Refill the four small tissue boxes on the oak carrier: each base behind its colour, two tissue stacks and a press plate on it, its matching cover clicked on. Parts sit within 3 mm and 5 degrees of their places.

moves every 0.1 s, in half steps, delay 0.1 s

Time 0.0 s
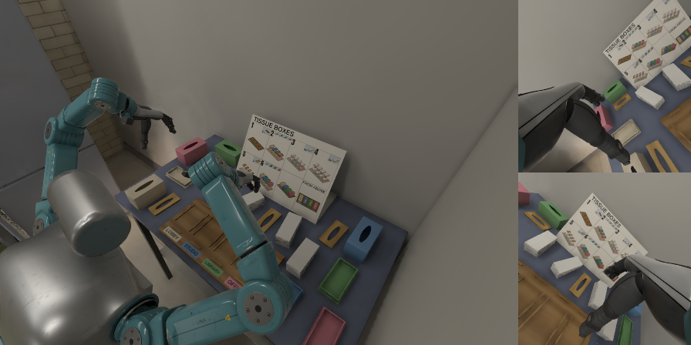C543 R482647378500600500561500579096t515488623i521606624m504606625e499632302 L410632437500600500439500421096t515512623i521394624m504394625e335624432

hold
B503502495
B510506481
B519511463
B526516448
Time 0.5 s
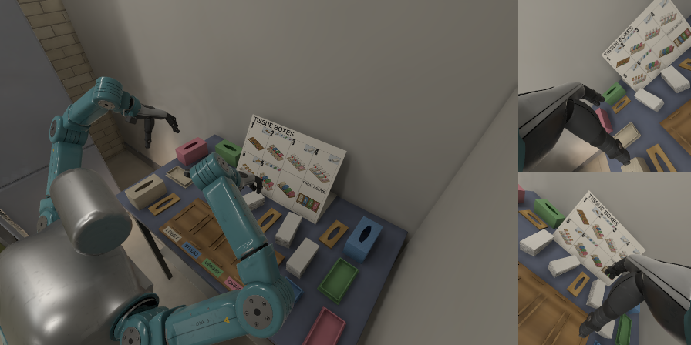C543 R485646377500600500564500577096t515488623i521606624m504606625e500632301 L415632438500600500436500423096t515512623i521394624m504394625e338624434

B531518440
B532518439
B528516445
B522513456
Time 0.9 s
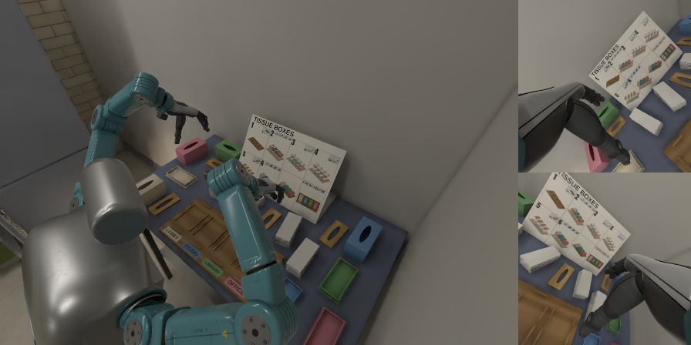C543 R499647369500600500577500564096t515488623i521606624m504606625e500632292 L441632442500600500423500436096t515512623i521394624m504394625e363624451

B514508473
hold
hold
hold
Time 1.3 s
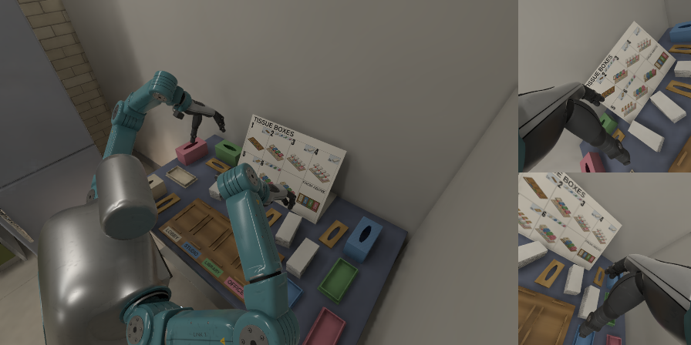C543 R504647365500600500581500559096t515488623i521606624m504606625e499632287 L451632442500600500419500441096t515512623i521394624m504394625e378624458

hold
hold
hold
hold
R500502500 L500502500
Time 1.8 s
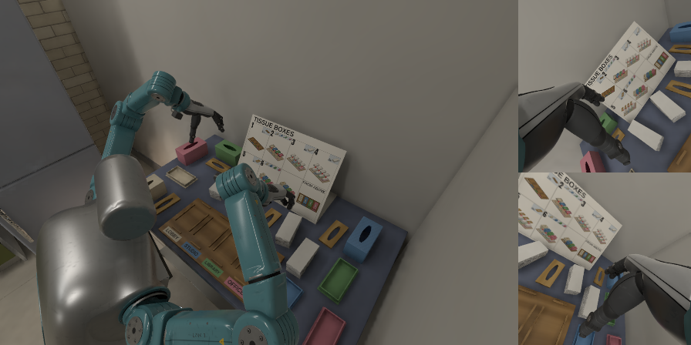C543 R504647365500600500581500559096t515488623i521606624m504606625e499632287 L450632442500600500419500441096t515512623i521394624m504394625e377624458

hold
R502502500e499494496 L502502500e496494501
Re497488493 Le491488502
Re496482489 Le489484502
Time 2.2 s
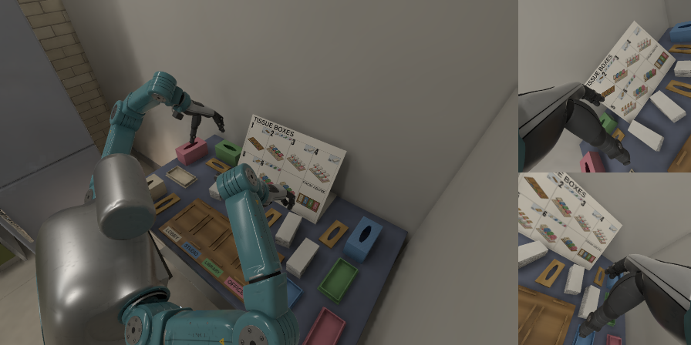C543 R504647365500600500581500559096t515488623i521606624m504606625e499631287 L451632442500600500419500441096t515512623i521394624m504394625e377623458

Re496482489 Le487484504
Re494478489 L502504502e486480501
Re494478487 Le486478501
R500502500e494476487 Le486476501
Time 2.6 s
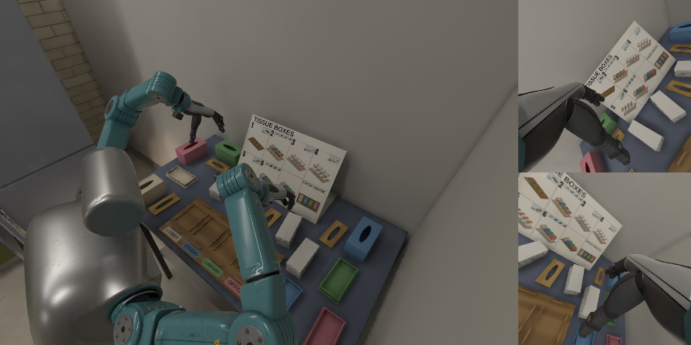C543 R504647365500600500581500559096t515488623i521606624m504606625e498627285 L451632442500600500419500441096t515512623i521394624m504394625e374619458

Re492472486 Le484474501
Re492472488 Le484474499
R500500500e494476489 L500500500e486476499
Re494476491 L500500500e488478500
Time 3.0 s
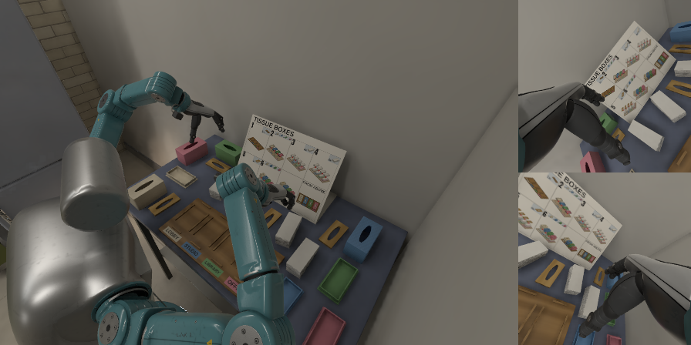C543 R504647365500600500581500559096t515488623i521606624m504606625e496622282 L451633442500600500419500441096t515512623i521394624m504394625e371614458

Re494478491 Le490480500
Re495482493 L498498500e492484499
R500498500e497488495 Le494488499
Re498492500 L500498500
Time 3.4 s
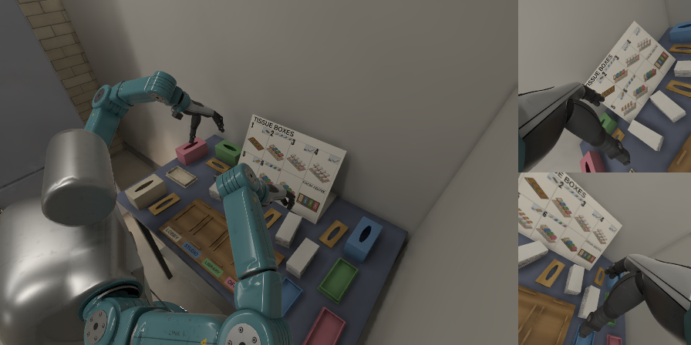C543 R504647365500600500581500559096t515488623i521606624m504606625e495617280 L450632442500600500419500441096t515512623i521394624m504394625e369610458

hold
hold
L500500500
hold
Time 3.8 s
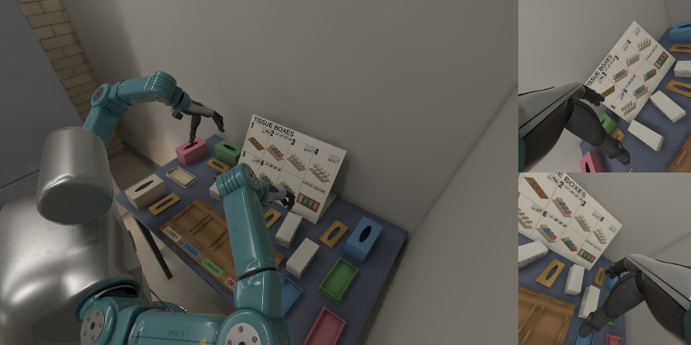C543 R504647365500600500581500559096t515488623i521606624m504606625e495616280 L450632442500600500419500441096t515512623i521394624m504394625e368609458

hold
R509486496500506500500t500503501i500497501m500497500
R522480492500516500500t500508501i500492501m500491500
R544508484500532500500t500512501i500489501m500488500
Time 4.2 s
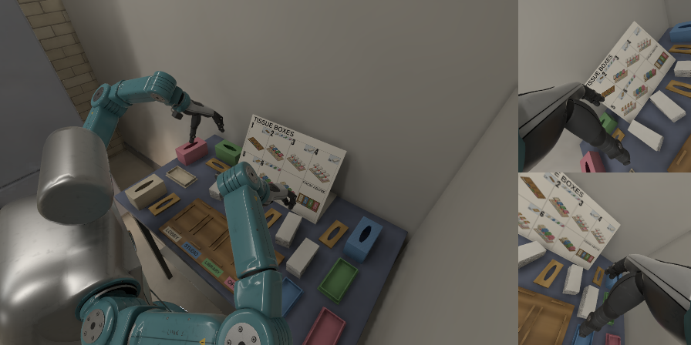C543 R505645365500600500582500557096t515489623i521604625m504605625e495616280 L450632442500600500419500441096t515512623i521394624m504394625e368609458

R565550477500546500500t500506500i500495500m500489500
R578574472500554500500t500504500i500496500m500495500
R580578472500556500500t500504500i500497500
R576576471500556498500t500516501i500489501m500496500e510522514
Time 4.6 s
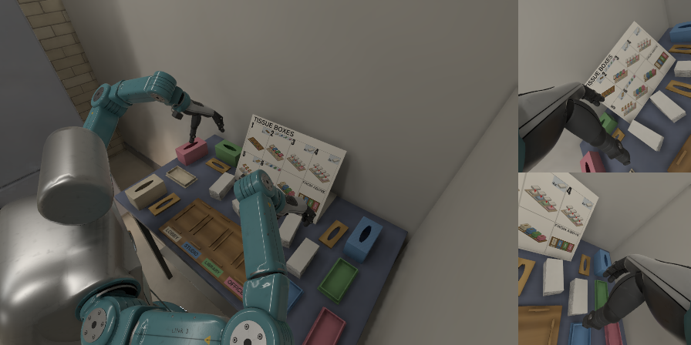C543 R519655360499600500596501526081t515498624i521595625m504593625e496619280 L451632442500600500419500441096t515512623i521394624m504394625e368609458

R576576473498554498500t500502500i500500499m500499500e511520518
R578576474498554498500i500501500e512528525
R578578472500556498500e513530531
R578578472500556498500
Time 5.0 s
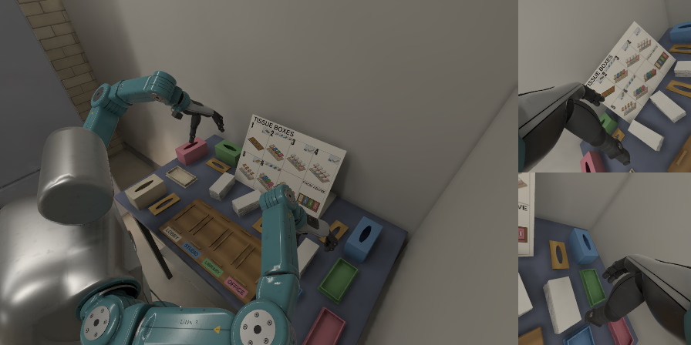C543 R535671354500600500599500486074t515503625i521593625m504592625e498624284 L450632442500600500419500441096t515512623i521394624m504394625e368609458

R578576474500554498500i500499500
R576576473500554500500
R574574475500552500500
R559560480500542498500
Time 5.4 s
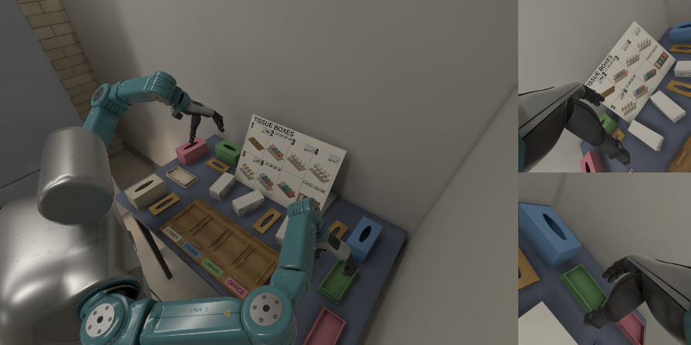C543 R552687348499600500586501449076t515501624i521592626m504592625e501632293 L450632442500600500419500441096t515512623i521394624m504394625e368609458

R541542487500530498500
R521520494
R506506499500504498500
R500500500
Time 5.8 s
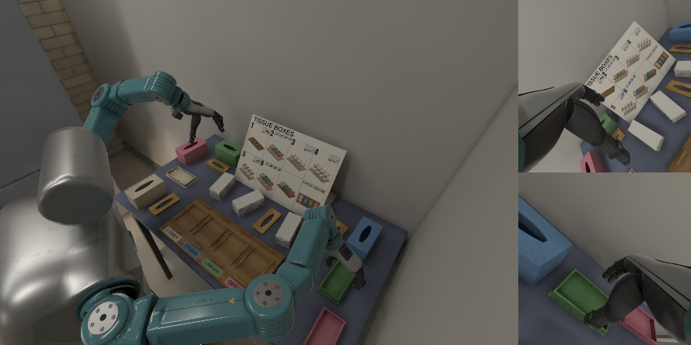C543 R559695346500600500575500434076t515501624i521592626m504592625e501638301 L450632442500600500419500441096t515512623i521394624m504394625e368609458

hold
hold
R502512502
R502524502500500502500
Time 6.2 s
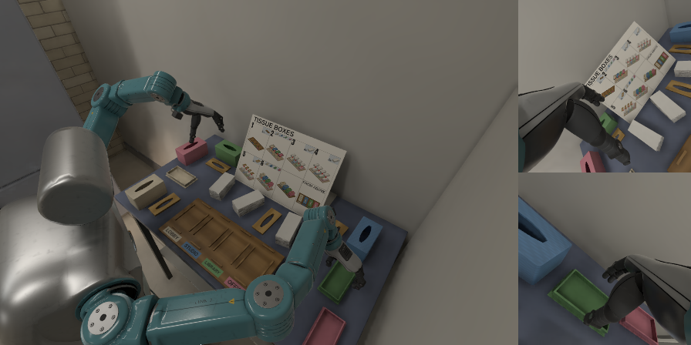C543 R559695346500600500575500434076t515501624i521592626m504592625e501638300 L450632442500600500419500441096t515512623i521394624m504394625e368609458

R502536502e500510510
R500538502t500503500i500498500m500497500
R500532500t500505500i500496500m500495500
R500522500t500505500i500496500
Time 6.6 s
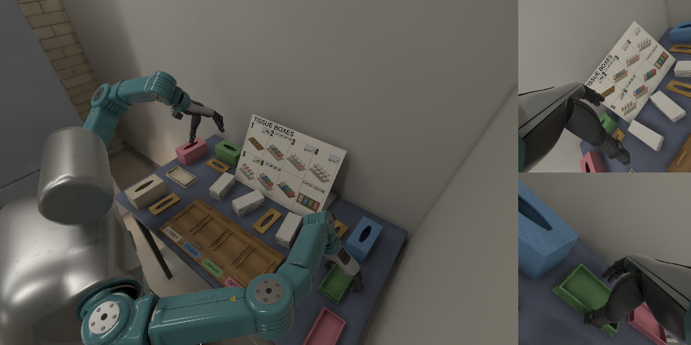C543 R559702346499600500575500434073t515502624i521591626m504591625e501640302 L450632442500600500419500441096t515512623i521394624m504394625e368609458

Rt500505500i500496500m500495500
Rt500505500i500496500m500495500
R500500500t500505500i500496500m500495500
Rt500499500i500496500m500499500
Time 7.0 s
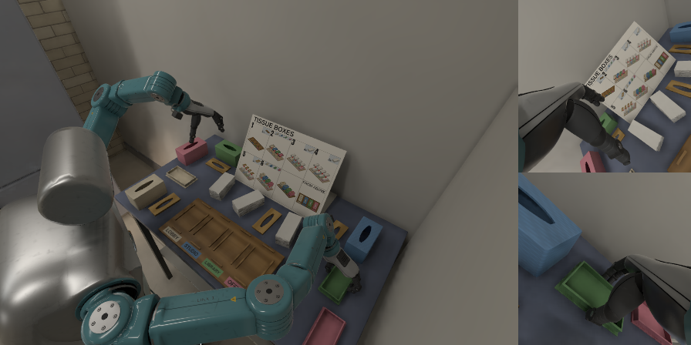C543 R559704346500600500575500434063t515508624i521586626m504585625e501642302 L450632442500600500419500441096t515512623i521394624m504394625e368609458

Rt500501500i500500499
Rt500506500i500498500m500498500
Rt500512500i500496500m500497500
Rt500514499i500493500m500496499
R500498500m500495499
R500492500i500491500m500494499
R498476502
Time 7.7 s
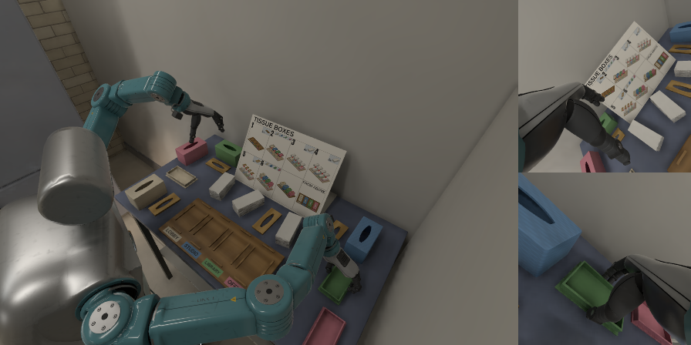C543 R559704346499600500575500434061t515509624i521585625m504585625e501642302 L450632442500600500419500441096t515512623i521394624m504394625e368609458

R493458503500494500500
R476434508500474500500i500492500
R455420514500452500500
R433432520500432500500e493456426
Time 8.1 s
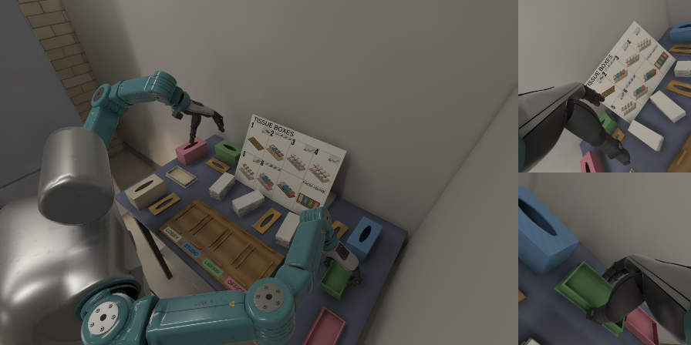C543 R556694347500600500583500444060t515509624i521584626m504585625e501637299 L451632442500600500419500441096t515512623i521394624m504394625e368609458

R420458526500418500500
R415480529500412502500
R413492529500410502500
R414500527500410502500e487504439
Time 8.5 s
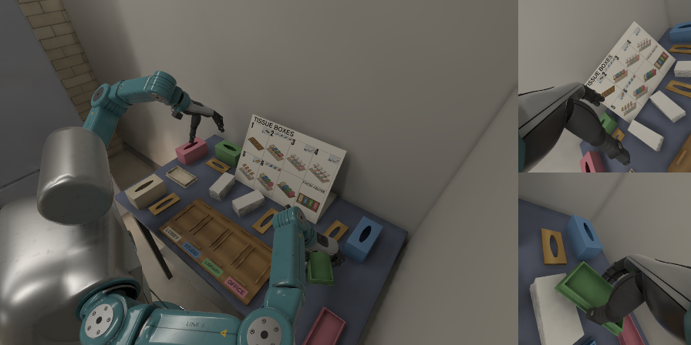C543 R540686353501600499600499499060t515509624i521584626m504585625e500632283 L450632442500600500419500441096t515512623i521394624m504394625e368609458

R414502527500410502500t501513499e486504445
R413502529502408502500e486508453
R413500529502408502500e488508463
R413502529500410502500e493508474
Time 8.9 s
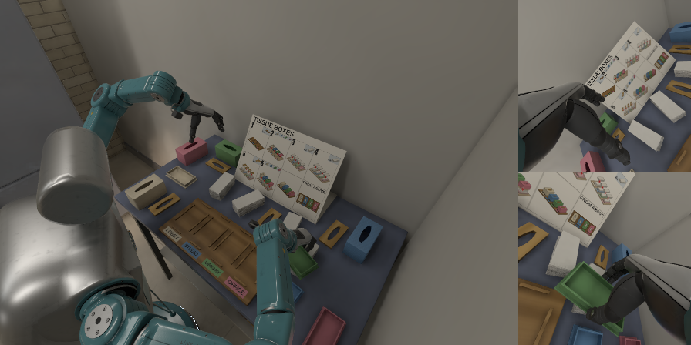C543 R521686358501600499580500560060t515509624i521584626m504585625e497633271 L450632442500600500419500441096t515512623i521394624m504394625e368609458

R413502529500410502500e496506487
R413502529500408502500e500506498
R413500529502408502500e504506509
R415502529502410502500e509504526
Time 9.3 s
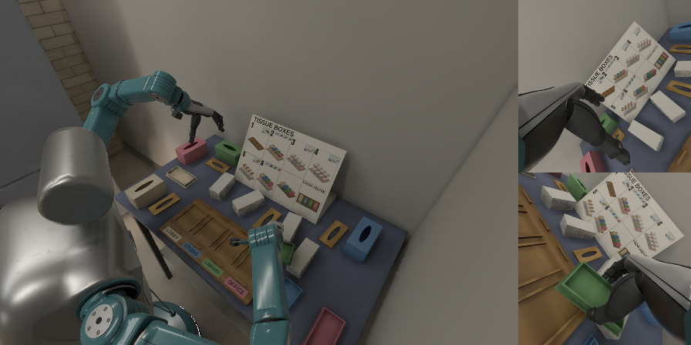C543 R503686364501600499526501596060t515509624i521584626m504585625e496634268 L450632442500600500419500441096t515512623i521394624m504394625e368609458

R415502531500410502500
R415502531500410502500
R415504531502410502500
R415520529500412502500
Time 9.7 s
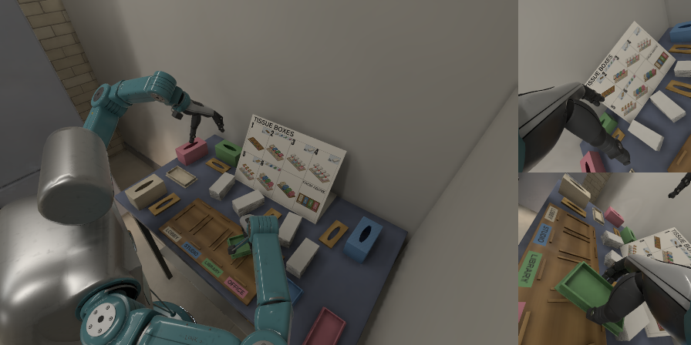C543 R486686370502600500463501593060t515509624i521584626m504585625e499635276 L450632442500600500419500441096t515512623i521394624m504394625e368609458

R422536526500418502500e514522580
R446546516500444502500
R474546507500472502500
R491530502
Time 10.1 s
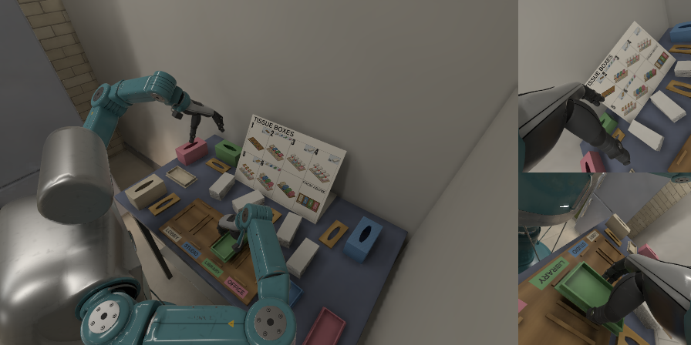C543 R472694374501600500423501564060t515509624i521584626m504585625e501640290 L450632442500600500419500441096t515512623i521394624m504394625e368609458

hold
Rt502513499i499493499
R500500500
hold
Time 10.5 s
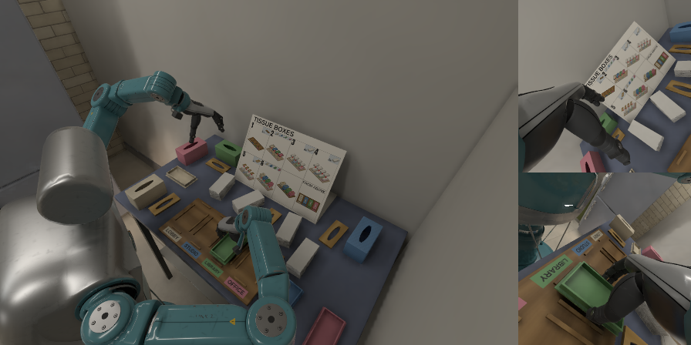C543 R471696375500600500422500563060t516509624i521584625m504585625e502642292 L450632442500600500419500441096t515512623i521394624m504394625e368609458

R500506500 L498492502500506500500t500495501i500505501m500506500
R500512498502500502500 L491478504500514500500t500489501i500511501m500511500
R500518498 L480492510500536500500i500512501m500512500
R500520500 L466530520500564500500t500494500i500505500m500505500
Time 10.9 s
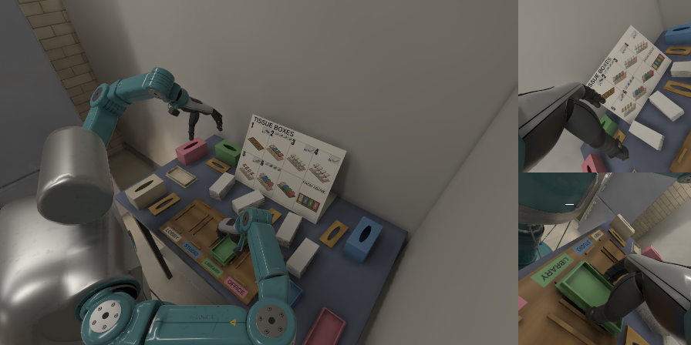C543 R471698374499600500422499563060t516509624i521585625m504585625e502643292 L449629442500600500415500447088t515505624i521403626m504401625e367609458

R500516502t500506500i500496500m500497500 L456562528500582500500t500498500
R500508502t501500500i500499500m500499500 L452574530500588500500t500495501i500503500m500502500
Rt500499500i500501500m500501500 L452576528500590500500t500497500i500502500
Rt500499500i500502500m500502500 L452576528500590500500t500496500m500501500e453558512
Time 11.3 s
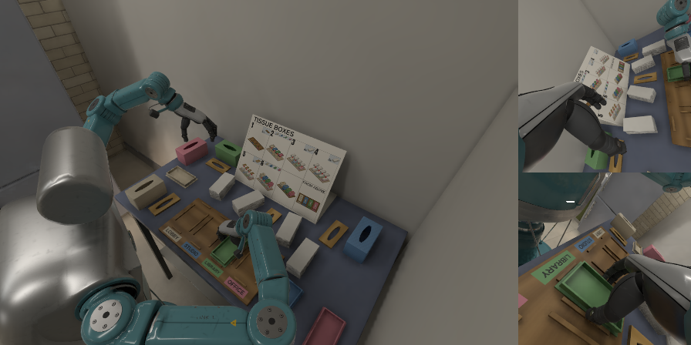C543 R471700375499600501422499563062t516508624i521585625m504585625e502644292 L440642448500600501400500503079t515499625i521407626m504405625e355623465

R500490500500500502500t500499500i500503500m500503500 L452576530498590502500t500492500i500503500m500502500e468546506
R500468498t500498500i500504500m500503500 L452576530500592500500t500501500i500500499m500501500
R515452484t500493500i500506500m500506500 L452576530500592500500i500499500
R538452458t499494500 L452576528500592500500i500498500
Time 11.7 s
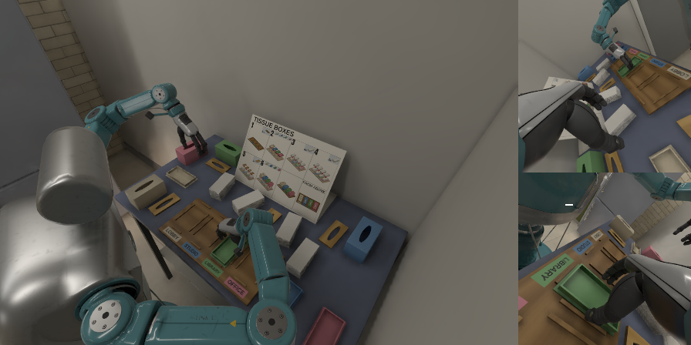C543 R472696374499600501422499563067t516506624i521588625m504588625e502643291 L430658454500600500423500564072t515495625i521409625m504407625e347634467

R559464436500502500500t499496500e492486433 L453576526500592500500
R571482424500504500500e488492424 L452576528502590500500e528522503
R574496418e483502426 L452576530502590502500e532518502
R576502417498502498500e480506431 L452576528502592502500
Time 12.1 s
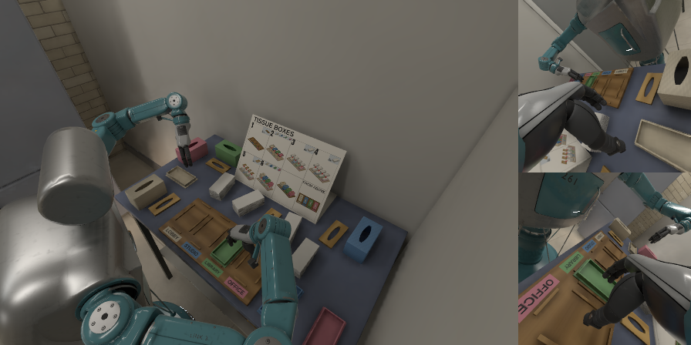C543 R484690361499600501423498564076t516501624i521592625m504592625e500641279 L420674460501600499477501597076t515498625i521407625m504407625e351641468

R576504417498504498500e479506437 L452576528502592502500
R576502417e480504445 L452576528504590501500e524518500
R574502416498504500500e482504454 L459566525504580501500e516500499
R574504418e481502462 L468550519502562502500e512486500
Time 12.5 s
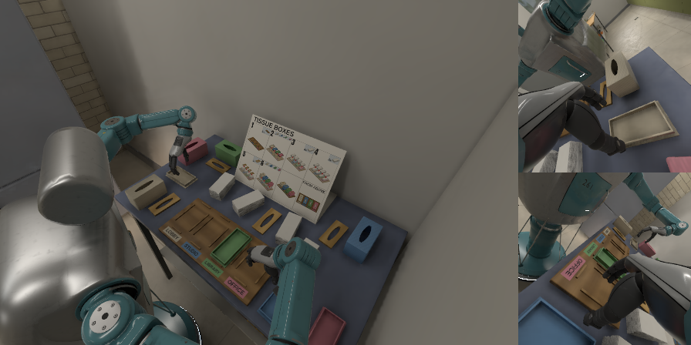C543 R500691343499600501425499566076t515501624i521592625m504592625e496642265 L410690465501600499540501591077t515498625i521407625m504407625e356645468

R561514432 L481530513502540502500e508486499
R541528455498502498500 L493512507502518500500
R520528477
hold
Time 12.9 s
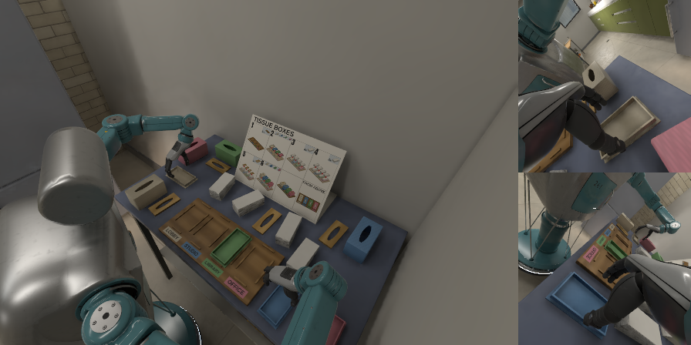C543 R511694330500600501426499567076t515501624i521592625m504592625e493643259 L406695467500600499561500579077t515498625i521407625m504407625e358643468

R502504500500500500500 L500500500
hold
R500500500
R500502500
R500520500
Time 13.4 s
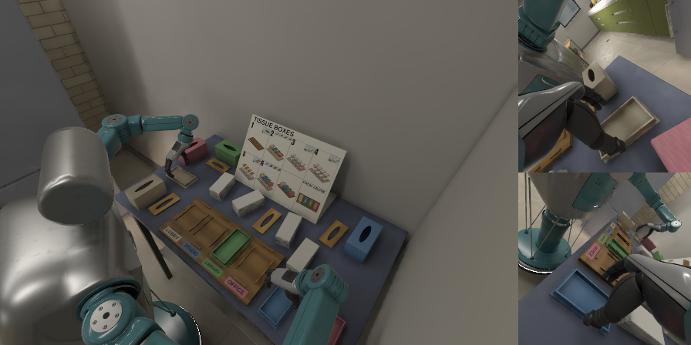C543 R512695330500600501426499567076t515501624i521592625m504592625e492644259 L406695467500600500561500579077t515498625i521407625m504407625e358643468

R498540502498500500500t500504500i500496500m500497500
R498544502t500506500i500494500m500495500
R500536500t500506500i500494500
R500520500t500506500i500494500m500495500
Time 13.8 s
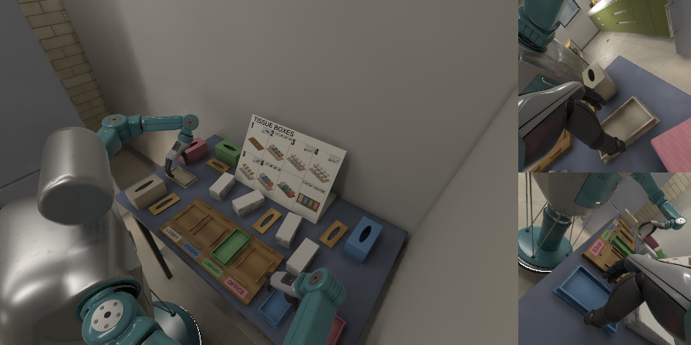C543 R512702330500600500426500567071t516504624i521589625m504590625e493646259 L406695467500600500561500579077t515498625i521407625m504407625e358643468

R500508500t500505500i500494500m500495500
Rt499505500i500494500m500495500
Rt499500500i500499500m500495500
Rt500505500i500497500m500499500
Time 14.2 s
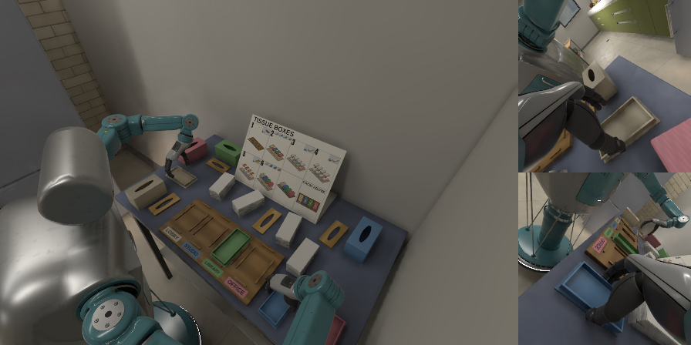C543 R512704330500600500426500567062t515507624i521584625m504584625e493646259 L406695467500600500561500579077t515498625i521407625m504407625e358643468

Rt501510500i500495500m500499499
Rt501515500i500492500m500498500
hold
R500498500i500491500m500495500
R500492500m500495499
R498476502
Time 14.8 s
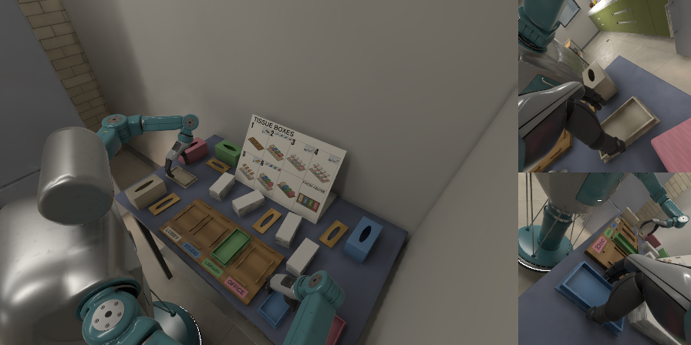C543 R512704330500600500426500567060t515509625i521584625m504585626e493646259 L406695467500600500561500579077t515498625i521407625m504407625e358643468

R492460509
R472448529
R448444551500498502500e509480518
R430460570e513482527
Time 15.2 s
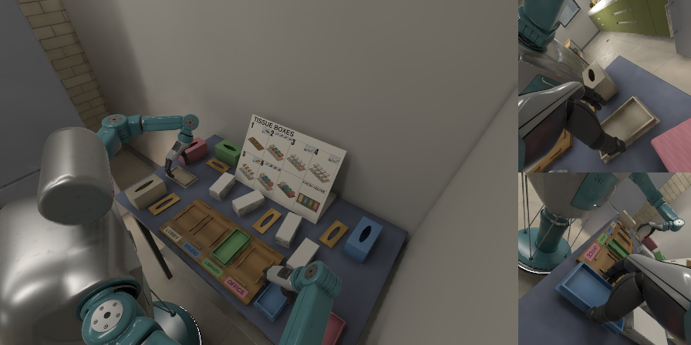C543 R508695334500600500426500567060t515508625i521584625m504584625e493645259 L406695467500600500561500579077t515498625i521407625m504407625e358643468

R423482577500498500500e516490533
R418496580500496500500e520496544
R418498582e521496553
R418500582502498500500e521494563
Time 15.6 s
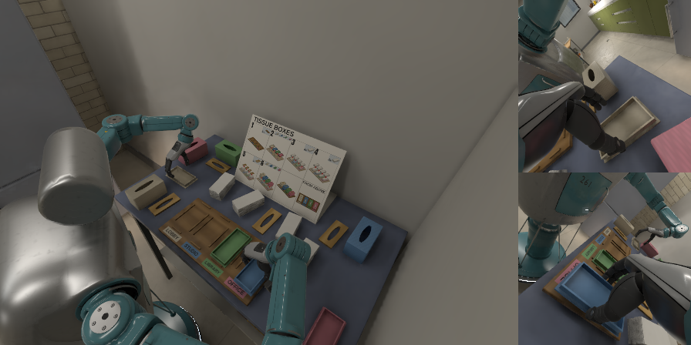C543 R491692350500600499424501565060t515508625i521584625m504584625e496642267 L406695467500600500561500579077t515498625i521407625m504407625e358643468

R418500580502498500500e519494571
R418500580e518494581
R418500582502498502500e513492584
R418500582502496500500e510492591
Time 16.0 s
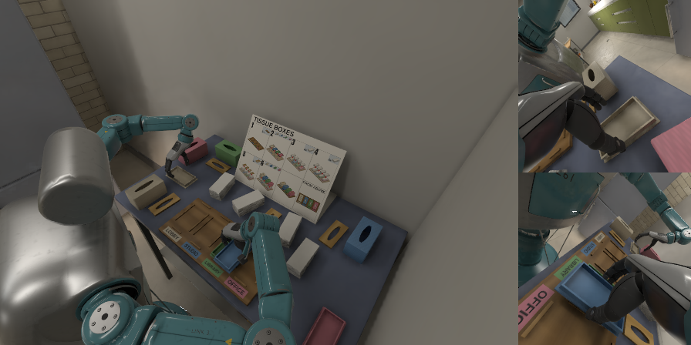C543 R474692367500600499423501564060t515508625i521584625m504584625e501641282 L406695467500600500561500579077t515498625i521407625m504407625e358643468

R418500580e503490596
R420502581e496490599
R425504578502498500500e488490597
R445518557
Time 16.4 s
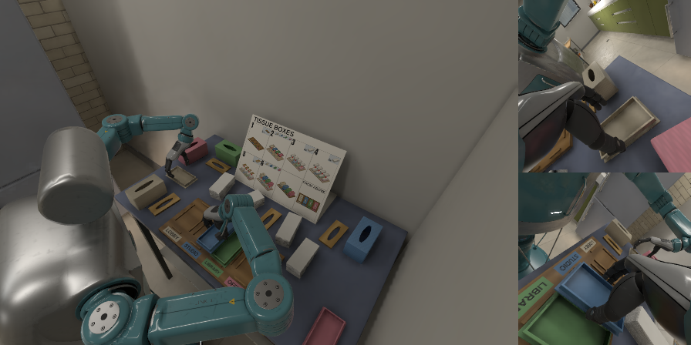C543 R457692384500600499422501563060t515508625i521584625m504584625e501638302 L406695467500600500561500579077t515498625i521407625m504407625e358643468

R467528535
R487522514
hold
hold
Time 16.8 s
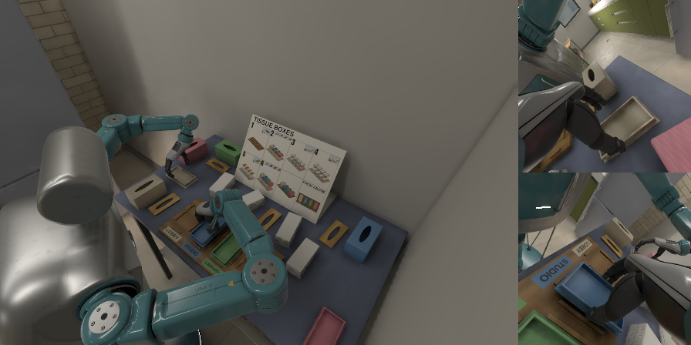C543 R451696391500600500422500562060t515508625i521584625m504584625e499639313 L406695467500600500561500579077t515498625i521407625m504407625e358643468

hold
R502510500500500502500 L500512500
R502518500 L498524500
R500522500 L498536500
R500518500t501510500i500493500m500497500 L498538500t500498500i500503500m500503500
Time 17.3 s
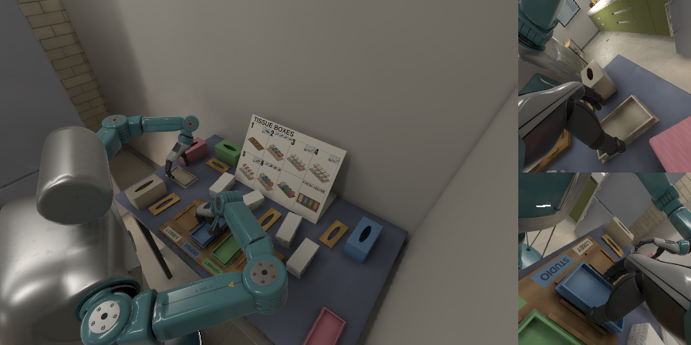C543 R451698391499600500422499562060t515508625i521584625m504584625e500641313 L406698467500600500561500579077t515498625i521407625m504407625e358644468

R500512500t500503500i500498500m500499500 L500532500t500496500i500505500m500505500
Rt500499500i500501500m500501500 L500520500i500505500m500505500
Rt500499500m500501500 L500510500t500496500i500505500m500505500
R500498498t500498500i500502500m500502500 Lt500496500i500505500m500505500
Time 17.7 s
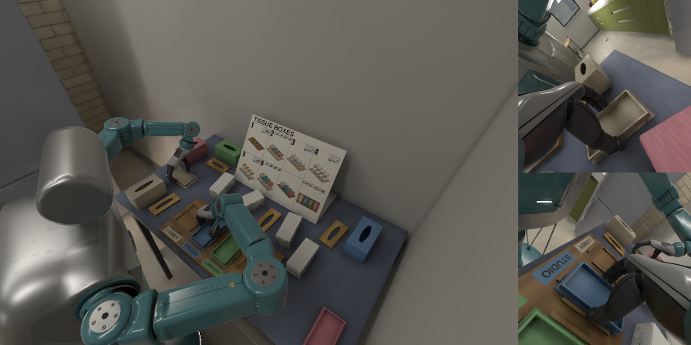C543 R451700391499600500422500562062t516507625i521584626m504585625e499642313 L406704467500600500561500579070t515496625i521411625m504411625e358647468

R502480498t500498500i500503500m500503500 Lt500496500i500505500m500505500
R507458495500506500500t500494500i500507500m500506500 L500500500t500496500i500505500m500505500
R529450473500530500500t500495500m500506500e508456447 Lt500499500i500501500m500501500
R555456447500556500500t500497500e510448402 Lt500494500i500503500m500501500
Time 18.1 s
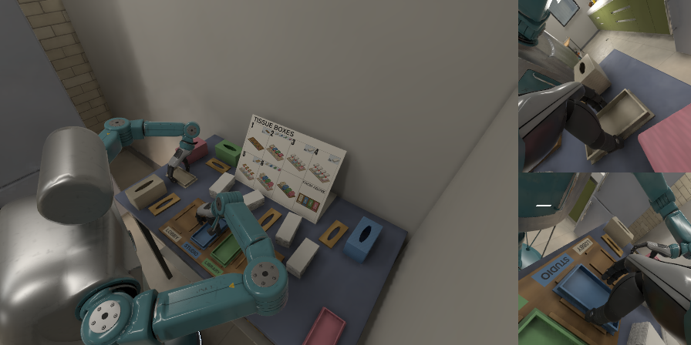C543 R451696390499600500423499564068t515505625i521588626m504588625e500640312 L406705467500600500561500579063t516493625i521416625m504416625e358647468

R574472430500574500500e505458375 Lt500488500i500506500m500502500
R579490423500580500500e495476371 Lt500487500i500507500
R582500420500584500500e484488375 L500498500t500487499i500508499m500505499
R584502420500586502500e477500384 L500492500
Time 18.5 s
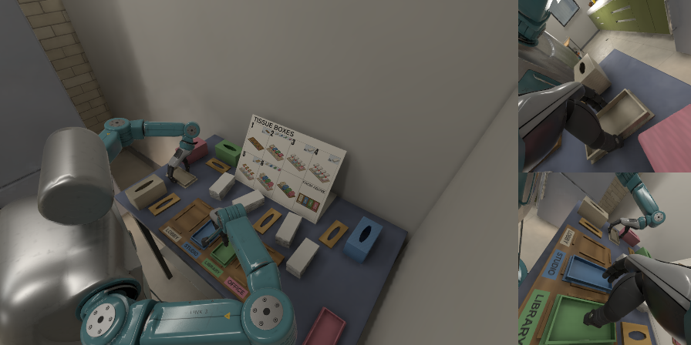C543 R465690377500600501461499592075t515502625i521592626m504592625e501632289 L406705467500600500561500579061t515492625i521416625m504416626e358647468

R584500422500586502500 L500480500
R584502422498584500500 L500464500i500508500
R584502420498584500500 L503436496500498500500e498468500
R584500420498586500500 L505416487500492500500e496458499
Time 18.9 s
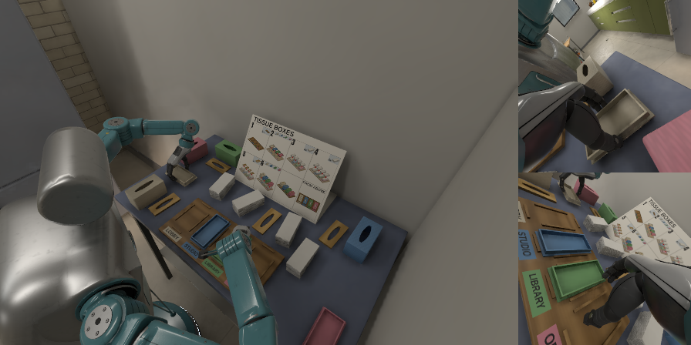C543 R483690361499600501522499598076t515502625i521592626m504592625e495634266 L406700467500600500561500579061t515492624i521417625m504416625e357646468

R584500420498586500500 L515418462500472500500
R586502420498586500500 L526436438500454502500
R586502420498586500500 L533462419500440502500
R584500420498586500500 L537486407500430500500
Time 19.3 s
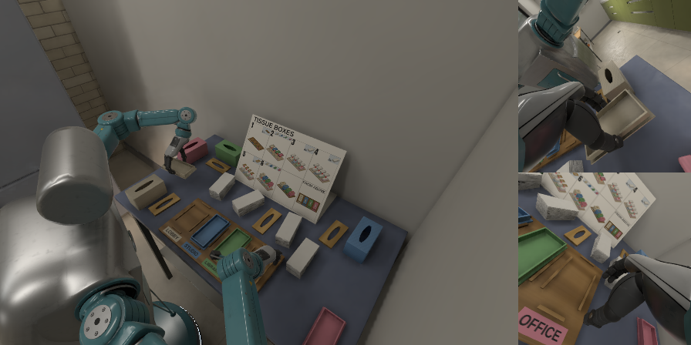C543 R500691344500600502574499567076t515501625i521592626m504592625e489637253 L409685460500600500546500589061t515492624i521417625m504416625e356639468

R584500422496586499500 L538506403498426500500e465500500
R586502420496586499500e502496502 L538516403498428500500e472500499
R586502420498584500500e505492507 L540520404498428500500e476502498
R586500420498584500500e508492514 L538520403498428498500e480502498
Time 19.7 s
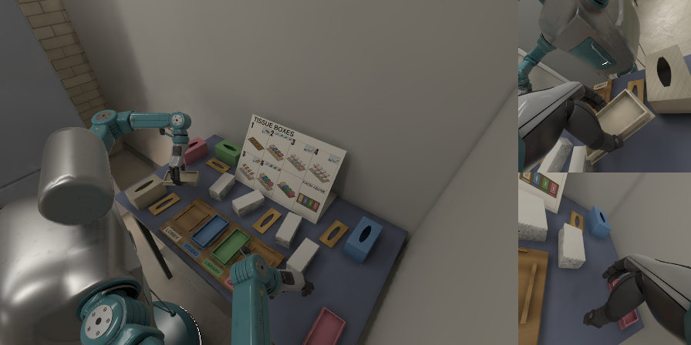C543 R518691327500600501599500511076t515501625i521592626m504592625e487639250 L417684441499600501497499600061t515492624i521417625m504416625e350638468

R584504422496584499500e514494521 L538524403498428498500e488498500
R579508427496580501500 L540524406498428498500t502488500
R557516447498558500500 L537522409498432498500
R534528468498536500500 L532522414498438498500
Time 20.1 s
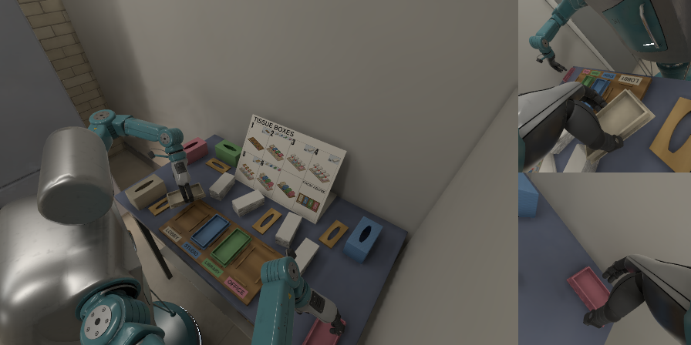C543 R535691311500600500588500453076t515501625i521592626m504592625e489638253 L425689421498600501448498585061t515492624i521417625m504416625e349638468

R517524485498518500500 L524526435497456495500
L515534462497474495500
L505528483
L503512494
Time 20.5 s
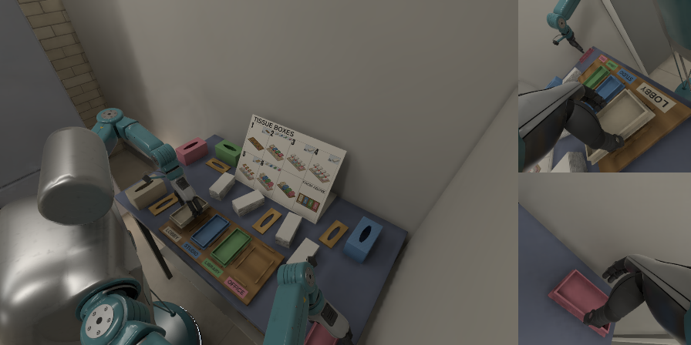C543 R540695306501600500579499439076t515501625i521592626m504592625e490639255 L430695408499600500423500564061t516492625i521417625m504416625e356637468

L500502498500500500500
hold
L500500500
R500504500 L500502500t499487499
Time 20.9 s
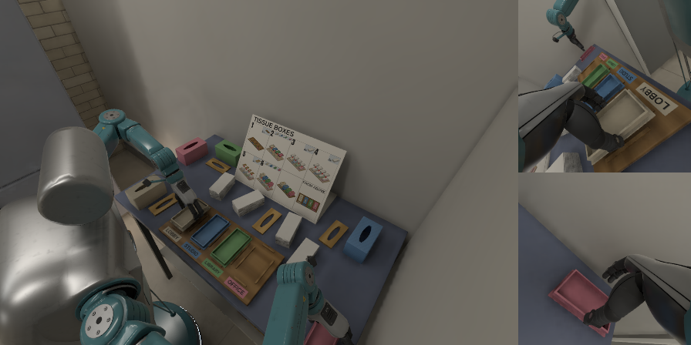C543 R540695306501600500579499439076t515501625i521592626m504592625e490639255 L430696407500600500422500562061t516492625i521417625m504416625e357638468

R500514502 L502510500
R500526502500500502500 L502518500500500498500
R500536502 L502522500
R500538500t500503500i500497500m500496500 L500518500t500492500i499505500m500503500
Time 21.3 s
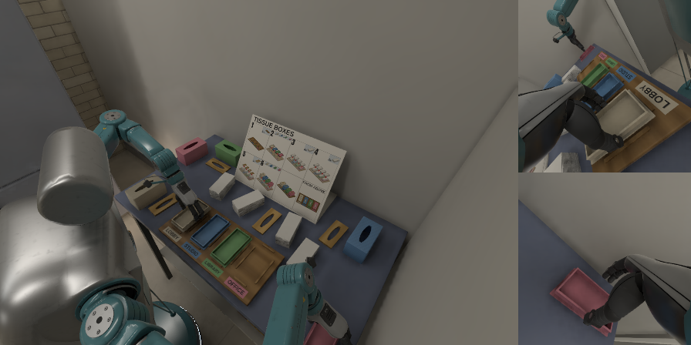C543 R540698306500600500579500439076t515501625i521592626m504592625e491639256 L431698407500600500422500563061t515492624i521417625m504416625e357639468

R500530500t500504500i500496500m500495500 L500510500t500498500i500501500m500501500
R500518500502500500500i500496500 L500504500t500501500i500499500m500499500
R500508500t500504500i500496500m500495500 Lt500501500i500498500m500498500
Rt500504500i500496500m500495500 L500494500t500501500i500497500m500497500
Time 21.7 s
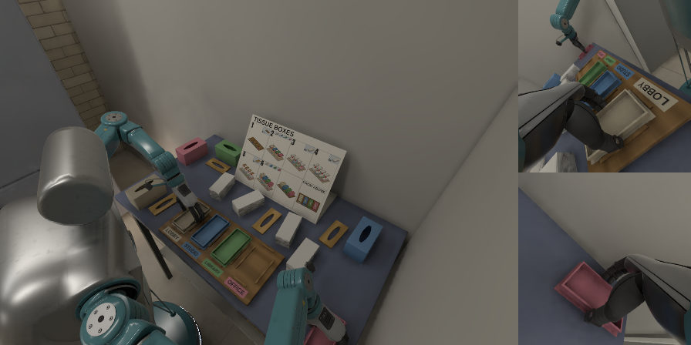C543 R540704307500600500579500439069t516505625i521589626m504588625e491641256 L431700407501600500422501563063t515494624i521417625m504416625e357640468

Ri500496500m500495500 L500474500t500502500i500496500m500497500e500480498
R500500500t500504500i500495500m500495500 L506454509t500499500i500499500m500500499
Rt500499500i500495500m500500499 L524444537500496500500m500501500
Rt500501500i500499500m500499500 L541448566500490500500t500498500m500501500
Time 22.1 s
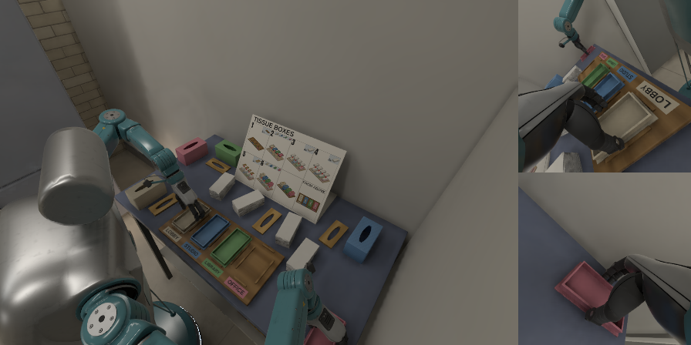C543 R540705307500600500579500439063t516507625i521585626m504585626e491641256 L431697407501600500422501562067t515495624i521413625m504413625e357637468

Rt500507500i500498500m500498500 L554462583500488502500
Rt500513500i500496500m500496500 L558476592500486500500
R500498500t500514499i500494499 L562484595500486500500e516494499
R500490502i500493499m500495499 L559486596502486500500
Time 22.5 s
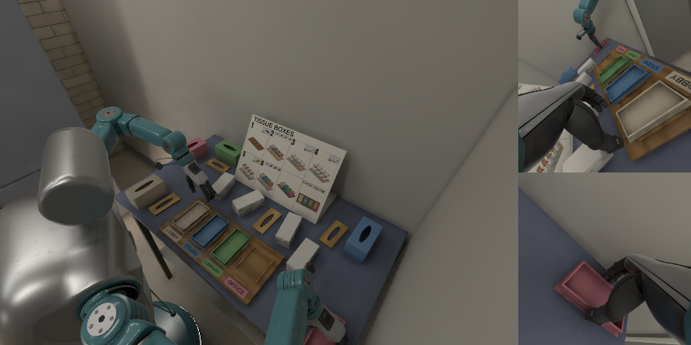C543 R540705307500600500579500439062t516507625i521584626m504584626e491641256 L440688421500600500418500557065t515493624i521414625m504414625e357635468

R500476502500498500500m500494499 L562484595502486500500
R495460507500488500500i500492500 L555492585502488500500
R480444521500462500500 L538512560502490498500
R467440535500438500500 L519526532
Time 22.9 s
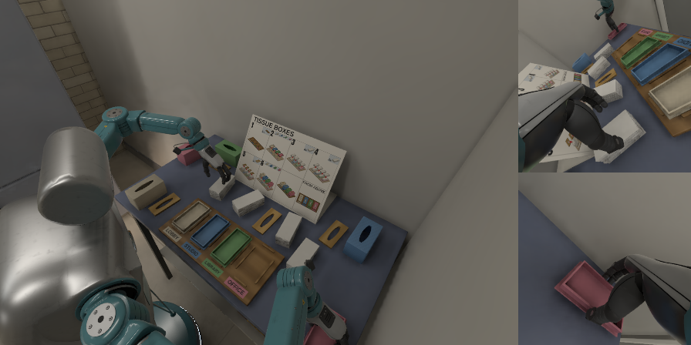C543 R540700307500600500581500442060t515508624i521583625m504584625e490640255 L454684443500600500412500548065t515493624i521414625m504414625e363635467

R457458543500424500500e474494463 L508520514
R454478549500418502500 L503506505
R454490550500414502500
R454494549500412500500
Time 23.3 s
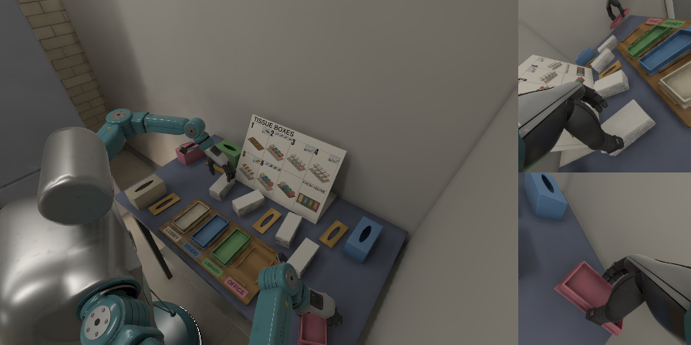C543 R531691316500600500599500489060t515508624i521583625m504584625e485639248 L456688448500600500411500546065t515493624i521414625m504414625e365637467

R454496549502414500500
R454496549502414502500
R454496550502414502500
R454496550502414500500
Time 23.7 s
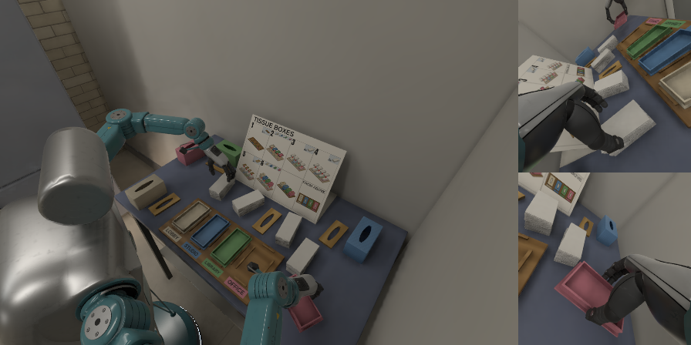C543 R522690326500600499587501550060t515508624i521583625m504584625e481642243 L456688447500600501411500546065t515493624i521414625m504414625e365637467

R454494550502414500500
R454494549500414502500e520486522
R454496550500414502500e527480531
R456496551502414502500
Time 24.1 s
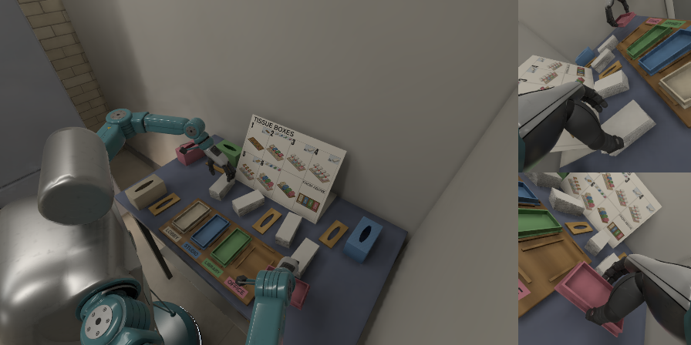C543 R512689336501600499541501591060t515508624i521583625m504584625e483641245 L456688447500600501411500546065t515493624i521414625m504414625e365637467

R456496551502414502500
R454494550500412500500
R454496549500412500500
R454502549500414500500e542490583
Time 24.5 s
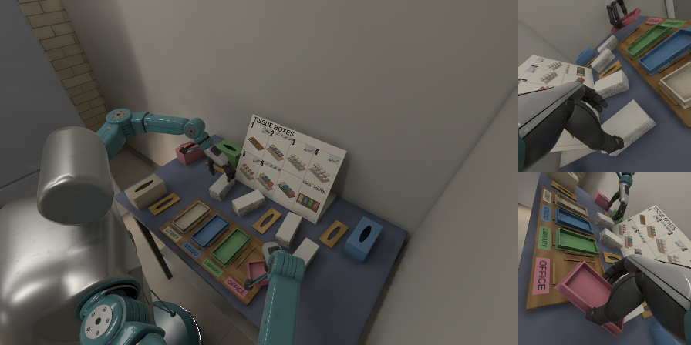C543 R502688347501600499480501598060t515508624i521583625m504584625e490637256 L456688447500600501411500546065t515493624i521414625m504414625e365637467

R454518549500416502500e539496588
R461532544500426500500e533508587
R475544528502452500500t501512500i499493500e520514559
R488542512502478500500
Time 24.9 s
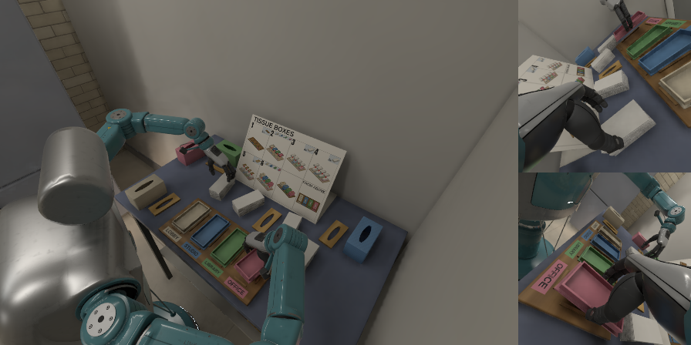C543 R493691357500600499428501570060t515508624i521583625m504584625e498637274 L456688448500600501411500546065t515493624i521414625m504414625e365637467

R498524502500494500500
hold
R500500500
hold
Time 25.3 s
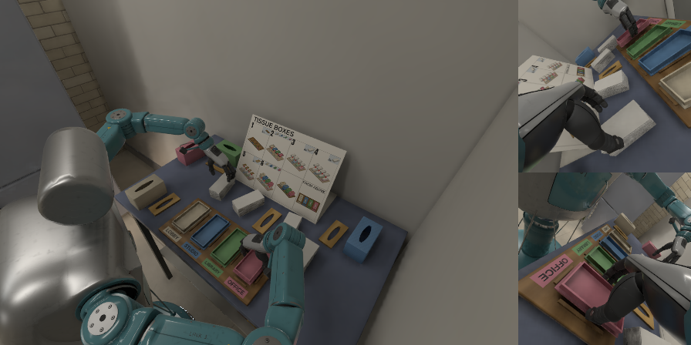C543 R492696358500600500422500562060t516508625i521583626m504583625e500639277 L456688447500600501411500546065t515493624i521414625m504414625e365637467

hold
R500506498 L500514498
R498514498502500502500 L498534498498500502500e502508500
R498520498502498502500 L498552498e504514501
R500520500t501511499i500494499m500496499 L500560500t500499500i500501500m500501500
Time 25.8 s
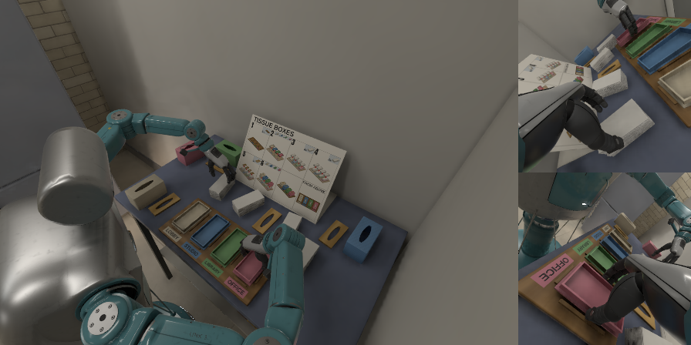C543 R492697358500600500422500562060t516508625i521583626m504583625e499639277 L456690447500600501411500546065t515493624i521414625m504414625e365638467

R500514502t500505500i500497500m500498500 L500556500t500495500i500505500m500505500
R500506500t500499500i500501500m500501500 L500542500
L500524500t500495500i500505500m500505500
Rt500498500i500502500m500502500 L500510500t500496500i500505500m500505500
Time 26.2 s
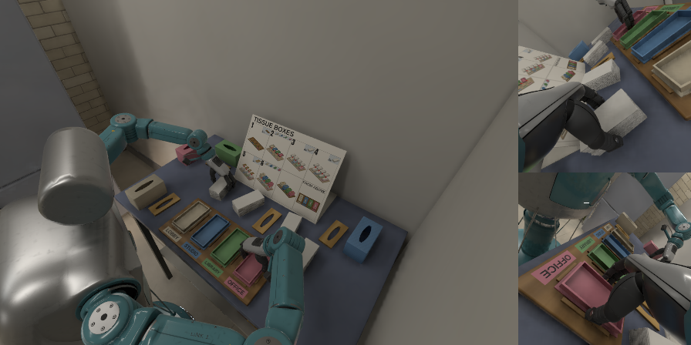C543 R491700358500600501421499562062t516507624i521584625m504584625e500641277 L456702447500600500411500546058t515490624i521418625m504417625e366642467

R500488500t500498500i500503500m500503500 Lt500496500i500505500m500505500
R500468500500502500500t500501500i500501500m500501500 Lt500496500i500505500m500505500
R510450502500520500500t500501500 Lt500498500i500501500m499500500
R522446502498548500500t499502500i501500500 Lt500493500i500503500m500501500
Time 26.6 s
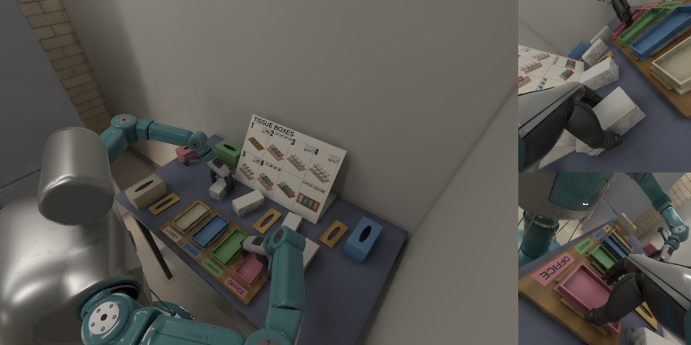C543 R492697358499600501422499562066t516505624i521586625m504586625e499640277 L456703447500600500411500546051t515488624i521422626m504422625e366643467

R532458504498570500500t499502500e484474456 Lt500489499i500505499m500501499
R536478505500580500500i500501500e482478454 Lt500488499i500506499m500503499
R538490503500584500500e482482456 L500498500t501488499i500508499m500505499
R538494503500586500500e484484465 L500496500i500508499
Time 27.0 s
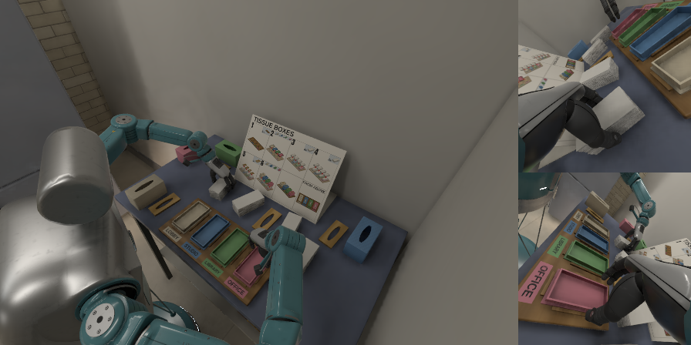C543 R498689359500600500456500590064t515507624i521586625m504586625e497635269 L456703447500600500411500546049t515486624i521422625m504422625e366643467

R538492505502586498500e488480479 L500482498i500509499m500506499
R536494505500586498500 L497466495m500505499
R536492505500586500500 L486448477500502500500
R538494505500586500500 L468440451500506500500
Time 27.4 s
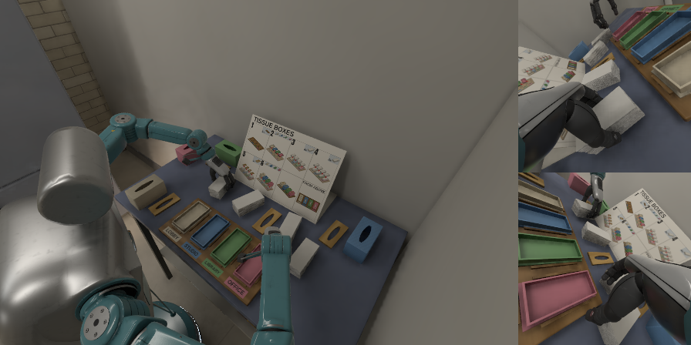C543 R506688360501600500516500599064t515507624i521586625m504586625e494631264 L456700447500600500411500546047t515485625i521424625m504424625e365641467

R538492505502586500500 L452450428500510500500e465472502
R538492505500586500500 L445468413500512500500e469478500
R538494505500586500500 L440484406500514502500e476484500
R539494507498586498500 L438490405498514502500e478492500
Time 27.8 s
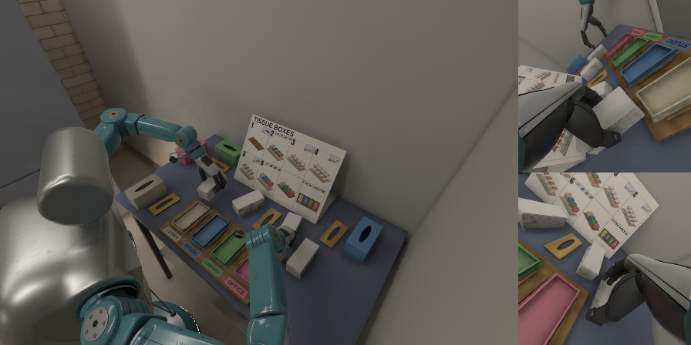C543 R513686360500600500570500571064t515507624i521586625m504586625e496628270 L447690433500600500414500551046t515485625i521424625m504424625e359636467

R540494505498586498500 L438494405498514500500e484494499
R538494505498586500500e509478581 L442498408498514500500e492490499
R538494505500588500500e507484585 L453510426500510502500
R538494505498588500500e503488584 L470524452500506502500
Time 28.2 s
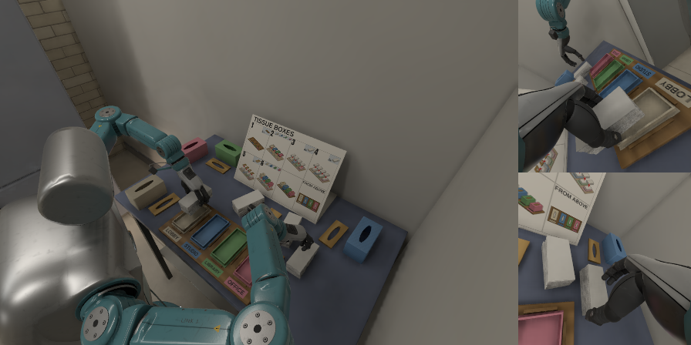C543 R522685362500600500599500517064t515507624i521586625m504586625e498624284 L435688413500600500420500560046t515485625i521424625m504424625e356634467

R536496505498586500500e500496587 L486522477
R534496504498582500500e497502583 L495510493498502500500
R526510503498564500500e497512569
R518526503500540500500e498514542
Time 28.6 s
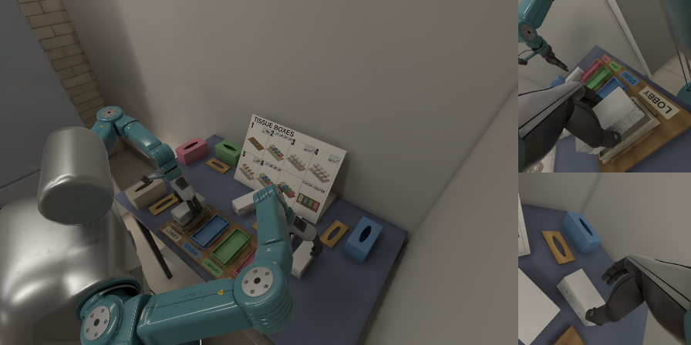C543 R529684362500600500590500457064t515507624i521586625m504586625e498623302 L430692407500600500421500562046t515485625i521424625m504424625e357635467

R508528499500520500500e500512522
Re501506508
hold
R500500502
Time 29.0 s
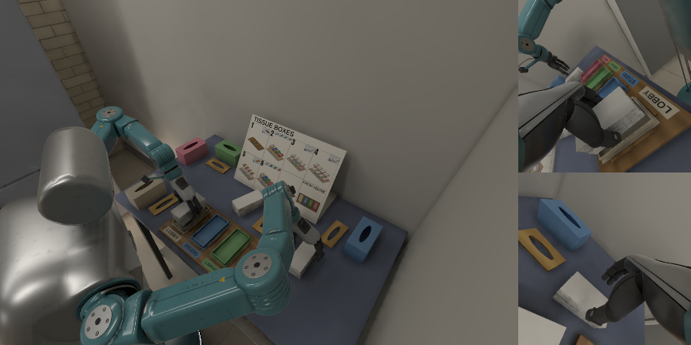C543 R532688363500600500580500440064t515507624i521586625m504586625e498625308 L430692407500600500421500562046t515485625i521424625m504424625e356635467

hold
R500506500 L500504500
R502524500 L502514500
R502544502 L502522498500502500500
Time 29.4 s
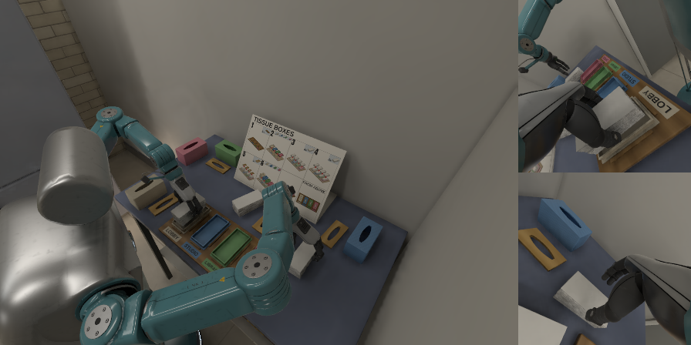C543 R532689363500600500580500440064t515507624i521586625m504586625e498625308 L430693407500600500421500562046t515485625i521424625m504424625e356635467

R502558502 L502526498
R500558500t500504500i500497500m500496500 L500522498t500492499i499504500m500502500
R500548500t500505500i500495500m500495500 L500514500t500498500i500501500m500501500
R500534500m500495500 L500506500t500501500i500499500m500499500
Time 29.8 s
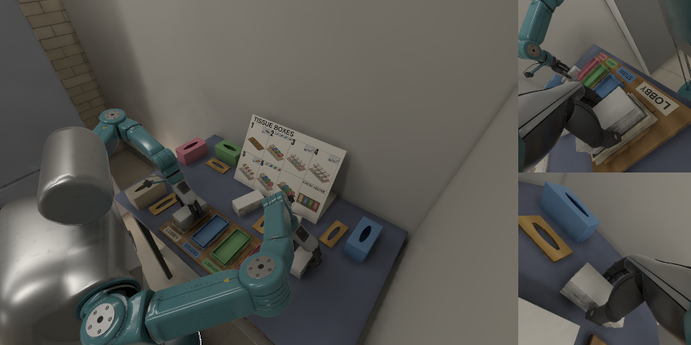C543 R532700363500600500580500440061t515509624i521585625m504584625e499631309 L431697406500600500422500563047t515485625i521424626m504424625e358637468

R502518500t500504500i500495500m500495500 Lt500502500i500499500m500498500
Rt500504500i500495500m500495500 Lt500502500i500498500m500497500
R500500500t500504500i500495500m500495500 L498500502t500502500i500497500m500496500
Rt500499500i500495500m501500500 L498492502t500506500i500493500m500491501
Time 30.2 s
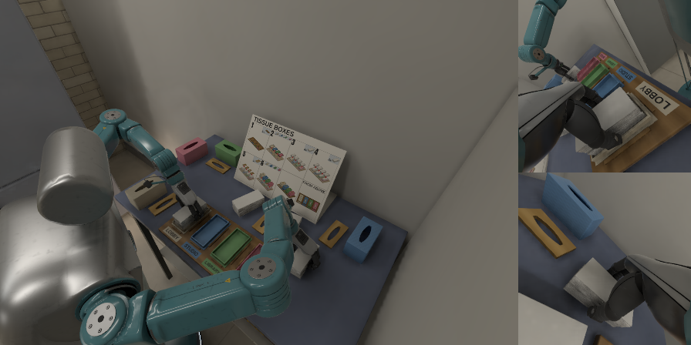C543 R532703363500600500580500440052t515512624i521579626m504579626e500633310 L431698406500600500422500563052t515488625i521422626m504422625e358638468

Rt500502500i500499500m500499500 L500474500t500512500i500488500m500488501
Rt500507499i500497499m500498499 L500454500i500488500m500488501
Rt501513499i500495499m500496499 L504428501t500506500m500493500
Ri500494499 L515418505500502500500t500497500i500503500m500503500
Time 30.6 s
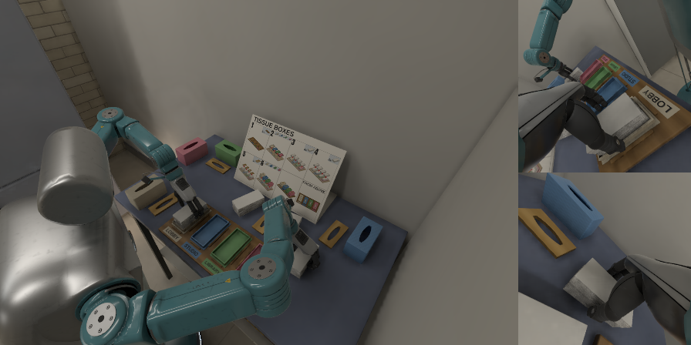C543 R532703363500600500580500440050t515513624i521578625m504578625e500633310 L430691407500600500422500563074t515499625i521410626m504409626e357636468

R500496500t500512499i500493499m500495499 L550438515500508500500t500497500i500504500e536468492
R500490500i500492499m500494499 L581468525500514502500
R500476500 L597492528500516502500t500497500i500502500
R496458499500492500500 L600504529500516500500
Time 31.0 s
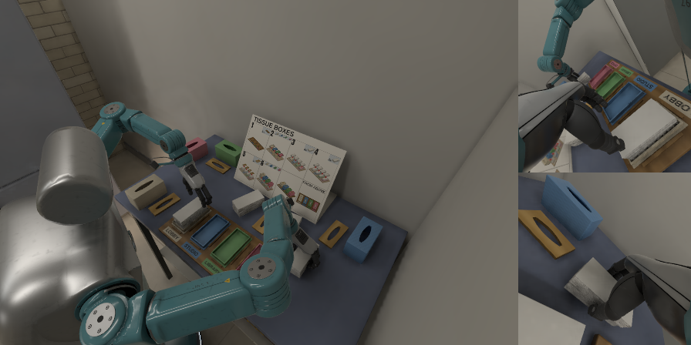C543 R532702363500600500580500440047t515515624i521577625m504577625e499633310 L442680410499600500427500568069t515496625i521413626m504413626e363630466

R488432498500470500500e497454461 L600510531500516498500
R478420498500448500500 L600510531500516498500t500499500i500501500m500501500
R468438496500430500500 L600510531502516498500t500502500i500499500m500500499e585514469
R464464495500420502500 L600510531502516498500t500501500i500500499e591514460
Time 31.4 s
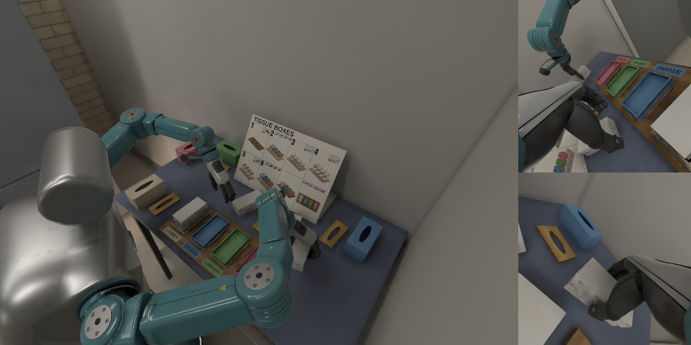C543 R529688363501600500593499463046t515515624i521576625m504576625e499625303 L463681417499600499435500576065t515494625i521414626m504414626e381634463

R462484495500416502500 L600512531502516498500t500496500i500503500m500502500e590520452
R462494495500414500500 L589516527500514498500t500491500i500506500m500503500e583522448
R460500495500414500500 L558526519500508498500t500489500i500507500m500504500
R460504495500414502500 L528532511502504498500t500501500i500497500m500498500
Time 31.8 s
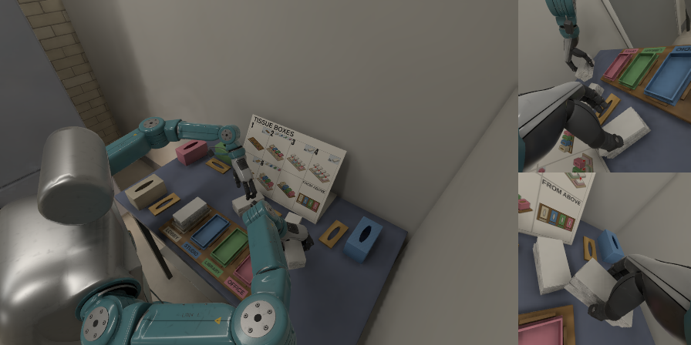C543 R521685362501600500597499524046t515515624i521576625m504576625e498623286 L483684422499600499444500583058t515489625i521418625m504416625e400638453

R462504497502414502500e489520429 Li500495500
R462504495502414502500e485518436 L504506503m500497500
R462504495502414502500e487516449 L500500500
R462504495500414502500
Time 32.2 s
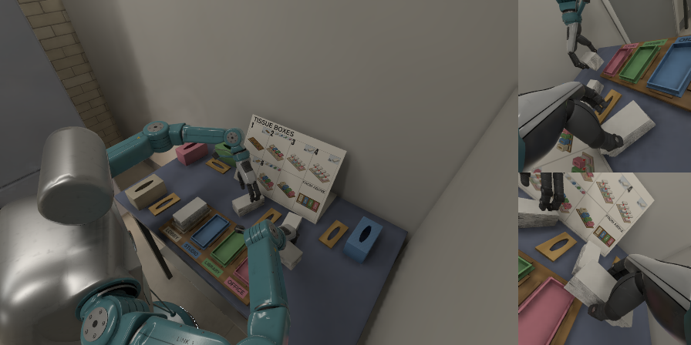C543 R512686361500600500565500576046t515515624i521576625m504576625e496627271 L485688423500600500445500584063t515492625i521414625m504414625e404640450

R464504495500416502500
R464504495500416502500
R462504495502414502500
R462502497502414502500
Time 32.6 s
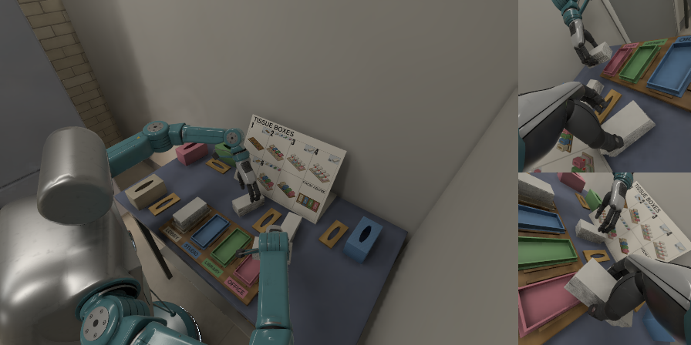C543 R505687360501600499509500600046t515515624i521576625m504576625e494631265 L485688423500600500445500584063t515492625i521414625m504414625e404640450

R462502497500414502500
R462504497500414502500e515506537
R462506497500414502500
R466512496500422500500
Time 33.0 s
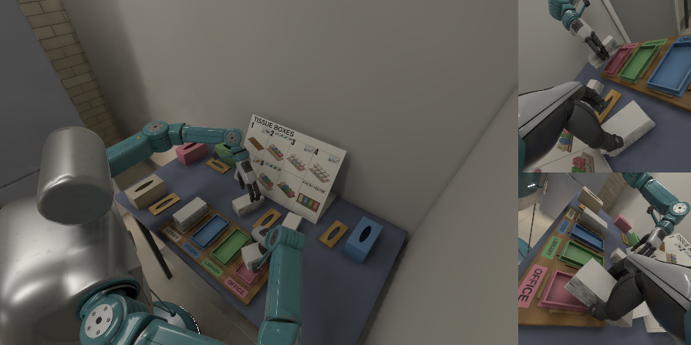C543 R497687359500600500449500586046t515515624i521576625m504576625e497634269 L485688423500600500445500584064t515492625i521414625m504414625e404640450

R476524498500444500500
R486530497500468500500t501511498
R494520499498486500500 L500500500
hold
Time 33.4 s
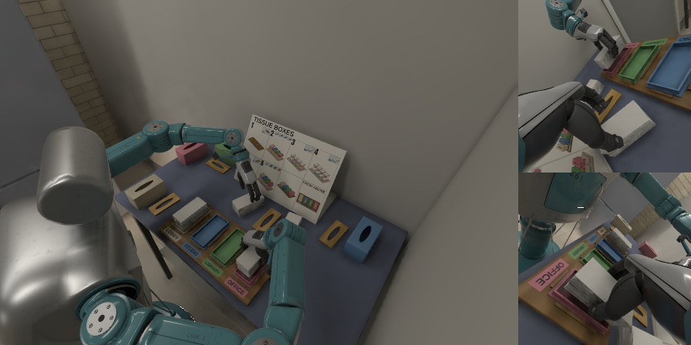C543 R492692358500600500422500563046t515515624i521576625m504576625e499637276 L485688423500600500445500584064t515492625i521414625m504414625e404640450

R500500500500500500500
hold
hold
R500508500 L500514500
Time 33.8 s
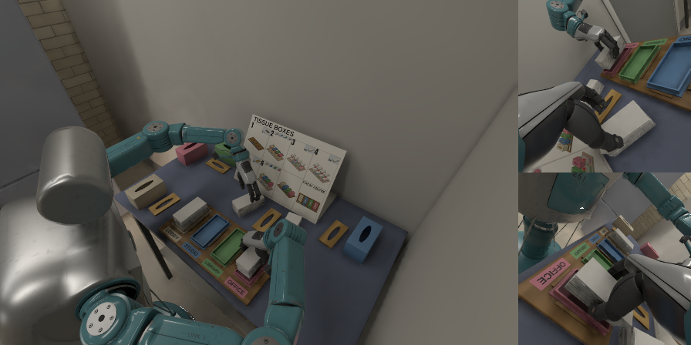C543 R492692358500600500422500562045t515515624i521576625m504576625e499637277 L485688423500600500445500584064t515492625i521414625m504414625e404640450

R498518498502500500500 L500534500
R498524498 L500552500
R498524500t501510499i500494499m500496499 L498560500i500501500m500501500
R498518500t500504500i500497500m500498500 L500554502t500497499i500505500m500505500
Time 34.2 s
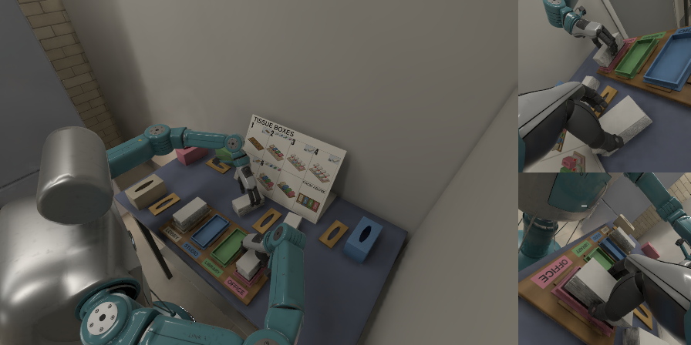C543 R492696358500600501422499562045t515515624i521576625m504576625e499639277 L485696423500600500445500584064t515492625i521414625m504414625e404644450

R498510500t500499500i500501500m500501500 L500542502
Rt500499500 L500524498t500497500i500505500m500505500
R500502500t500499500i500502500m500502500 L500510498t500495500i500505500m500505500
R502500500t500499500i500502500m500503500 Li500505500m500505500
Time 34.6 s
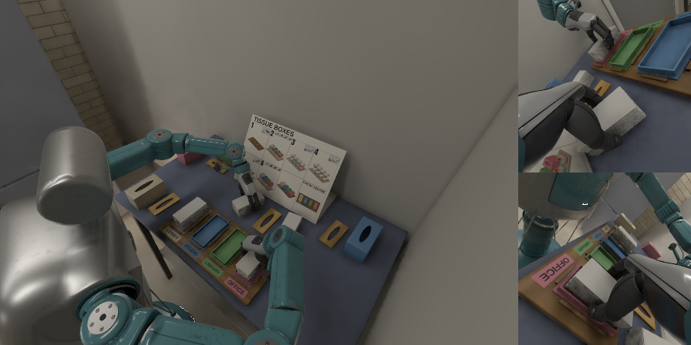C543 R491698358500600501422499562049t515513624i521577625m504577625e499640277 L485703423500600500445500584055t515489624i521419625m504419625e404649450

R502498498t500497500i500504500m500505500 Lt500496500i500505500m500505500
R500484498t500491500i500510500m500513500e500484502 Lt500499500i500501500m500501500
R500462500t500495500i500502500m500509500e498480498 Lt500494500i500503500
R502434502500502500500i500505500m500505500e497476495 Lt500489499i500505499m500502499
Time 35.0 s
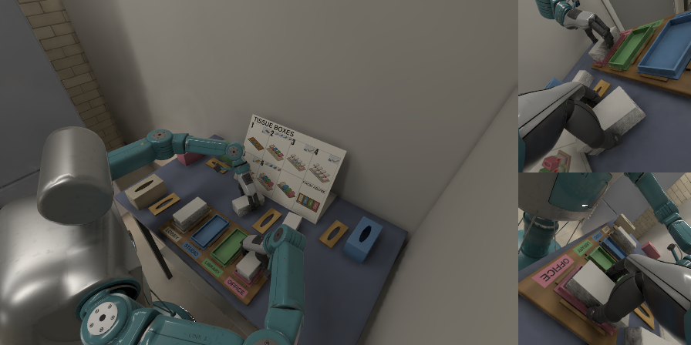C543 R492695358500600501422499562062t515508624i521584625m504585625e499639276 L485703423500600500445500584051t515488625i521422626m504422625e404649450

R503412505500508500500t500501500m500499500e495466495 Lt500488499i500506499
R512424512500532500500 L500498500t500488499i500508499m500505499e500492500
R522456524500562500500i500501500 L500494500i500508499m500505499
R531484530500580500500 L498482500t501489499
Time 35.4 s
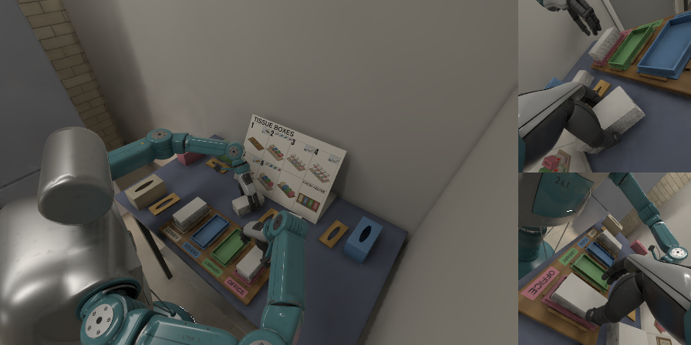C543 R493680360500600501432500574064t515507624i521586625m504587625e498632275 L485703423500600500445500584048t515485624i521423625m504422625e404649450

R533498532500586500500 L496468497
R532504534500588500500e493472493 L481450482500494500500
R530506534502588500500 L459440460500488500500
R530504534502586498500 L440446442500484500500e444450537
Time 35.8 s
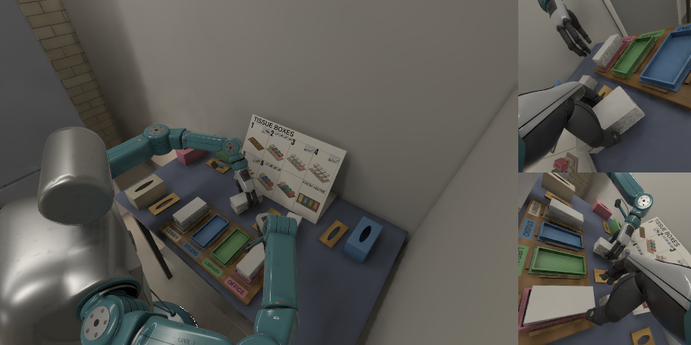C543 R500680367500600500488500599064t515507624i521586625m504587625e496628272 L482695421500600500443500582047t515485625i521424625m504423625e402645452

R530504534500586498500 L428468430500480500500e445452533
R532506534500586500500 L421484422498480502500e449454525
R532506536500586498500 L419490422498480502500
R532504534500586498500 L419492422498478500500
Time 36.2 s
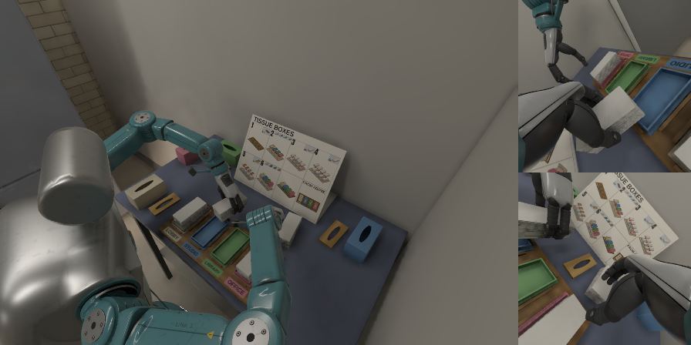C543 R507681374499600500548500588064t515507624i521586625m504586625e496620278 L467689406500600501432500573047t515485625i521424625m504423625e391635458

R532506534500588498500 L421498422498478502500
R532506534500588498500e496478599 L438510438498484502500e490468498
R532506534500588498500e489480606 L460524462498490502500
R532506534498586498500 L479522482
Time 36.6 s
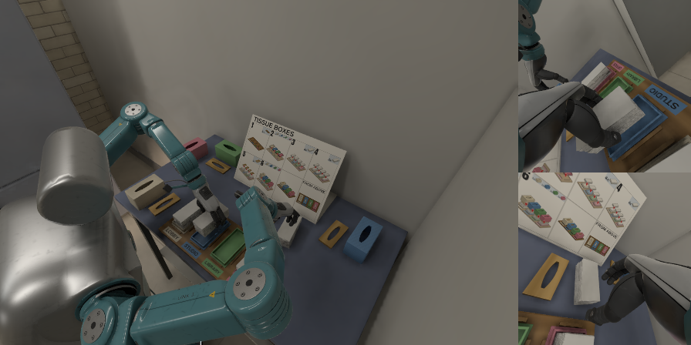C543 R513682381500600500591500542064t515507624i521586625m504586625e496616296 L453690392501600500423500564047t515485625i521424625m504423625e386626459

R532508534498586498500
R530506534500586498500
R528506534500584498500e470524608
R522518526498566500500e471528590
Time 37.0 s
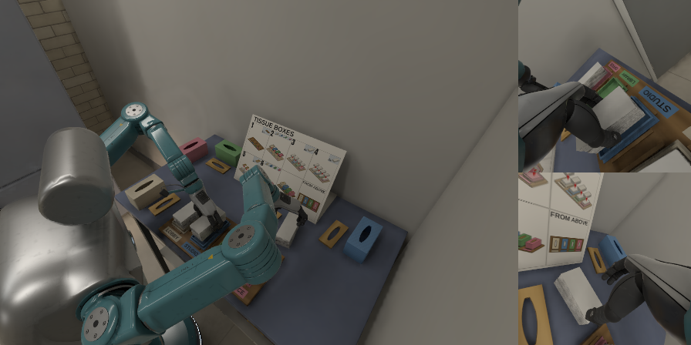C543 R520683388500600500598500481064t515507624i521586625m504586625e493616318 L451692390500600500422500563047t515485625i521424625m504423625e386627459

R513532517498540500500
R507530505500518498500
R504514501500506498500
hold
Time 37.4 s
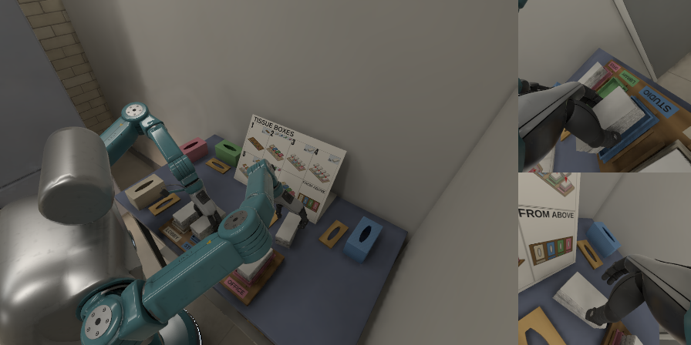C543 R523688391500600500590499456064t515507624i521586625m504586625e489622332 L451692391500600500422500563047t515485625i521424625m504423625e386627459

L500500500
R500500500 L500500500500498500500
L500500498
hold
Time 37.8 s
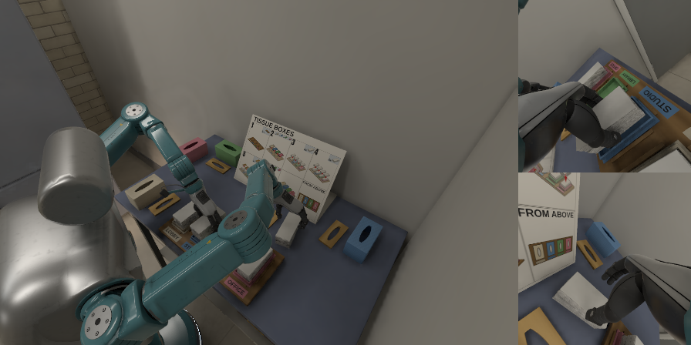C543 R523688391501600499590499456064t515507624i521586625m504586625e489622332 L451692390500600500422500562047t515485625i521424625m504423625e386627459

hold
R500520502502500500500 L502512502
R502540502502500502500 L502524502t502489498i499507499
R502558502e510542502 L502528500
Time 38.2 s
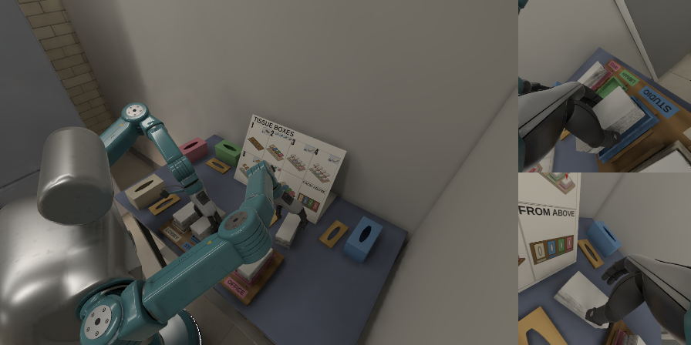C543 R523689391501600500590499456064t515507624i521586625m504586625e489623332 L451693390500600500422500562047t515485625i521424625m504423625e386627459

R500560500t500503500i500497500m500497500e510546502 L502524498t501492499i499506499m500503500
R500552498t500506500i500495500m500495500 L500514498t500498500i500502500m500501500
R500536500i500495500 L500506500t499501500i501500500m500499500
R500520502t500505500i500495500m500495500 Lt499501500i501498500m500498500
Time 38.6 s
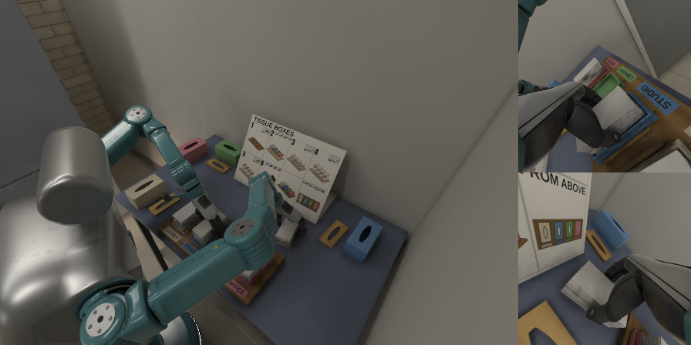C543 R523701391500600500590500456057t515511624i521583625m504583625e491631333 L451697390500600500422500562047t516485624i521423625m504423625e388630459

Rt500504500i500495500m500495500 Lt499501500i500498500m500497500
Rt500504500i500495500m500495500 L498500500t500502500i500497500m500496500
Rt500501500i500499500m501500500 L498494500t500505500i500494500m500493500
Rt500506500i500498500m500500499 L498476500t500511500i500489500m500486500
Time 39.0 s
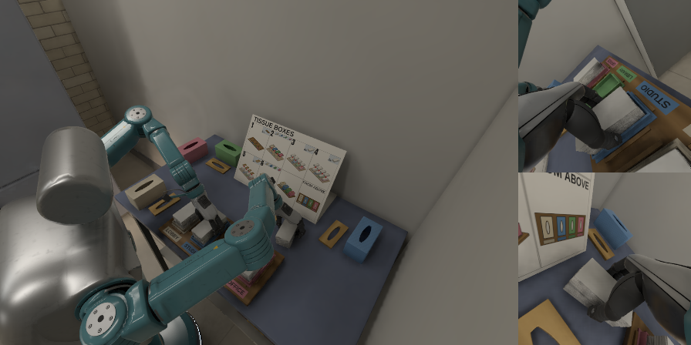C543 R523703391500600500590500456051t515513624i521579625m504579625e491633333 L451697390500600500422500562053t515488624i521421625m504421625e387630459

Rt500510499i500496499m500499499 L500454502t500502500i500497500m500495501
Rt500512499i500494500m500497500 L495426505t500502500i500498500m500498500
Rt501511499i500492499m500495500 L486408512500502502500t500498500m500502500e465452502
R500498500 L459424533i500499500e434468516
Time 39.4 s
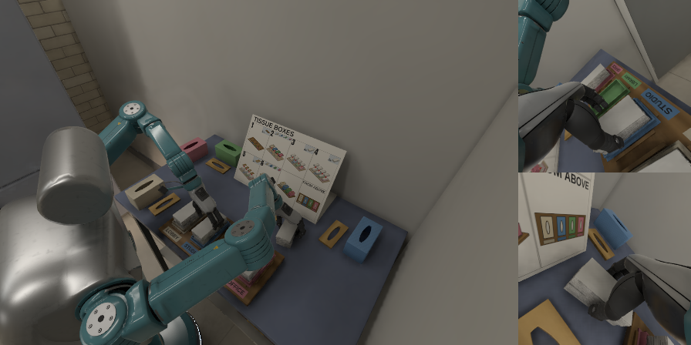C543 R523703391500600500590500456048t515516624i521579625m504580625e491633333 L450686391500600500422500562064t515493625i521415625m504413625e385625459

R498492500t501511499i500491499m500494499 L433452555500504500500e403496531
R498476500500498500500m500495499 L414472570500506500500e382516533
R494458499500492500500m500496499 L410482571500506500500
R483432495500472500500 L410488571502506500500
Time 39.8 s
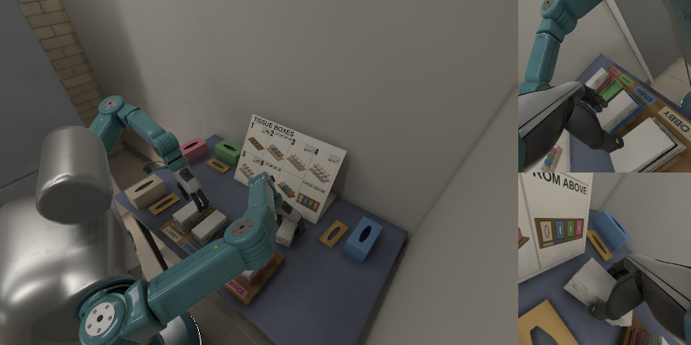C543 R523700391500600500590500457046t515516624i521577625m504578625e491631333 L436676403500600500424500565064t515493625i521414625m504414625e366623464

R469418490500450500500 L411488573502506502500
R456430486500428500500 L411486573502506502500
R448456482500416500500e519456410 L410488571e432526492
R446478482500410502500e517474408 L412490571500504502500e389546473
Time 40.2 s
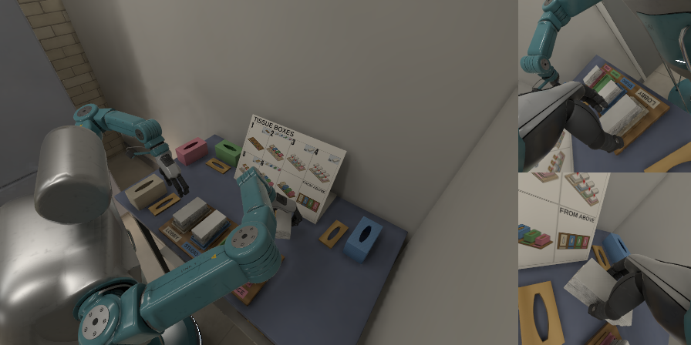C543 R515686389500600500600500496046t515516625i521577625m504578625e493621321 L417673418501600500426500568064t515493625i521414625m504414625e340631465

R446490482500410502500e517490410 L414492570500504500500e433532479
R444496482500410502500e514504413 L436510551500504500500e428538470
R444498482500410502500e511510419 L462526530
R446498482500410502500e508516426 L483524513
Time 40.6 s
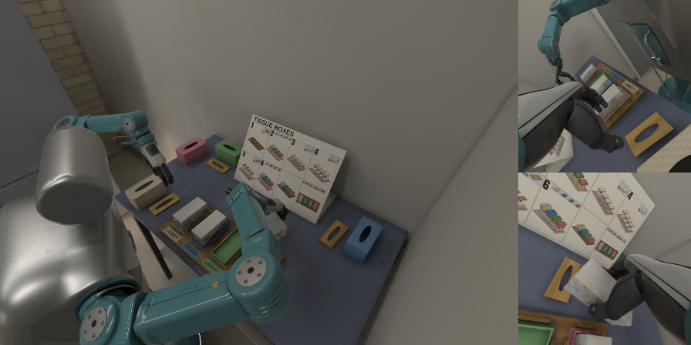C543 R504683385500600500581500558046t515516625i521577625m504578625e497617302 L403673429501600500428501570064t515493625i521414625m504414625e320639459

R446498484500408502500e504516432
R446498484500408502500e502516445
R444498484500410502500e504520458 L500500500
R444498484500410502500e505526470
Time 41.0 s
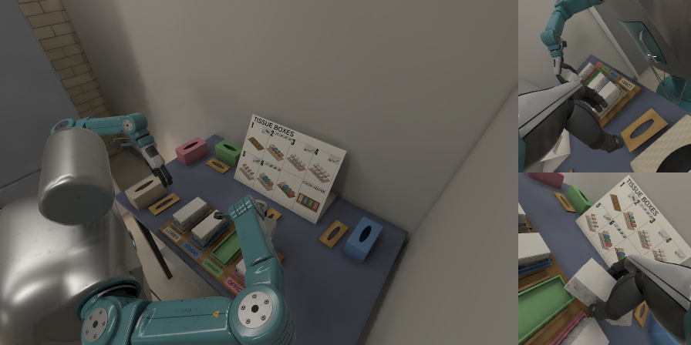C543 R492683381501600499528501596046t515516625i521577625m504578625e498620288 L402675430500600500428500570064t515493625i521414625m504414625e317642458

R446500484500410502500e507528485
R448502484500410502500
R446502484499410504500
R446514482499410504500
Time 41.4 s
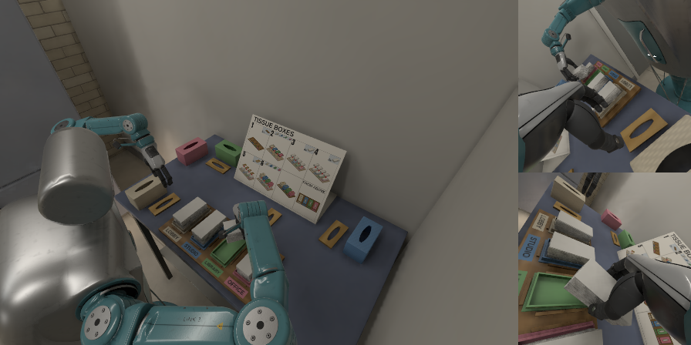C543 R481682378501600500464501593046t515516625i521577625m504578625e499626285 L401675430500600500428500570064t515493625i521414625m504414625e317642458

R448532484500414502500e511542541
R465546491500440502500e508532536
R482548497498470502500
R494532497498490502500
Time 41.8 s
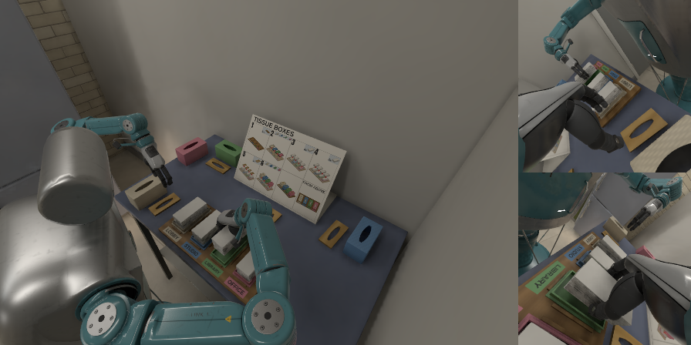C543 R472689375500600500423500564046t515516625i521577625m504578625e501634291 L401675430500600500428500570064t515493625i521414625m504414625e317641458

hold
hold
R500500500
L500500500
R500506500 L500496500
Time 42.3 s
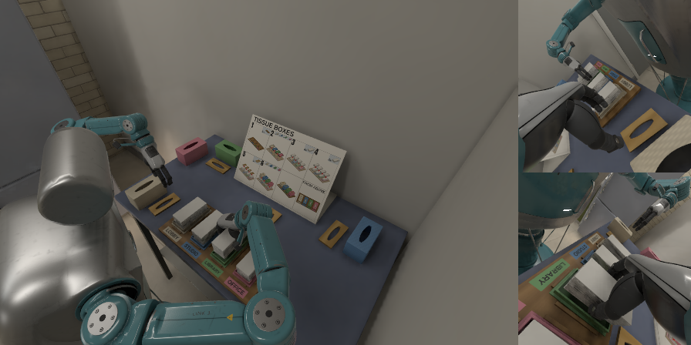C543 R471692375500600499422500562046t515516625i521577625m504578625e501636292 L401675430500600500428500570064t515493625i521414625m504414625e317642458

R498516500500502500500 L500490500
R498524500 L500508500
R498526500 L500550500
R498520500t501506500i500497500m500498500 L500584500
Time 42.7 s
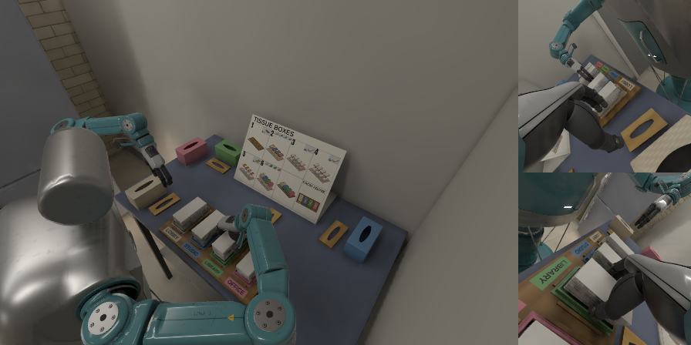C543 R471696375500600499422500563046t515516625i521577625m504578625e502638292 L402676430500600500428500570064t515493625i521414625m504414625e317641458

R500512500t500501500i500499500m500499500 L500594500
Rt500499500i500501500m500501500 L498582500
Rt500499500i500502500m500502500 L498562500500500500500
Rt500498500i500503500m500503500 L500538500
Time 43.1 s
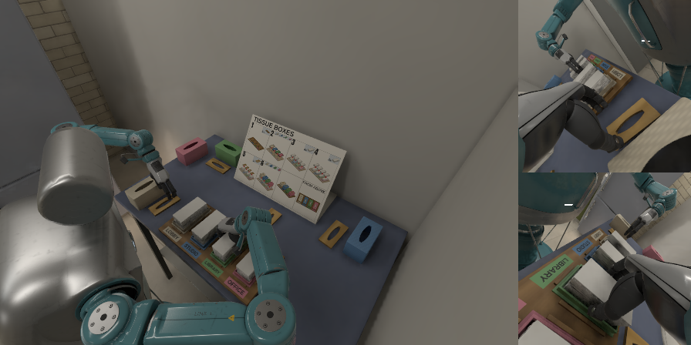C543 R471697375500600500422500563049t515514625i522578625m504578625e502639292 L401694430500600500428500570064t515493625i521414625m504414625e316644457

R500500498t500498500i500503500m500504500 L500516500
R500488498500500500500t500492500i500508500m500511501
R500470500t500488499i500512500m500514500
R502448502m500510500
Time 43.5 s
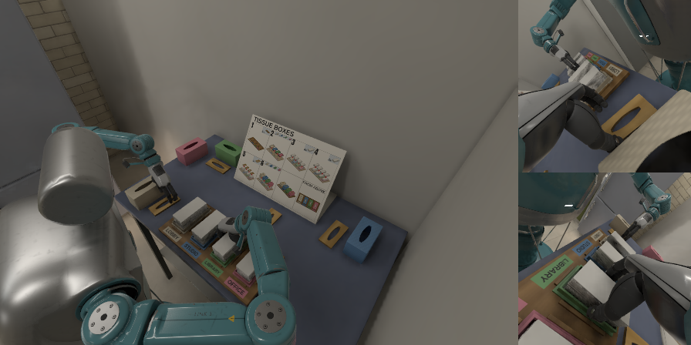C543 R471696374500600500422500563060t515509625i522584626m504585625e502639292 L401698430500600500428500570064t515493625i521414625m504414625e316645457

R505424505t500494500e496462499
R519430518t500498500e495462513
R541464540500502500500
R560504558
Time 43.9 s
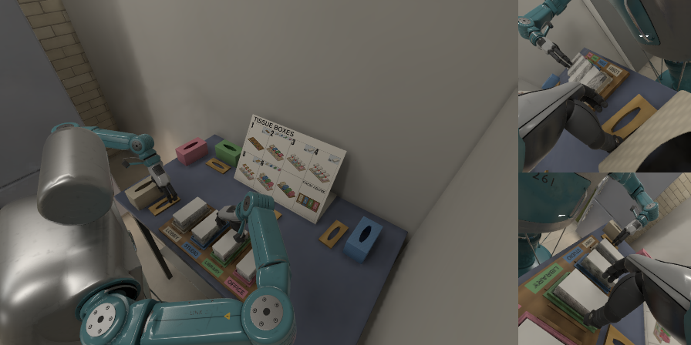C543 R474683377500600500422500563076t515501624i522592625m504592625e501633293 L401697430500600500428500570064t515493625i521414625m504414625e316645457

R569530566500502500500
R569540566
R567542565500502498500e491526572
R568542563500502498500e486524577
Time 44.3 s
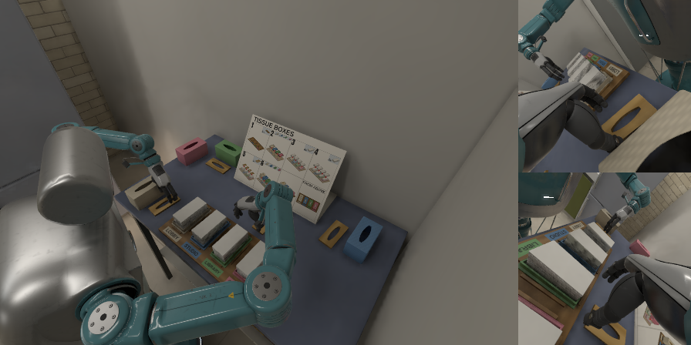C543 R486687389499600500423500564076t515501624i522592625m504592625e501637306 L401698430500600500428500570064t515493625i521414625m504414625e316645457

R568540563e479526582
R559536556502502498500e476528577
R545528543
R528516525500502498500
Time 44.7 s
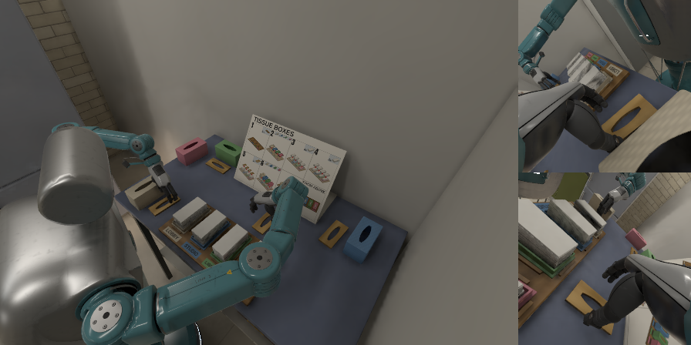C543 R501696403499600500424499565076t515501624i522592625m504592625e497643322 L401697430500600500428500570064t515493625i521414625m504414625e316645457

R512508510
hold
R500500500
hold
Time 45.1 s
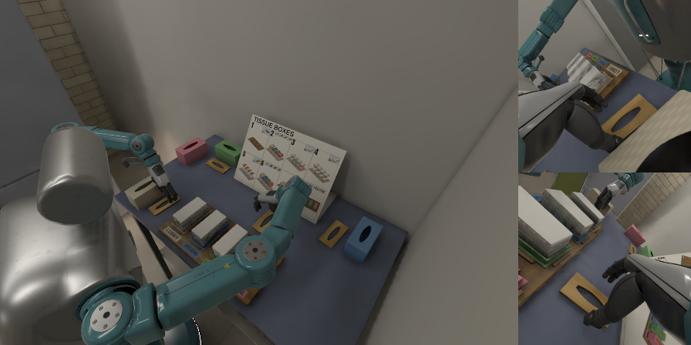C543 R503698405499600500424500565076t515501624i522592625m504592625e494645328 L401697430500600500428500570064t515493625i521414625m504414625e316645457

L500504500
L500520500
L500536500t500498500i500503500m500503500
L500540500t500496500i500505500m500505500
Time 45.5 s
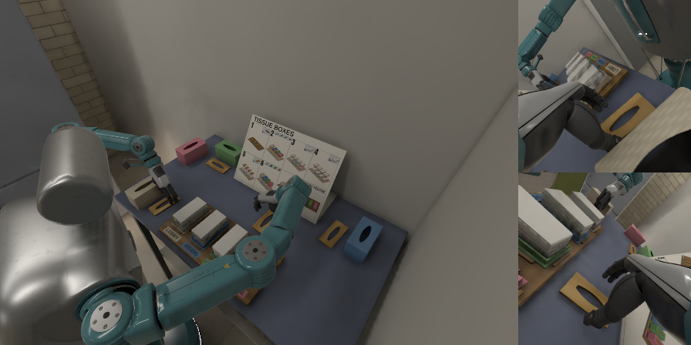C543 R503698405500600500424500565076t515501624i522592625m504592625e494645328 L401700430500600500428500570064t515493625i521414625m504414625e316645457

L500534500
L500520500t500496500i500505500m500505500
Lt500496500i500505500m500505500
Li500505500m500505500
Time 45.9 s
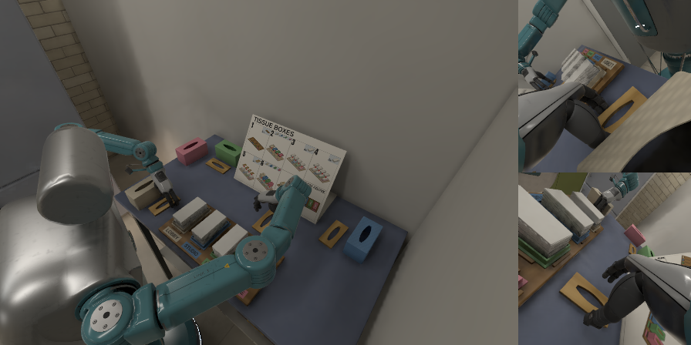C543 R503698405500600500424500565076t515501624i522592625m504592625e494645328 L401706430500600500428500570055t515489625i521419625m504419625e317645457

Lt500496500i500505500m500505500
Lt500501500i500505500m500499500
Lt500497500i500502500m500501500
Lt500492499i499504499m500502499
Lt500486498i499506499m500504499
L500500500
L500494500i500508499m500505499
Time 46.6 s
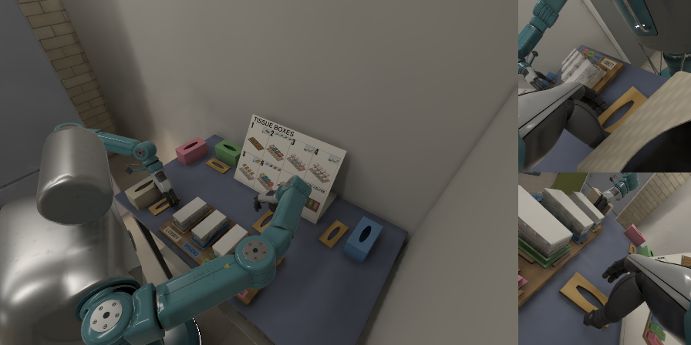C543 R503698405500600500424500565076t515501624i522592625m504592625e494645328 L401706430500600500428500570050t515487624i521422625m504422625e316645457

L502480500i500509499
L507460497
L521436488500498500500
L539420477
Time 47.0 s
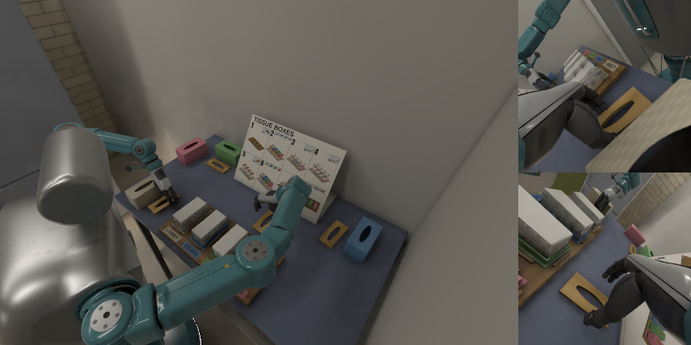C543 R503698405500600500424500565076t515501624i522592625m504592625e494645328 L402702430500600500428500570050t515487624i521423625m504422625e316645457

L559426464500496500500e567466533
L573440455500494500500e589454537
L582448450498492500500e602448531
L585456449498492500500
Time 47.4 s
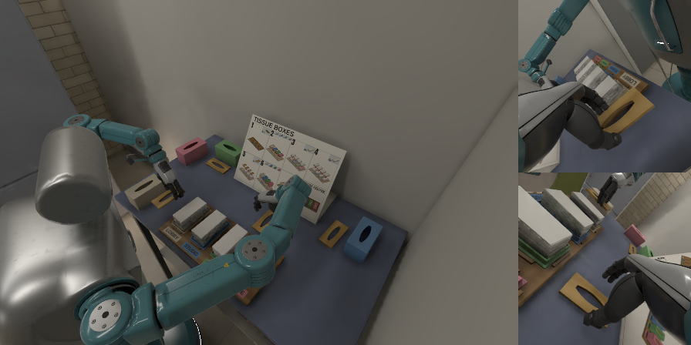C543 R503697405500600500424500565076t515501624i522592625m504592625e494644328 L413687423500600501426500568050t515487624i521423625m504422625e329638463

L585470449498492500500
L576490451500492498500
L553516467
L525534486
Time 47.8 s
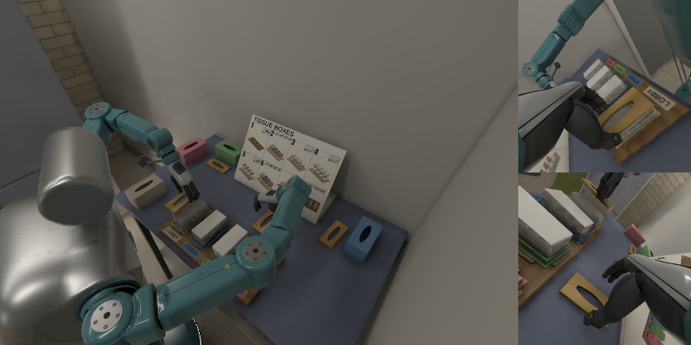C543 R503697405500600500424500565076t515501624i522592625m504592625e494645328 L430680413499600500422499563050t515487624i521423625m504422625e352629467

L505528497
L500512500
L500502500
hold
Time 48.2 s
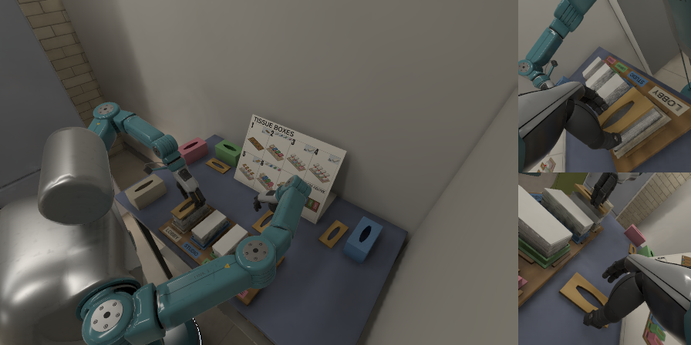C543 R503698405500600500424500565076t515501624i522592625m504592625e494645328 L433685411500600500422500563050t515487624i521423625m504422625e356630467

hold
R500520500t500506500i500495500m500495500 L500508500498498502500
R500538500 L502514500496498501500
R500544500m500495500 L502518500e504502499
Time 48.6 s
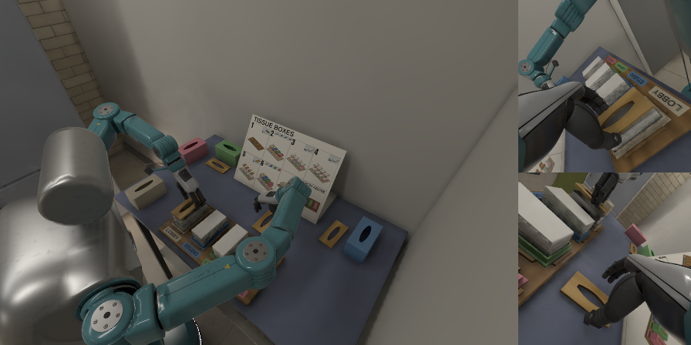C543 R503700405500600500424500565071t515503624i522590625m504590625e494645328 L433686411500600499422500562050t515487624i521423625m504422625e356631467

R502534500t500505500i500495500m500495500 L502516500498500502500t501490500i500506500m500504500
R500520500t500505500i500495500m500495500 L500510500t500497500i500502500m500501500
Rt500505500i500495500m500495500 L500506500t500501500i500499500m500499500
Rt500505500i500495500m500495500 L498502502t500501500i500499500m500498500
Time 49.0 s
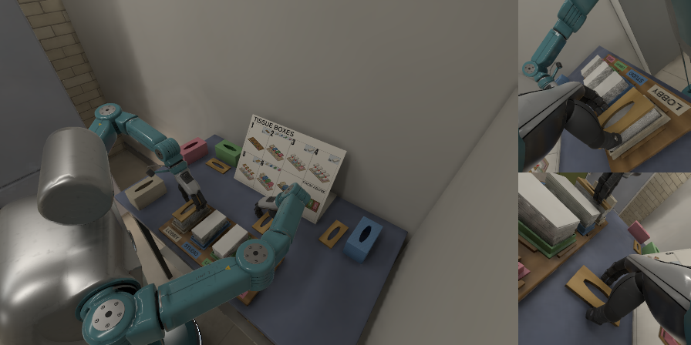C543 R503706405500600500424500565060t515509624i522584625m504584625e494649329 L434689411499600498422501562051t515488624i521422626m504422625e357631467

Rt500505500i500495500m500495500 L498498502t500502500i500498500m500498500
Ri500495500m500495500 L499482504t500502500i500498500m500497500
Rt500504500i500495500m500495500 L502464509t500502500i500498500
Rt500499500i500495500m500501500 L506458534500498500500t500507500i500491500m500492500
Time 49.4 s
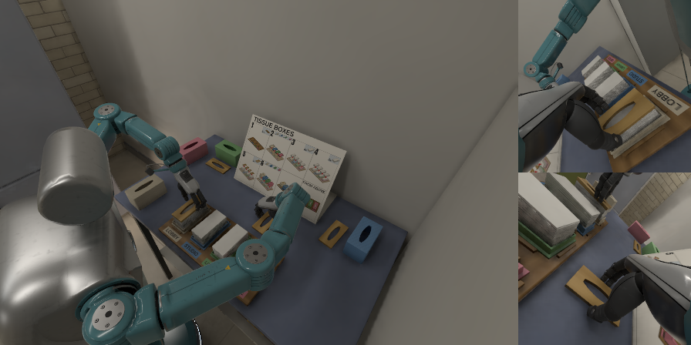C543 R503706405500600500424500565052t515512624i522580625m504579625e494649329 L434687411499600498422501562056t515490624i521420626m504419625e356631467

Ri500495500m500501500 L510466565502496500500t500511500i500487500m500488500
R500500500t500503500i500499500m500499500 L514486588502494500500t500509500
R500496498t500509500i499497500m500497500 L516506599500492500500t500505500
R500480498t500514499i499494499m500495499 L518516603500492500500e486516501
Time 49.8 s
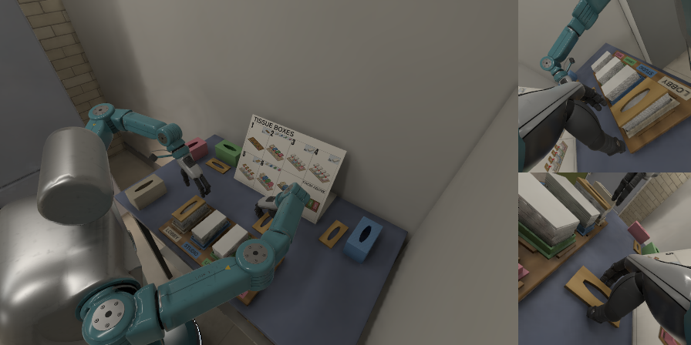C543 R503706405500600500424500565052t515511624i522578626m504579625e494649329 L436681425499600498420500559077t515499624i521408626m504408625e352631467

R499460496i499493499 L518516603502492500500e494508501
R495434481t501513499i500491499m500494499 L516516603502492500500
R491418462e523448443 L516516603502492498500
R487418439502498500500e527446420 L516516603502494498500
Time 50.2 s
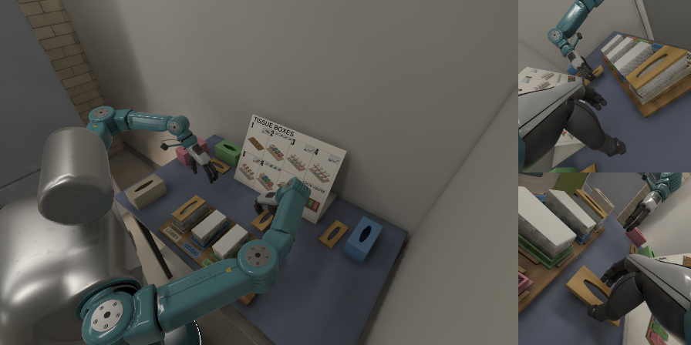C543 R502696402500600500424500565049t515514625i521578626m504578625e495645326 L439685447499600498416500555079t515500624i521407626m504407625e350634467

R480432419 L518516601502494500500
R477450406 L518516601502492500500
R476460400498498502500 L518516601502492500500
R475468396498496502500 L516518601502492500500
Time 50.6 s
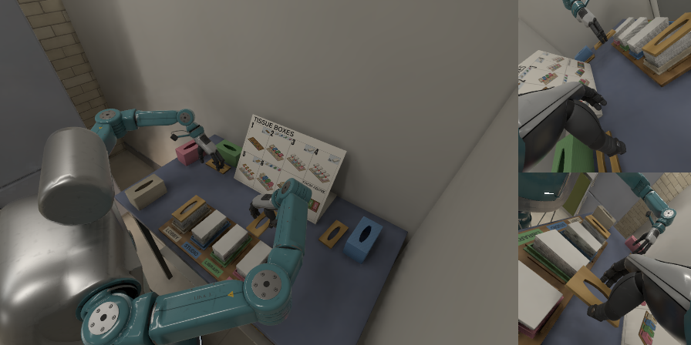C543 R498683385500600501424500565049t515513625i521577626m504578625e501636306 L443688469500600498414500550079t515500624i521407626m504407625e354637468

R475476396e497488396 L515522592502494500500e545506496
R476494398500496502500e490496399 L510528565502496498500
R478512409e487504414 L506532536
R485532440e491518441 L502524513502498500500
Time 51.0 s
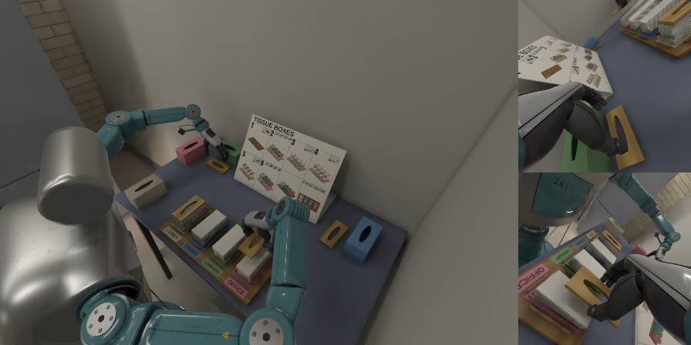C543 R493679364500600501422500563049t515513625i521577626m504578625e500634284 L445693485500600499412501548079t515500624i521407626m504407625e363639468

R493540472e496518475 L501508504
R499530492
L500500500
hold
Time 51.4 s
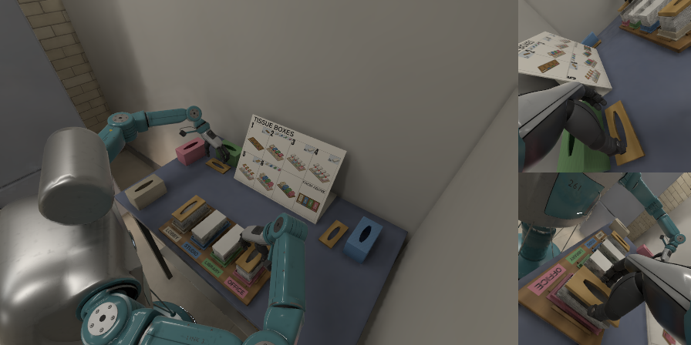C543 R492685358500600501422499563049t515513625i521577626m504578625e499637276 L446695486500600499412500547079t515500624i521407626m504407625e364641468

hold
hold
R498508502500498500500 L500520500
R498514502 L500540500502500500500
R497518504498498500500 L502546500
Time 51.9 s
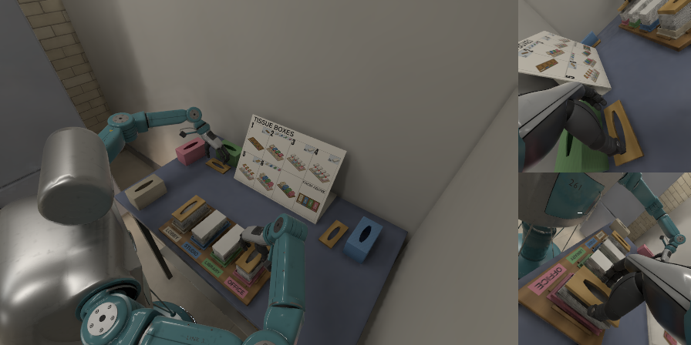C543 R492686358500600501422499562049t515513625i521577626m504578625e499637276 L445698486500600500412500547079t515500624i521407626m504407625e364641468

R498518502t500510499i500494499m500497499 L502538498
R500512502t500503500i500498500m500499500 L500522500
R500506500t500499500i500501500m500501500 L498508498
R502502500t500499500i500501500m500501500 L492506490500500500500
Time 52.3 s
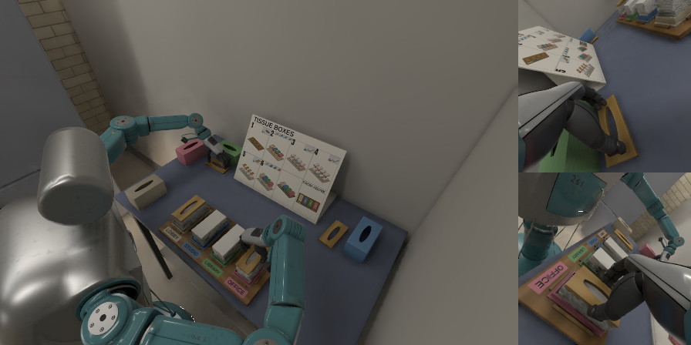C543 R491689359500600500421500562050t515513625i521578626m504578625e499638277 L446704486500600500412500547079t515500624i521407626m504407625e364645468

R502498498t500498500i500502500m500502500 L485506483m501499501
R502480498t500498500i500503500m500503500 L478504476
R506460499t500497500i500503500m500503500 L476506473
R532448494502506500500t500496500i500507500m500506500 L478506476
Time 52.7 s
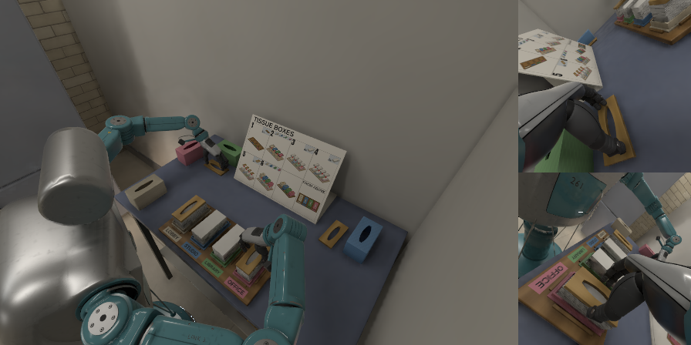C543 R492686358500600500421500562055t515510625i521581626m504581625e499638277 L443704482501600500412501547079t515500624i521407626m504406625e360645468

R561448487500512500500i500505500 L480502476
R587460481500516500500e498484500 L487486483500496502500m501501501
R599474482500518500500e501486508 L493466495500486502500t500497500i500502500m501503500
R604482478500520498500 L500458502500458502500t500495500i500504500m500504500
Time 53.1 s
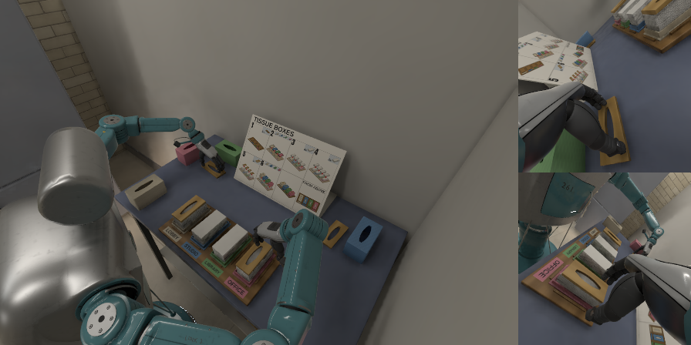C543 R505677356499600501427499568064t515507625i521586626m504586625e499635276 L440702478501600500410500544079t515500624i521407626m504406626e354644468

R604484478498522498500 L502468502500432502500i500504500m500504499e462468497
R601486480498520500500 L502478500500420500500t500495500i500504500m499505500e462468495
R597486481498520500500 L502486500500420500500t500499500i499500500m499500500e472474495
R593486481500518498500 L500490500498420500500t500495500i500503500m500502500e489478496
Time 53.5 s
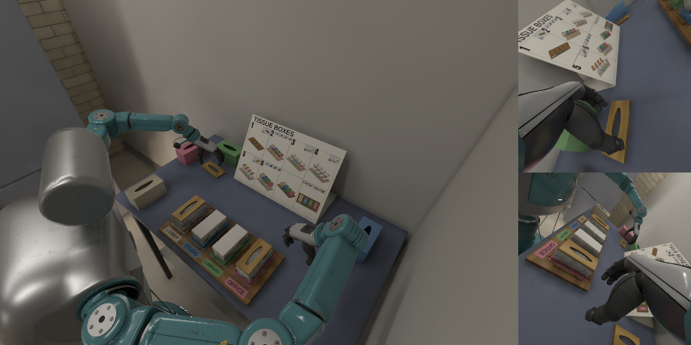C543 R527674351499600500438499578064t515507625i521586626m504586625e500634280 L440696479499600501400499499069t515495624i521411626m504411625e347638467

R593488481498518498500 L500492500500420500500t501500500i500499500m501500500e500484498
R576502486498516498500 L502492502500418498500t500496500i500503500m500502500e518484499
R546522492498510498500 L504496503500416498500t501500500i500501500m500502500
R523524496 L504504503500430498500t500496500i500502500m500501500
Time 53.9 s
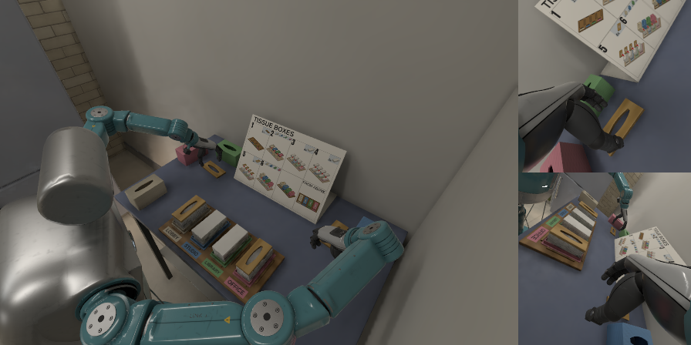C543 R544673348500600500448499585064t515507625i521586626m504586625e501633291 L440694479499600500417499444066t515492624i521413626m504412625e347634467

R508514499 L502520500500452500500t500501500m500501500
L500524502500474500500m500501500
L500514500
L500504498500498500500
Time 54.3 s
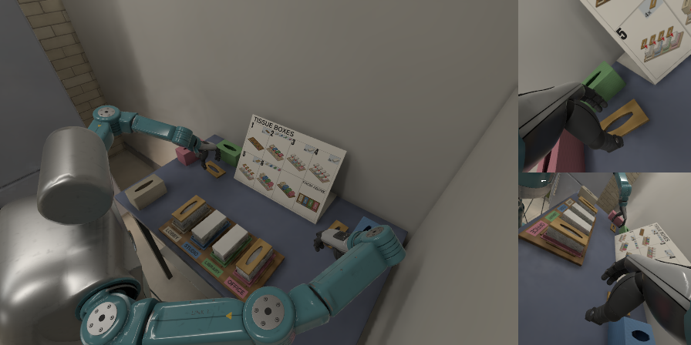C543 R546675347500600500448500585064t515507625i521586626m504586625e501634294 L440697479500600500438500421064t515492624i521414626m504413625e353634467

hold
hold
L505520505500512500500
L508538510500522500500t500497500i500502500m500503500
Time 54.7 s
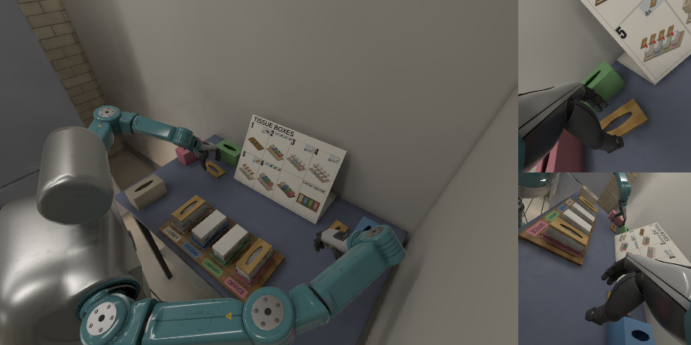C543 R546675347501600500448500585064t515507625i521586626m504586625e501634294 L441698479500600500438500422064t515493624i521414626m504414625e353634467

L506542509500518500500t500495500i500504500m500505500
L503534505i500504500m500505500
L500520500t500495500i500504500m500505500
Lt500496500i500505500m500505500
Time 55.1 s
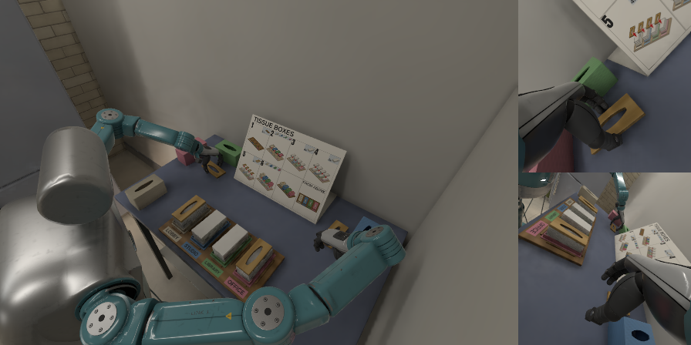C543 R546675347501600500448500585064t515507625i521586626m504586625e501634294 L442706481500600500430500429056t515489624i521417626m504418625e354637468

Lt500496500i500505500m500505500
Lt500501500i500505500m500501500
Lt500499500i500501500
Lt500494500i500503500m500502500
Lt500489499i500505499m500503499
Lt500487498i500507499m500504499
L500500500
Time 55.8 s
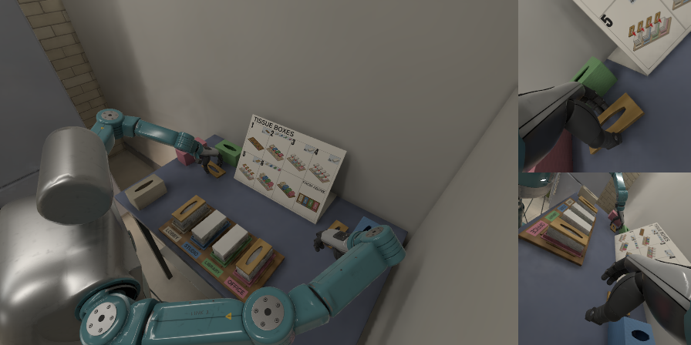C543 R546675347501600500448500585064t515507625i521586626m504586625e501634294 L442706480500600500430500428051t515487625i521421626m504421625e354637468

L500494500t501487498i500508499m500505499
L500478498500502500500t501488499m500506499e502486498
L502460490500504500500
L504438468500512500500
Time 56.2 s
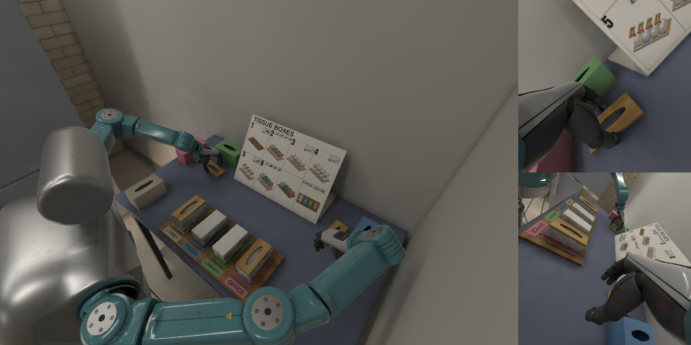C543 R546675347500600500448500585064t515507625i521586626m504586625e501634294 L442704480500600500430500429050t515486624i521421625m504421625e353636468

L504428444500522500500
L507440416500534500500
L509462398500540502500e498478498
L510474390500544502500e509478498
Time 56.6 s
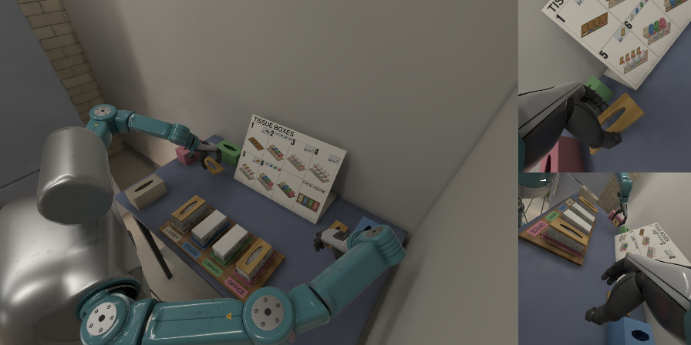C543 R545675347501600500448500585064t515507625i521586626m504586625e501634294 L443691469500600500420500440050t515486624i521422625m504421625e351632467

L508476390500544500500e515482497
L508476390500544500500e519480497
L510476390498544500500
L511478388498544502500
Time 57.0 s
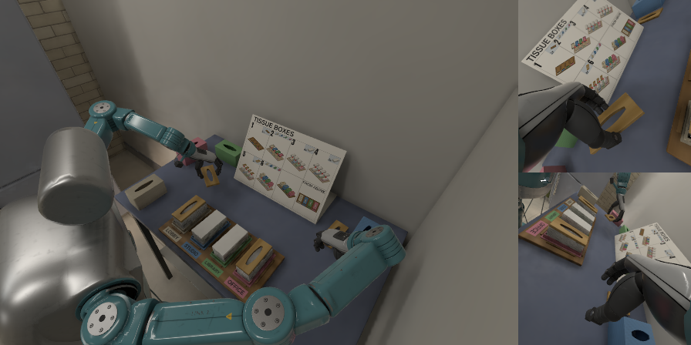C543 R546675347501600500448500586064t515507625i521586626m504586625e501634294 L444686446500600501405500468050t515486624i521422625m504421625e354628466

L509480388498544502500
L508478390500544500500
L508476390498546500500e552474485
L510476390498546500500e557466480
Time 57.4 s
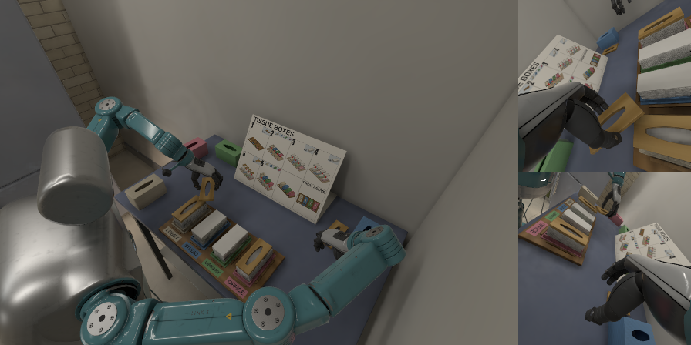C543 R546675347500600500448500585064t515507625i521586626m504586625e501634294 L446681423500600501400500500050t515486624i521422625m504421625e363624465

L510476390498544500500e564470475
L510476390500544500500
L508478390500544500500
L510478390498544500500
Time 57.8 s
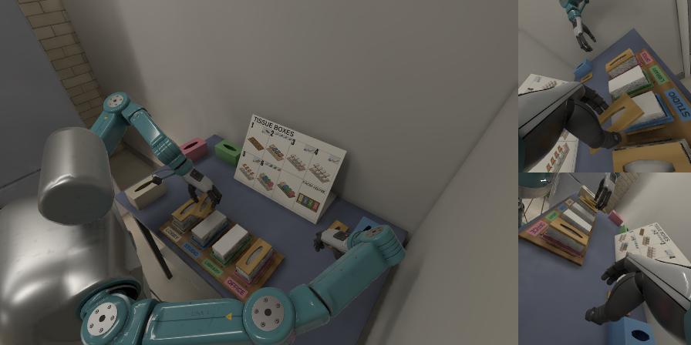C543 R546675347501600500448500586064t515507625i521586626m504586625e501635293 L448676399500600501405500532050t515486624i521422625m504421625e376617460

L508478390498544500500
L510476390498544500500e574486453
L510480390498544500500e573488448
L509494394500542500500
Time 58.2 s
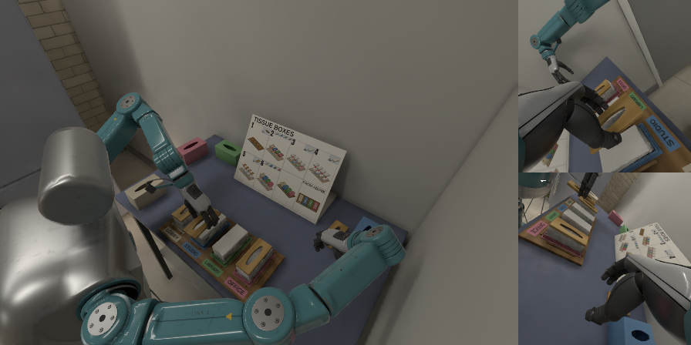C543 R546675347501600500448500585064t515507625i521586626m504586625e501634294 L450671376500600501421500561050t515486624i521422625m504421625e392614451

L508514404500538500500
L505532438498524500500
L501542472498512500500
L499530494
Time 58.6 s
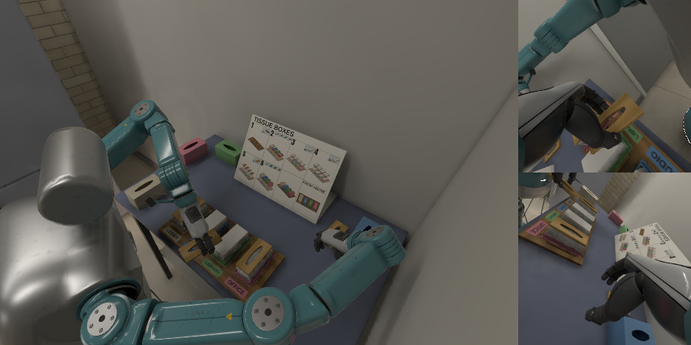C543 R546675347500600500448500585064t515507625i521586626m504586625e501634294 L452674357500600501439499579050t515486624i521422625m504421625e406616441

hold
hold
hold
B502497505
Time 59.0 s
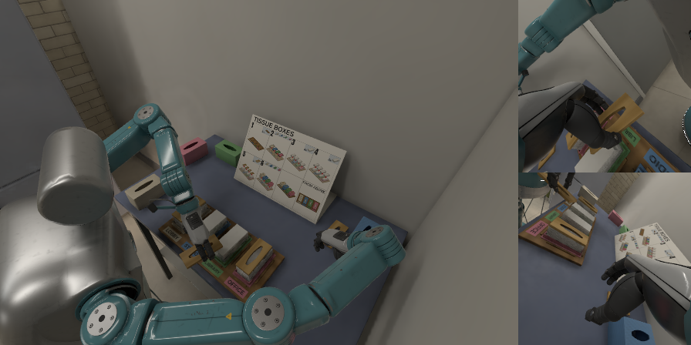C543 R546675347501600500448500585064t515507625i521586626m504586625e501634294 L452677356500600501440500580050t515486624i521422625m504421625e408618441

B509489518
B520479536
B529471551
B533467558
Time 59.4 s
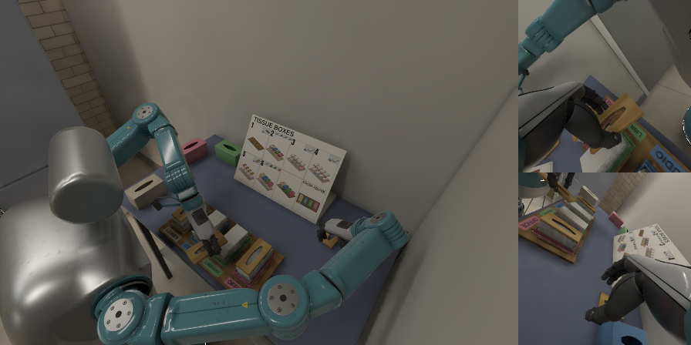C543 R551675359501600500442500581064t515507625i521586626m504586625e509634300 L457677361501600501434500575050t515486624i521422625m504421625e407618441

B532467558
B528471551
B520479537
B510490519
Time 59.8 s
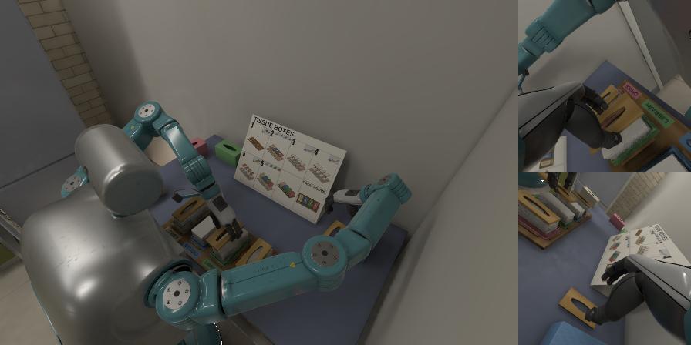C543 R563675386500600500429500571064t515507625i521586626m504586625e531634322 L470677373500600501423500564050t515486624i521422625m504421625e407618444

hold
hold
hold
hold
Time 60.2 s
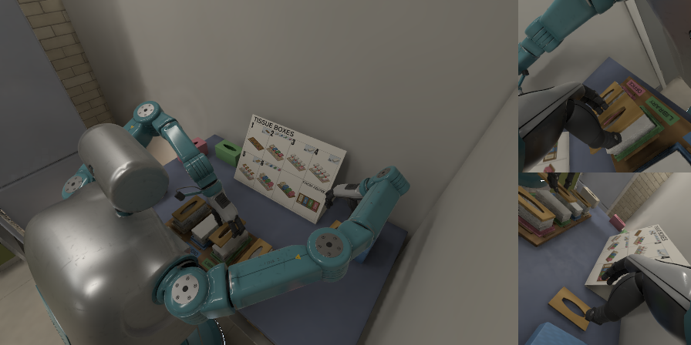C543 R563675390501600500428500569064t515507625i521586626m504586625e534634326 L470677374500600501422500562050t515486624i521422625m504421625e406618445

hold
hold
L500490500
L502484500
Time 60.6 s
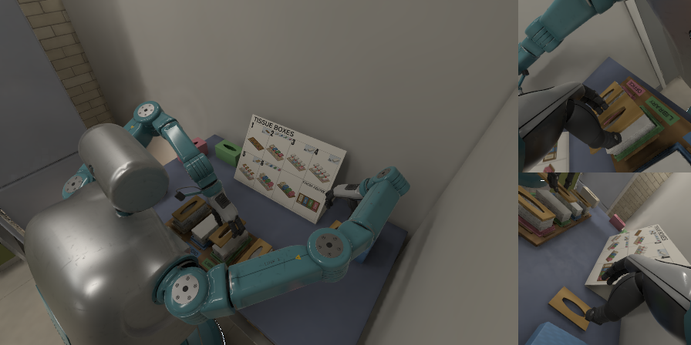C543 R563675390501600500428500569064t515507625i521586626m504586625e534634326 L470677374500600501422500562050t515486624i521422625m504421625e406618445

L504510501
L504544499
L504554499
L502540498
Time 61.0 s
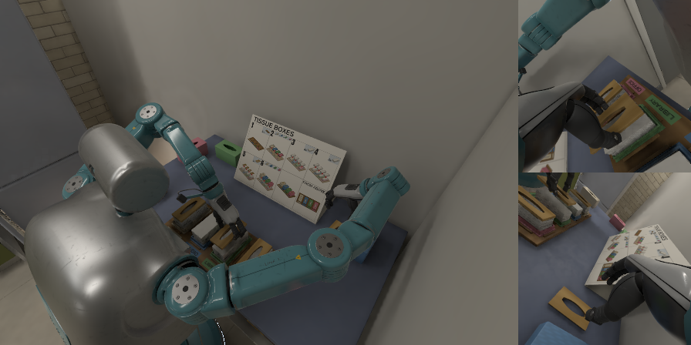C543 R563675390501600500428500569064t515507625i521586626m504586625e534634326 L471680374500600501422500562050t515486624i521422625m504421625e407620445

L500520498
hold
hold
hold
R500494500 L500508502498500500500
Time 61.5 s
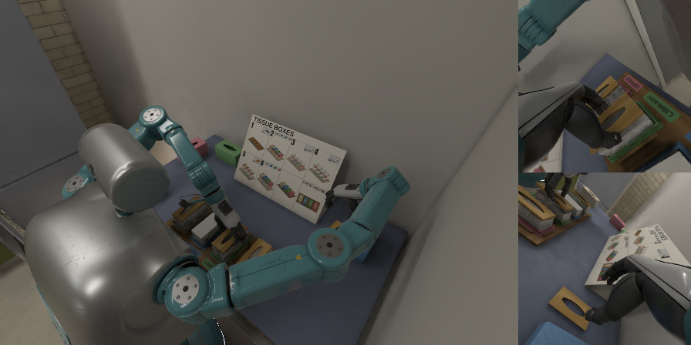C543 R563675390501600500428500569064t515507625i521586626m504586625e534634326 L472685374500600501422500562050t515486624i521422625m504421625e408623445

L502516502
R502528500 L502520502
R504570499 L500516500500500502500t501490499i499506500m500503500e502502500
R506592499 L500512500t500497500i500502500m500501500
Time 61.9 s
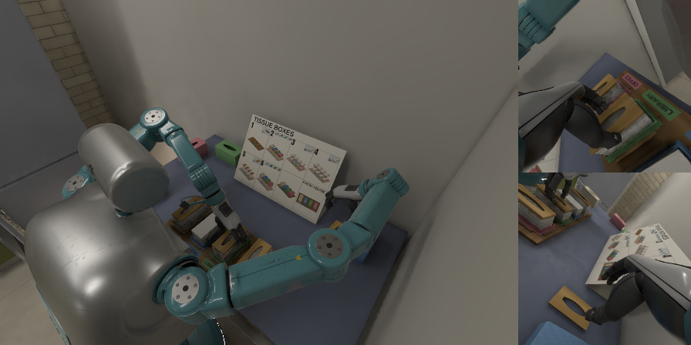C543 R564679390501600500428500569064t515507625i521586626m504586625e534635326 L472688374500600500422500562050t515486624i521422625m504421625e409625445

R504590501500502500500 Lt500501500i500499500m500499500
R502572500 Lt500501500i500499500m500499500
R500552498 L500498502t500502500i500498500m500498500
R500526498 L500478502t500502500i500498500m500497500
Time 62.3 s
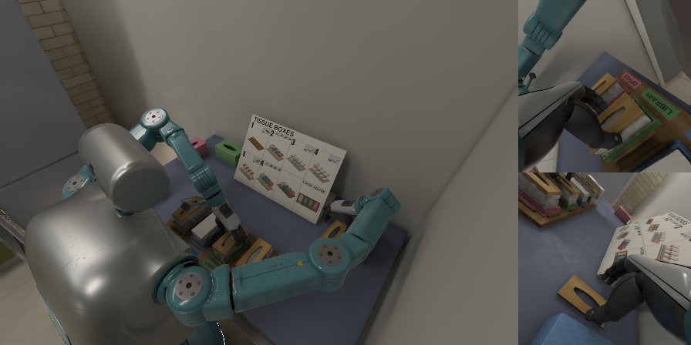C543 R564695390500600500429500570064t515507625i521586626m504586625e535644326 L472689374500600500422500562053t515488624i521420625m504420625e409625445

R500508500 L499456506500498500500t500503500i500497500
L497438530500490500500t500507500i500492500m500492500
L495432558500480500500t500512500i500487500m500488500
L492448586500470500500t500511500i500488500m500488500e432470524
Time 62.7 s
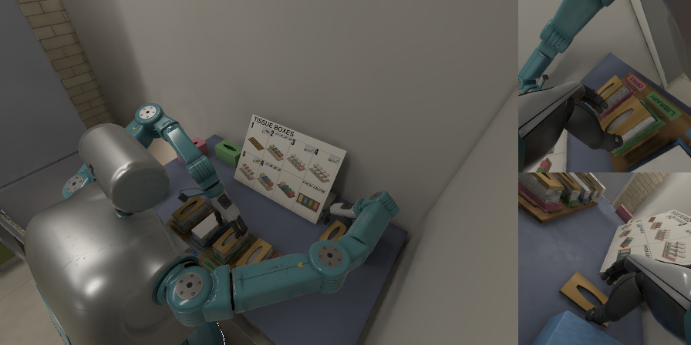C543 R564698389500600500429500570064t515507625i521586626m504586625e535645326 L471679379500600500419500558063t515492625i521415626m504414625e406621446

L491472602500464500500e426480527
L489490612500460500500
L491496614500460500500
L491498614500460500500
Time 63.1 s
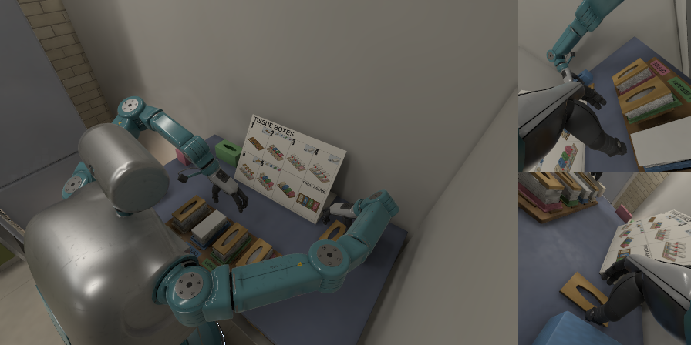C543 R564698389500600500429500570064t515507625i521586626m504586625e535645326 L469674400500600499406500535082t515502624i521405626m504405625e390617452

L491498614502458500500
L489500612502458500500e450502509
L491498612502460500500e454498506
L489498612500460500500
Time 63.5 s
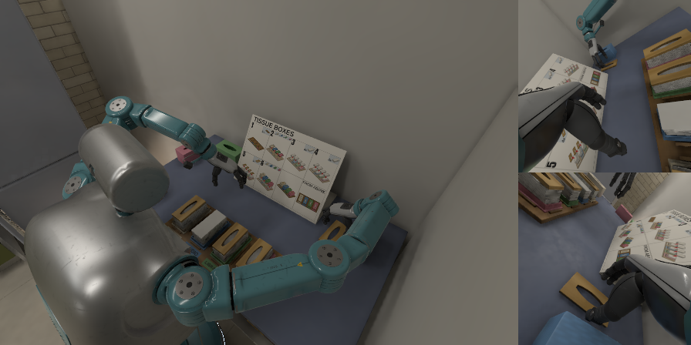C543 R564698389500600500429500570064t515507625i521586626m504586625e535645326 L467674424500600499400500506082t515502624i521405626m504405625e378619455

L489498614500460500500
L491500614502460500500
L491500614502460500500
L491498612502460500500e488500500
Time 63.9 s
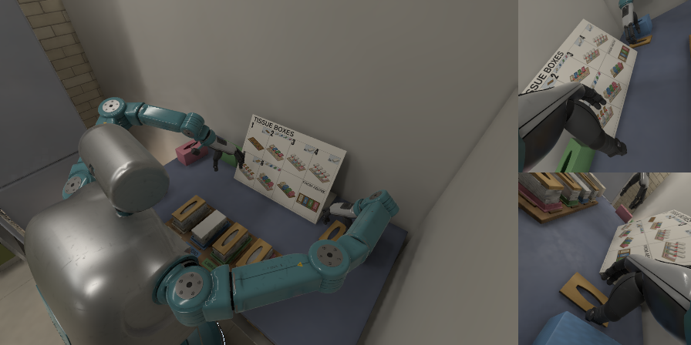C543 R564697390501600500429500570064t515507625i521586626m504586625e535645325 L465673448500600499403500477082t515502624i521405626m504405625e370620456

L489498612500460500500e494500501
L491496612502460500500e502500500
L491498612502460500500e508502501
L491500612502460500500e516500499
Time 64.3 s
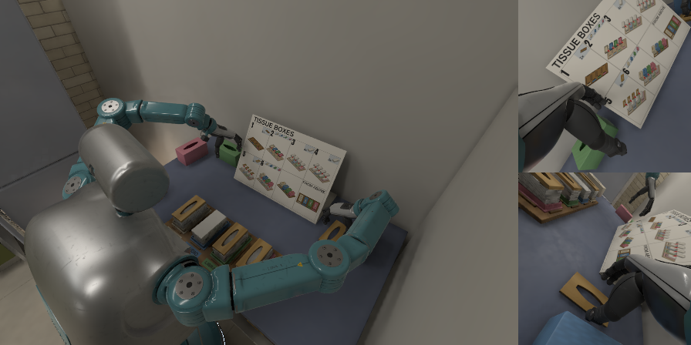C543 R564698389501600500429500570064t515507625i521586626m504586625e535645325 L463673472500600499414500450082t515502624i521405626m504405625e369621457

L489502612502460500500
L490516608502462500500
L492534596502466500500
L496546564502476500500
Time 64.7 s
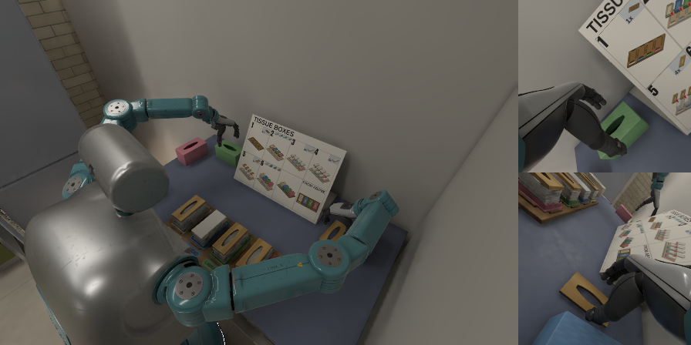C543 R564697389501600500429501570064t515507625i521586626m504586625e535645325 L461675495500600499431499428082t515502624i521405626m504405625e373622457

L500546531502488498500
L501530508
hold
L500502500500500500500
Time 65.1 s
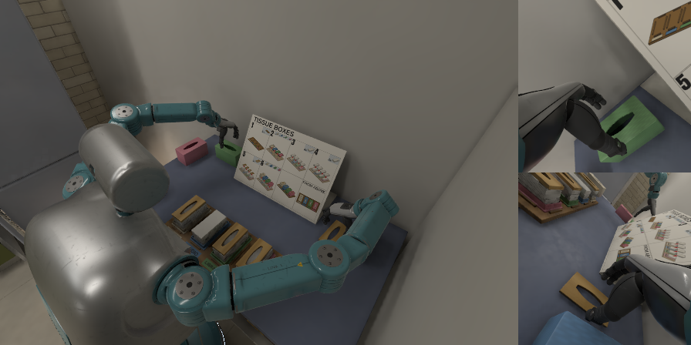C543 R564698389501600500429501570064t515507625i521586626m504586625e535645325 L460682501501600500437500422082t515502624i521405626m504405625e376627458

hold
hold
R500520500502500502500
R500540500t500502500i500498500m500497500
R500544500t500504500i500496500m500495500
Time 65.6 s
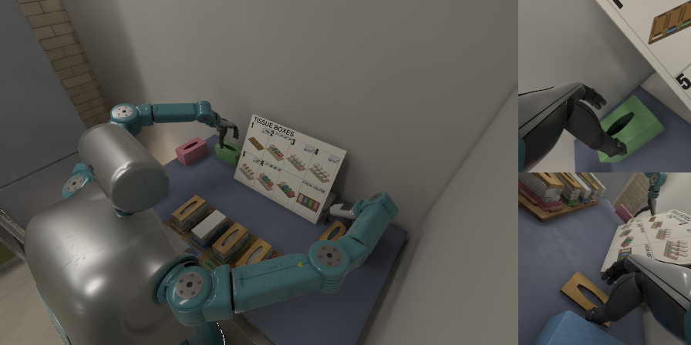C543 R564700389500600500429499570064t515507625i521586626m504586625e535646326 L460682501501600500437500422082t515502624i521405626m504405625e376627458

R500534500
R500520500i500496500m500495500
Rt500503500i500495500m500495500
R500504500i500495500m500495500
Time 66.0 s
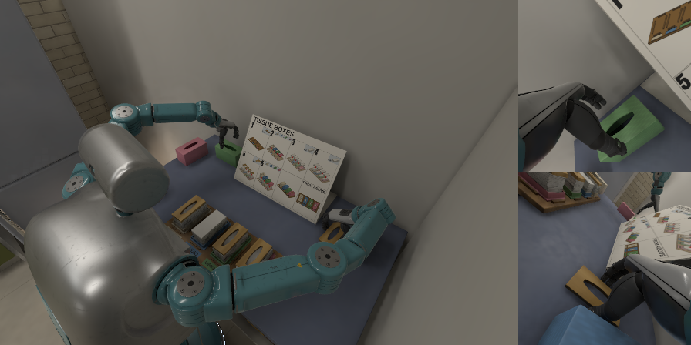C543 R564706390500600501429499570056t516510625i521581626m504580625e534650327 L460682501501600500437500422082t515502624i521405626m504405625e376627458

Rt499503500i500495500m500495500
Rt499504500i500495500m500495500
Rt499499500i500494500m500501500
Ri500494500m500501500
Rt500504499i500498499m500498499
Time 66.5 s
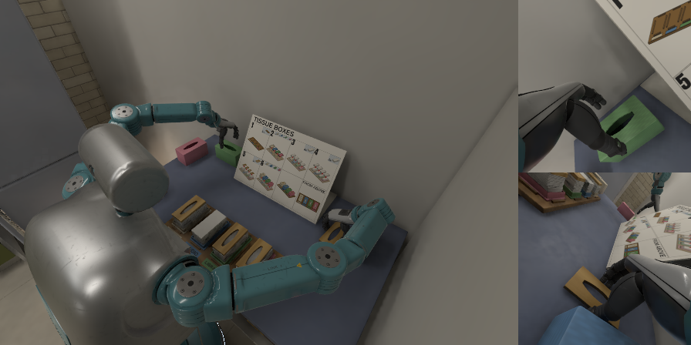C543 R564706390500600501429499570052t515509625i521576626m504577626e534650327 L460682501501600500437500422082t515502624i521405626m504405625e376627458

R500502498t500510499i500495499m500496499
R500496498t501514499i499493499m500495499
R500480500e502482498
R494460501t501513499i499491499m500494499
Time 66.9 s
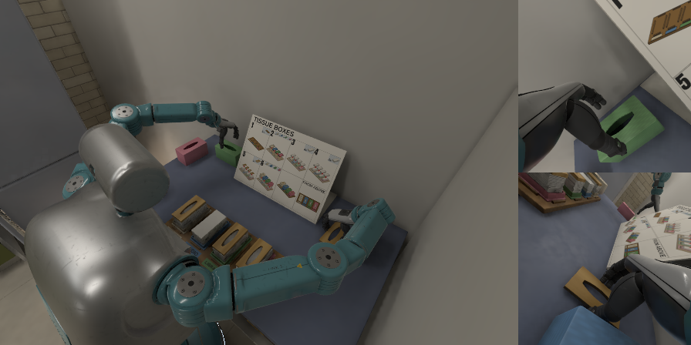C543 R564705390499600500429499570050t515511624i521575626m504576625e535650326 L461683501500600500437500422082t515502624i521405626m504405625e376627458

R474436499
R451422501500498500500
R427430501
R406448501500498502500 L500500500
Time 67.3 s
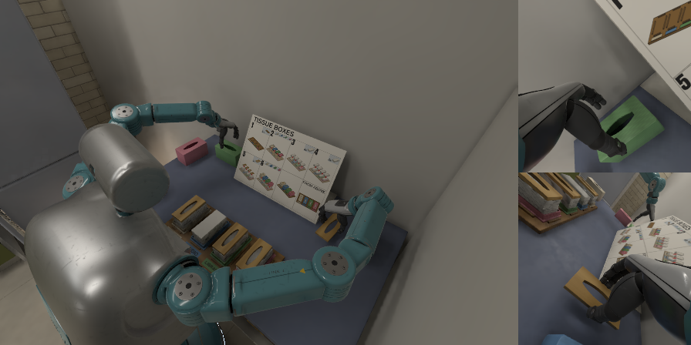C543 R557692390500600501428500570049t515510624i521575626m504575625e536643320 L461682501501600500437500422082t515502624i521405626m504405625e376627458

R394468501500496502500e502480447
R390480502e500482457
R388490502500496502500e500488469
R388494500e500496480
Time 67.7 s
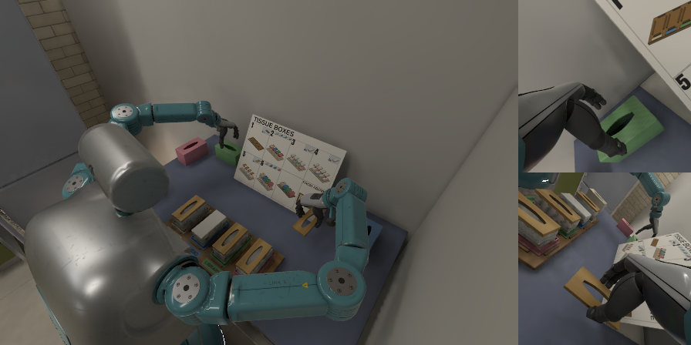C543 R535685390500600500427500568049t515510624i521575626m504575625e537638309 L460682501501600500437500422082t515502624i521405626m504405625e376627458

R388494502500496502500e499494486
R386494501e499490496
R388494502e499488504
R388496502502496502500e500490512
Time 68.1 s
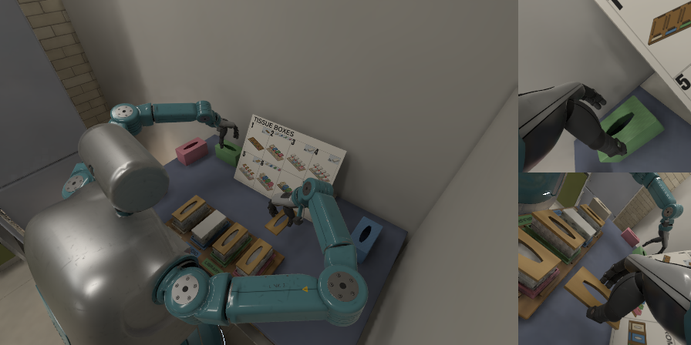C543 R511684390500600500425500567049t515510624i521575626m504575625e536637306 L460682501501600500437500422082t515502624i521405626m504405625e376627458

R388494502e498484524
R388494502500496502500
R388492502
R390494502500496502500
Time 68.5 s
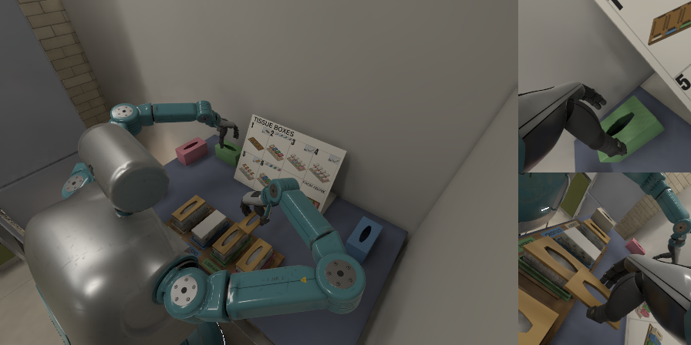C543 R488683390500600500424500565049t515510624i521575626m504575625e536633310 L460682501501600500437500422082t515502624i521405626m504405625e376627458

R390494502e489468557
R388494502
R388494500500498500500
R396498501502496500500
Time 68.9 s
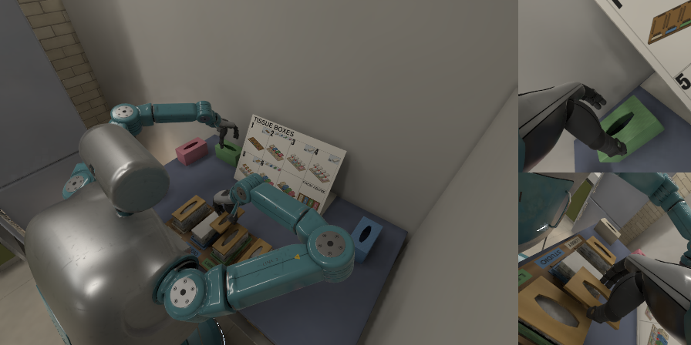C543 R464682391500600500423500564049t515510624i521575626m504575625e534627323 L460682501500600500437500422082t515502624i521405626m504405625e376627458

R427514501
R459526501
R484522499500500502500
hold
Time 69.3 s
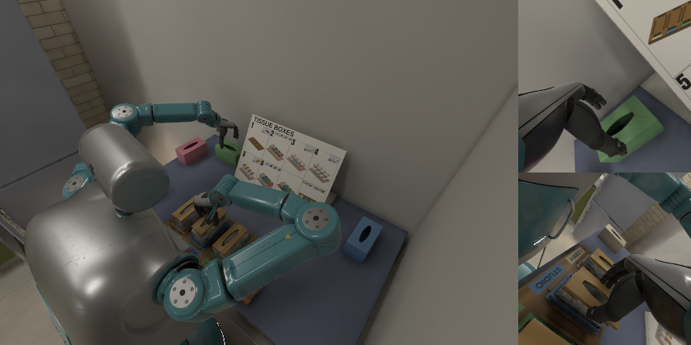C543 R451685391500600500422500562049t515510624i521575626m504575625e529623336 L461682501500600500437500422082t515502624i521405626m504405625e376627458

hold
hold
R500508502
R497514504
R497516506500498498500
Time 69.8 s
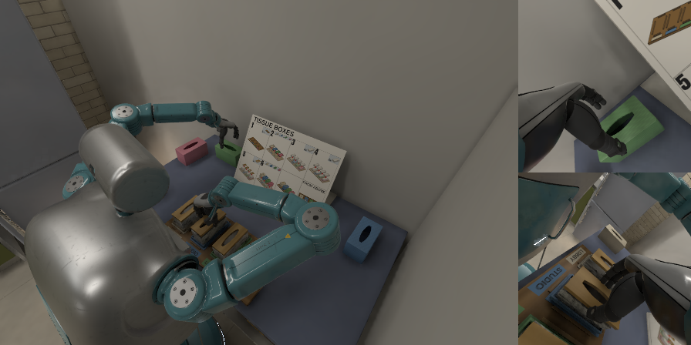C543 R450686391499600500422499562049t515510624i521575626m504575625e529624336 L461682501501600500437500422082t515502624i521405626m504405625e376627458

R497516504t500510499i500494499m500496499e494498511
R498512502t500503500i500498500m500499500
Rt500499500i500501500m500501500
Rt500499500i500502500m500502500
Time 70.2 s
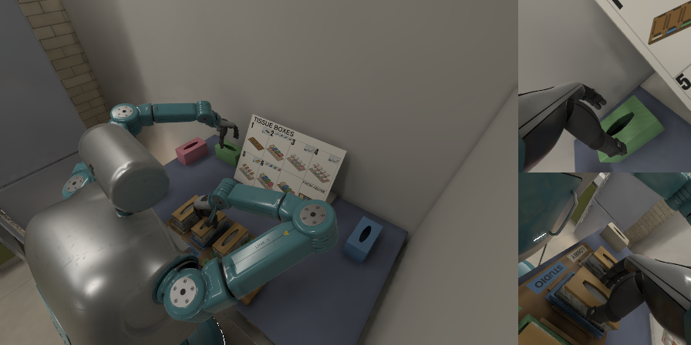C543 R450689392500600501421500562050t515510624i521575626m504575625e528624338 L460682501501600500437500422082t515502624i521405626m504405625e376627458

R502496498t500499500i500502500m500502500
R502480498t500498500i500503500m500503500
R508462499500504500500t500497500
R535454496500524500500t500493500i500511500m500511500
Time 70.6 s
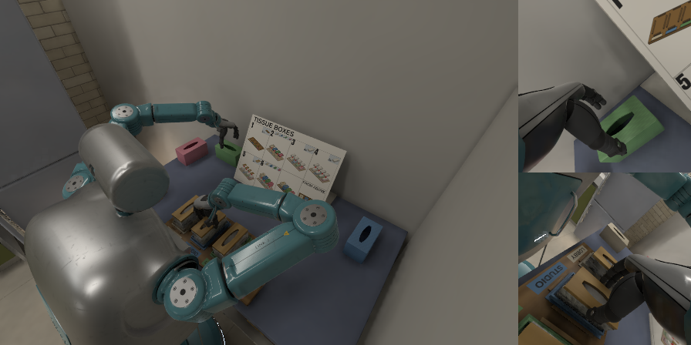C543 R450687391500600500421500561054t515508624i521577626m504577625e528624338 L461683501500600500437500422082t515502624i521405626m504405625e376627458

R569456492500546500500t500489500i500516500m500515500
R593470491500562500500t500490500i500515500m500515500
R603488491500570500500t500495500i500509499e517494408
R608500489500572500500t500501500e512502413
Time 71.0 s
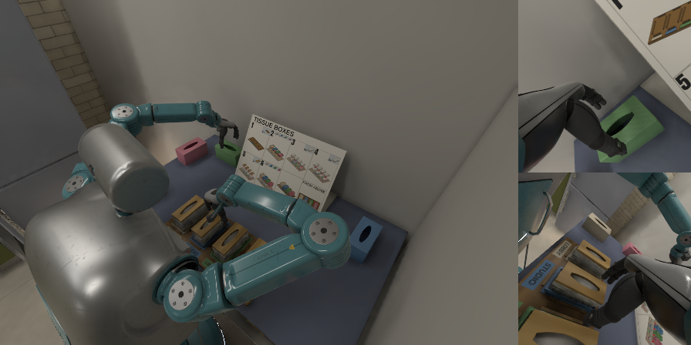C543 R462679390500600501442499581079t515498624i521592626m504591625e531620324 L461682501501600500437500422082t515502624i521405626m504405625e376627458

R608500489500572500500t500502500e509506420
R608498489498572500500
R608498489498574500500
R608500489500574498500
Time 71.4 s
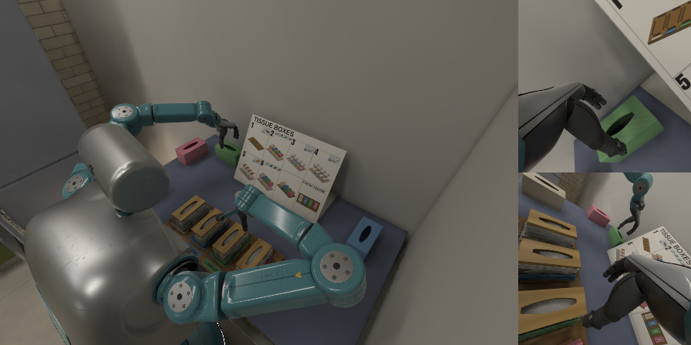C543 R485679388499600501490499600081t515498624i521595625m504595625e533621307 L461682501501600500437500422082t515502624i521405626m504405625e376627458

R608500489500572498500
R609500492498572498500e500504480
R609500492498574498500e499500492
R609498492498574498500e500498500
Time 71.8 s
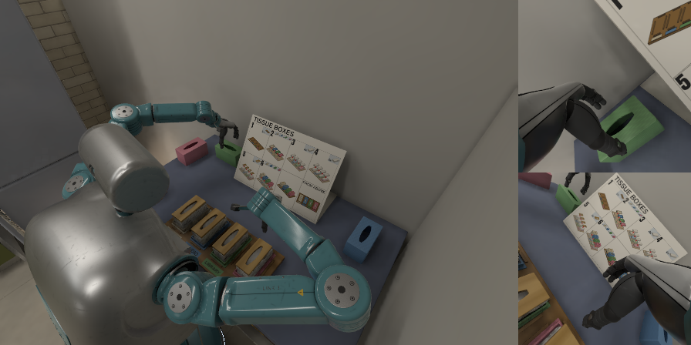C543 R508679386499600501542500591081t515498624i521595625m504595625e534624299 L461682501501600500437500422082t515502624i521405626m504405625e376627458

R608500489498572498500e501498508
R608500489498572498500e501496514
R608500489498572498500e500490524
R610500490498574498500
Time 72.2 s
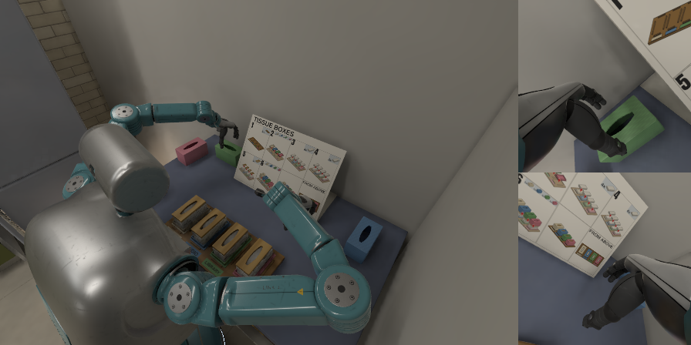C543 R530678384500600501582500557082t515498624i521595625m504595625e534624299 L461682501501600500437500422082t515502624i521405626m504405625e376627458

R609500492498574498500
R607500491500572500500
R607498491500572498500
R607500491498572498500e497494560
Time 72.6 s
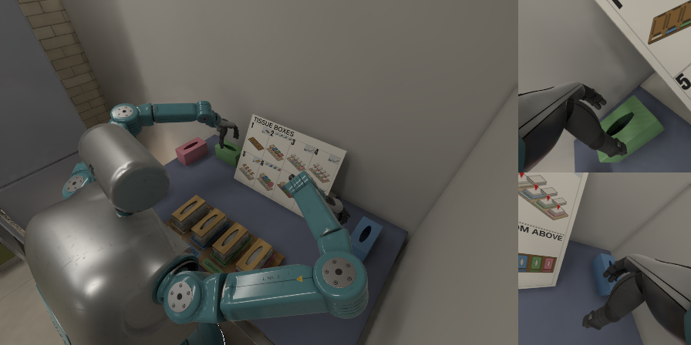C543 R553678381500600500600500507082t515498624i521595625m504595625e534623306 L461682501500600500437500422082t515502624i521405626m504405625e376627458

R607502491498572498500
R607502493498572498500 L500500500
R599506494498566500500
R570518497500548500500
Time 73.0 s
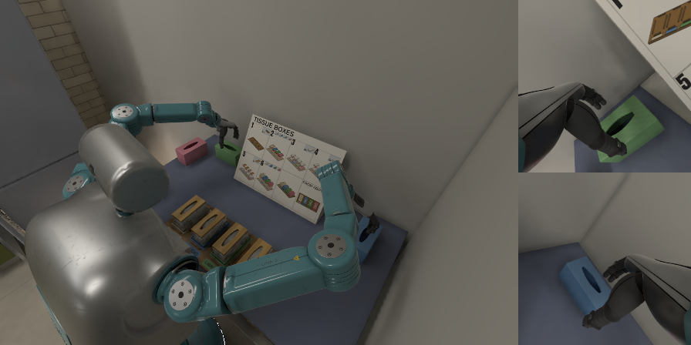C543 R576678379500600500590500456082t515498624i521595625m504595625e533624320 L460682501500600500437500422082t515502624i521405626m504405625e376627458

R539528499500528498500
R516522499
hold
hold
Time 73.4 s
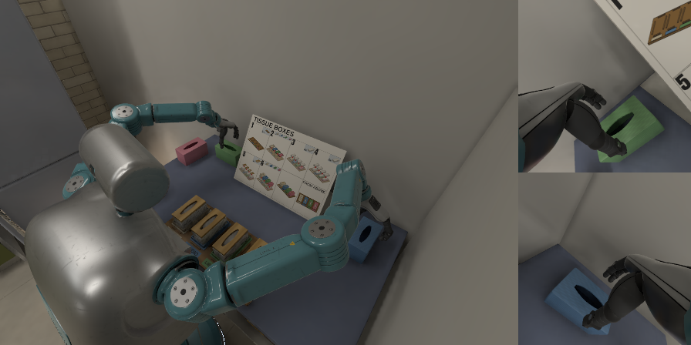C543 R586682378500600500576500435082t515498624i521595625m504595625e532628330 L461682501500600500437500422082t515502624i521405626m504405625e376627458

hold
hold
L500516500
L500532500
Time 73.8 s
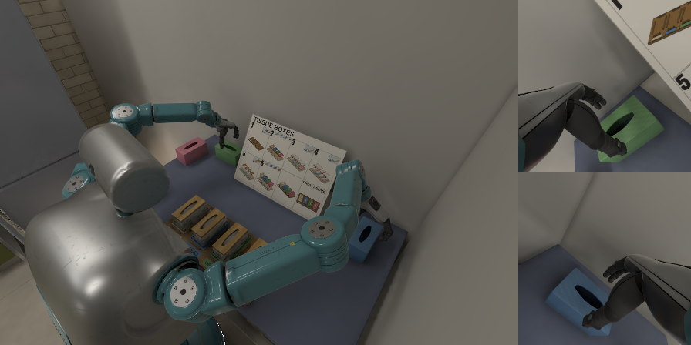C543 R586682378500600500576500436082t515498624i521595625m504595625e532628330 L461682501501600500437500422082t515502624i521405626m504405625e376627458

L500544500500500502500
L500546500t500497500i500502500m500503500e506512501
L500538500t500495500i500504500m500505500
L500524500i500504500
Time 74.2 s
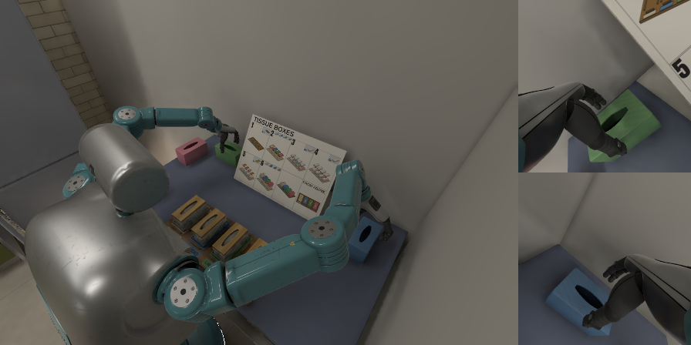C543 R586682378500600500576500436082t515498624i521595625m504595625e532628330 L461691501500600499437499422082t515501624i521405626m504405625e377630458

L502512500t500496500i500504500m500505500
Lt500496500i500504500m500505500
Lt499500500i500504500m500505500
Li500504500m500501500
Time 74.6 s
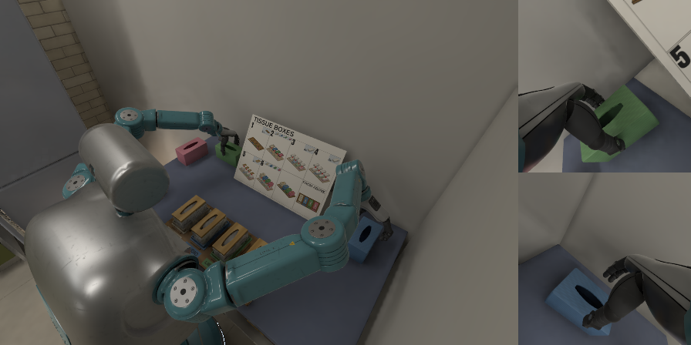C543 R586682378500600500576500436082t515498624i521595625m504595625e532628330 L461694501500600500437500422071t516496624i521411626m504411625e378631459

Lt500501500i500504500
Li500499500m500499500
Lt501487500i500506500m500504499
Lt501474499i500514500m500509499
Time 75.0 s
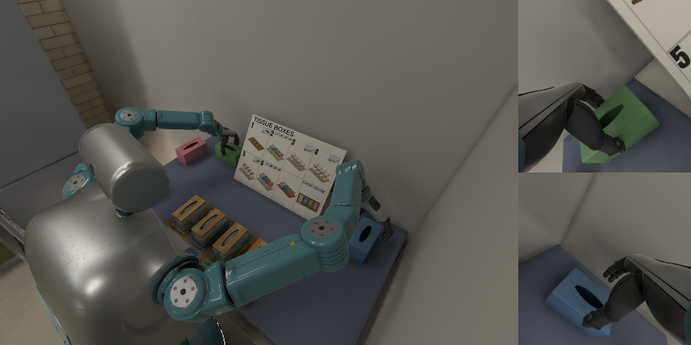C543 R586682378500600500576500436082t515498624i521595625m504595625e532628330 L461694501500600500437500422071t515498624i521412626m504412625e378631459

L500498500t502465496i500522498m500513498
L498492500
L497476495500502500500t502466495i499523497m500513498
L490462488500508500500
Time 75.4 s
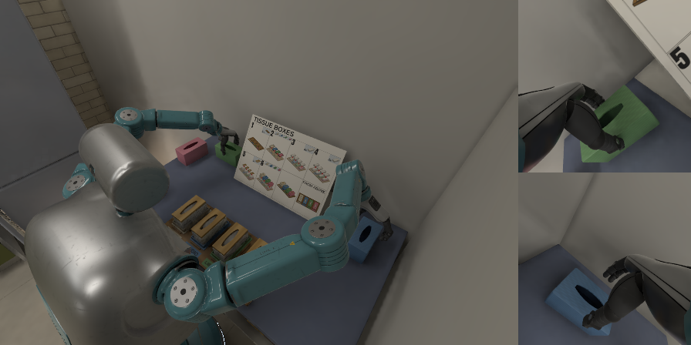C543 R586682378500600500576500436082t515498624i521595625m504595625e532628330 L460693501500600500437499422066t515494625i521414626m504413625e377631459

R500500500 L472452464500520500500
L448454438500534500500t501466495
L434462419500544500500e396482493
L431470412500546500500
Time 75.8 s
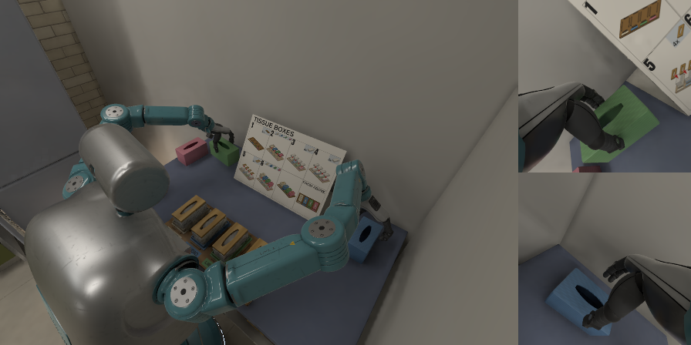C543 R586682378500600500576500436082t515498624i521595625m504595625e532628330 L453684492500600500425500434066t516494625i521414626m504413625e367628458

L431474410498548500500
L434474406498548502500
L441474402498550502500
Re500500500 L454472396498550500500e443504479
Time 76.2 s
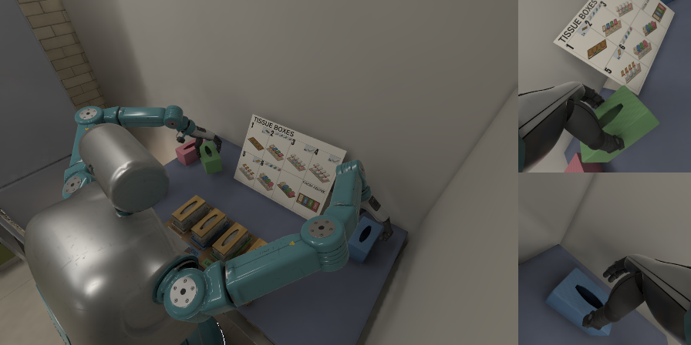C543 R586682378500600500576500436082t515498624i521595625m504595625e532628330 L439678473500600501407500464066t515494625i521414626m504413625e346628455

L471476391498546502500e466498486
L490478388498544502500e489494494
L512480388500540502500e516484503
L531480390500536500500e537474509
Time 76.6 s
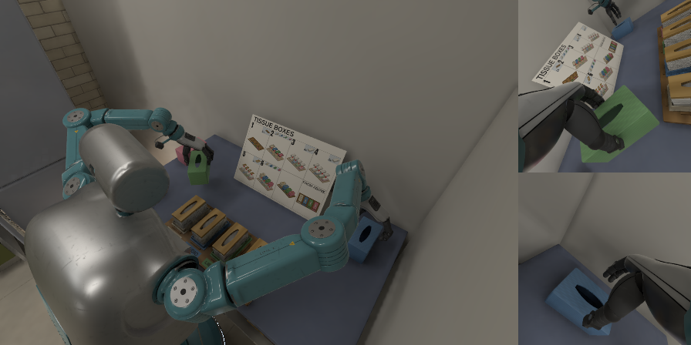C543 R586682378500600500576500436082t515498624i521595625m504595625e532628330 L435673450500600501400500496066t515494625i521414626m504413625e338628452

L544484392498532500500e557468513
L552484396498528502500e575462512
L554484396498526502500e584462509
L552486396498528500500e587464504
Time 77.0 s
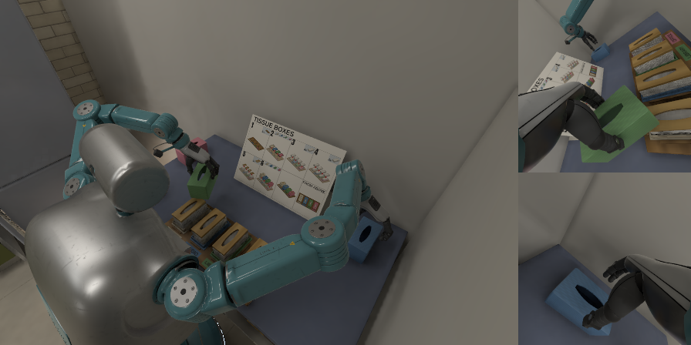C543 R586682378500600500576500436082t515498624i521595625m504595625e532628330 L444669428499600501402499518066t515494625i521414626m504413625e349622454

L552486396498528500500e592464497
L553486398498526500500e599468490
L553486398500526500500e598472486
L553484398500528498500e600476478
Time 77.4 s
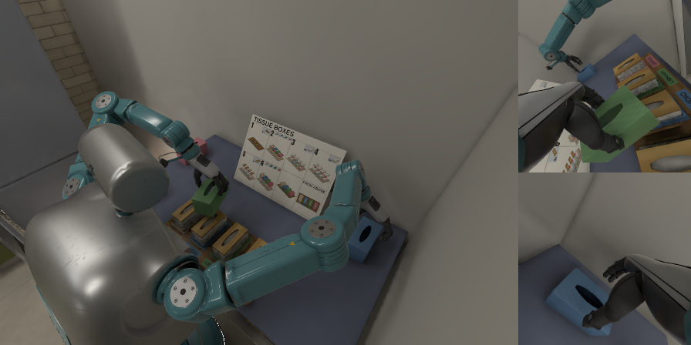C543 R586682378500600500576500436082t515498624i521595625m504595625e532628330 L455667406499600500407499537066t515494625i521414626m504413625e369614454

L553484398498528498500e599478470
L553488398498526500500e598482463
L551502402498526500500e595492461
L545520413498524498500e586506463
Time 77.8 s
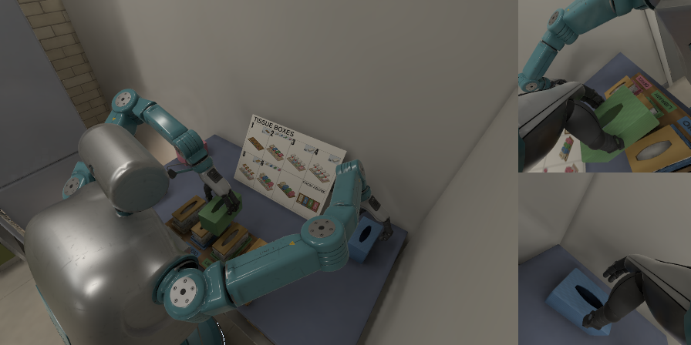C543 R586682378500600500576500436082t515498624i521595625m504595625e532628330 L466664384499600500416499554066t515494625i521414626m504413625e391609448

L529536444500516498500
L513544474
L503532492
hold
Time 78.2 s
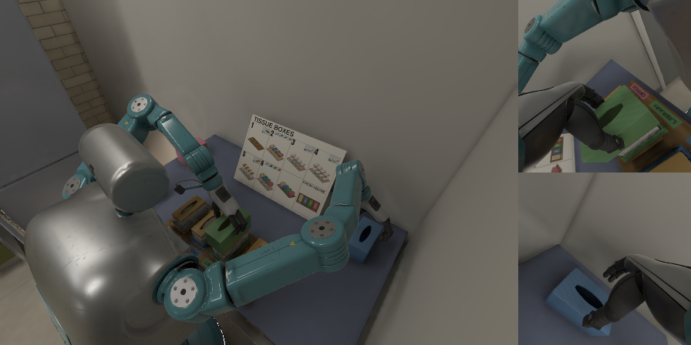C543 R586682378500600500576500436082t515498624i521595625m504595625e532628330 L472672374500600501422499562066t515494625i521414626m504413625e405611442

hold
hold
L500516502
L499534504500502500500
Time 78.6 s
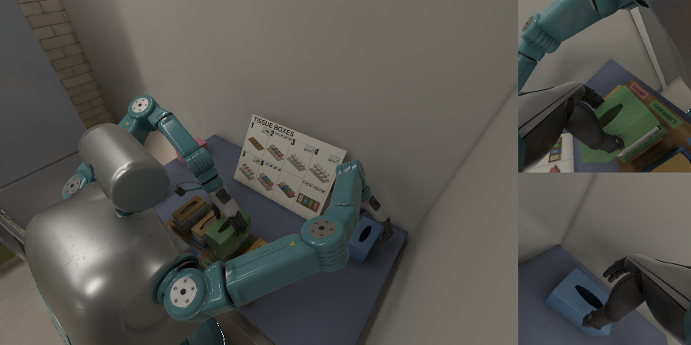C543 R586682378500600500576500436082t515498624i521595625m504595625e532628330 L472672374500600500422500562066t515494625i521414626m504413625e405611442

L500552502
L500558500
L498552500e513512498
L498538500
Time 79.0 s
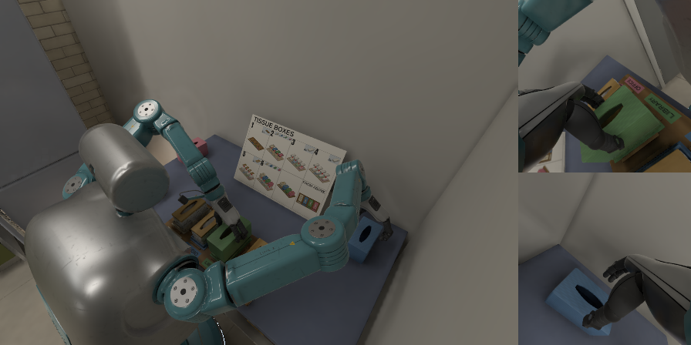C543 R586682378500600500576500436082t515498624i521595625m504595625e532628330 L472683374500600500422499563066t515494625i521414626m504413625e407616443

L500530500
L500526500
L500524500
L500524502
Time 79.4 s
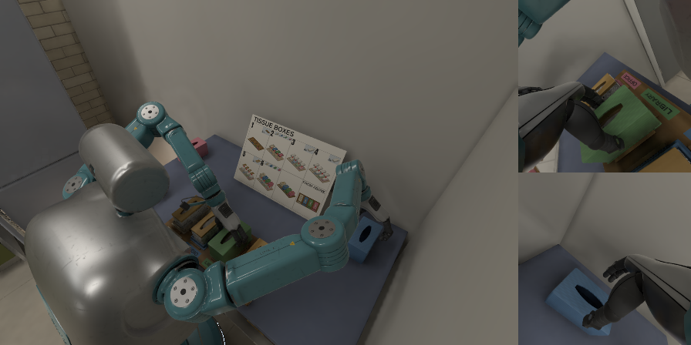C543 R586682378500600500577500436082t515498624i521595625m504595625e532628330 L472689374500600500422500563066t515495625i521414625m504414625e409618442

L500524502
hold
hold
hold
R504514501500502500500 L500510502
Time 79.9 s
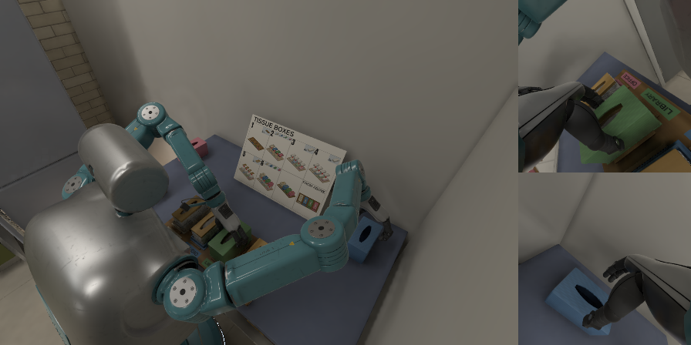C543 R586682378500600500576500436082t515498624i521595625m504595625e532628330 L472689374500600500422500563066t515496624i521415625m504414625e409618442

R504530503500502502500 L500502502t502473498i500516499m500508499
R502544502 L500500502t500491500i500505500m500503500
R500546502t500503500i500496500m500497500 L500500502t500501500i500499500m500499500
R500540500t500505500i500494500m500495500e501514504 L500500500t500502500i500499500m500499500
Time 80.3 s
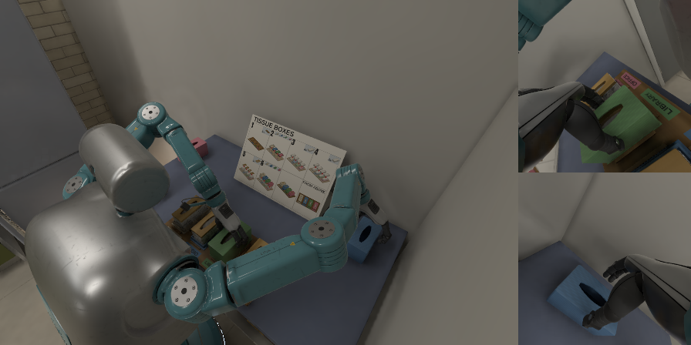C543 R586688379500600500576500435082t515498624i521595625m504595625e532631331 L472689374500600501422499563067t515496624i521415625m504414625e409618442

R500528500i500494500e499504504 L500498500t500502500i500499500m500499500
R500512500t500505500i500494500m500495500e500502502 L500496500t500502500i500498500m500498500
Rt500501500i500494500m500495500 L500492502t500504500i500494500m500495500
Rt500499500i500494500m500495500 L500478502t500502500i500494500m500495500
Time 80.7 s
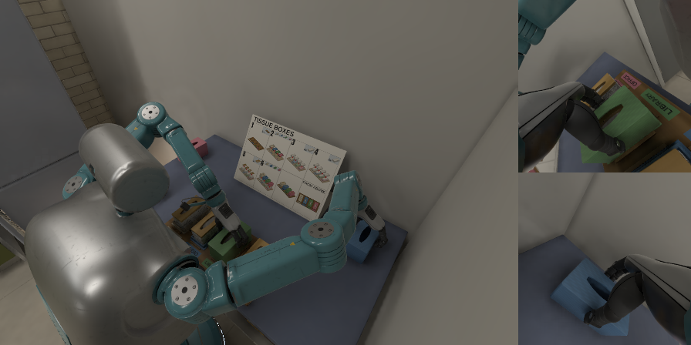C543 R586694379500600500576500435071t515503624i521589625m504590625e532633332 L472689374500600501422499563072t515499624i521412625m504412625e409618442

Ri500499500m500499500 L498460502t500501500i500496500
Rt500514500i500493500m500498499 L488434508t500501500i500497500m501496500
Rt501529498i500486499m500494499 L472420519e451466513
Rt502538495i500479498m500489498 L449432535e428474527
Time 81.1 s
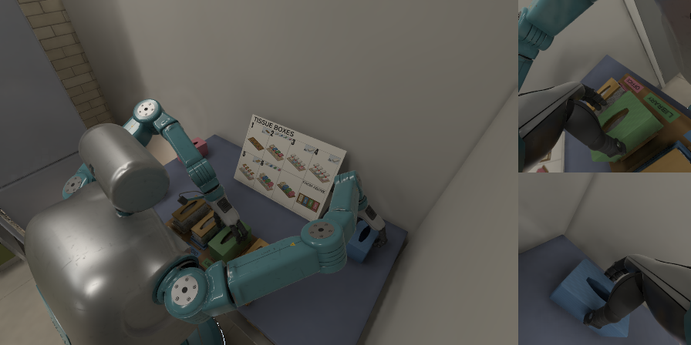C543 R587694378500600500576500435069t515502624i521586625m504587625e533633332 L471680375500600501422500563080t515501624i521407625m504407625e406615443

Rt502535496i499478498 L428456550e407490540
R500498500t502535494i499476497m501487498 L414476557e396508544
R500492500 L409488561500502502500e389518540
R496478499500498500500 L409494561e386528534
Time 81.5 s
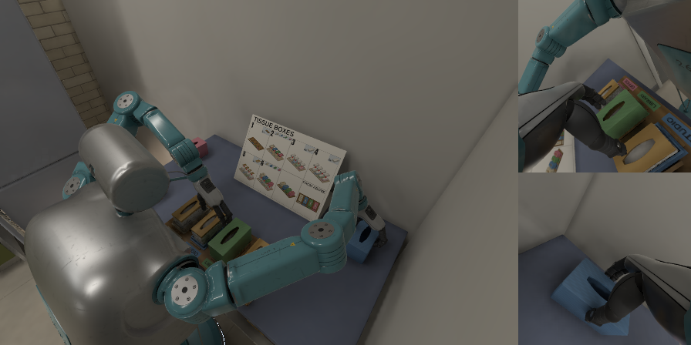C543 R587694378500600500576500435066t515505625i521586625m504587625e533633332 L457670384501600500422500563083t515502624i521405625m504405625e388612450

R486462501500492500500 L409496561e379534526
R454454506500470500500 L409496561e377540516
R423454508500448500500 L409498561e377546504
R401460508500434500500 L409496561500502502500e374546491
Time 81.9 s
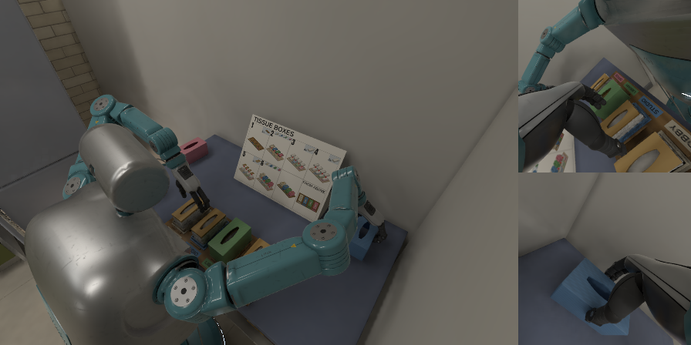C543 R582687379500600500582500442066t515506624i521586625m504587625e533629327 L438668397501600500423500563083t515502624i521405625m504405625e362619456

R391468508500428500500 L409496563e376548477
R388474510500424502500 L409496563e380550466
R388476510500424502500t503535495m500487498 L409498561e392550456
R388474512500424502500 L411496563e400548449
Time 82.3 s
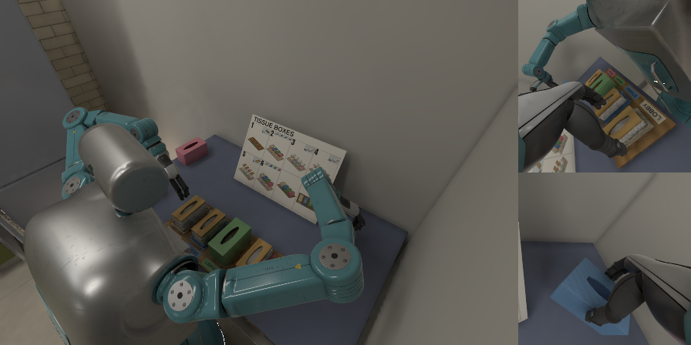C543 R561680381501600500599499489066t515506624i521586625m504587625e534623311 L419667410501600500423501564083t515502624i521405625m504405625e336629451

R388474510500424502500 L411494563
R388474510500424502500 L409498563502502502500
R388476510499426504500 L411502563
R388474512497426504500e496490479 L411512561500502502500
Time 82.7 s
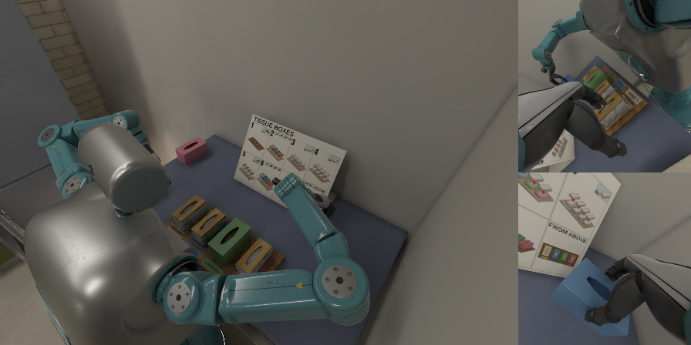C543 R537674383501600500590499543066t516506624i521586625m504587625e533622301 L401666422501600500423501564083t515502624i521405625m504405625e316639439

R388474512500424502500e495488485 L414526559
R388474512500424502500e496486491 L425548553
R390474512500424502500 L439566542
R390474512500424502500 L463566526e480520468
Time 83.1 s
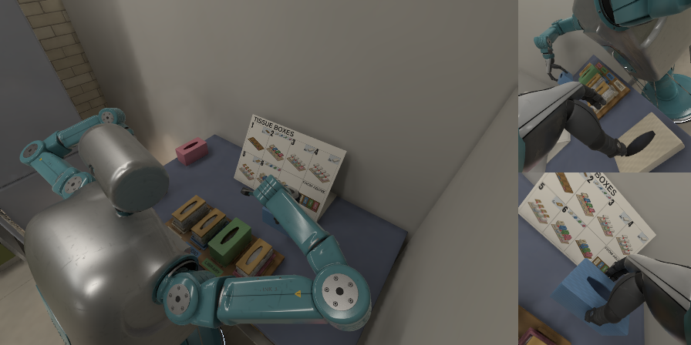C543 R514669385501600500555500583066t516506624i521586625m504587625e532620298 L383671434501600499424501565083t515502624i521405625m504405625e305646427

R388474512500424502500 L484554511e489514482
R388474512500424502500 L495530503e497506493
R388472512500424502500 Le499500496
R388474512500424502500
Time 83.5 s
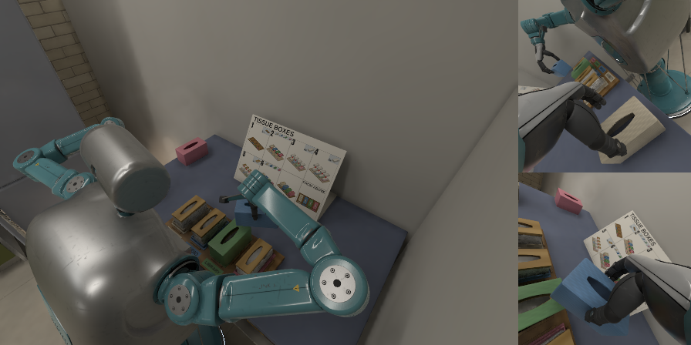C543 R491664387501600500504500600066t516506624i521586625m504587625e532617303 L378682437500600499424501565083t515502624i521405625m504405625e302649422

R388476514500424502500
R386482513499424504500
R388492512499426504500e486494589
R402524510500436502500 L500500500
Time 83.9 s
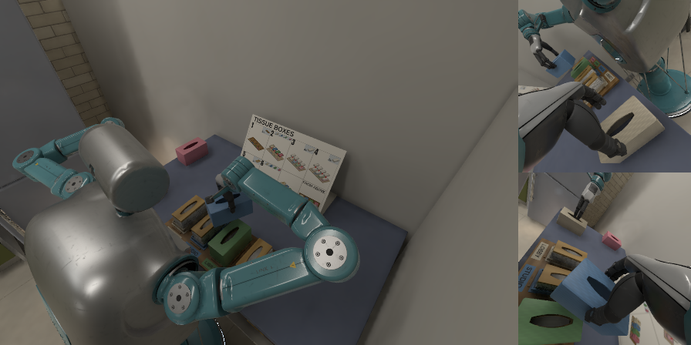C543 R468659389502600500451501587066t516506624i521586625m504587625e530613317 L378682437500600500424500565083t515502624i521405625m504405625e302649422

R423556510500448502500
R454566506499468504500
R481556503
R496532499502496502500
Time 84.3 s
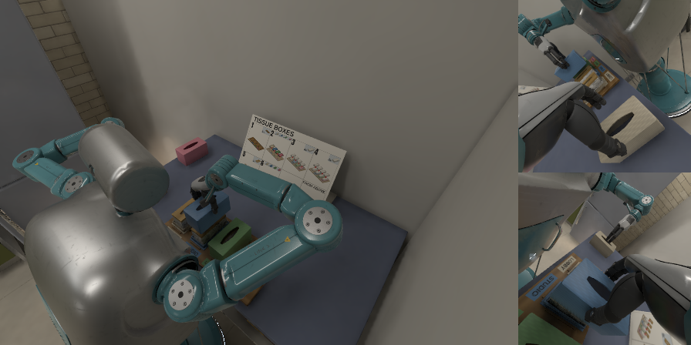C543 R452668391501600500423501564066t516506624i521586625m504587625e528617333 L378682438500600500424500565083t515502624i521405625m504405625e302649422

hold
R500500500500500500500
hold
hold
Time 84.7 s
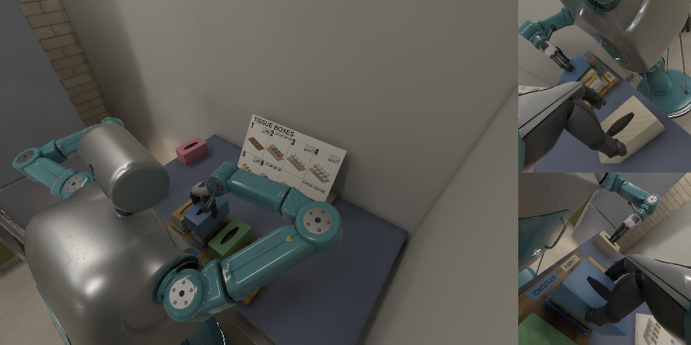C543 R451672391500600500422500562066t516506624i521586625m504587625e528620334 L378682437500600500424500565083t515502624i521405625m504405625e302649422

R498516500
R496534497502500500500e502506502
R496552497
R500558498
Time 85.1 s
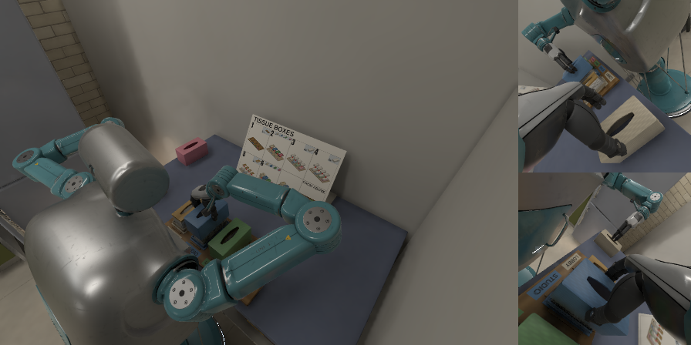C543 R451677391500600501422500562066t516506624i521586625m504587625e528620334 L378682437500600500424500565083t515502624i521405625m504405625e302649422

R500552498
R500540500
R500530500
R500528500
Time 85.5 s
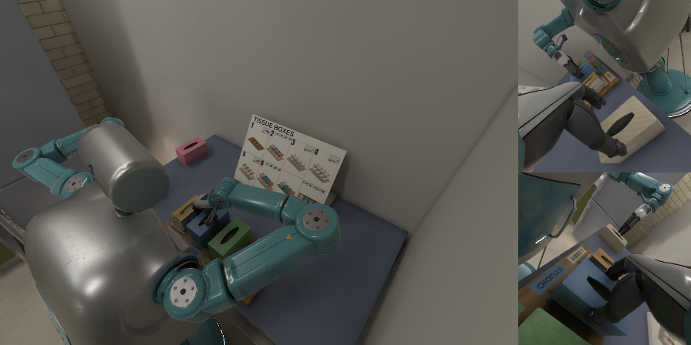C543 R451687390500600501422499562066t516506624i521586625m504587625e529625336 L378682437500600500424500565083t515502624i521405625m504405625e302649422

R500524500
R500524500e499504506
R500526500e499508508
hold
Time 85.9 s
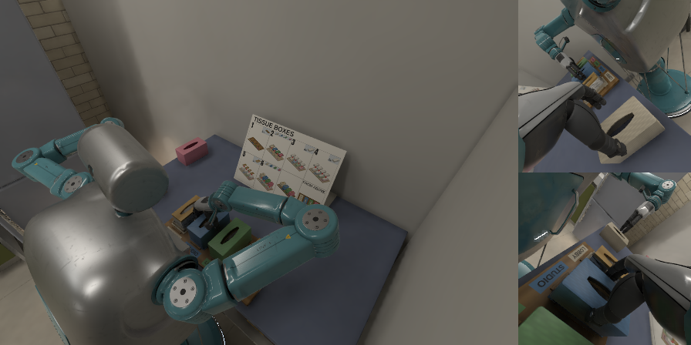C543 R450689391500600501422499563066t516504624i521585625m504585624e529627337 L378682437500600500424500565083t515502624i521405625m504405625e302649422

R502522498498500500500
hold
hold
R502512498 L502514502
R500502500t501528498i500483499m500492500 L502530502
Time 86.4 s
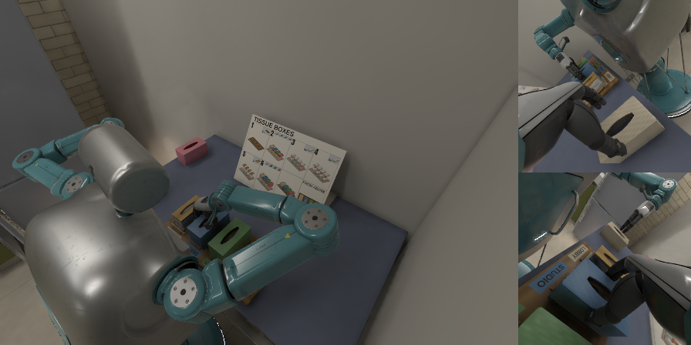C543 R450689391500600501422500563066t516504624i521585625m504585624e529626338 L378682437500600500424500565083t515502624i521405625m504405625e302649422

R500502500t500509500i500494500m500497500 L500544502
R500500500t500499500i500501500m500500499 L500546500t500496500i500503500m500503500
Rt500499500m500501500 L500540500502498500500t500494500i500505500m500506500
Rt500499500i500502500m500502500 L500526500
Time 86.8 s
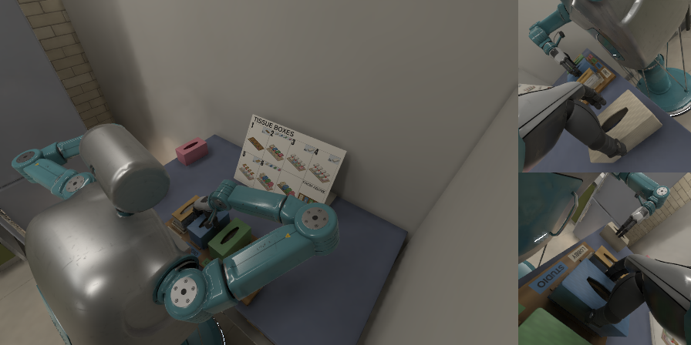C543 R450689391500600501422500563068t515503624i521586625m504586625e529626338 L378690438500600500424500565082t515502624i521406625m504405625e302650421

R500498500t500498500i500502500m500502500 L500512500t500495500i500505500m500505500
R500494500t500496500i500507500m500505500 L500504500t500495500i500505500m500505500
R500480500t500497500m500505500 Lt500499500i500505500m500505500
R504462501t500501500i500503500m500503500 Lt500494500i500503500m500502500
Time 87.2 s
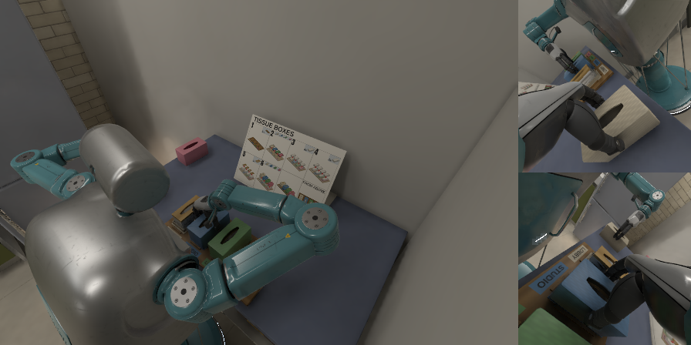C543 R450688391500600500422500563074t515500624i521589625m504589625e529626337 L378694438500600500423500564070t515496624i521411625m505411625e301649420

R517442507500498500500t500499500i500503500m500504500 Lt501481500i500511500m500505500
R536434515500494500500 Lt502467497i500518499m500508499
R561448521500492500500t500499500 Lt502464495i500521498m500511499
R582468529500490500500e514516468 Lt502465494i500523497m500513498
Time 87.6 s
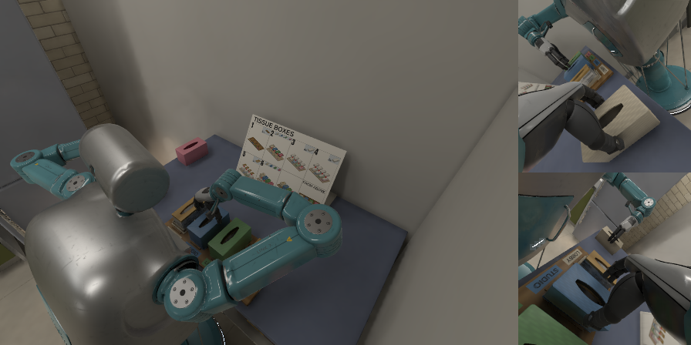C543 R454678392500600501421500561081t515498624i521594625m504594625e530623333 L378694438500600500423500564067t515494624i521413625m505412625e301649420

R593482536498488500500 L500498500
R595486536500486500500 L500494500
R593490534500486500500m500501501 L500478500i499522498e501504504
R588494532500488498500 L502456500e507506505
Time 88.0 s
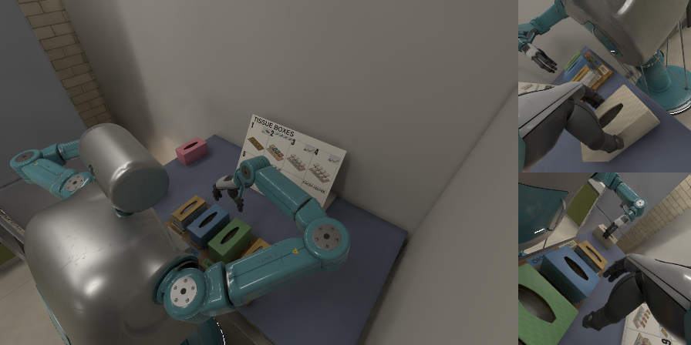C543 R472672399500600501416499554082t515498624i521595625m504595625e533628328 L378693438500600500423500564066t515494624i521413625m505412625e301649420

R561510523500492498500 L507426495e511500518
R530524512 L514406488500502500500
R511522504 L534406472500504500500
L555420455498504500500
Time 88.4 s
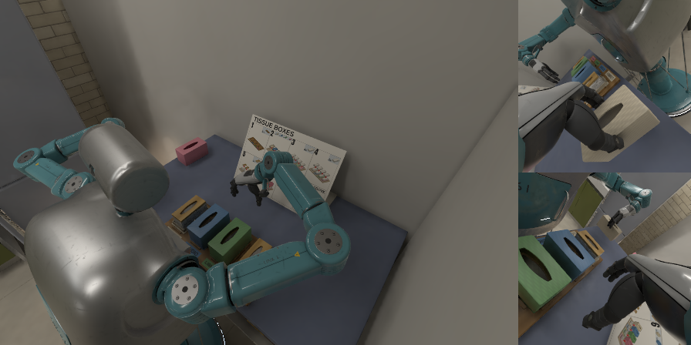C543 R485674404500600501413499549082t515498624i521595625m504596626e533632328 L380679437500600501424500565066t515493624i521413625m504412625e303649423

L572442440498504500500
L581462434498506500500
L588476429500506500500
L589484427498506500500
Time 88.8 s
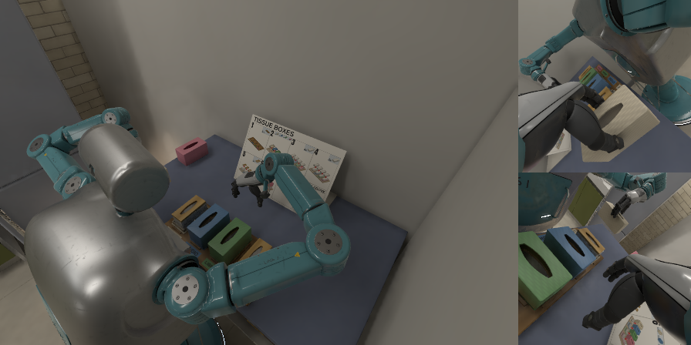C543 R486675404500600501413500549082t515498624i521595625m504596626e533633328 L393666425500600501426499567066t515493624i521413625m504412625e312642436

L589488427498506498500e589444559
L591490427498506498500e600438555
L591490427498506498500e611436547
L591492427498506498500
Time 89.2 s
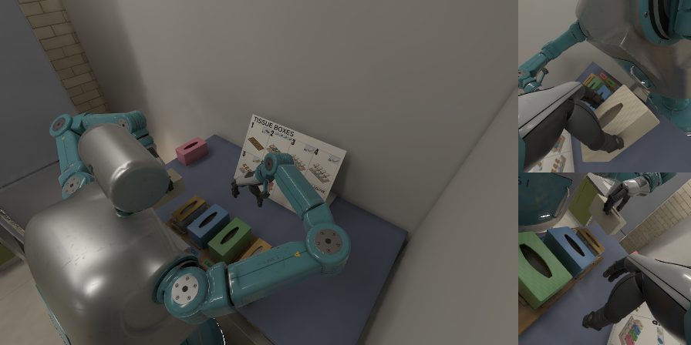C543 R486675404500600501413500549082t515498624i521595625m504596626e533632328 L412663410499600501429499571066t515493624i521413625m504412625e331630449

L591490427498506498500
L591488427500506498500e630444512
L591490427500504498500e629442493
L591490427498504498500e626446479
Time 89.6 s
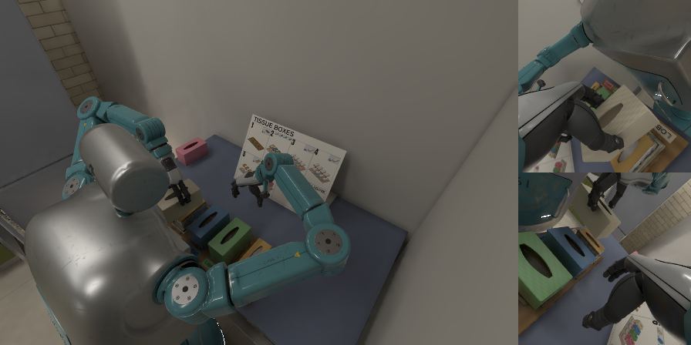C543 R486675404500600501413500549082t515498624i521595625m504596626e533633328 L430661395499600501432499574066t515493624i521413625m504412625e358617455

L591488427498506498500e619454471
L590488429498506498500e617466463
L592490430498506498500e614476454
L594490430498506498500e607482449
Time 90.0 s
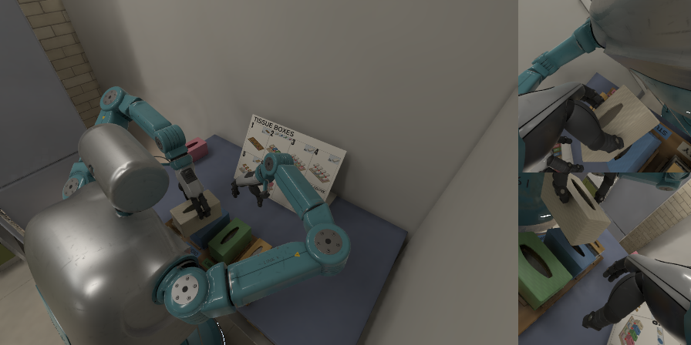C543 R486675404500600501413500549082t515498624i521595625m504596626e533632328 L449658379499600500435499576066t515493624i521413625m504412625e384607449

L593490428501506496500
L591492427501506496500
L588508433e589506437
L580524442498504498500e578514441
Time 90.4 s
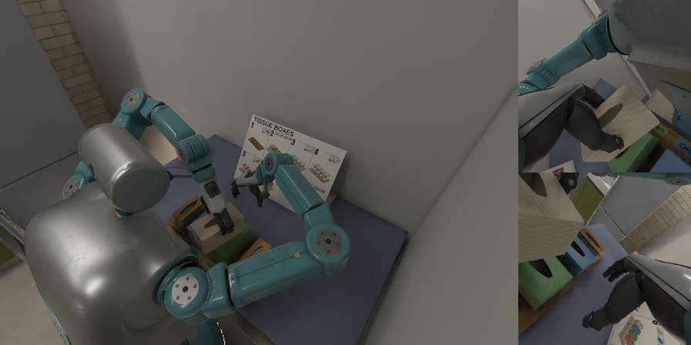C543 R486675404500600501413500549082t515498624i521595625m504596626e533632328 L468656364499600501439499579066t515493624i521413625m504412625e406604437

L552540463
R500500500 L526544482
L509532498
hold
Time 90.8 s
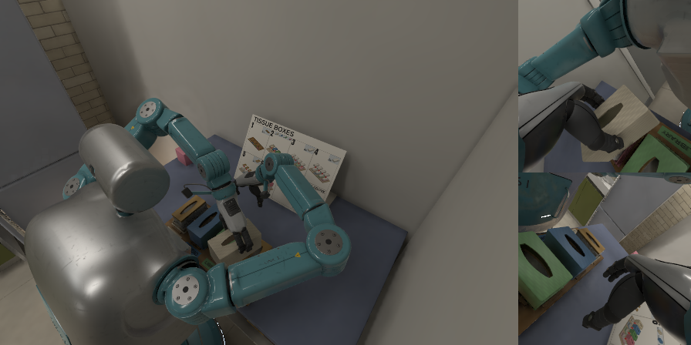C543 R486675404500600501413500549082t515498624i521595625m504596626e533633328 L479663355499600500440500580066t515493624i521413625m504412625e418608428

hold
hold
B500501500
B501508506
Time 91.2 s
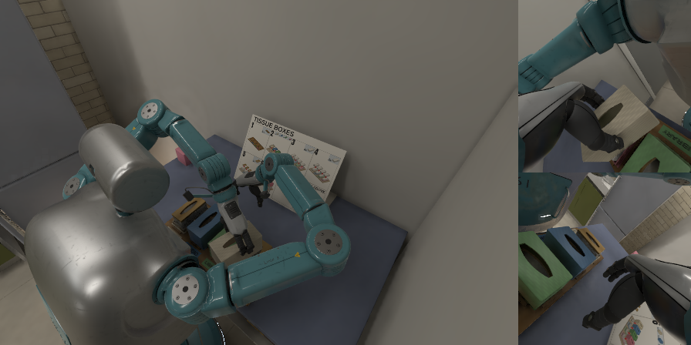C543 R486675404500600501413500549082t515498624i521595625m504596626e533633328 L479665355500600500440500580066t515493624i521413625m504412625e418608428

B502521516
R495500503498498500500 B504535527
B505547536
B506555543
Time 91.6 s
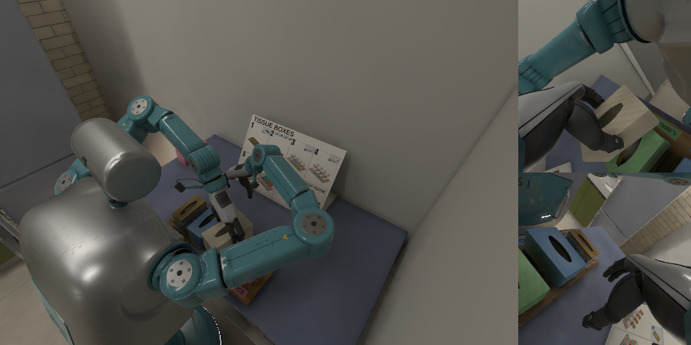C543 R477675413500600501411500545082t515498624i521595625m504596626e527633340 L472665364500600500437500578066t515493624i521413625m504412625e408608435

B506558546
B506558546
B505554542
B504545536
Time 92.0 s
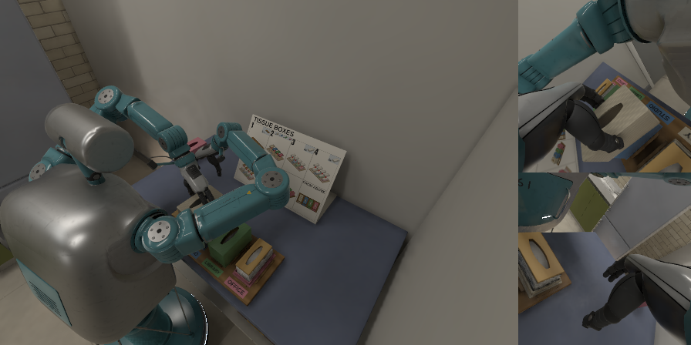C543 R441675444500600500405500530082t515498624i521595625m504596626e506633375 L444665395500600500426500567066t515493624i521413625m504412625e375608453

B503534527
B502520516
R504500499 B501507506
hold
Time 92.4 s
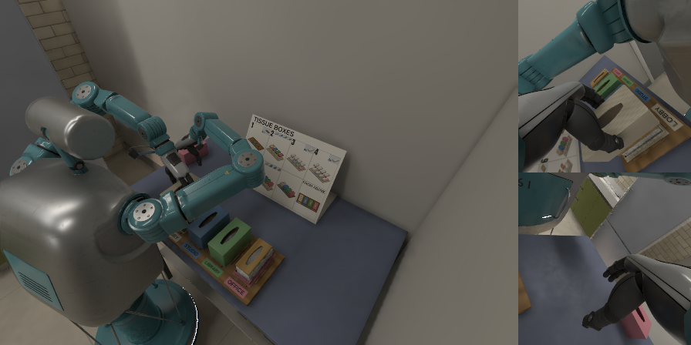C543 R423675456500600500403501523082t515498624i521595625m504596626e489633396 L429665408501600500421501562066t515493624i521413625m504412625e352608461

hold
hold
hold
hold
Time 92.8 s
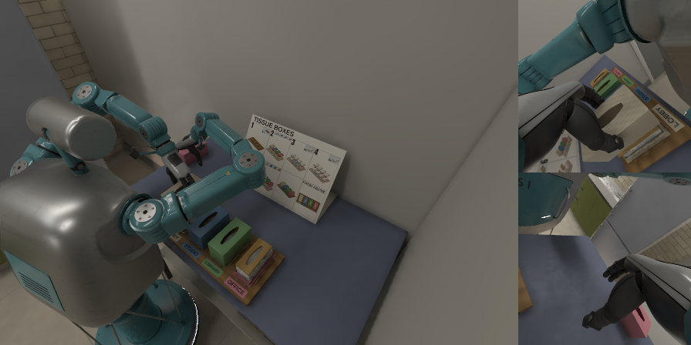C543 R424675455500600500403500524082t515498624i521595625m504596626e490633395 L430665407500600500421500562066t515493624i521413625m504412625e352608461

hold
L500488500
L500482500
L500508500
L500542500
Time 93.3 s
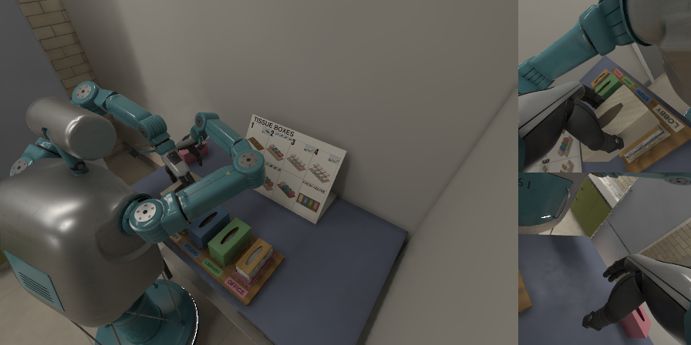C543 R424675456500600500403500524082t515498624i521595625m504596626e490633396 L430663407500600500421500562066t515493624i521413625m504412625e352608461

L500550500500502500500e512534512
L500536498e508532514
L500518498
L500506500
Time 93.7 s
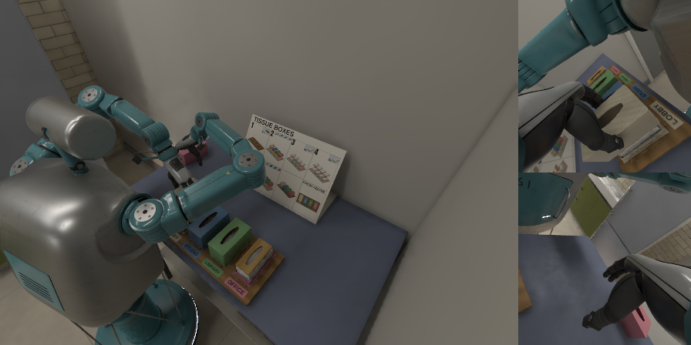C543 R424675456500600500403500524082t515498624i521595625m504596626e489632396 L430671407500600500422500562066t515493624i521413625m504412625e354613463

hold
L500500502
hold
L500508500
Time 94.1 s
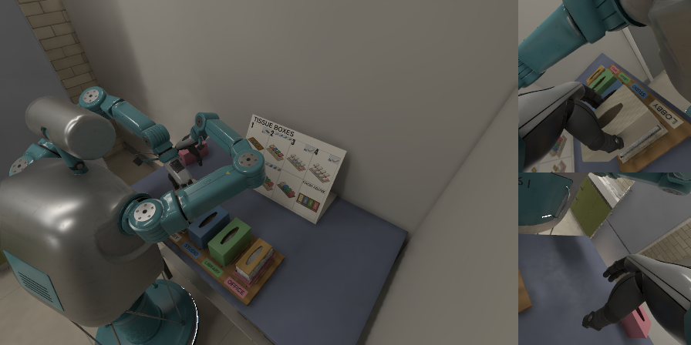C543 R424675456500600500403500524082t515498624i521595625m504596626e489632396 L430672407500600500422500562066t515493624i521413625m504412625e354614463

L500524500502500500500e507522507
L498542500e512546512
L500556502e511562518
L500556500e509568518
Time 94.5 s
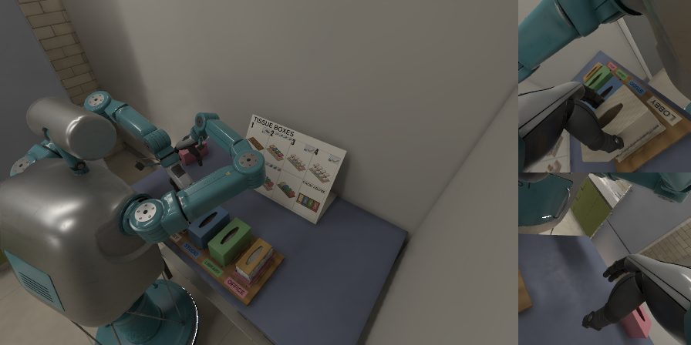C543 R424675456500600500403500524082t515498624i521595625m504596626e490633396 L430678407500600501422500562066t515493624i521413625m504412625e355619465

L498548500e508562514
L500534500e504548509
L500528500e503534505
L500526500e504532503
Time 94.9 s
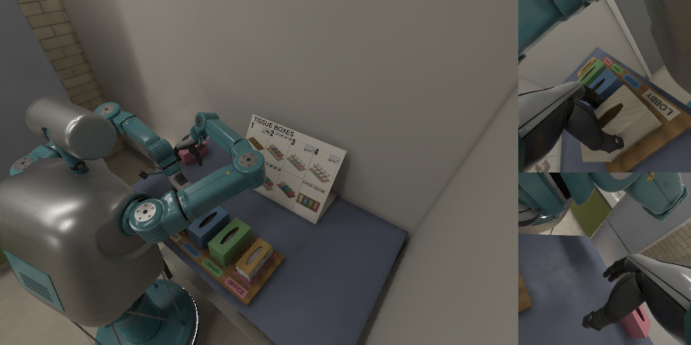C543 R424675456500600500403500524082t515498624i521595625m504596626e489633396 L430688407500600501422500562066t515493624i521413625m504412625e357631468

L500524500e504530503
L500526500e504528503
L500526502
hold
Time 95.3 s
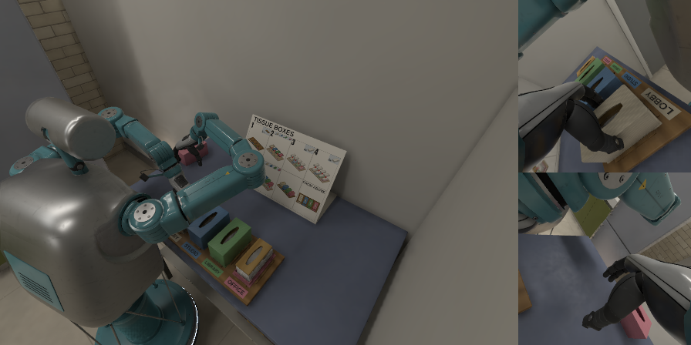C543 R423675456500600500403500524082t515498624i521595625m504596626e489633396 L431689407501600501422500562066t515495624i521414625m504413624e357636468

hold
hold
L500512500
L500504500t502473497i500516499m500508499
L500502500t500491500i500506500m500503500
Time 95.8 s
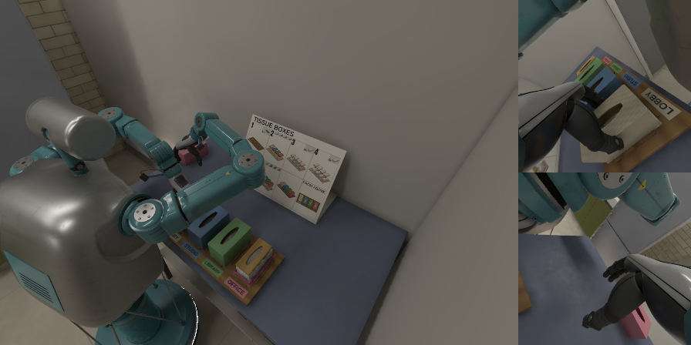C543 R424675455500600500403500524082t515498624i521595625m504596626e490633396 L431689407501600501422500562066t515494624i521414625m504413625e357636468

Lt500501500i500499500m500499500
L500502500t500501500i500499500m500499500
R500496502 L500500500t500501500i500498500m500498500
R499482508500502500500 L500498500t500501500i500498500m500498500
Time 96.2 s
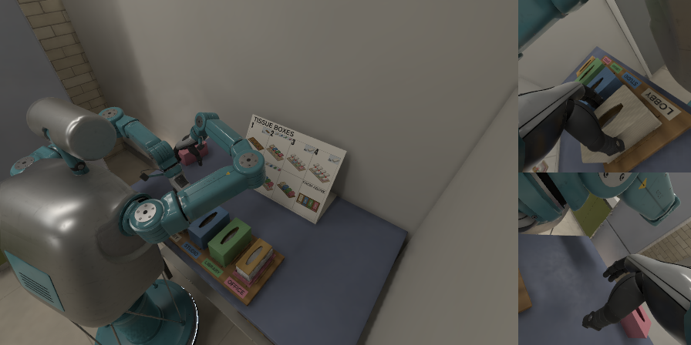C543 R424675456500600500403500524082t515498624i521595625m504596626e490633396 L431689407500600501422500562071t515497624i521412625m504412625e357636468

R496468522500506500500 L500494500t500506500i500494500m500494500
R488478555500516500500 L498478500t500505500
R480498588500526500500 L498460502t500501500i500498500m500498500
R476514607500532500500e450492562 L491436506t501500500i500498500m500499500
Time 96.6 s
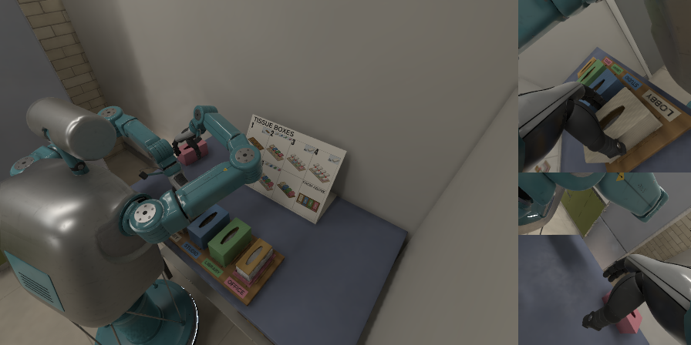C543 R422671463500600500405500531082t515498624i521595625m504596626e487631399 L430686407500600501422499562081t515502624i521407625m504406625e357635468

R475520611500532500500e442494562 L479418514e475446505
R475520611502532500500e437500564 L459418525500498500500e451442513
R475522611502534498500e432506561 L441430536500496500500t500500501
R477524612502534498500e424508559 L427446545500494502500
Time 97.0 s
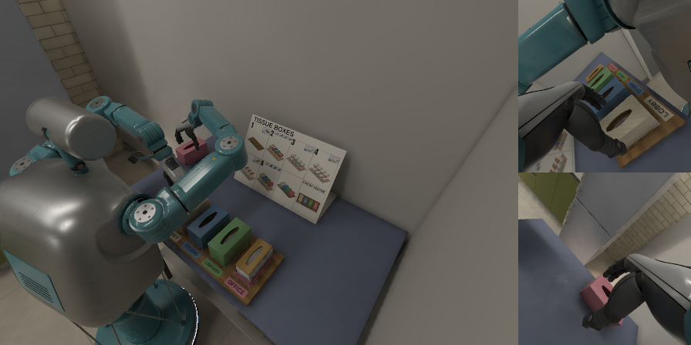C543 R417674486500600499415500552082t515498624i521595625m504596626e475630413 L424670411500600501421500561081t515502624i521406625m504406625e351626470

R478526606502532500500e421512555 L420456550500494502500
R484532574502522500500 L415462551498494502500t500499500m500499501
R490538541502512498500 L415466551
R499528518 L417466552500496502500
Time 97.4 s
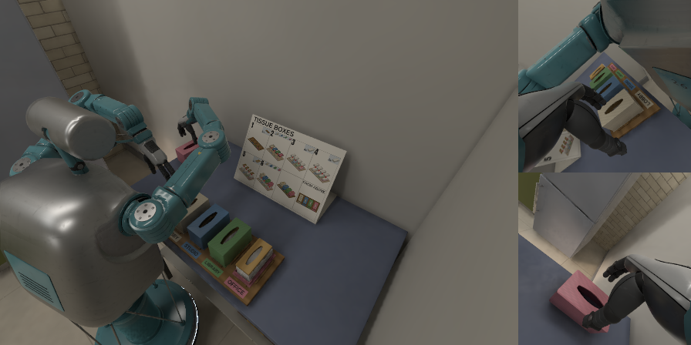C543 R413680504500600499426500567082t515498624i521595625m504596626e460633424 L407661421500600500419500558081t515501625i521405625m504406625e333622476

L422472549500494502500
L443494534e432508506
L468518520500498502500e459510503
L488520510
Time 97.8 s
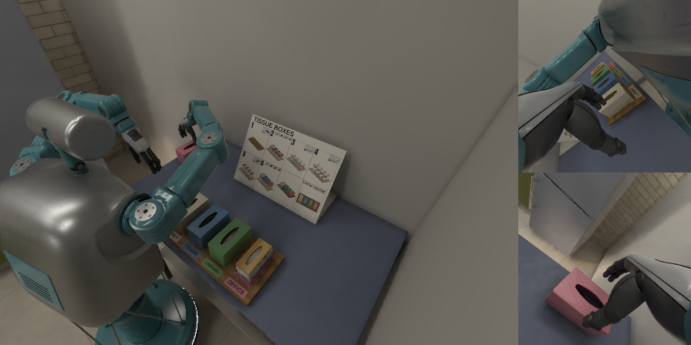C543 R413682506500600500427500568082t515498624i521595625m504596626e458635425 L393657429500600500417500556081t515501624i521405625m504405626e314624479

hold
hold
hold
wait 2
R498514500500502500500
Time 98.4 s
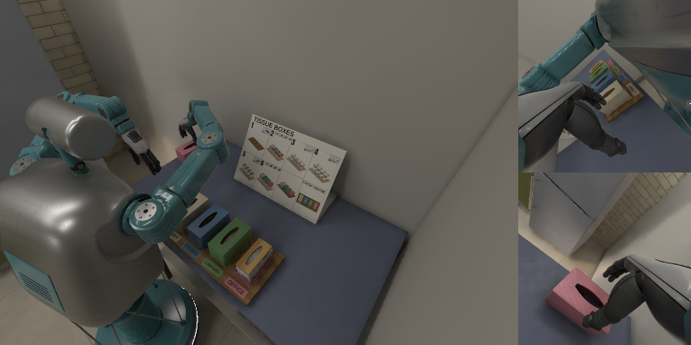C543 R413682506500600500427500568082t515498624i521595625m504596626e458634425 L392659430500600500417500555081t515501624i521405625m504405626e312625479

R496530499
R498544500
R500546500500500502500t500505501i500496501m500498500
R500540498t500507501i500494501m500495500
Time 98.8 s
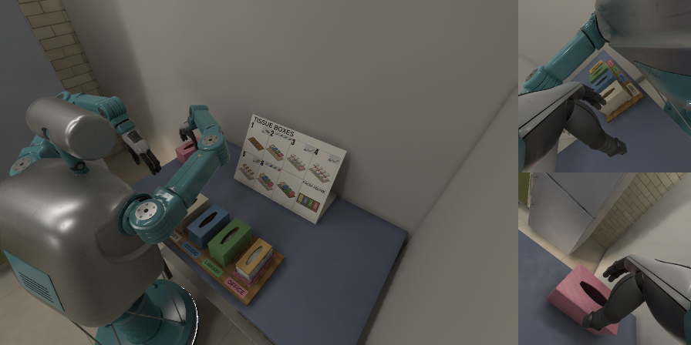C543 R412689506500600500427500569082t515498624i521595625m504596626e458637425 L392659430500600500417500555081t515501624i521405625m504405626e312625479

R500526500t500507500i500494500
R500512500m500495500
Rt500498500i500497500m500495500
R500502500i500501500m500495500
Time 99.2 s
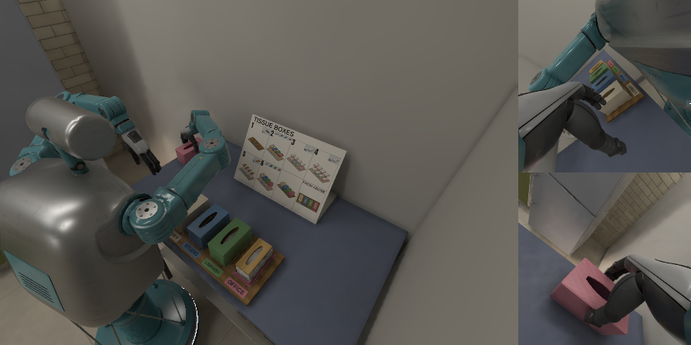C543 R412693506499600500427500569071t516504624i521589625m504591626e459641425 L392659430500600500417500555081t515501624i521405625m504405626e312625479

Rm500495500
Ri500502500m500499500
Rt500513500i500492500m500497499
Rt501526499i500483500m500493499
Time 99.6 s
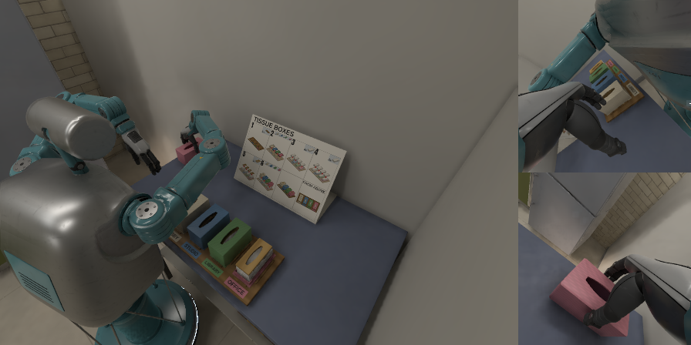C543 R412694506499600500427500569072t515501625i521590625m504587626e459641425 L392659430500600500417500555081t515501624i521405625m504405626e312625479

Rt502536496i500477498m501489498
R500498500m501488498
R500492500t502534495i499478497m500486498
R500476500m500486498
R500458498
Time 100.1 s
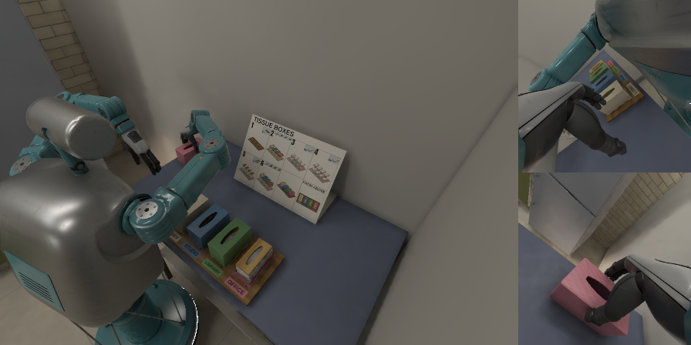C543 R412693506499600500427500569066t516505625i521586626m504587625e459641425 L392659430500600500417500555081t515501624i521405625m504405626e312625479

R503428494e506458491
R509406485e510442488
R521408461
R532426435
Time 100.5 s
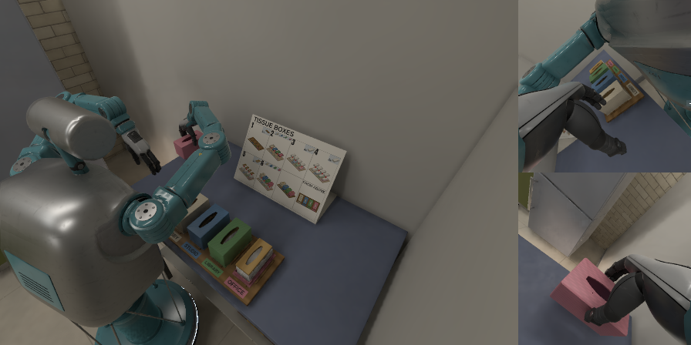C543 R413680504499600500427499569066t516505625i521586625m504586625e460633424 L392659430500600500417500555081t515501624i521405625m504405626e312625479

R546448417500498500500
R550468406
R553486402e580486417
R553496400498498500500e573490412
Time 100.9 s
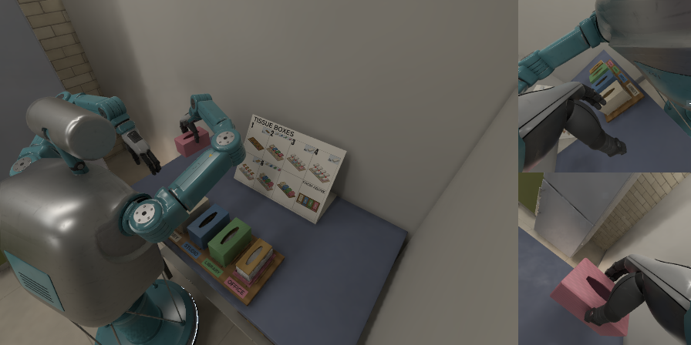C543 R422668488500600501427499568066t516505625i521586625m504586625e475625411 L392659430500600500417500555081t515501624i521405625m504405626e312625479

R555500398e565496410
R553500398498498502500e560506407
R553502400498498502500e555514402
R553502400e547516399
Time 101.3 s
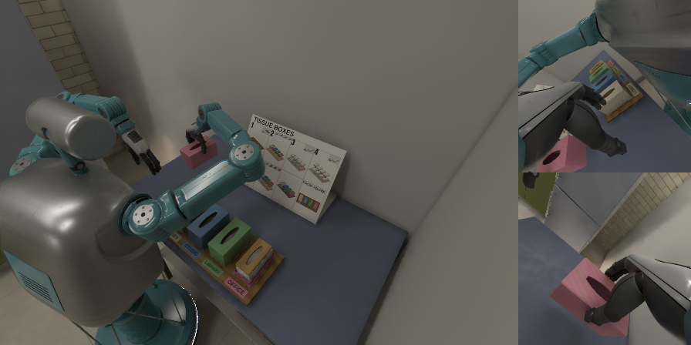C543 R433667467500600501426499568066t516505625i521586625m504586625e490624392 L392659430500600500417500555081t515501624i521405625m504405626e312625479

R555500400498498500500e540518395
R555500400
R553500400498496500500
R553500398
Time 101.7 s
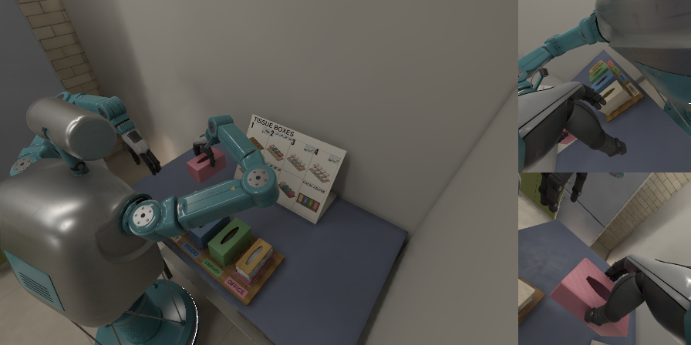C543 R444667447499600501426499567066t516505625i521586625m504586625e498628370 L392659430500600500417500555081t515501624i521405625m504405626e312625479

R553502398t500534495
R555502400498498500500
R555500400
R555500400498498500500
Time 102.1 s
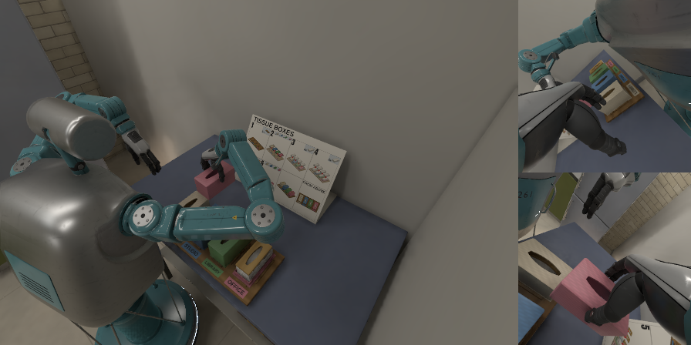C543 R455667426500600501425499566066t515505625i521585625m504586625e500636347 L392659430500600500417500555081t515501624i521405625m504405626e312625479

R553500400
R553500400498498500500
R553502398e461542415
R555502398498498500500e457546427
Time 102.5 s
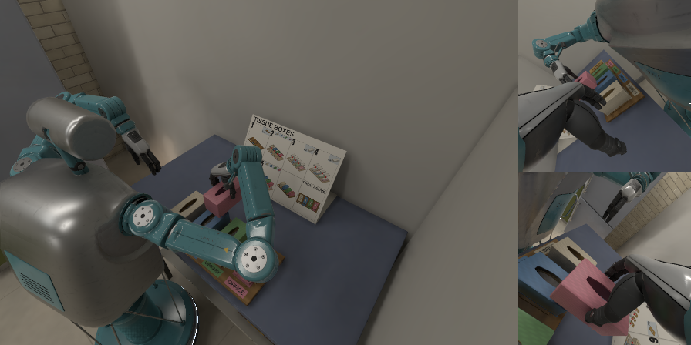C543 R466667405500600501424499565066t515505625i521585625m504586625e494645326 L392659430500600500417500555081t515501624i521405625m504405626e312625479

R555500400e455542437
R555500400498498500500e457536447
R553500398498496500500e458532454
R555502398e461520460
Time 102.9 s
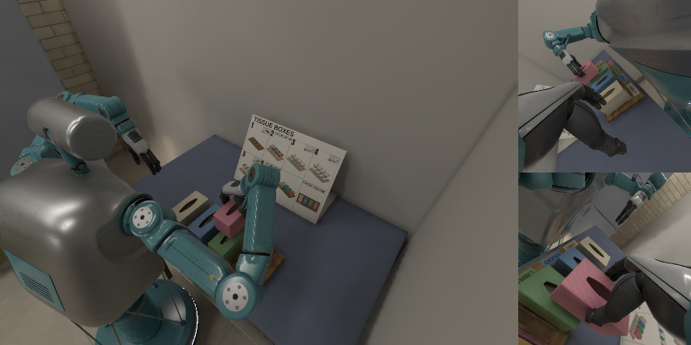C543 R478667384500600501423499564066t515505625i521585625m504586625e484654311 L392659430500600500417500555081t515501624i521405625m504405626e312625479

R555502402e458498454
R550506406t503534495m500488498e456478453 Le500500500
R537518430498498500500e464474463
R524528460e471480472 L500500500
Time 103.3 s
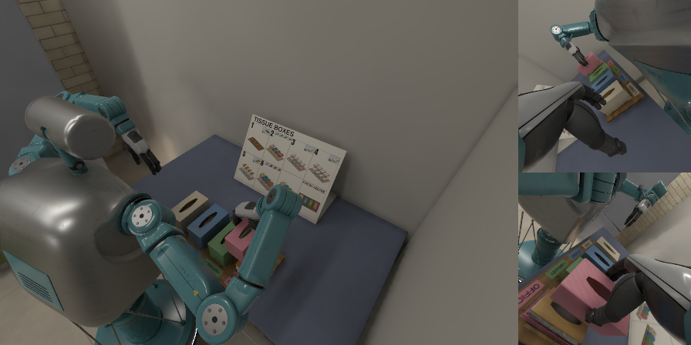C543 R489668364499600501422499563066t515505625i521585625m504586625e475655301 L392659430500600500417500555081t515501624i521405625m504405626e312625479

R512522482e486484487
hold
hold
hold
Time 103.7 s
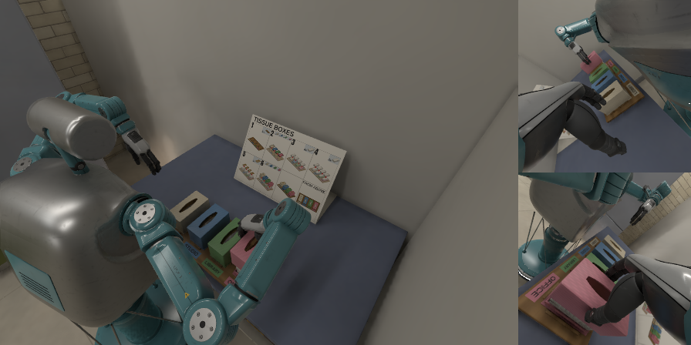C543 R492672358499600501422499562066t515505625i521585625m504586625e471652298 L392659430500600500417500555081t515501624i521405625m504405626e312625479

hold
R498516502e491492492
R496534501498498500500e486484487
R496552499
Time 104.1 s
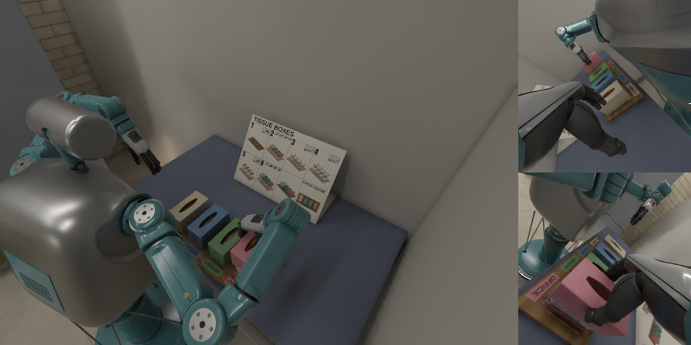C543 R492673358500600500422499562066t515505625i521585625m504586625e471651297 L392659430500600500417500555081t515501624i521405625m504405626e312625479

R498558500
R500552500
R500540500
R500530500
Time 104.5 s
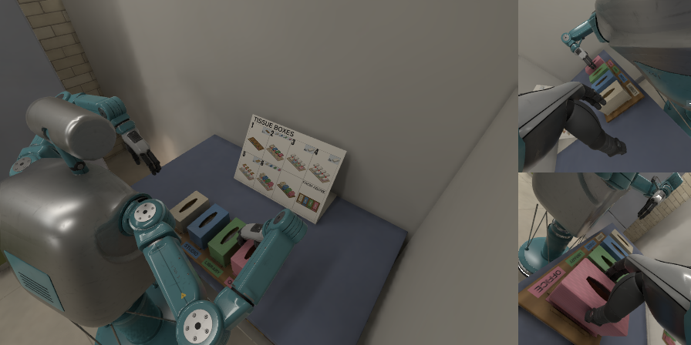C543 R491684358499600499421500562066t515505625i521585625m504586625e468651295 L392659430500600500417500555081t515501624i521405625m504405626e312625479

R500526500
R500524500
R500526500
R502526498
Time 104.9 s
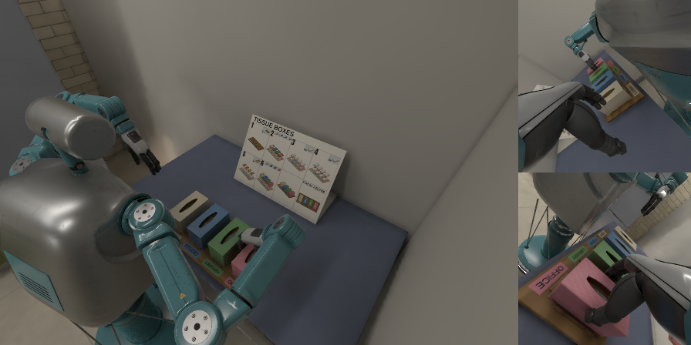C543 R491689358500600500421500562066t515504624i521585625m504585625e467651295 L392659430500600500417500555081t515501624i521405625m504405626e312625479

hold
hold
R502512498
R502502500t501527498i500485499m501492500
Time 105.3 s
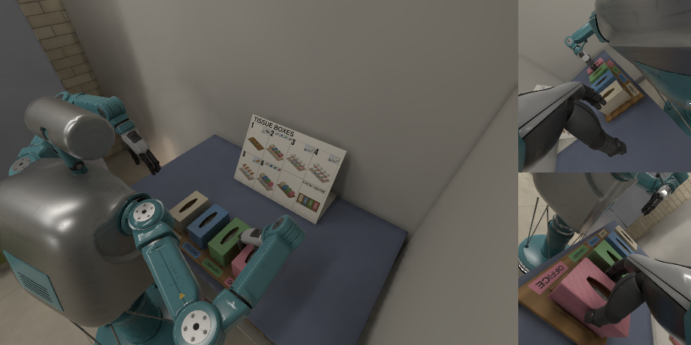C543 R491689358500600500421500562066t515504624i521584625m504585624e467651295 L392659430500600500417500555081t515501624i521405625m504405626e312625479

R502502500t500509500i500495500m500497500
R500502500t500499500i499500500m500500499
R500500500t500498500i500501500m500501500
Rt500498500i500501500m500501500
R502498500t500498500i500502500m500502500
R500494500t500496500i500507500m500506500
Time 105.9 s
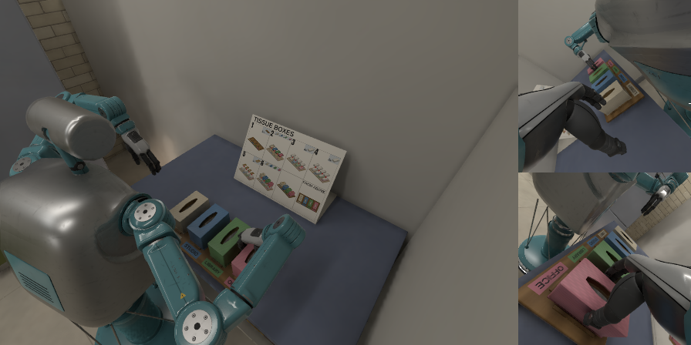C543 R491689358500600500421500562071t516501624i521586625m504587625e467651295 L392659430500600500417500555081t515501624i521405625m504405626e312625479

R500480500t500498500i500507500m500506500
R500462498t500501500i500504500m500504500e507502505
R503436496t499501500i500503500m500503500e508494503
R503416492i500501500e509466504
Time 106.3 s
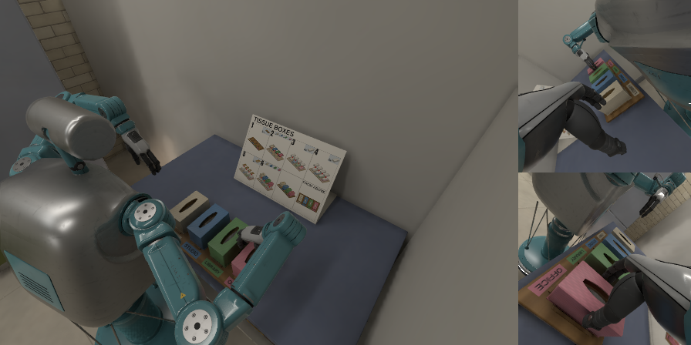C543 R491685358500600500421500562079t516498624i521593625m504592625e468651295 L392659430500600500417500555081t515501624i521405625m504405626e312625479

R508408481e502442498
R512410468e493436495
R520420449e485432493
R525432433e475428491
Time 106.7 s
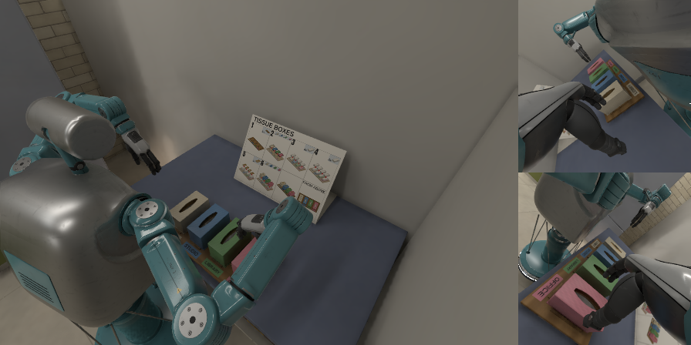C543 R493667354500600500421500562080t515499624i521594625m504594625e468641295 L392659430500600500417500555081t515501624i521405625m504405626e312625479

R530444424e473434493
R530458424e476444498
R522488445e484468499
R512512468
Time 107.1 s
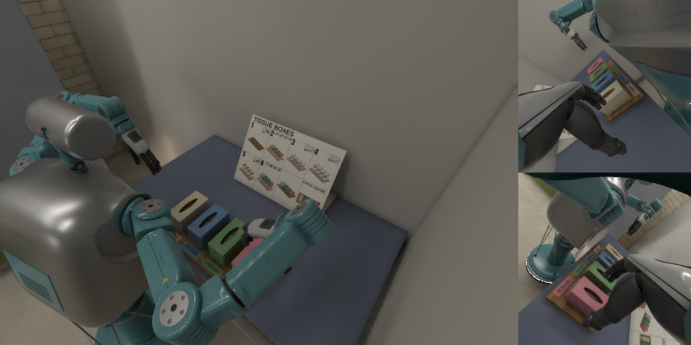C543 R498654340500600500421500562080t515499624i521594625m504594625e464628294 L392659430500600500417500555081t515501624i521405625m504405626e312625479

R505516487
hold
R500502498
hold
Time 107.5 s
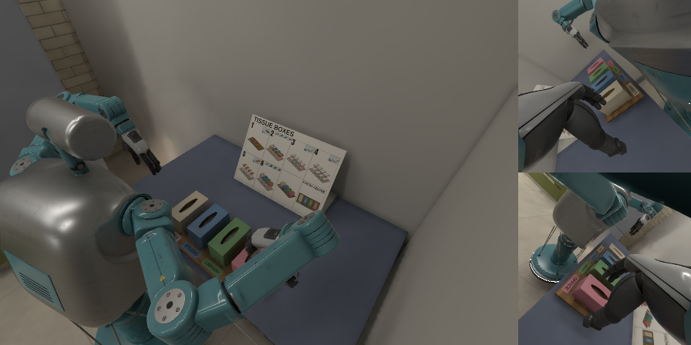C543 R500656335500600500421500562080t515499624i521594625m504594625e462627294 L392659430500600500417500555081t515501624i521405625m504405626e312625479

hold
hold
hold
hold
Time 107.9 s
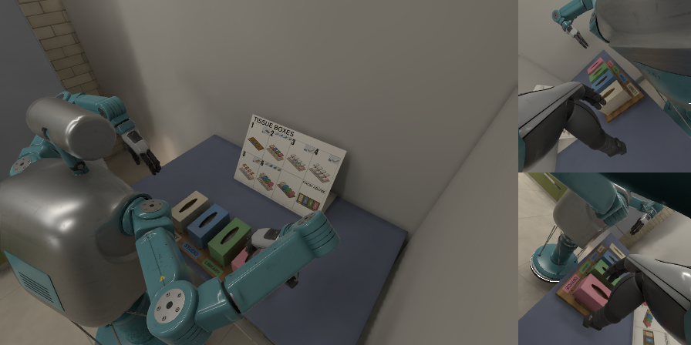C543 R500656335500600500421500562080t515499624i521594625m504594625e462627293 L392659430500600500417500555081t515501624i521405625m504405626e312625479

hold
hold
hold
hold
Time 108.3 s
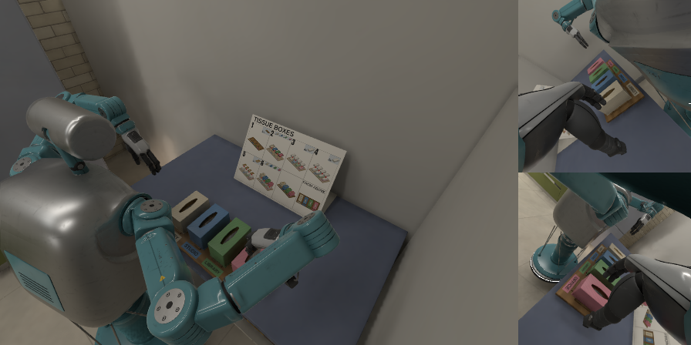C543 R500656335500600500421500562080t515499624i521594625m504594625e462627293 L392659430500600500417500555081t515501624i521405625m504405626e312625479

done
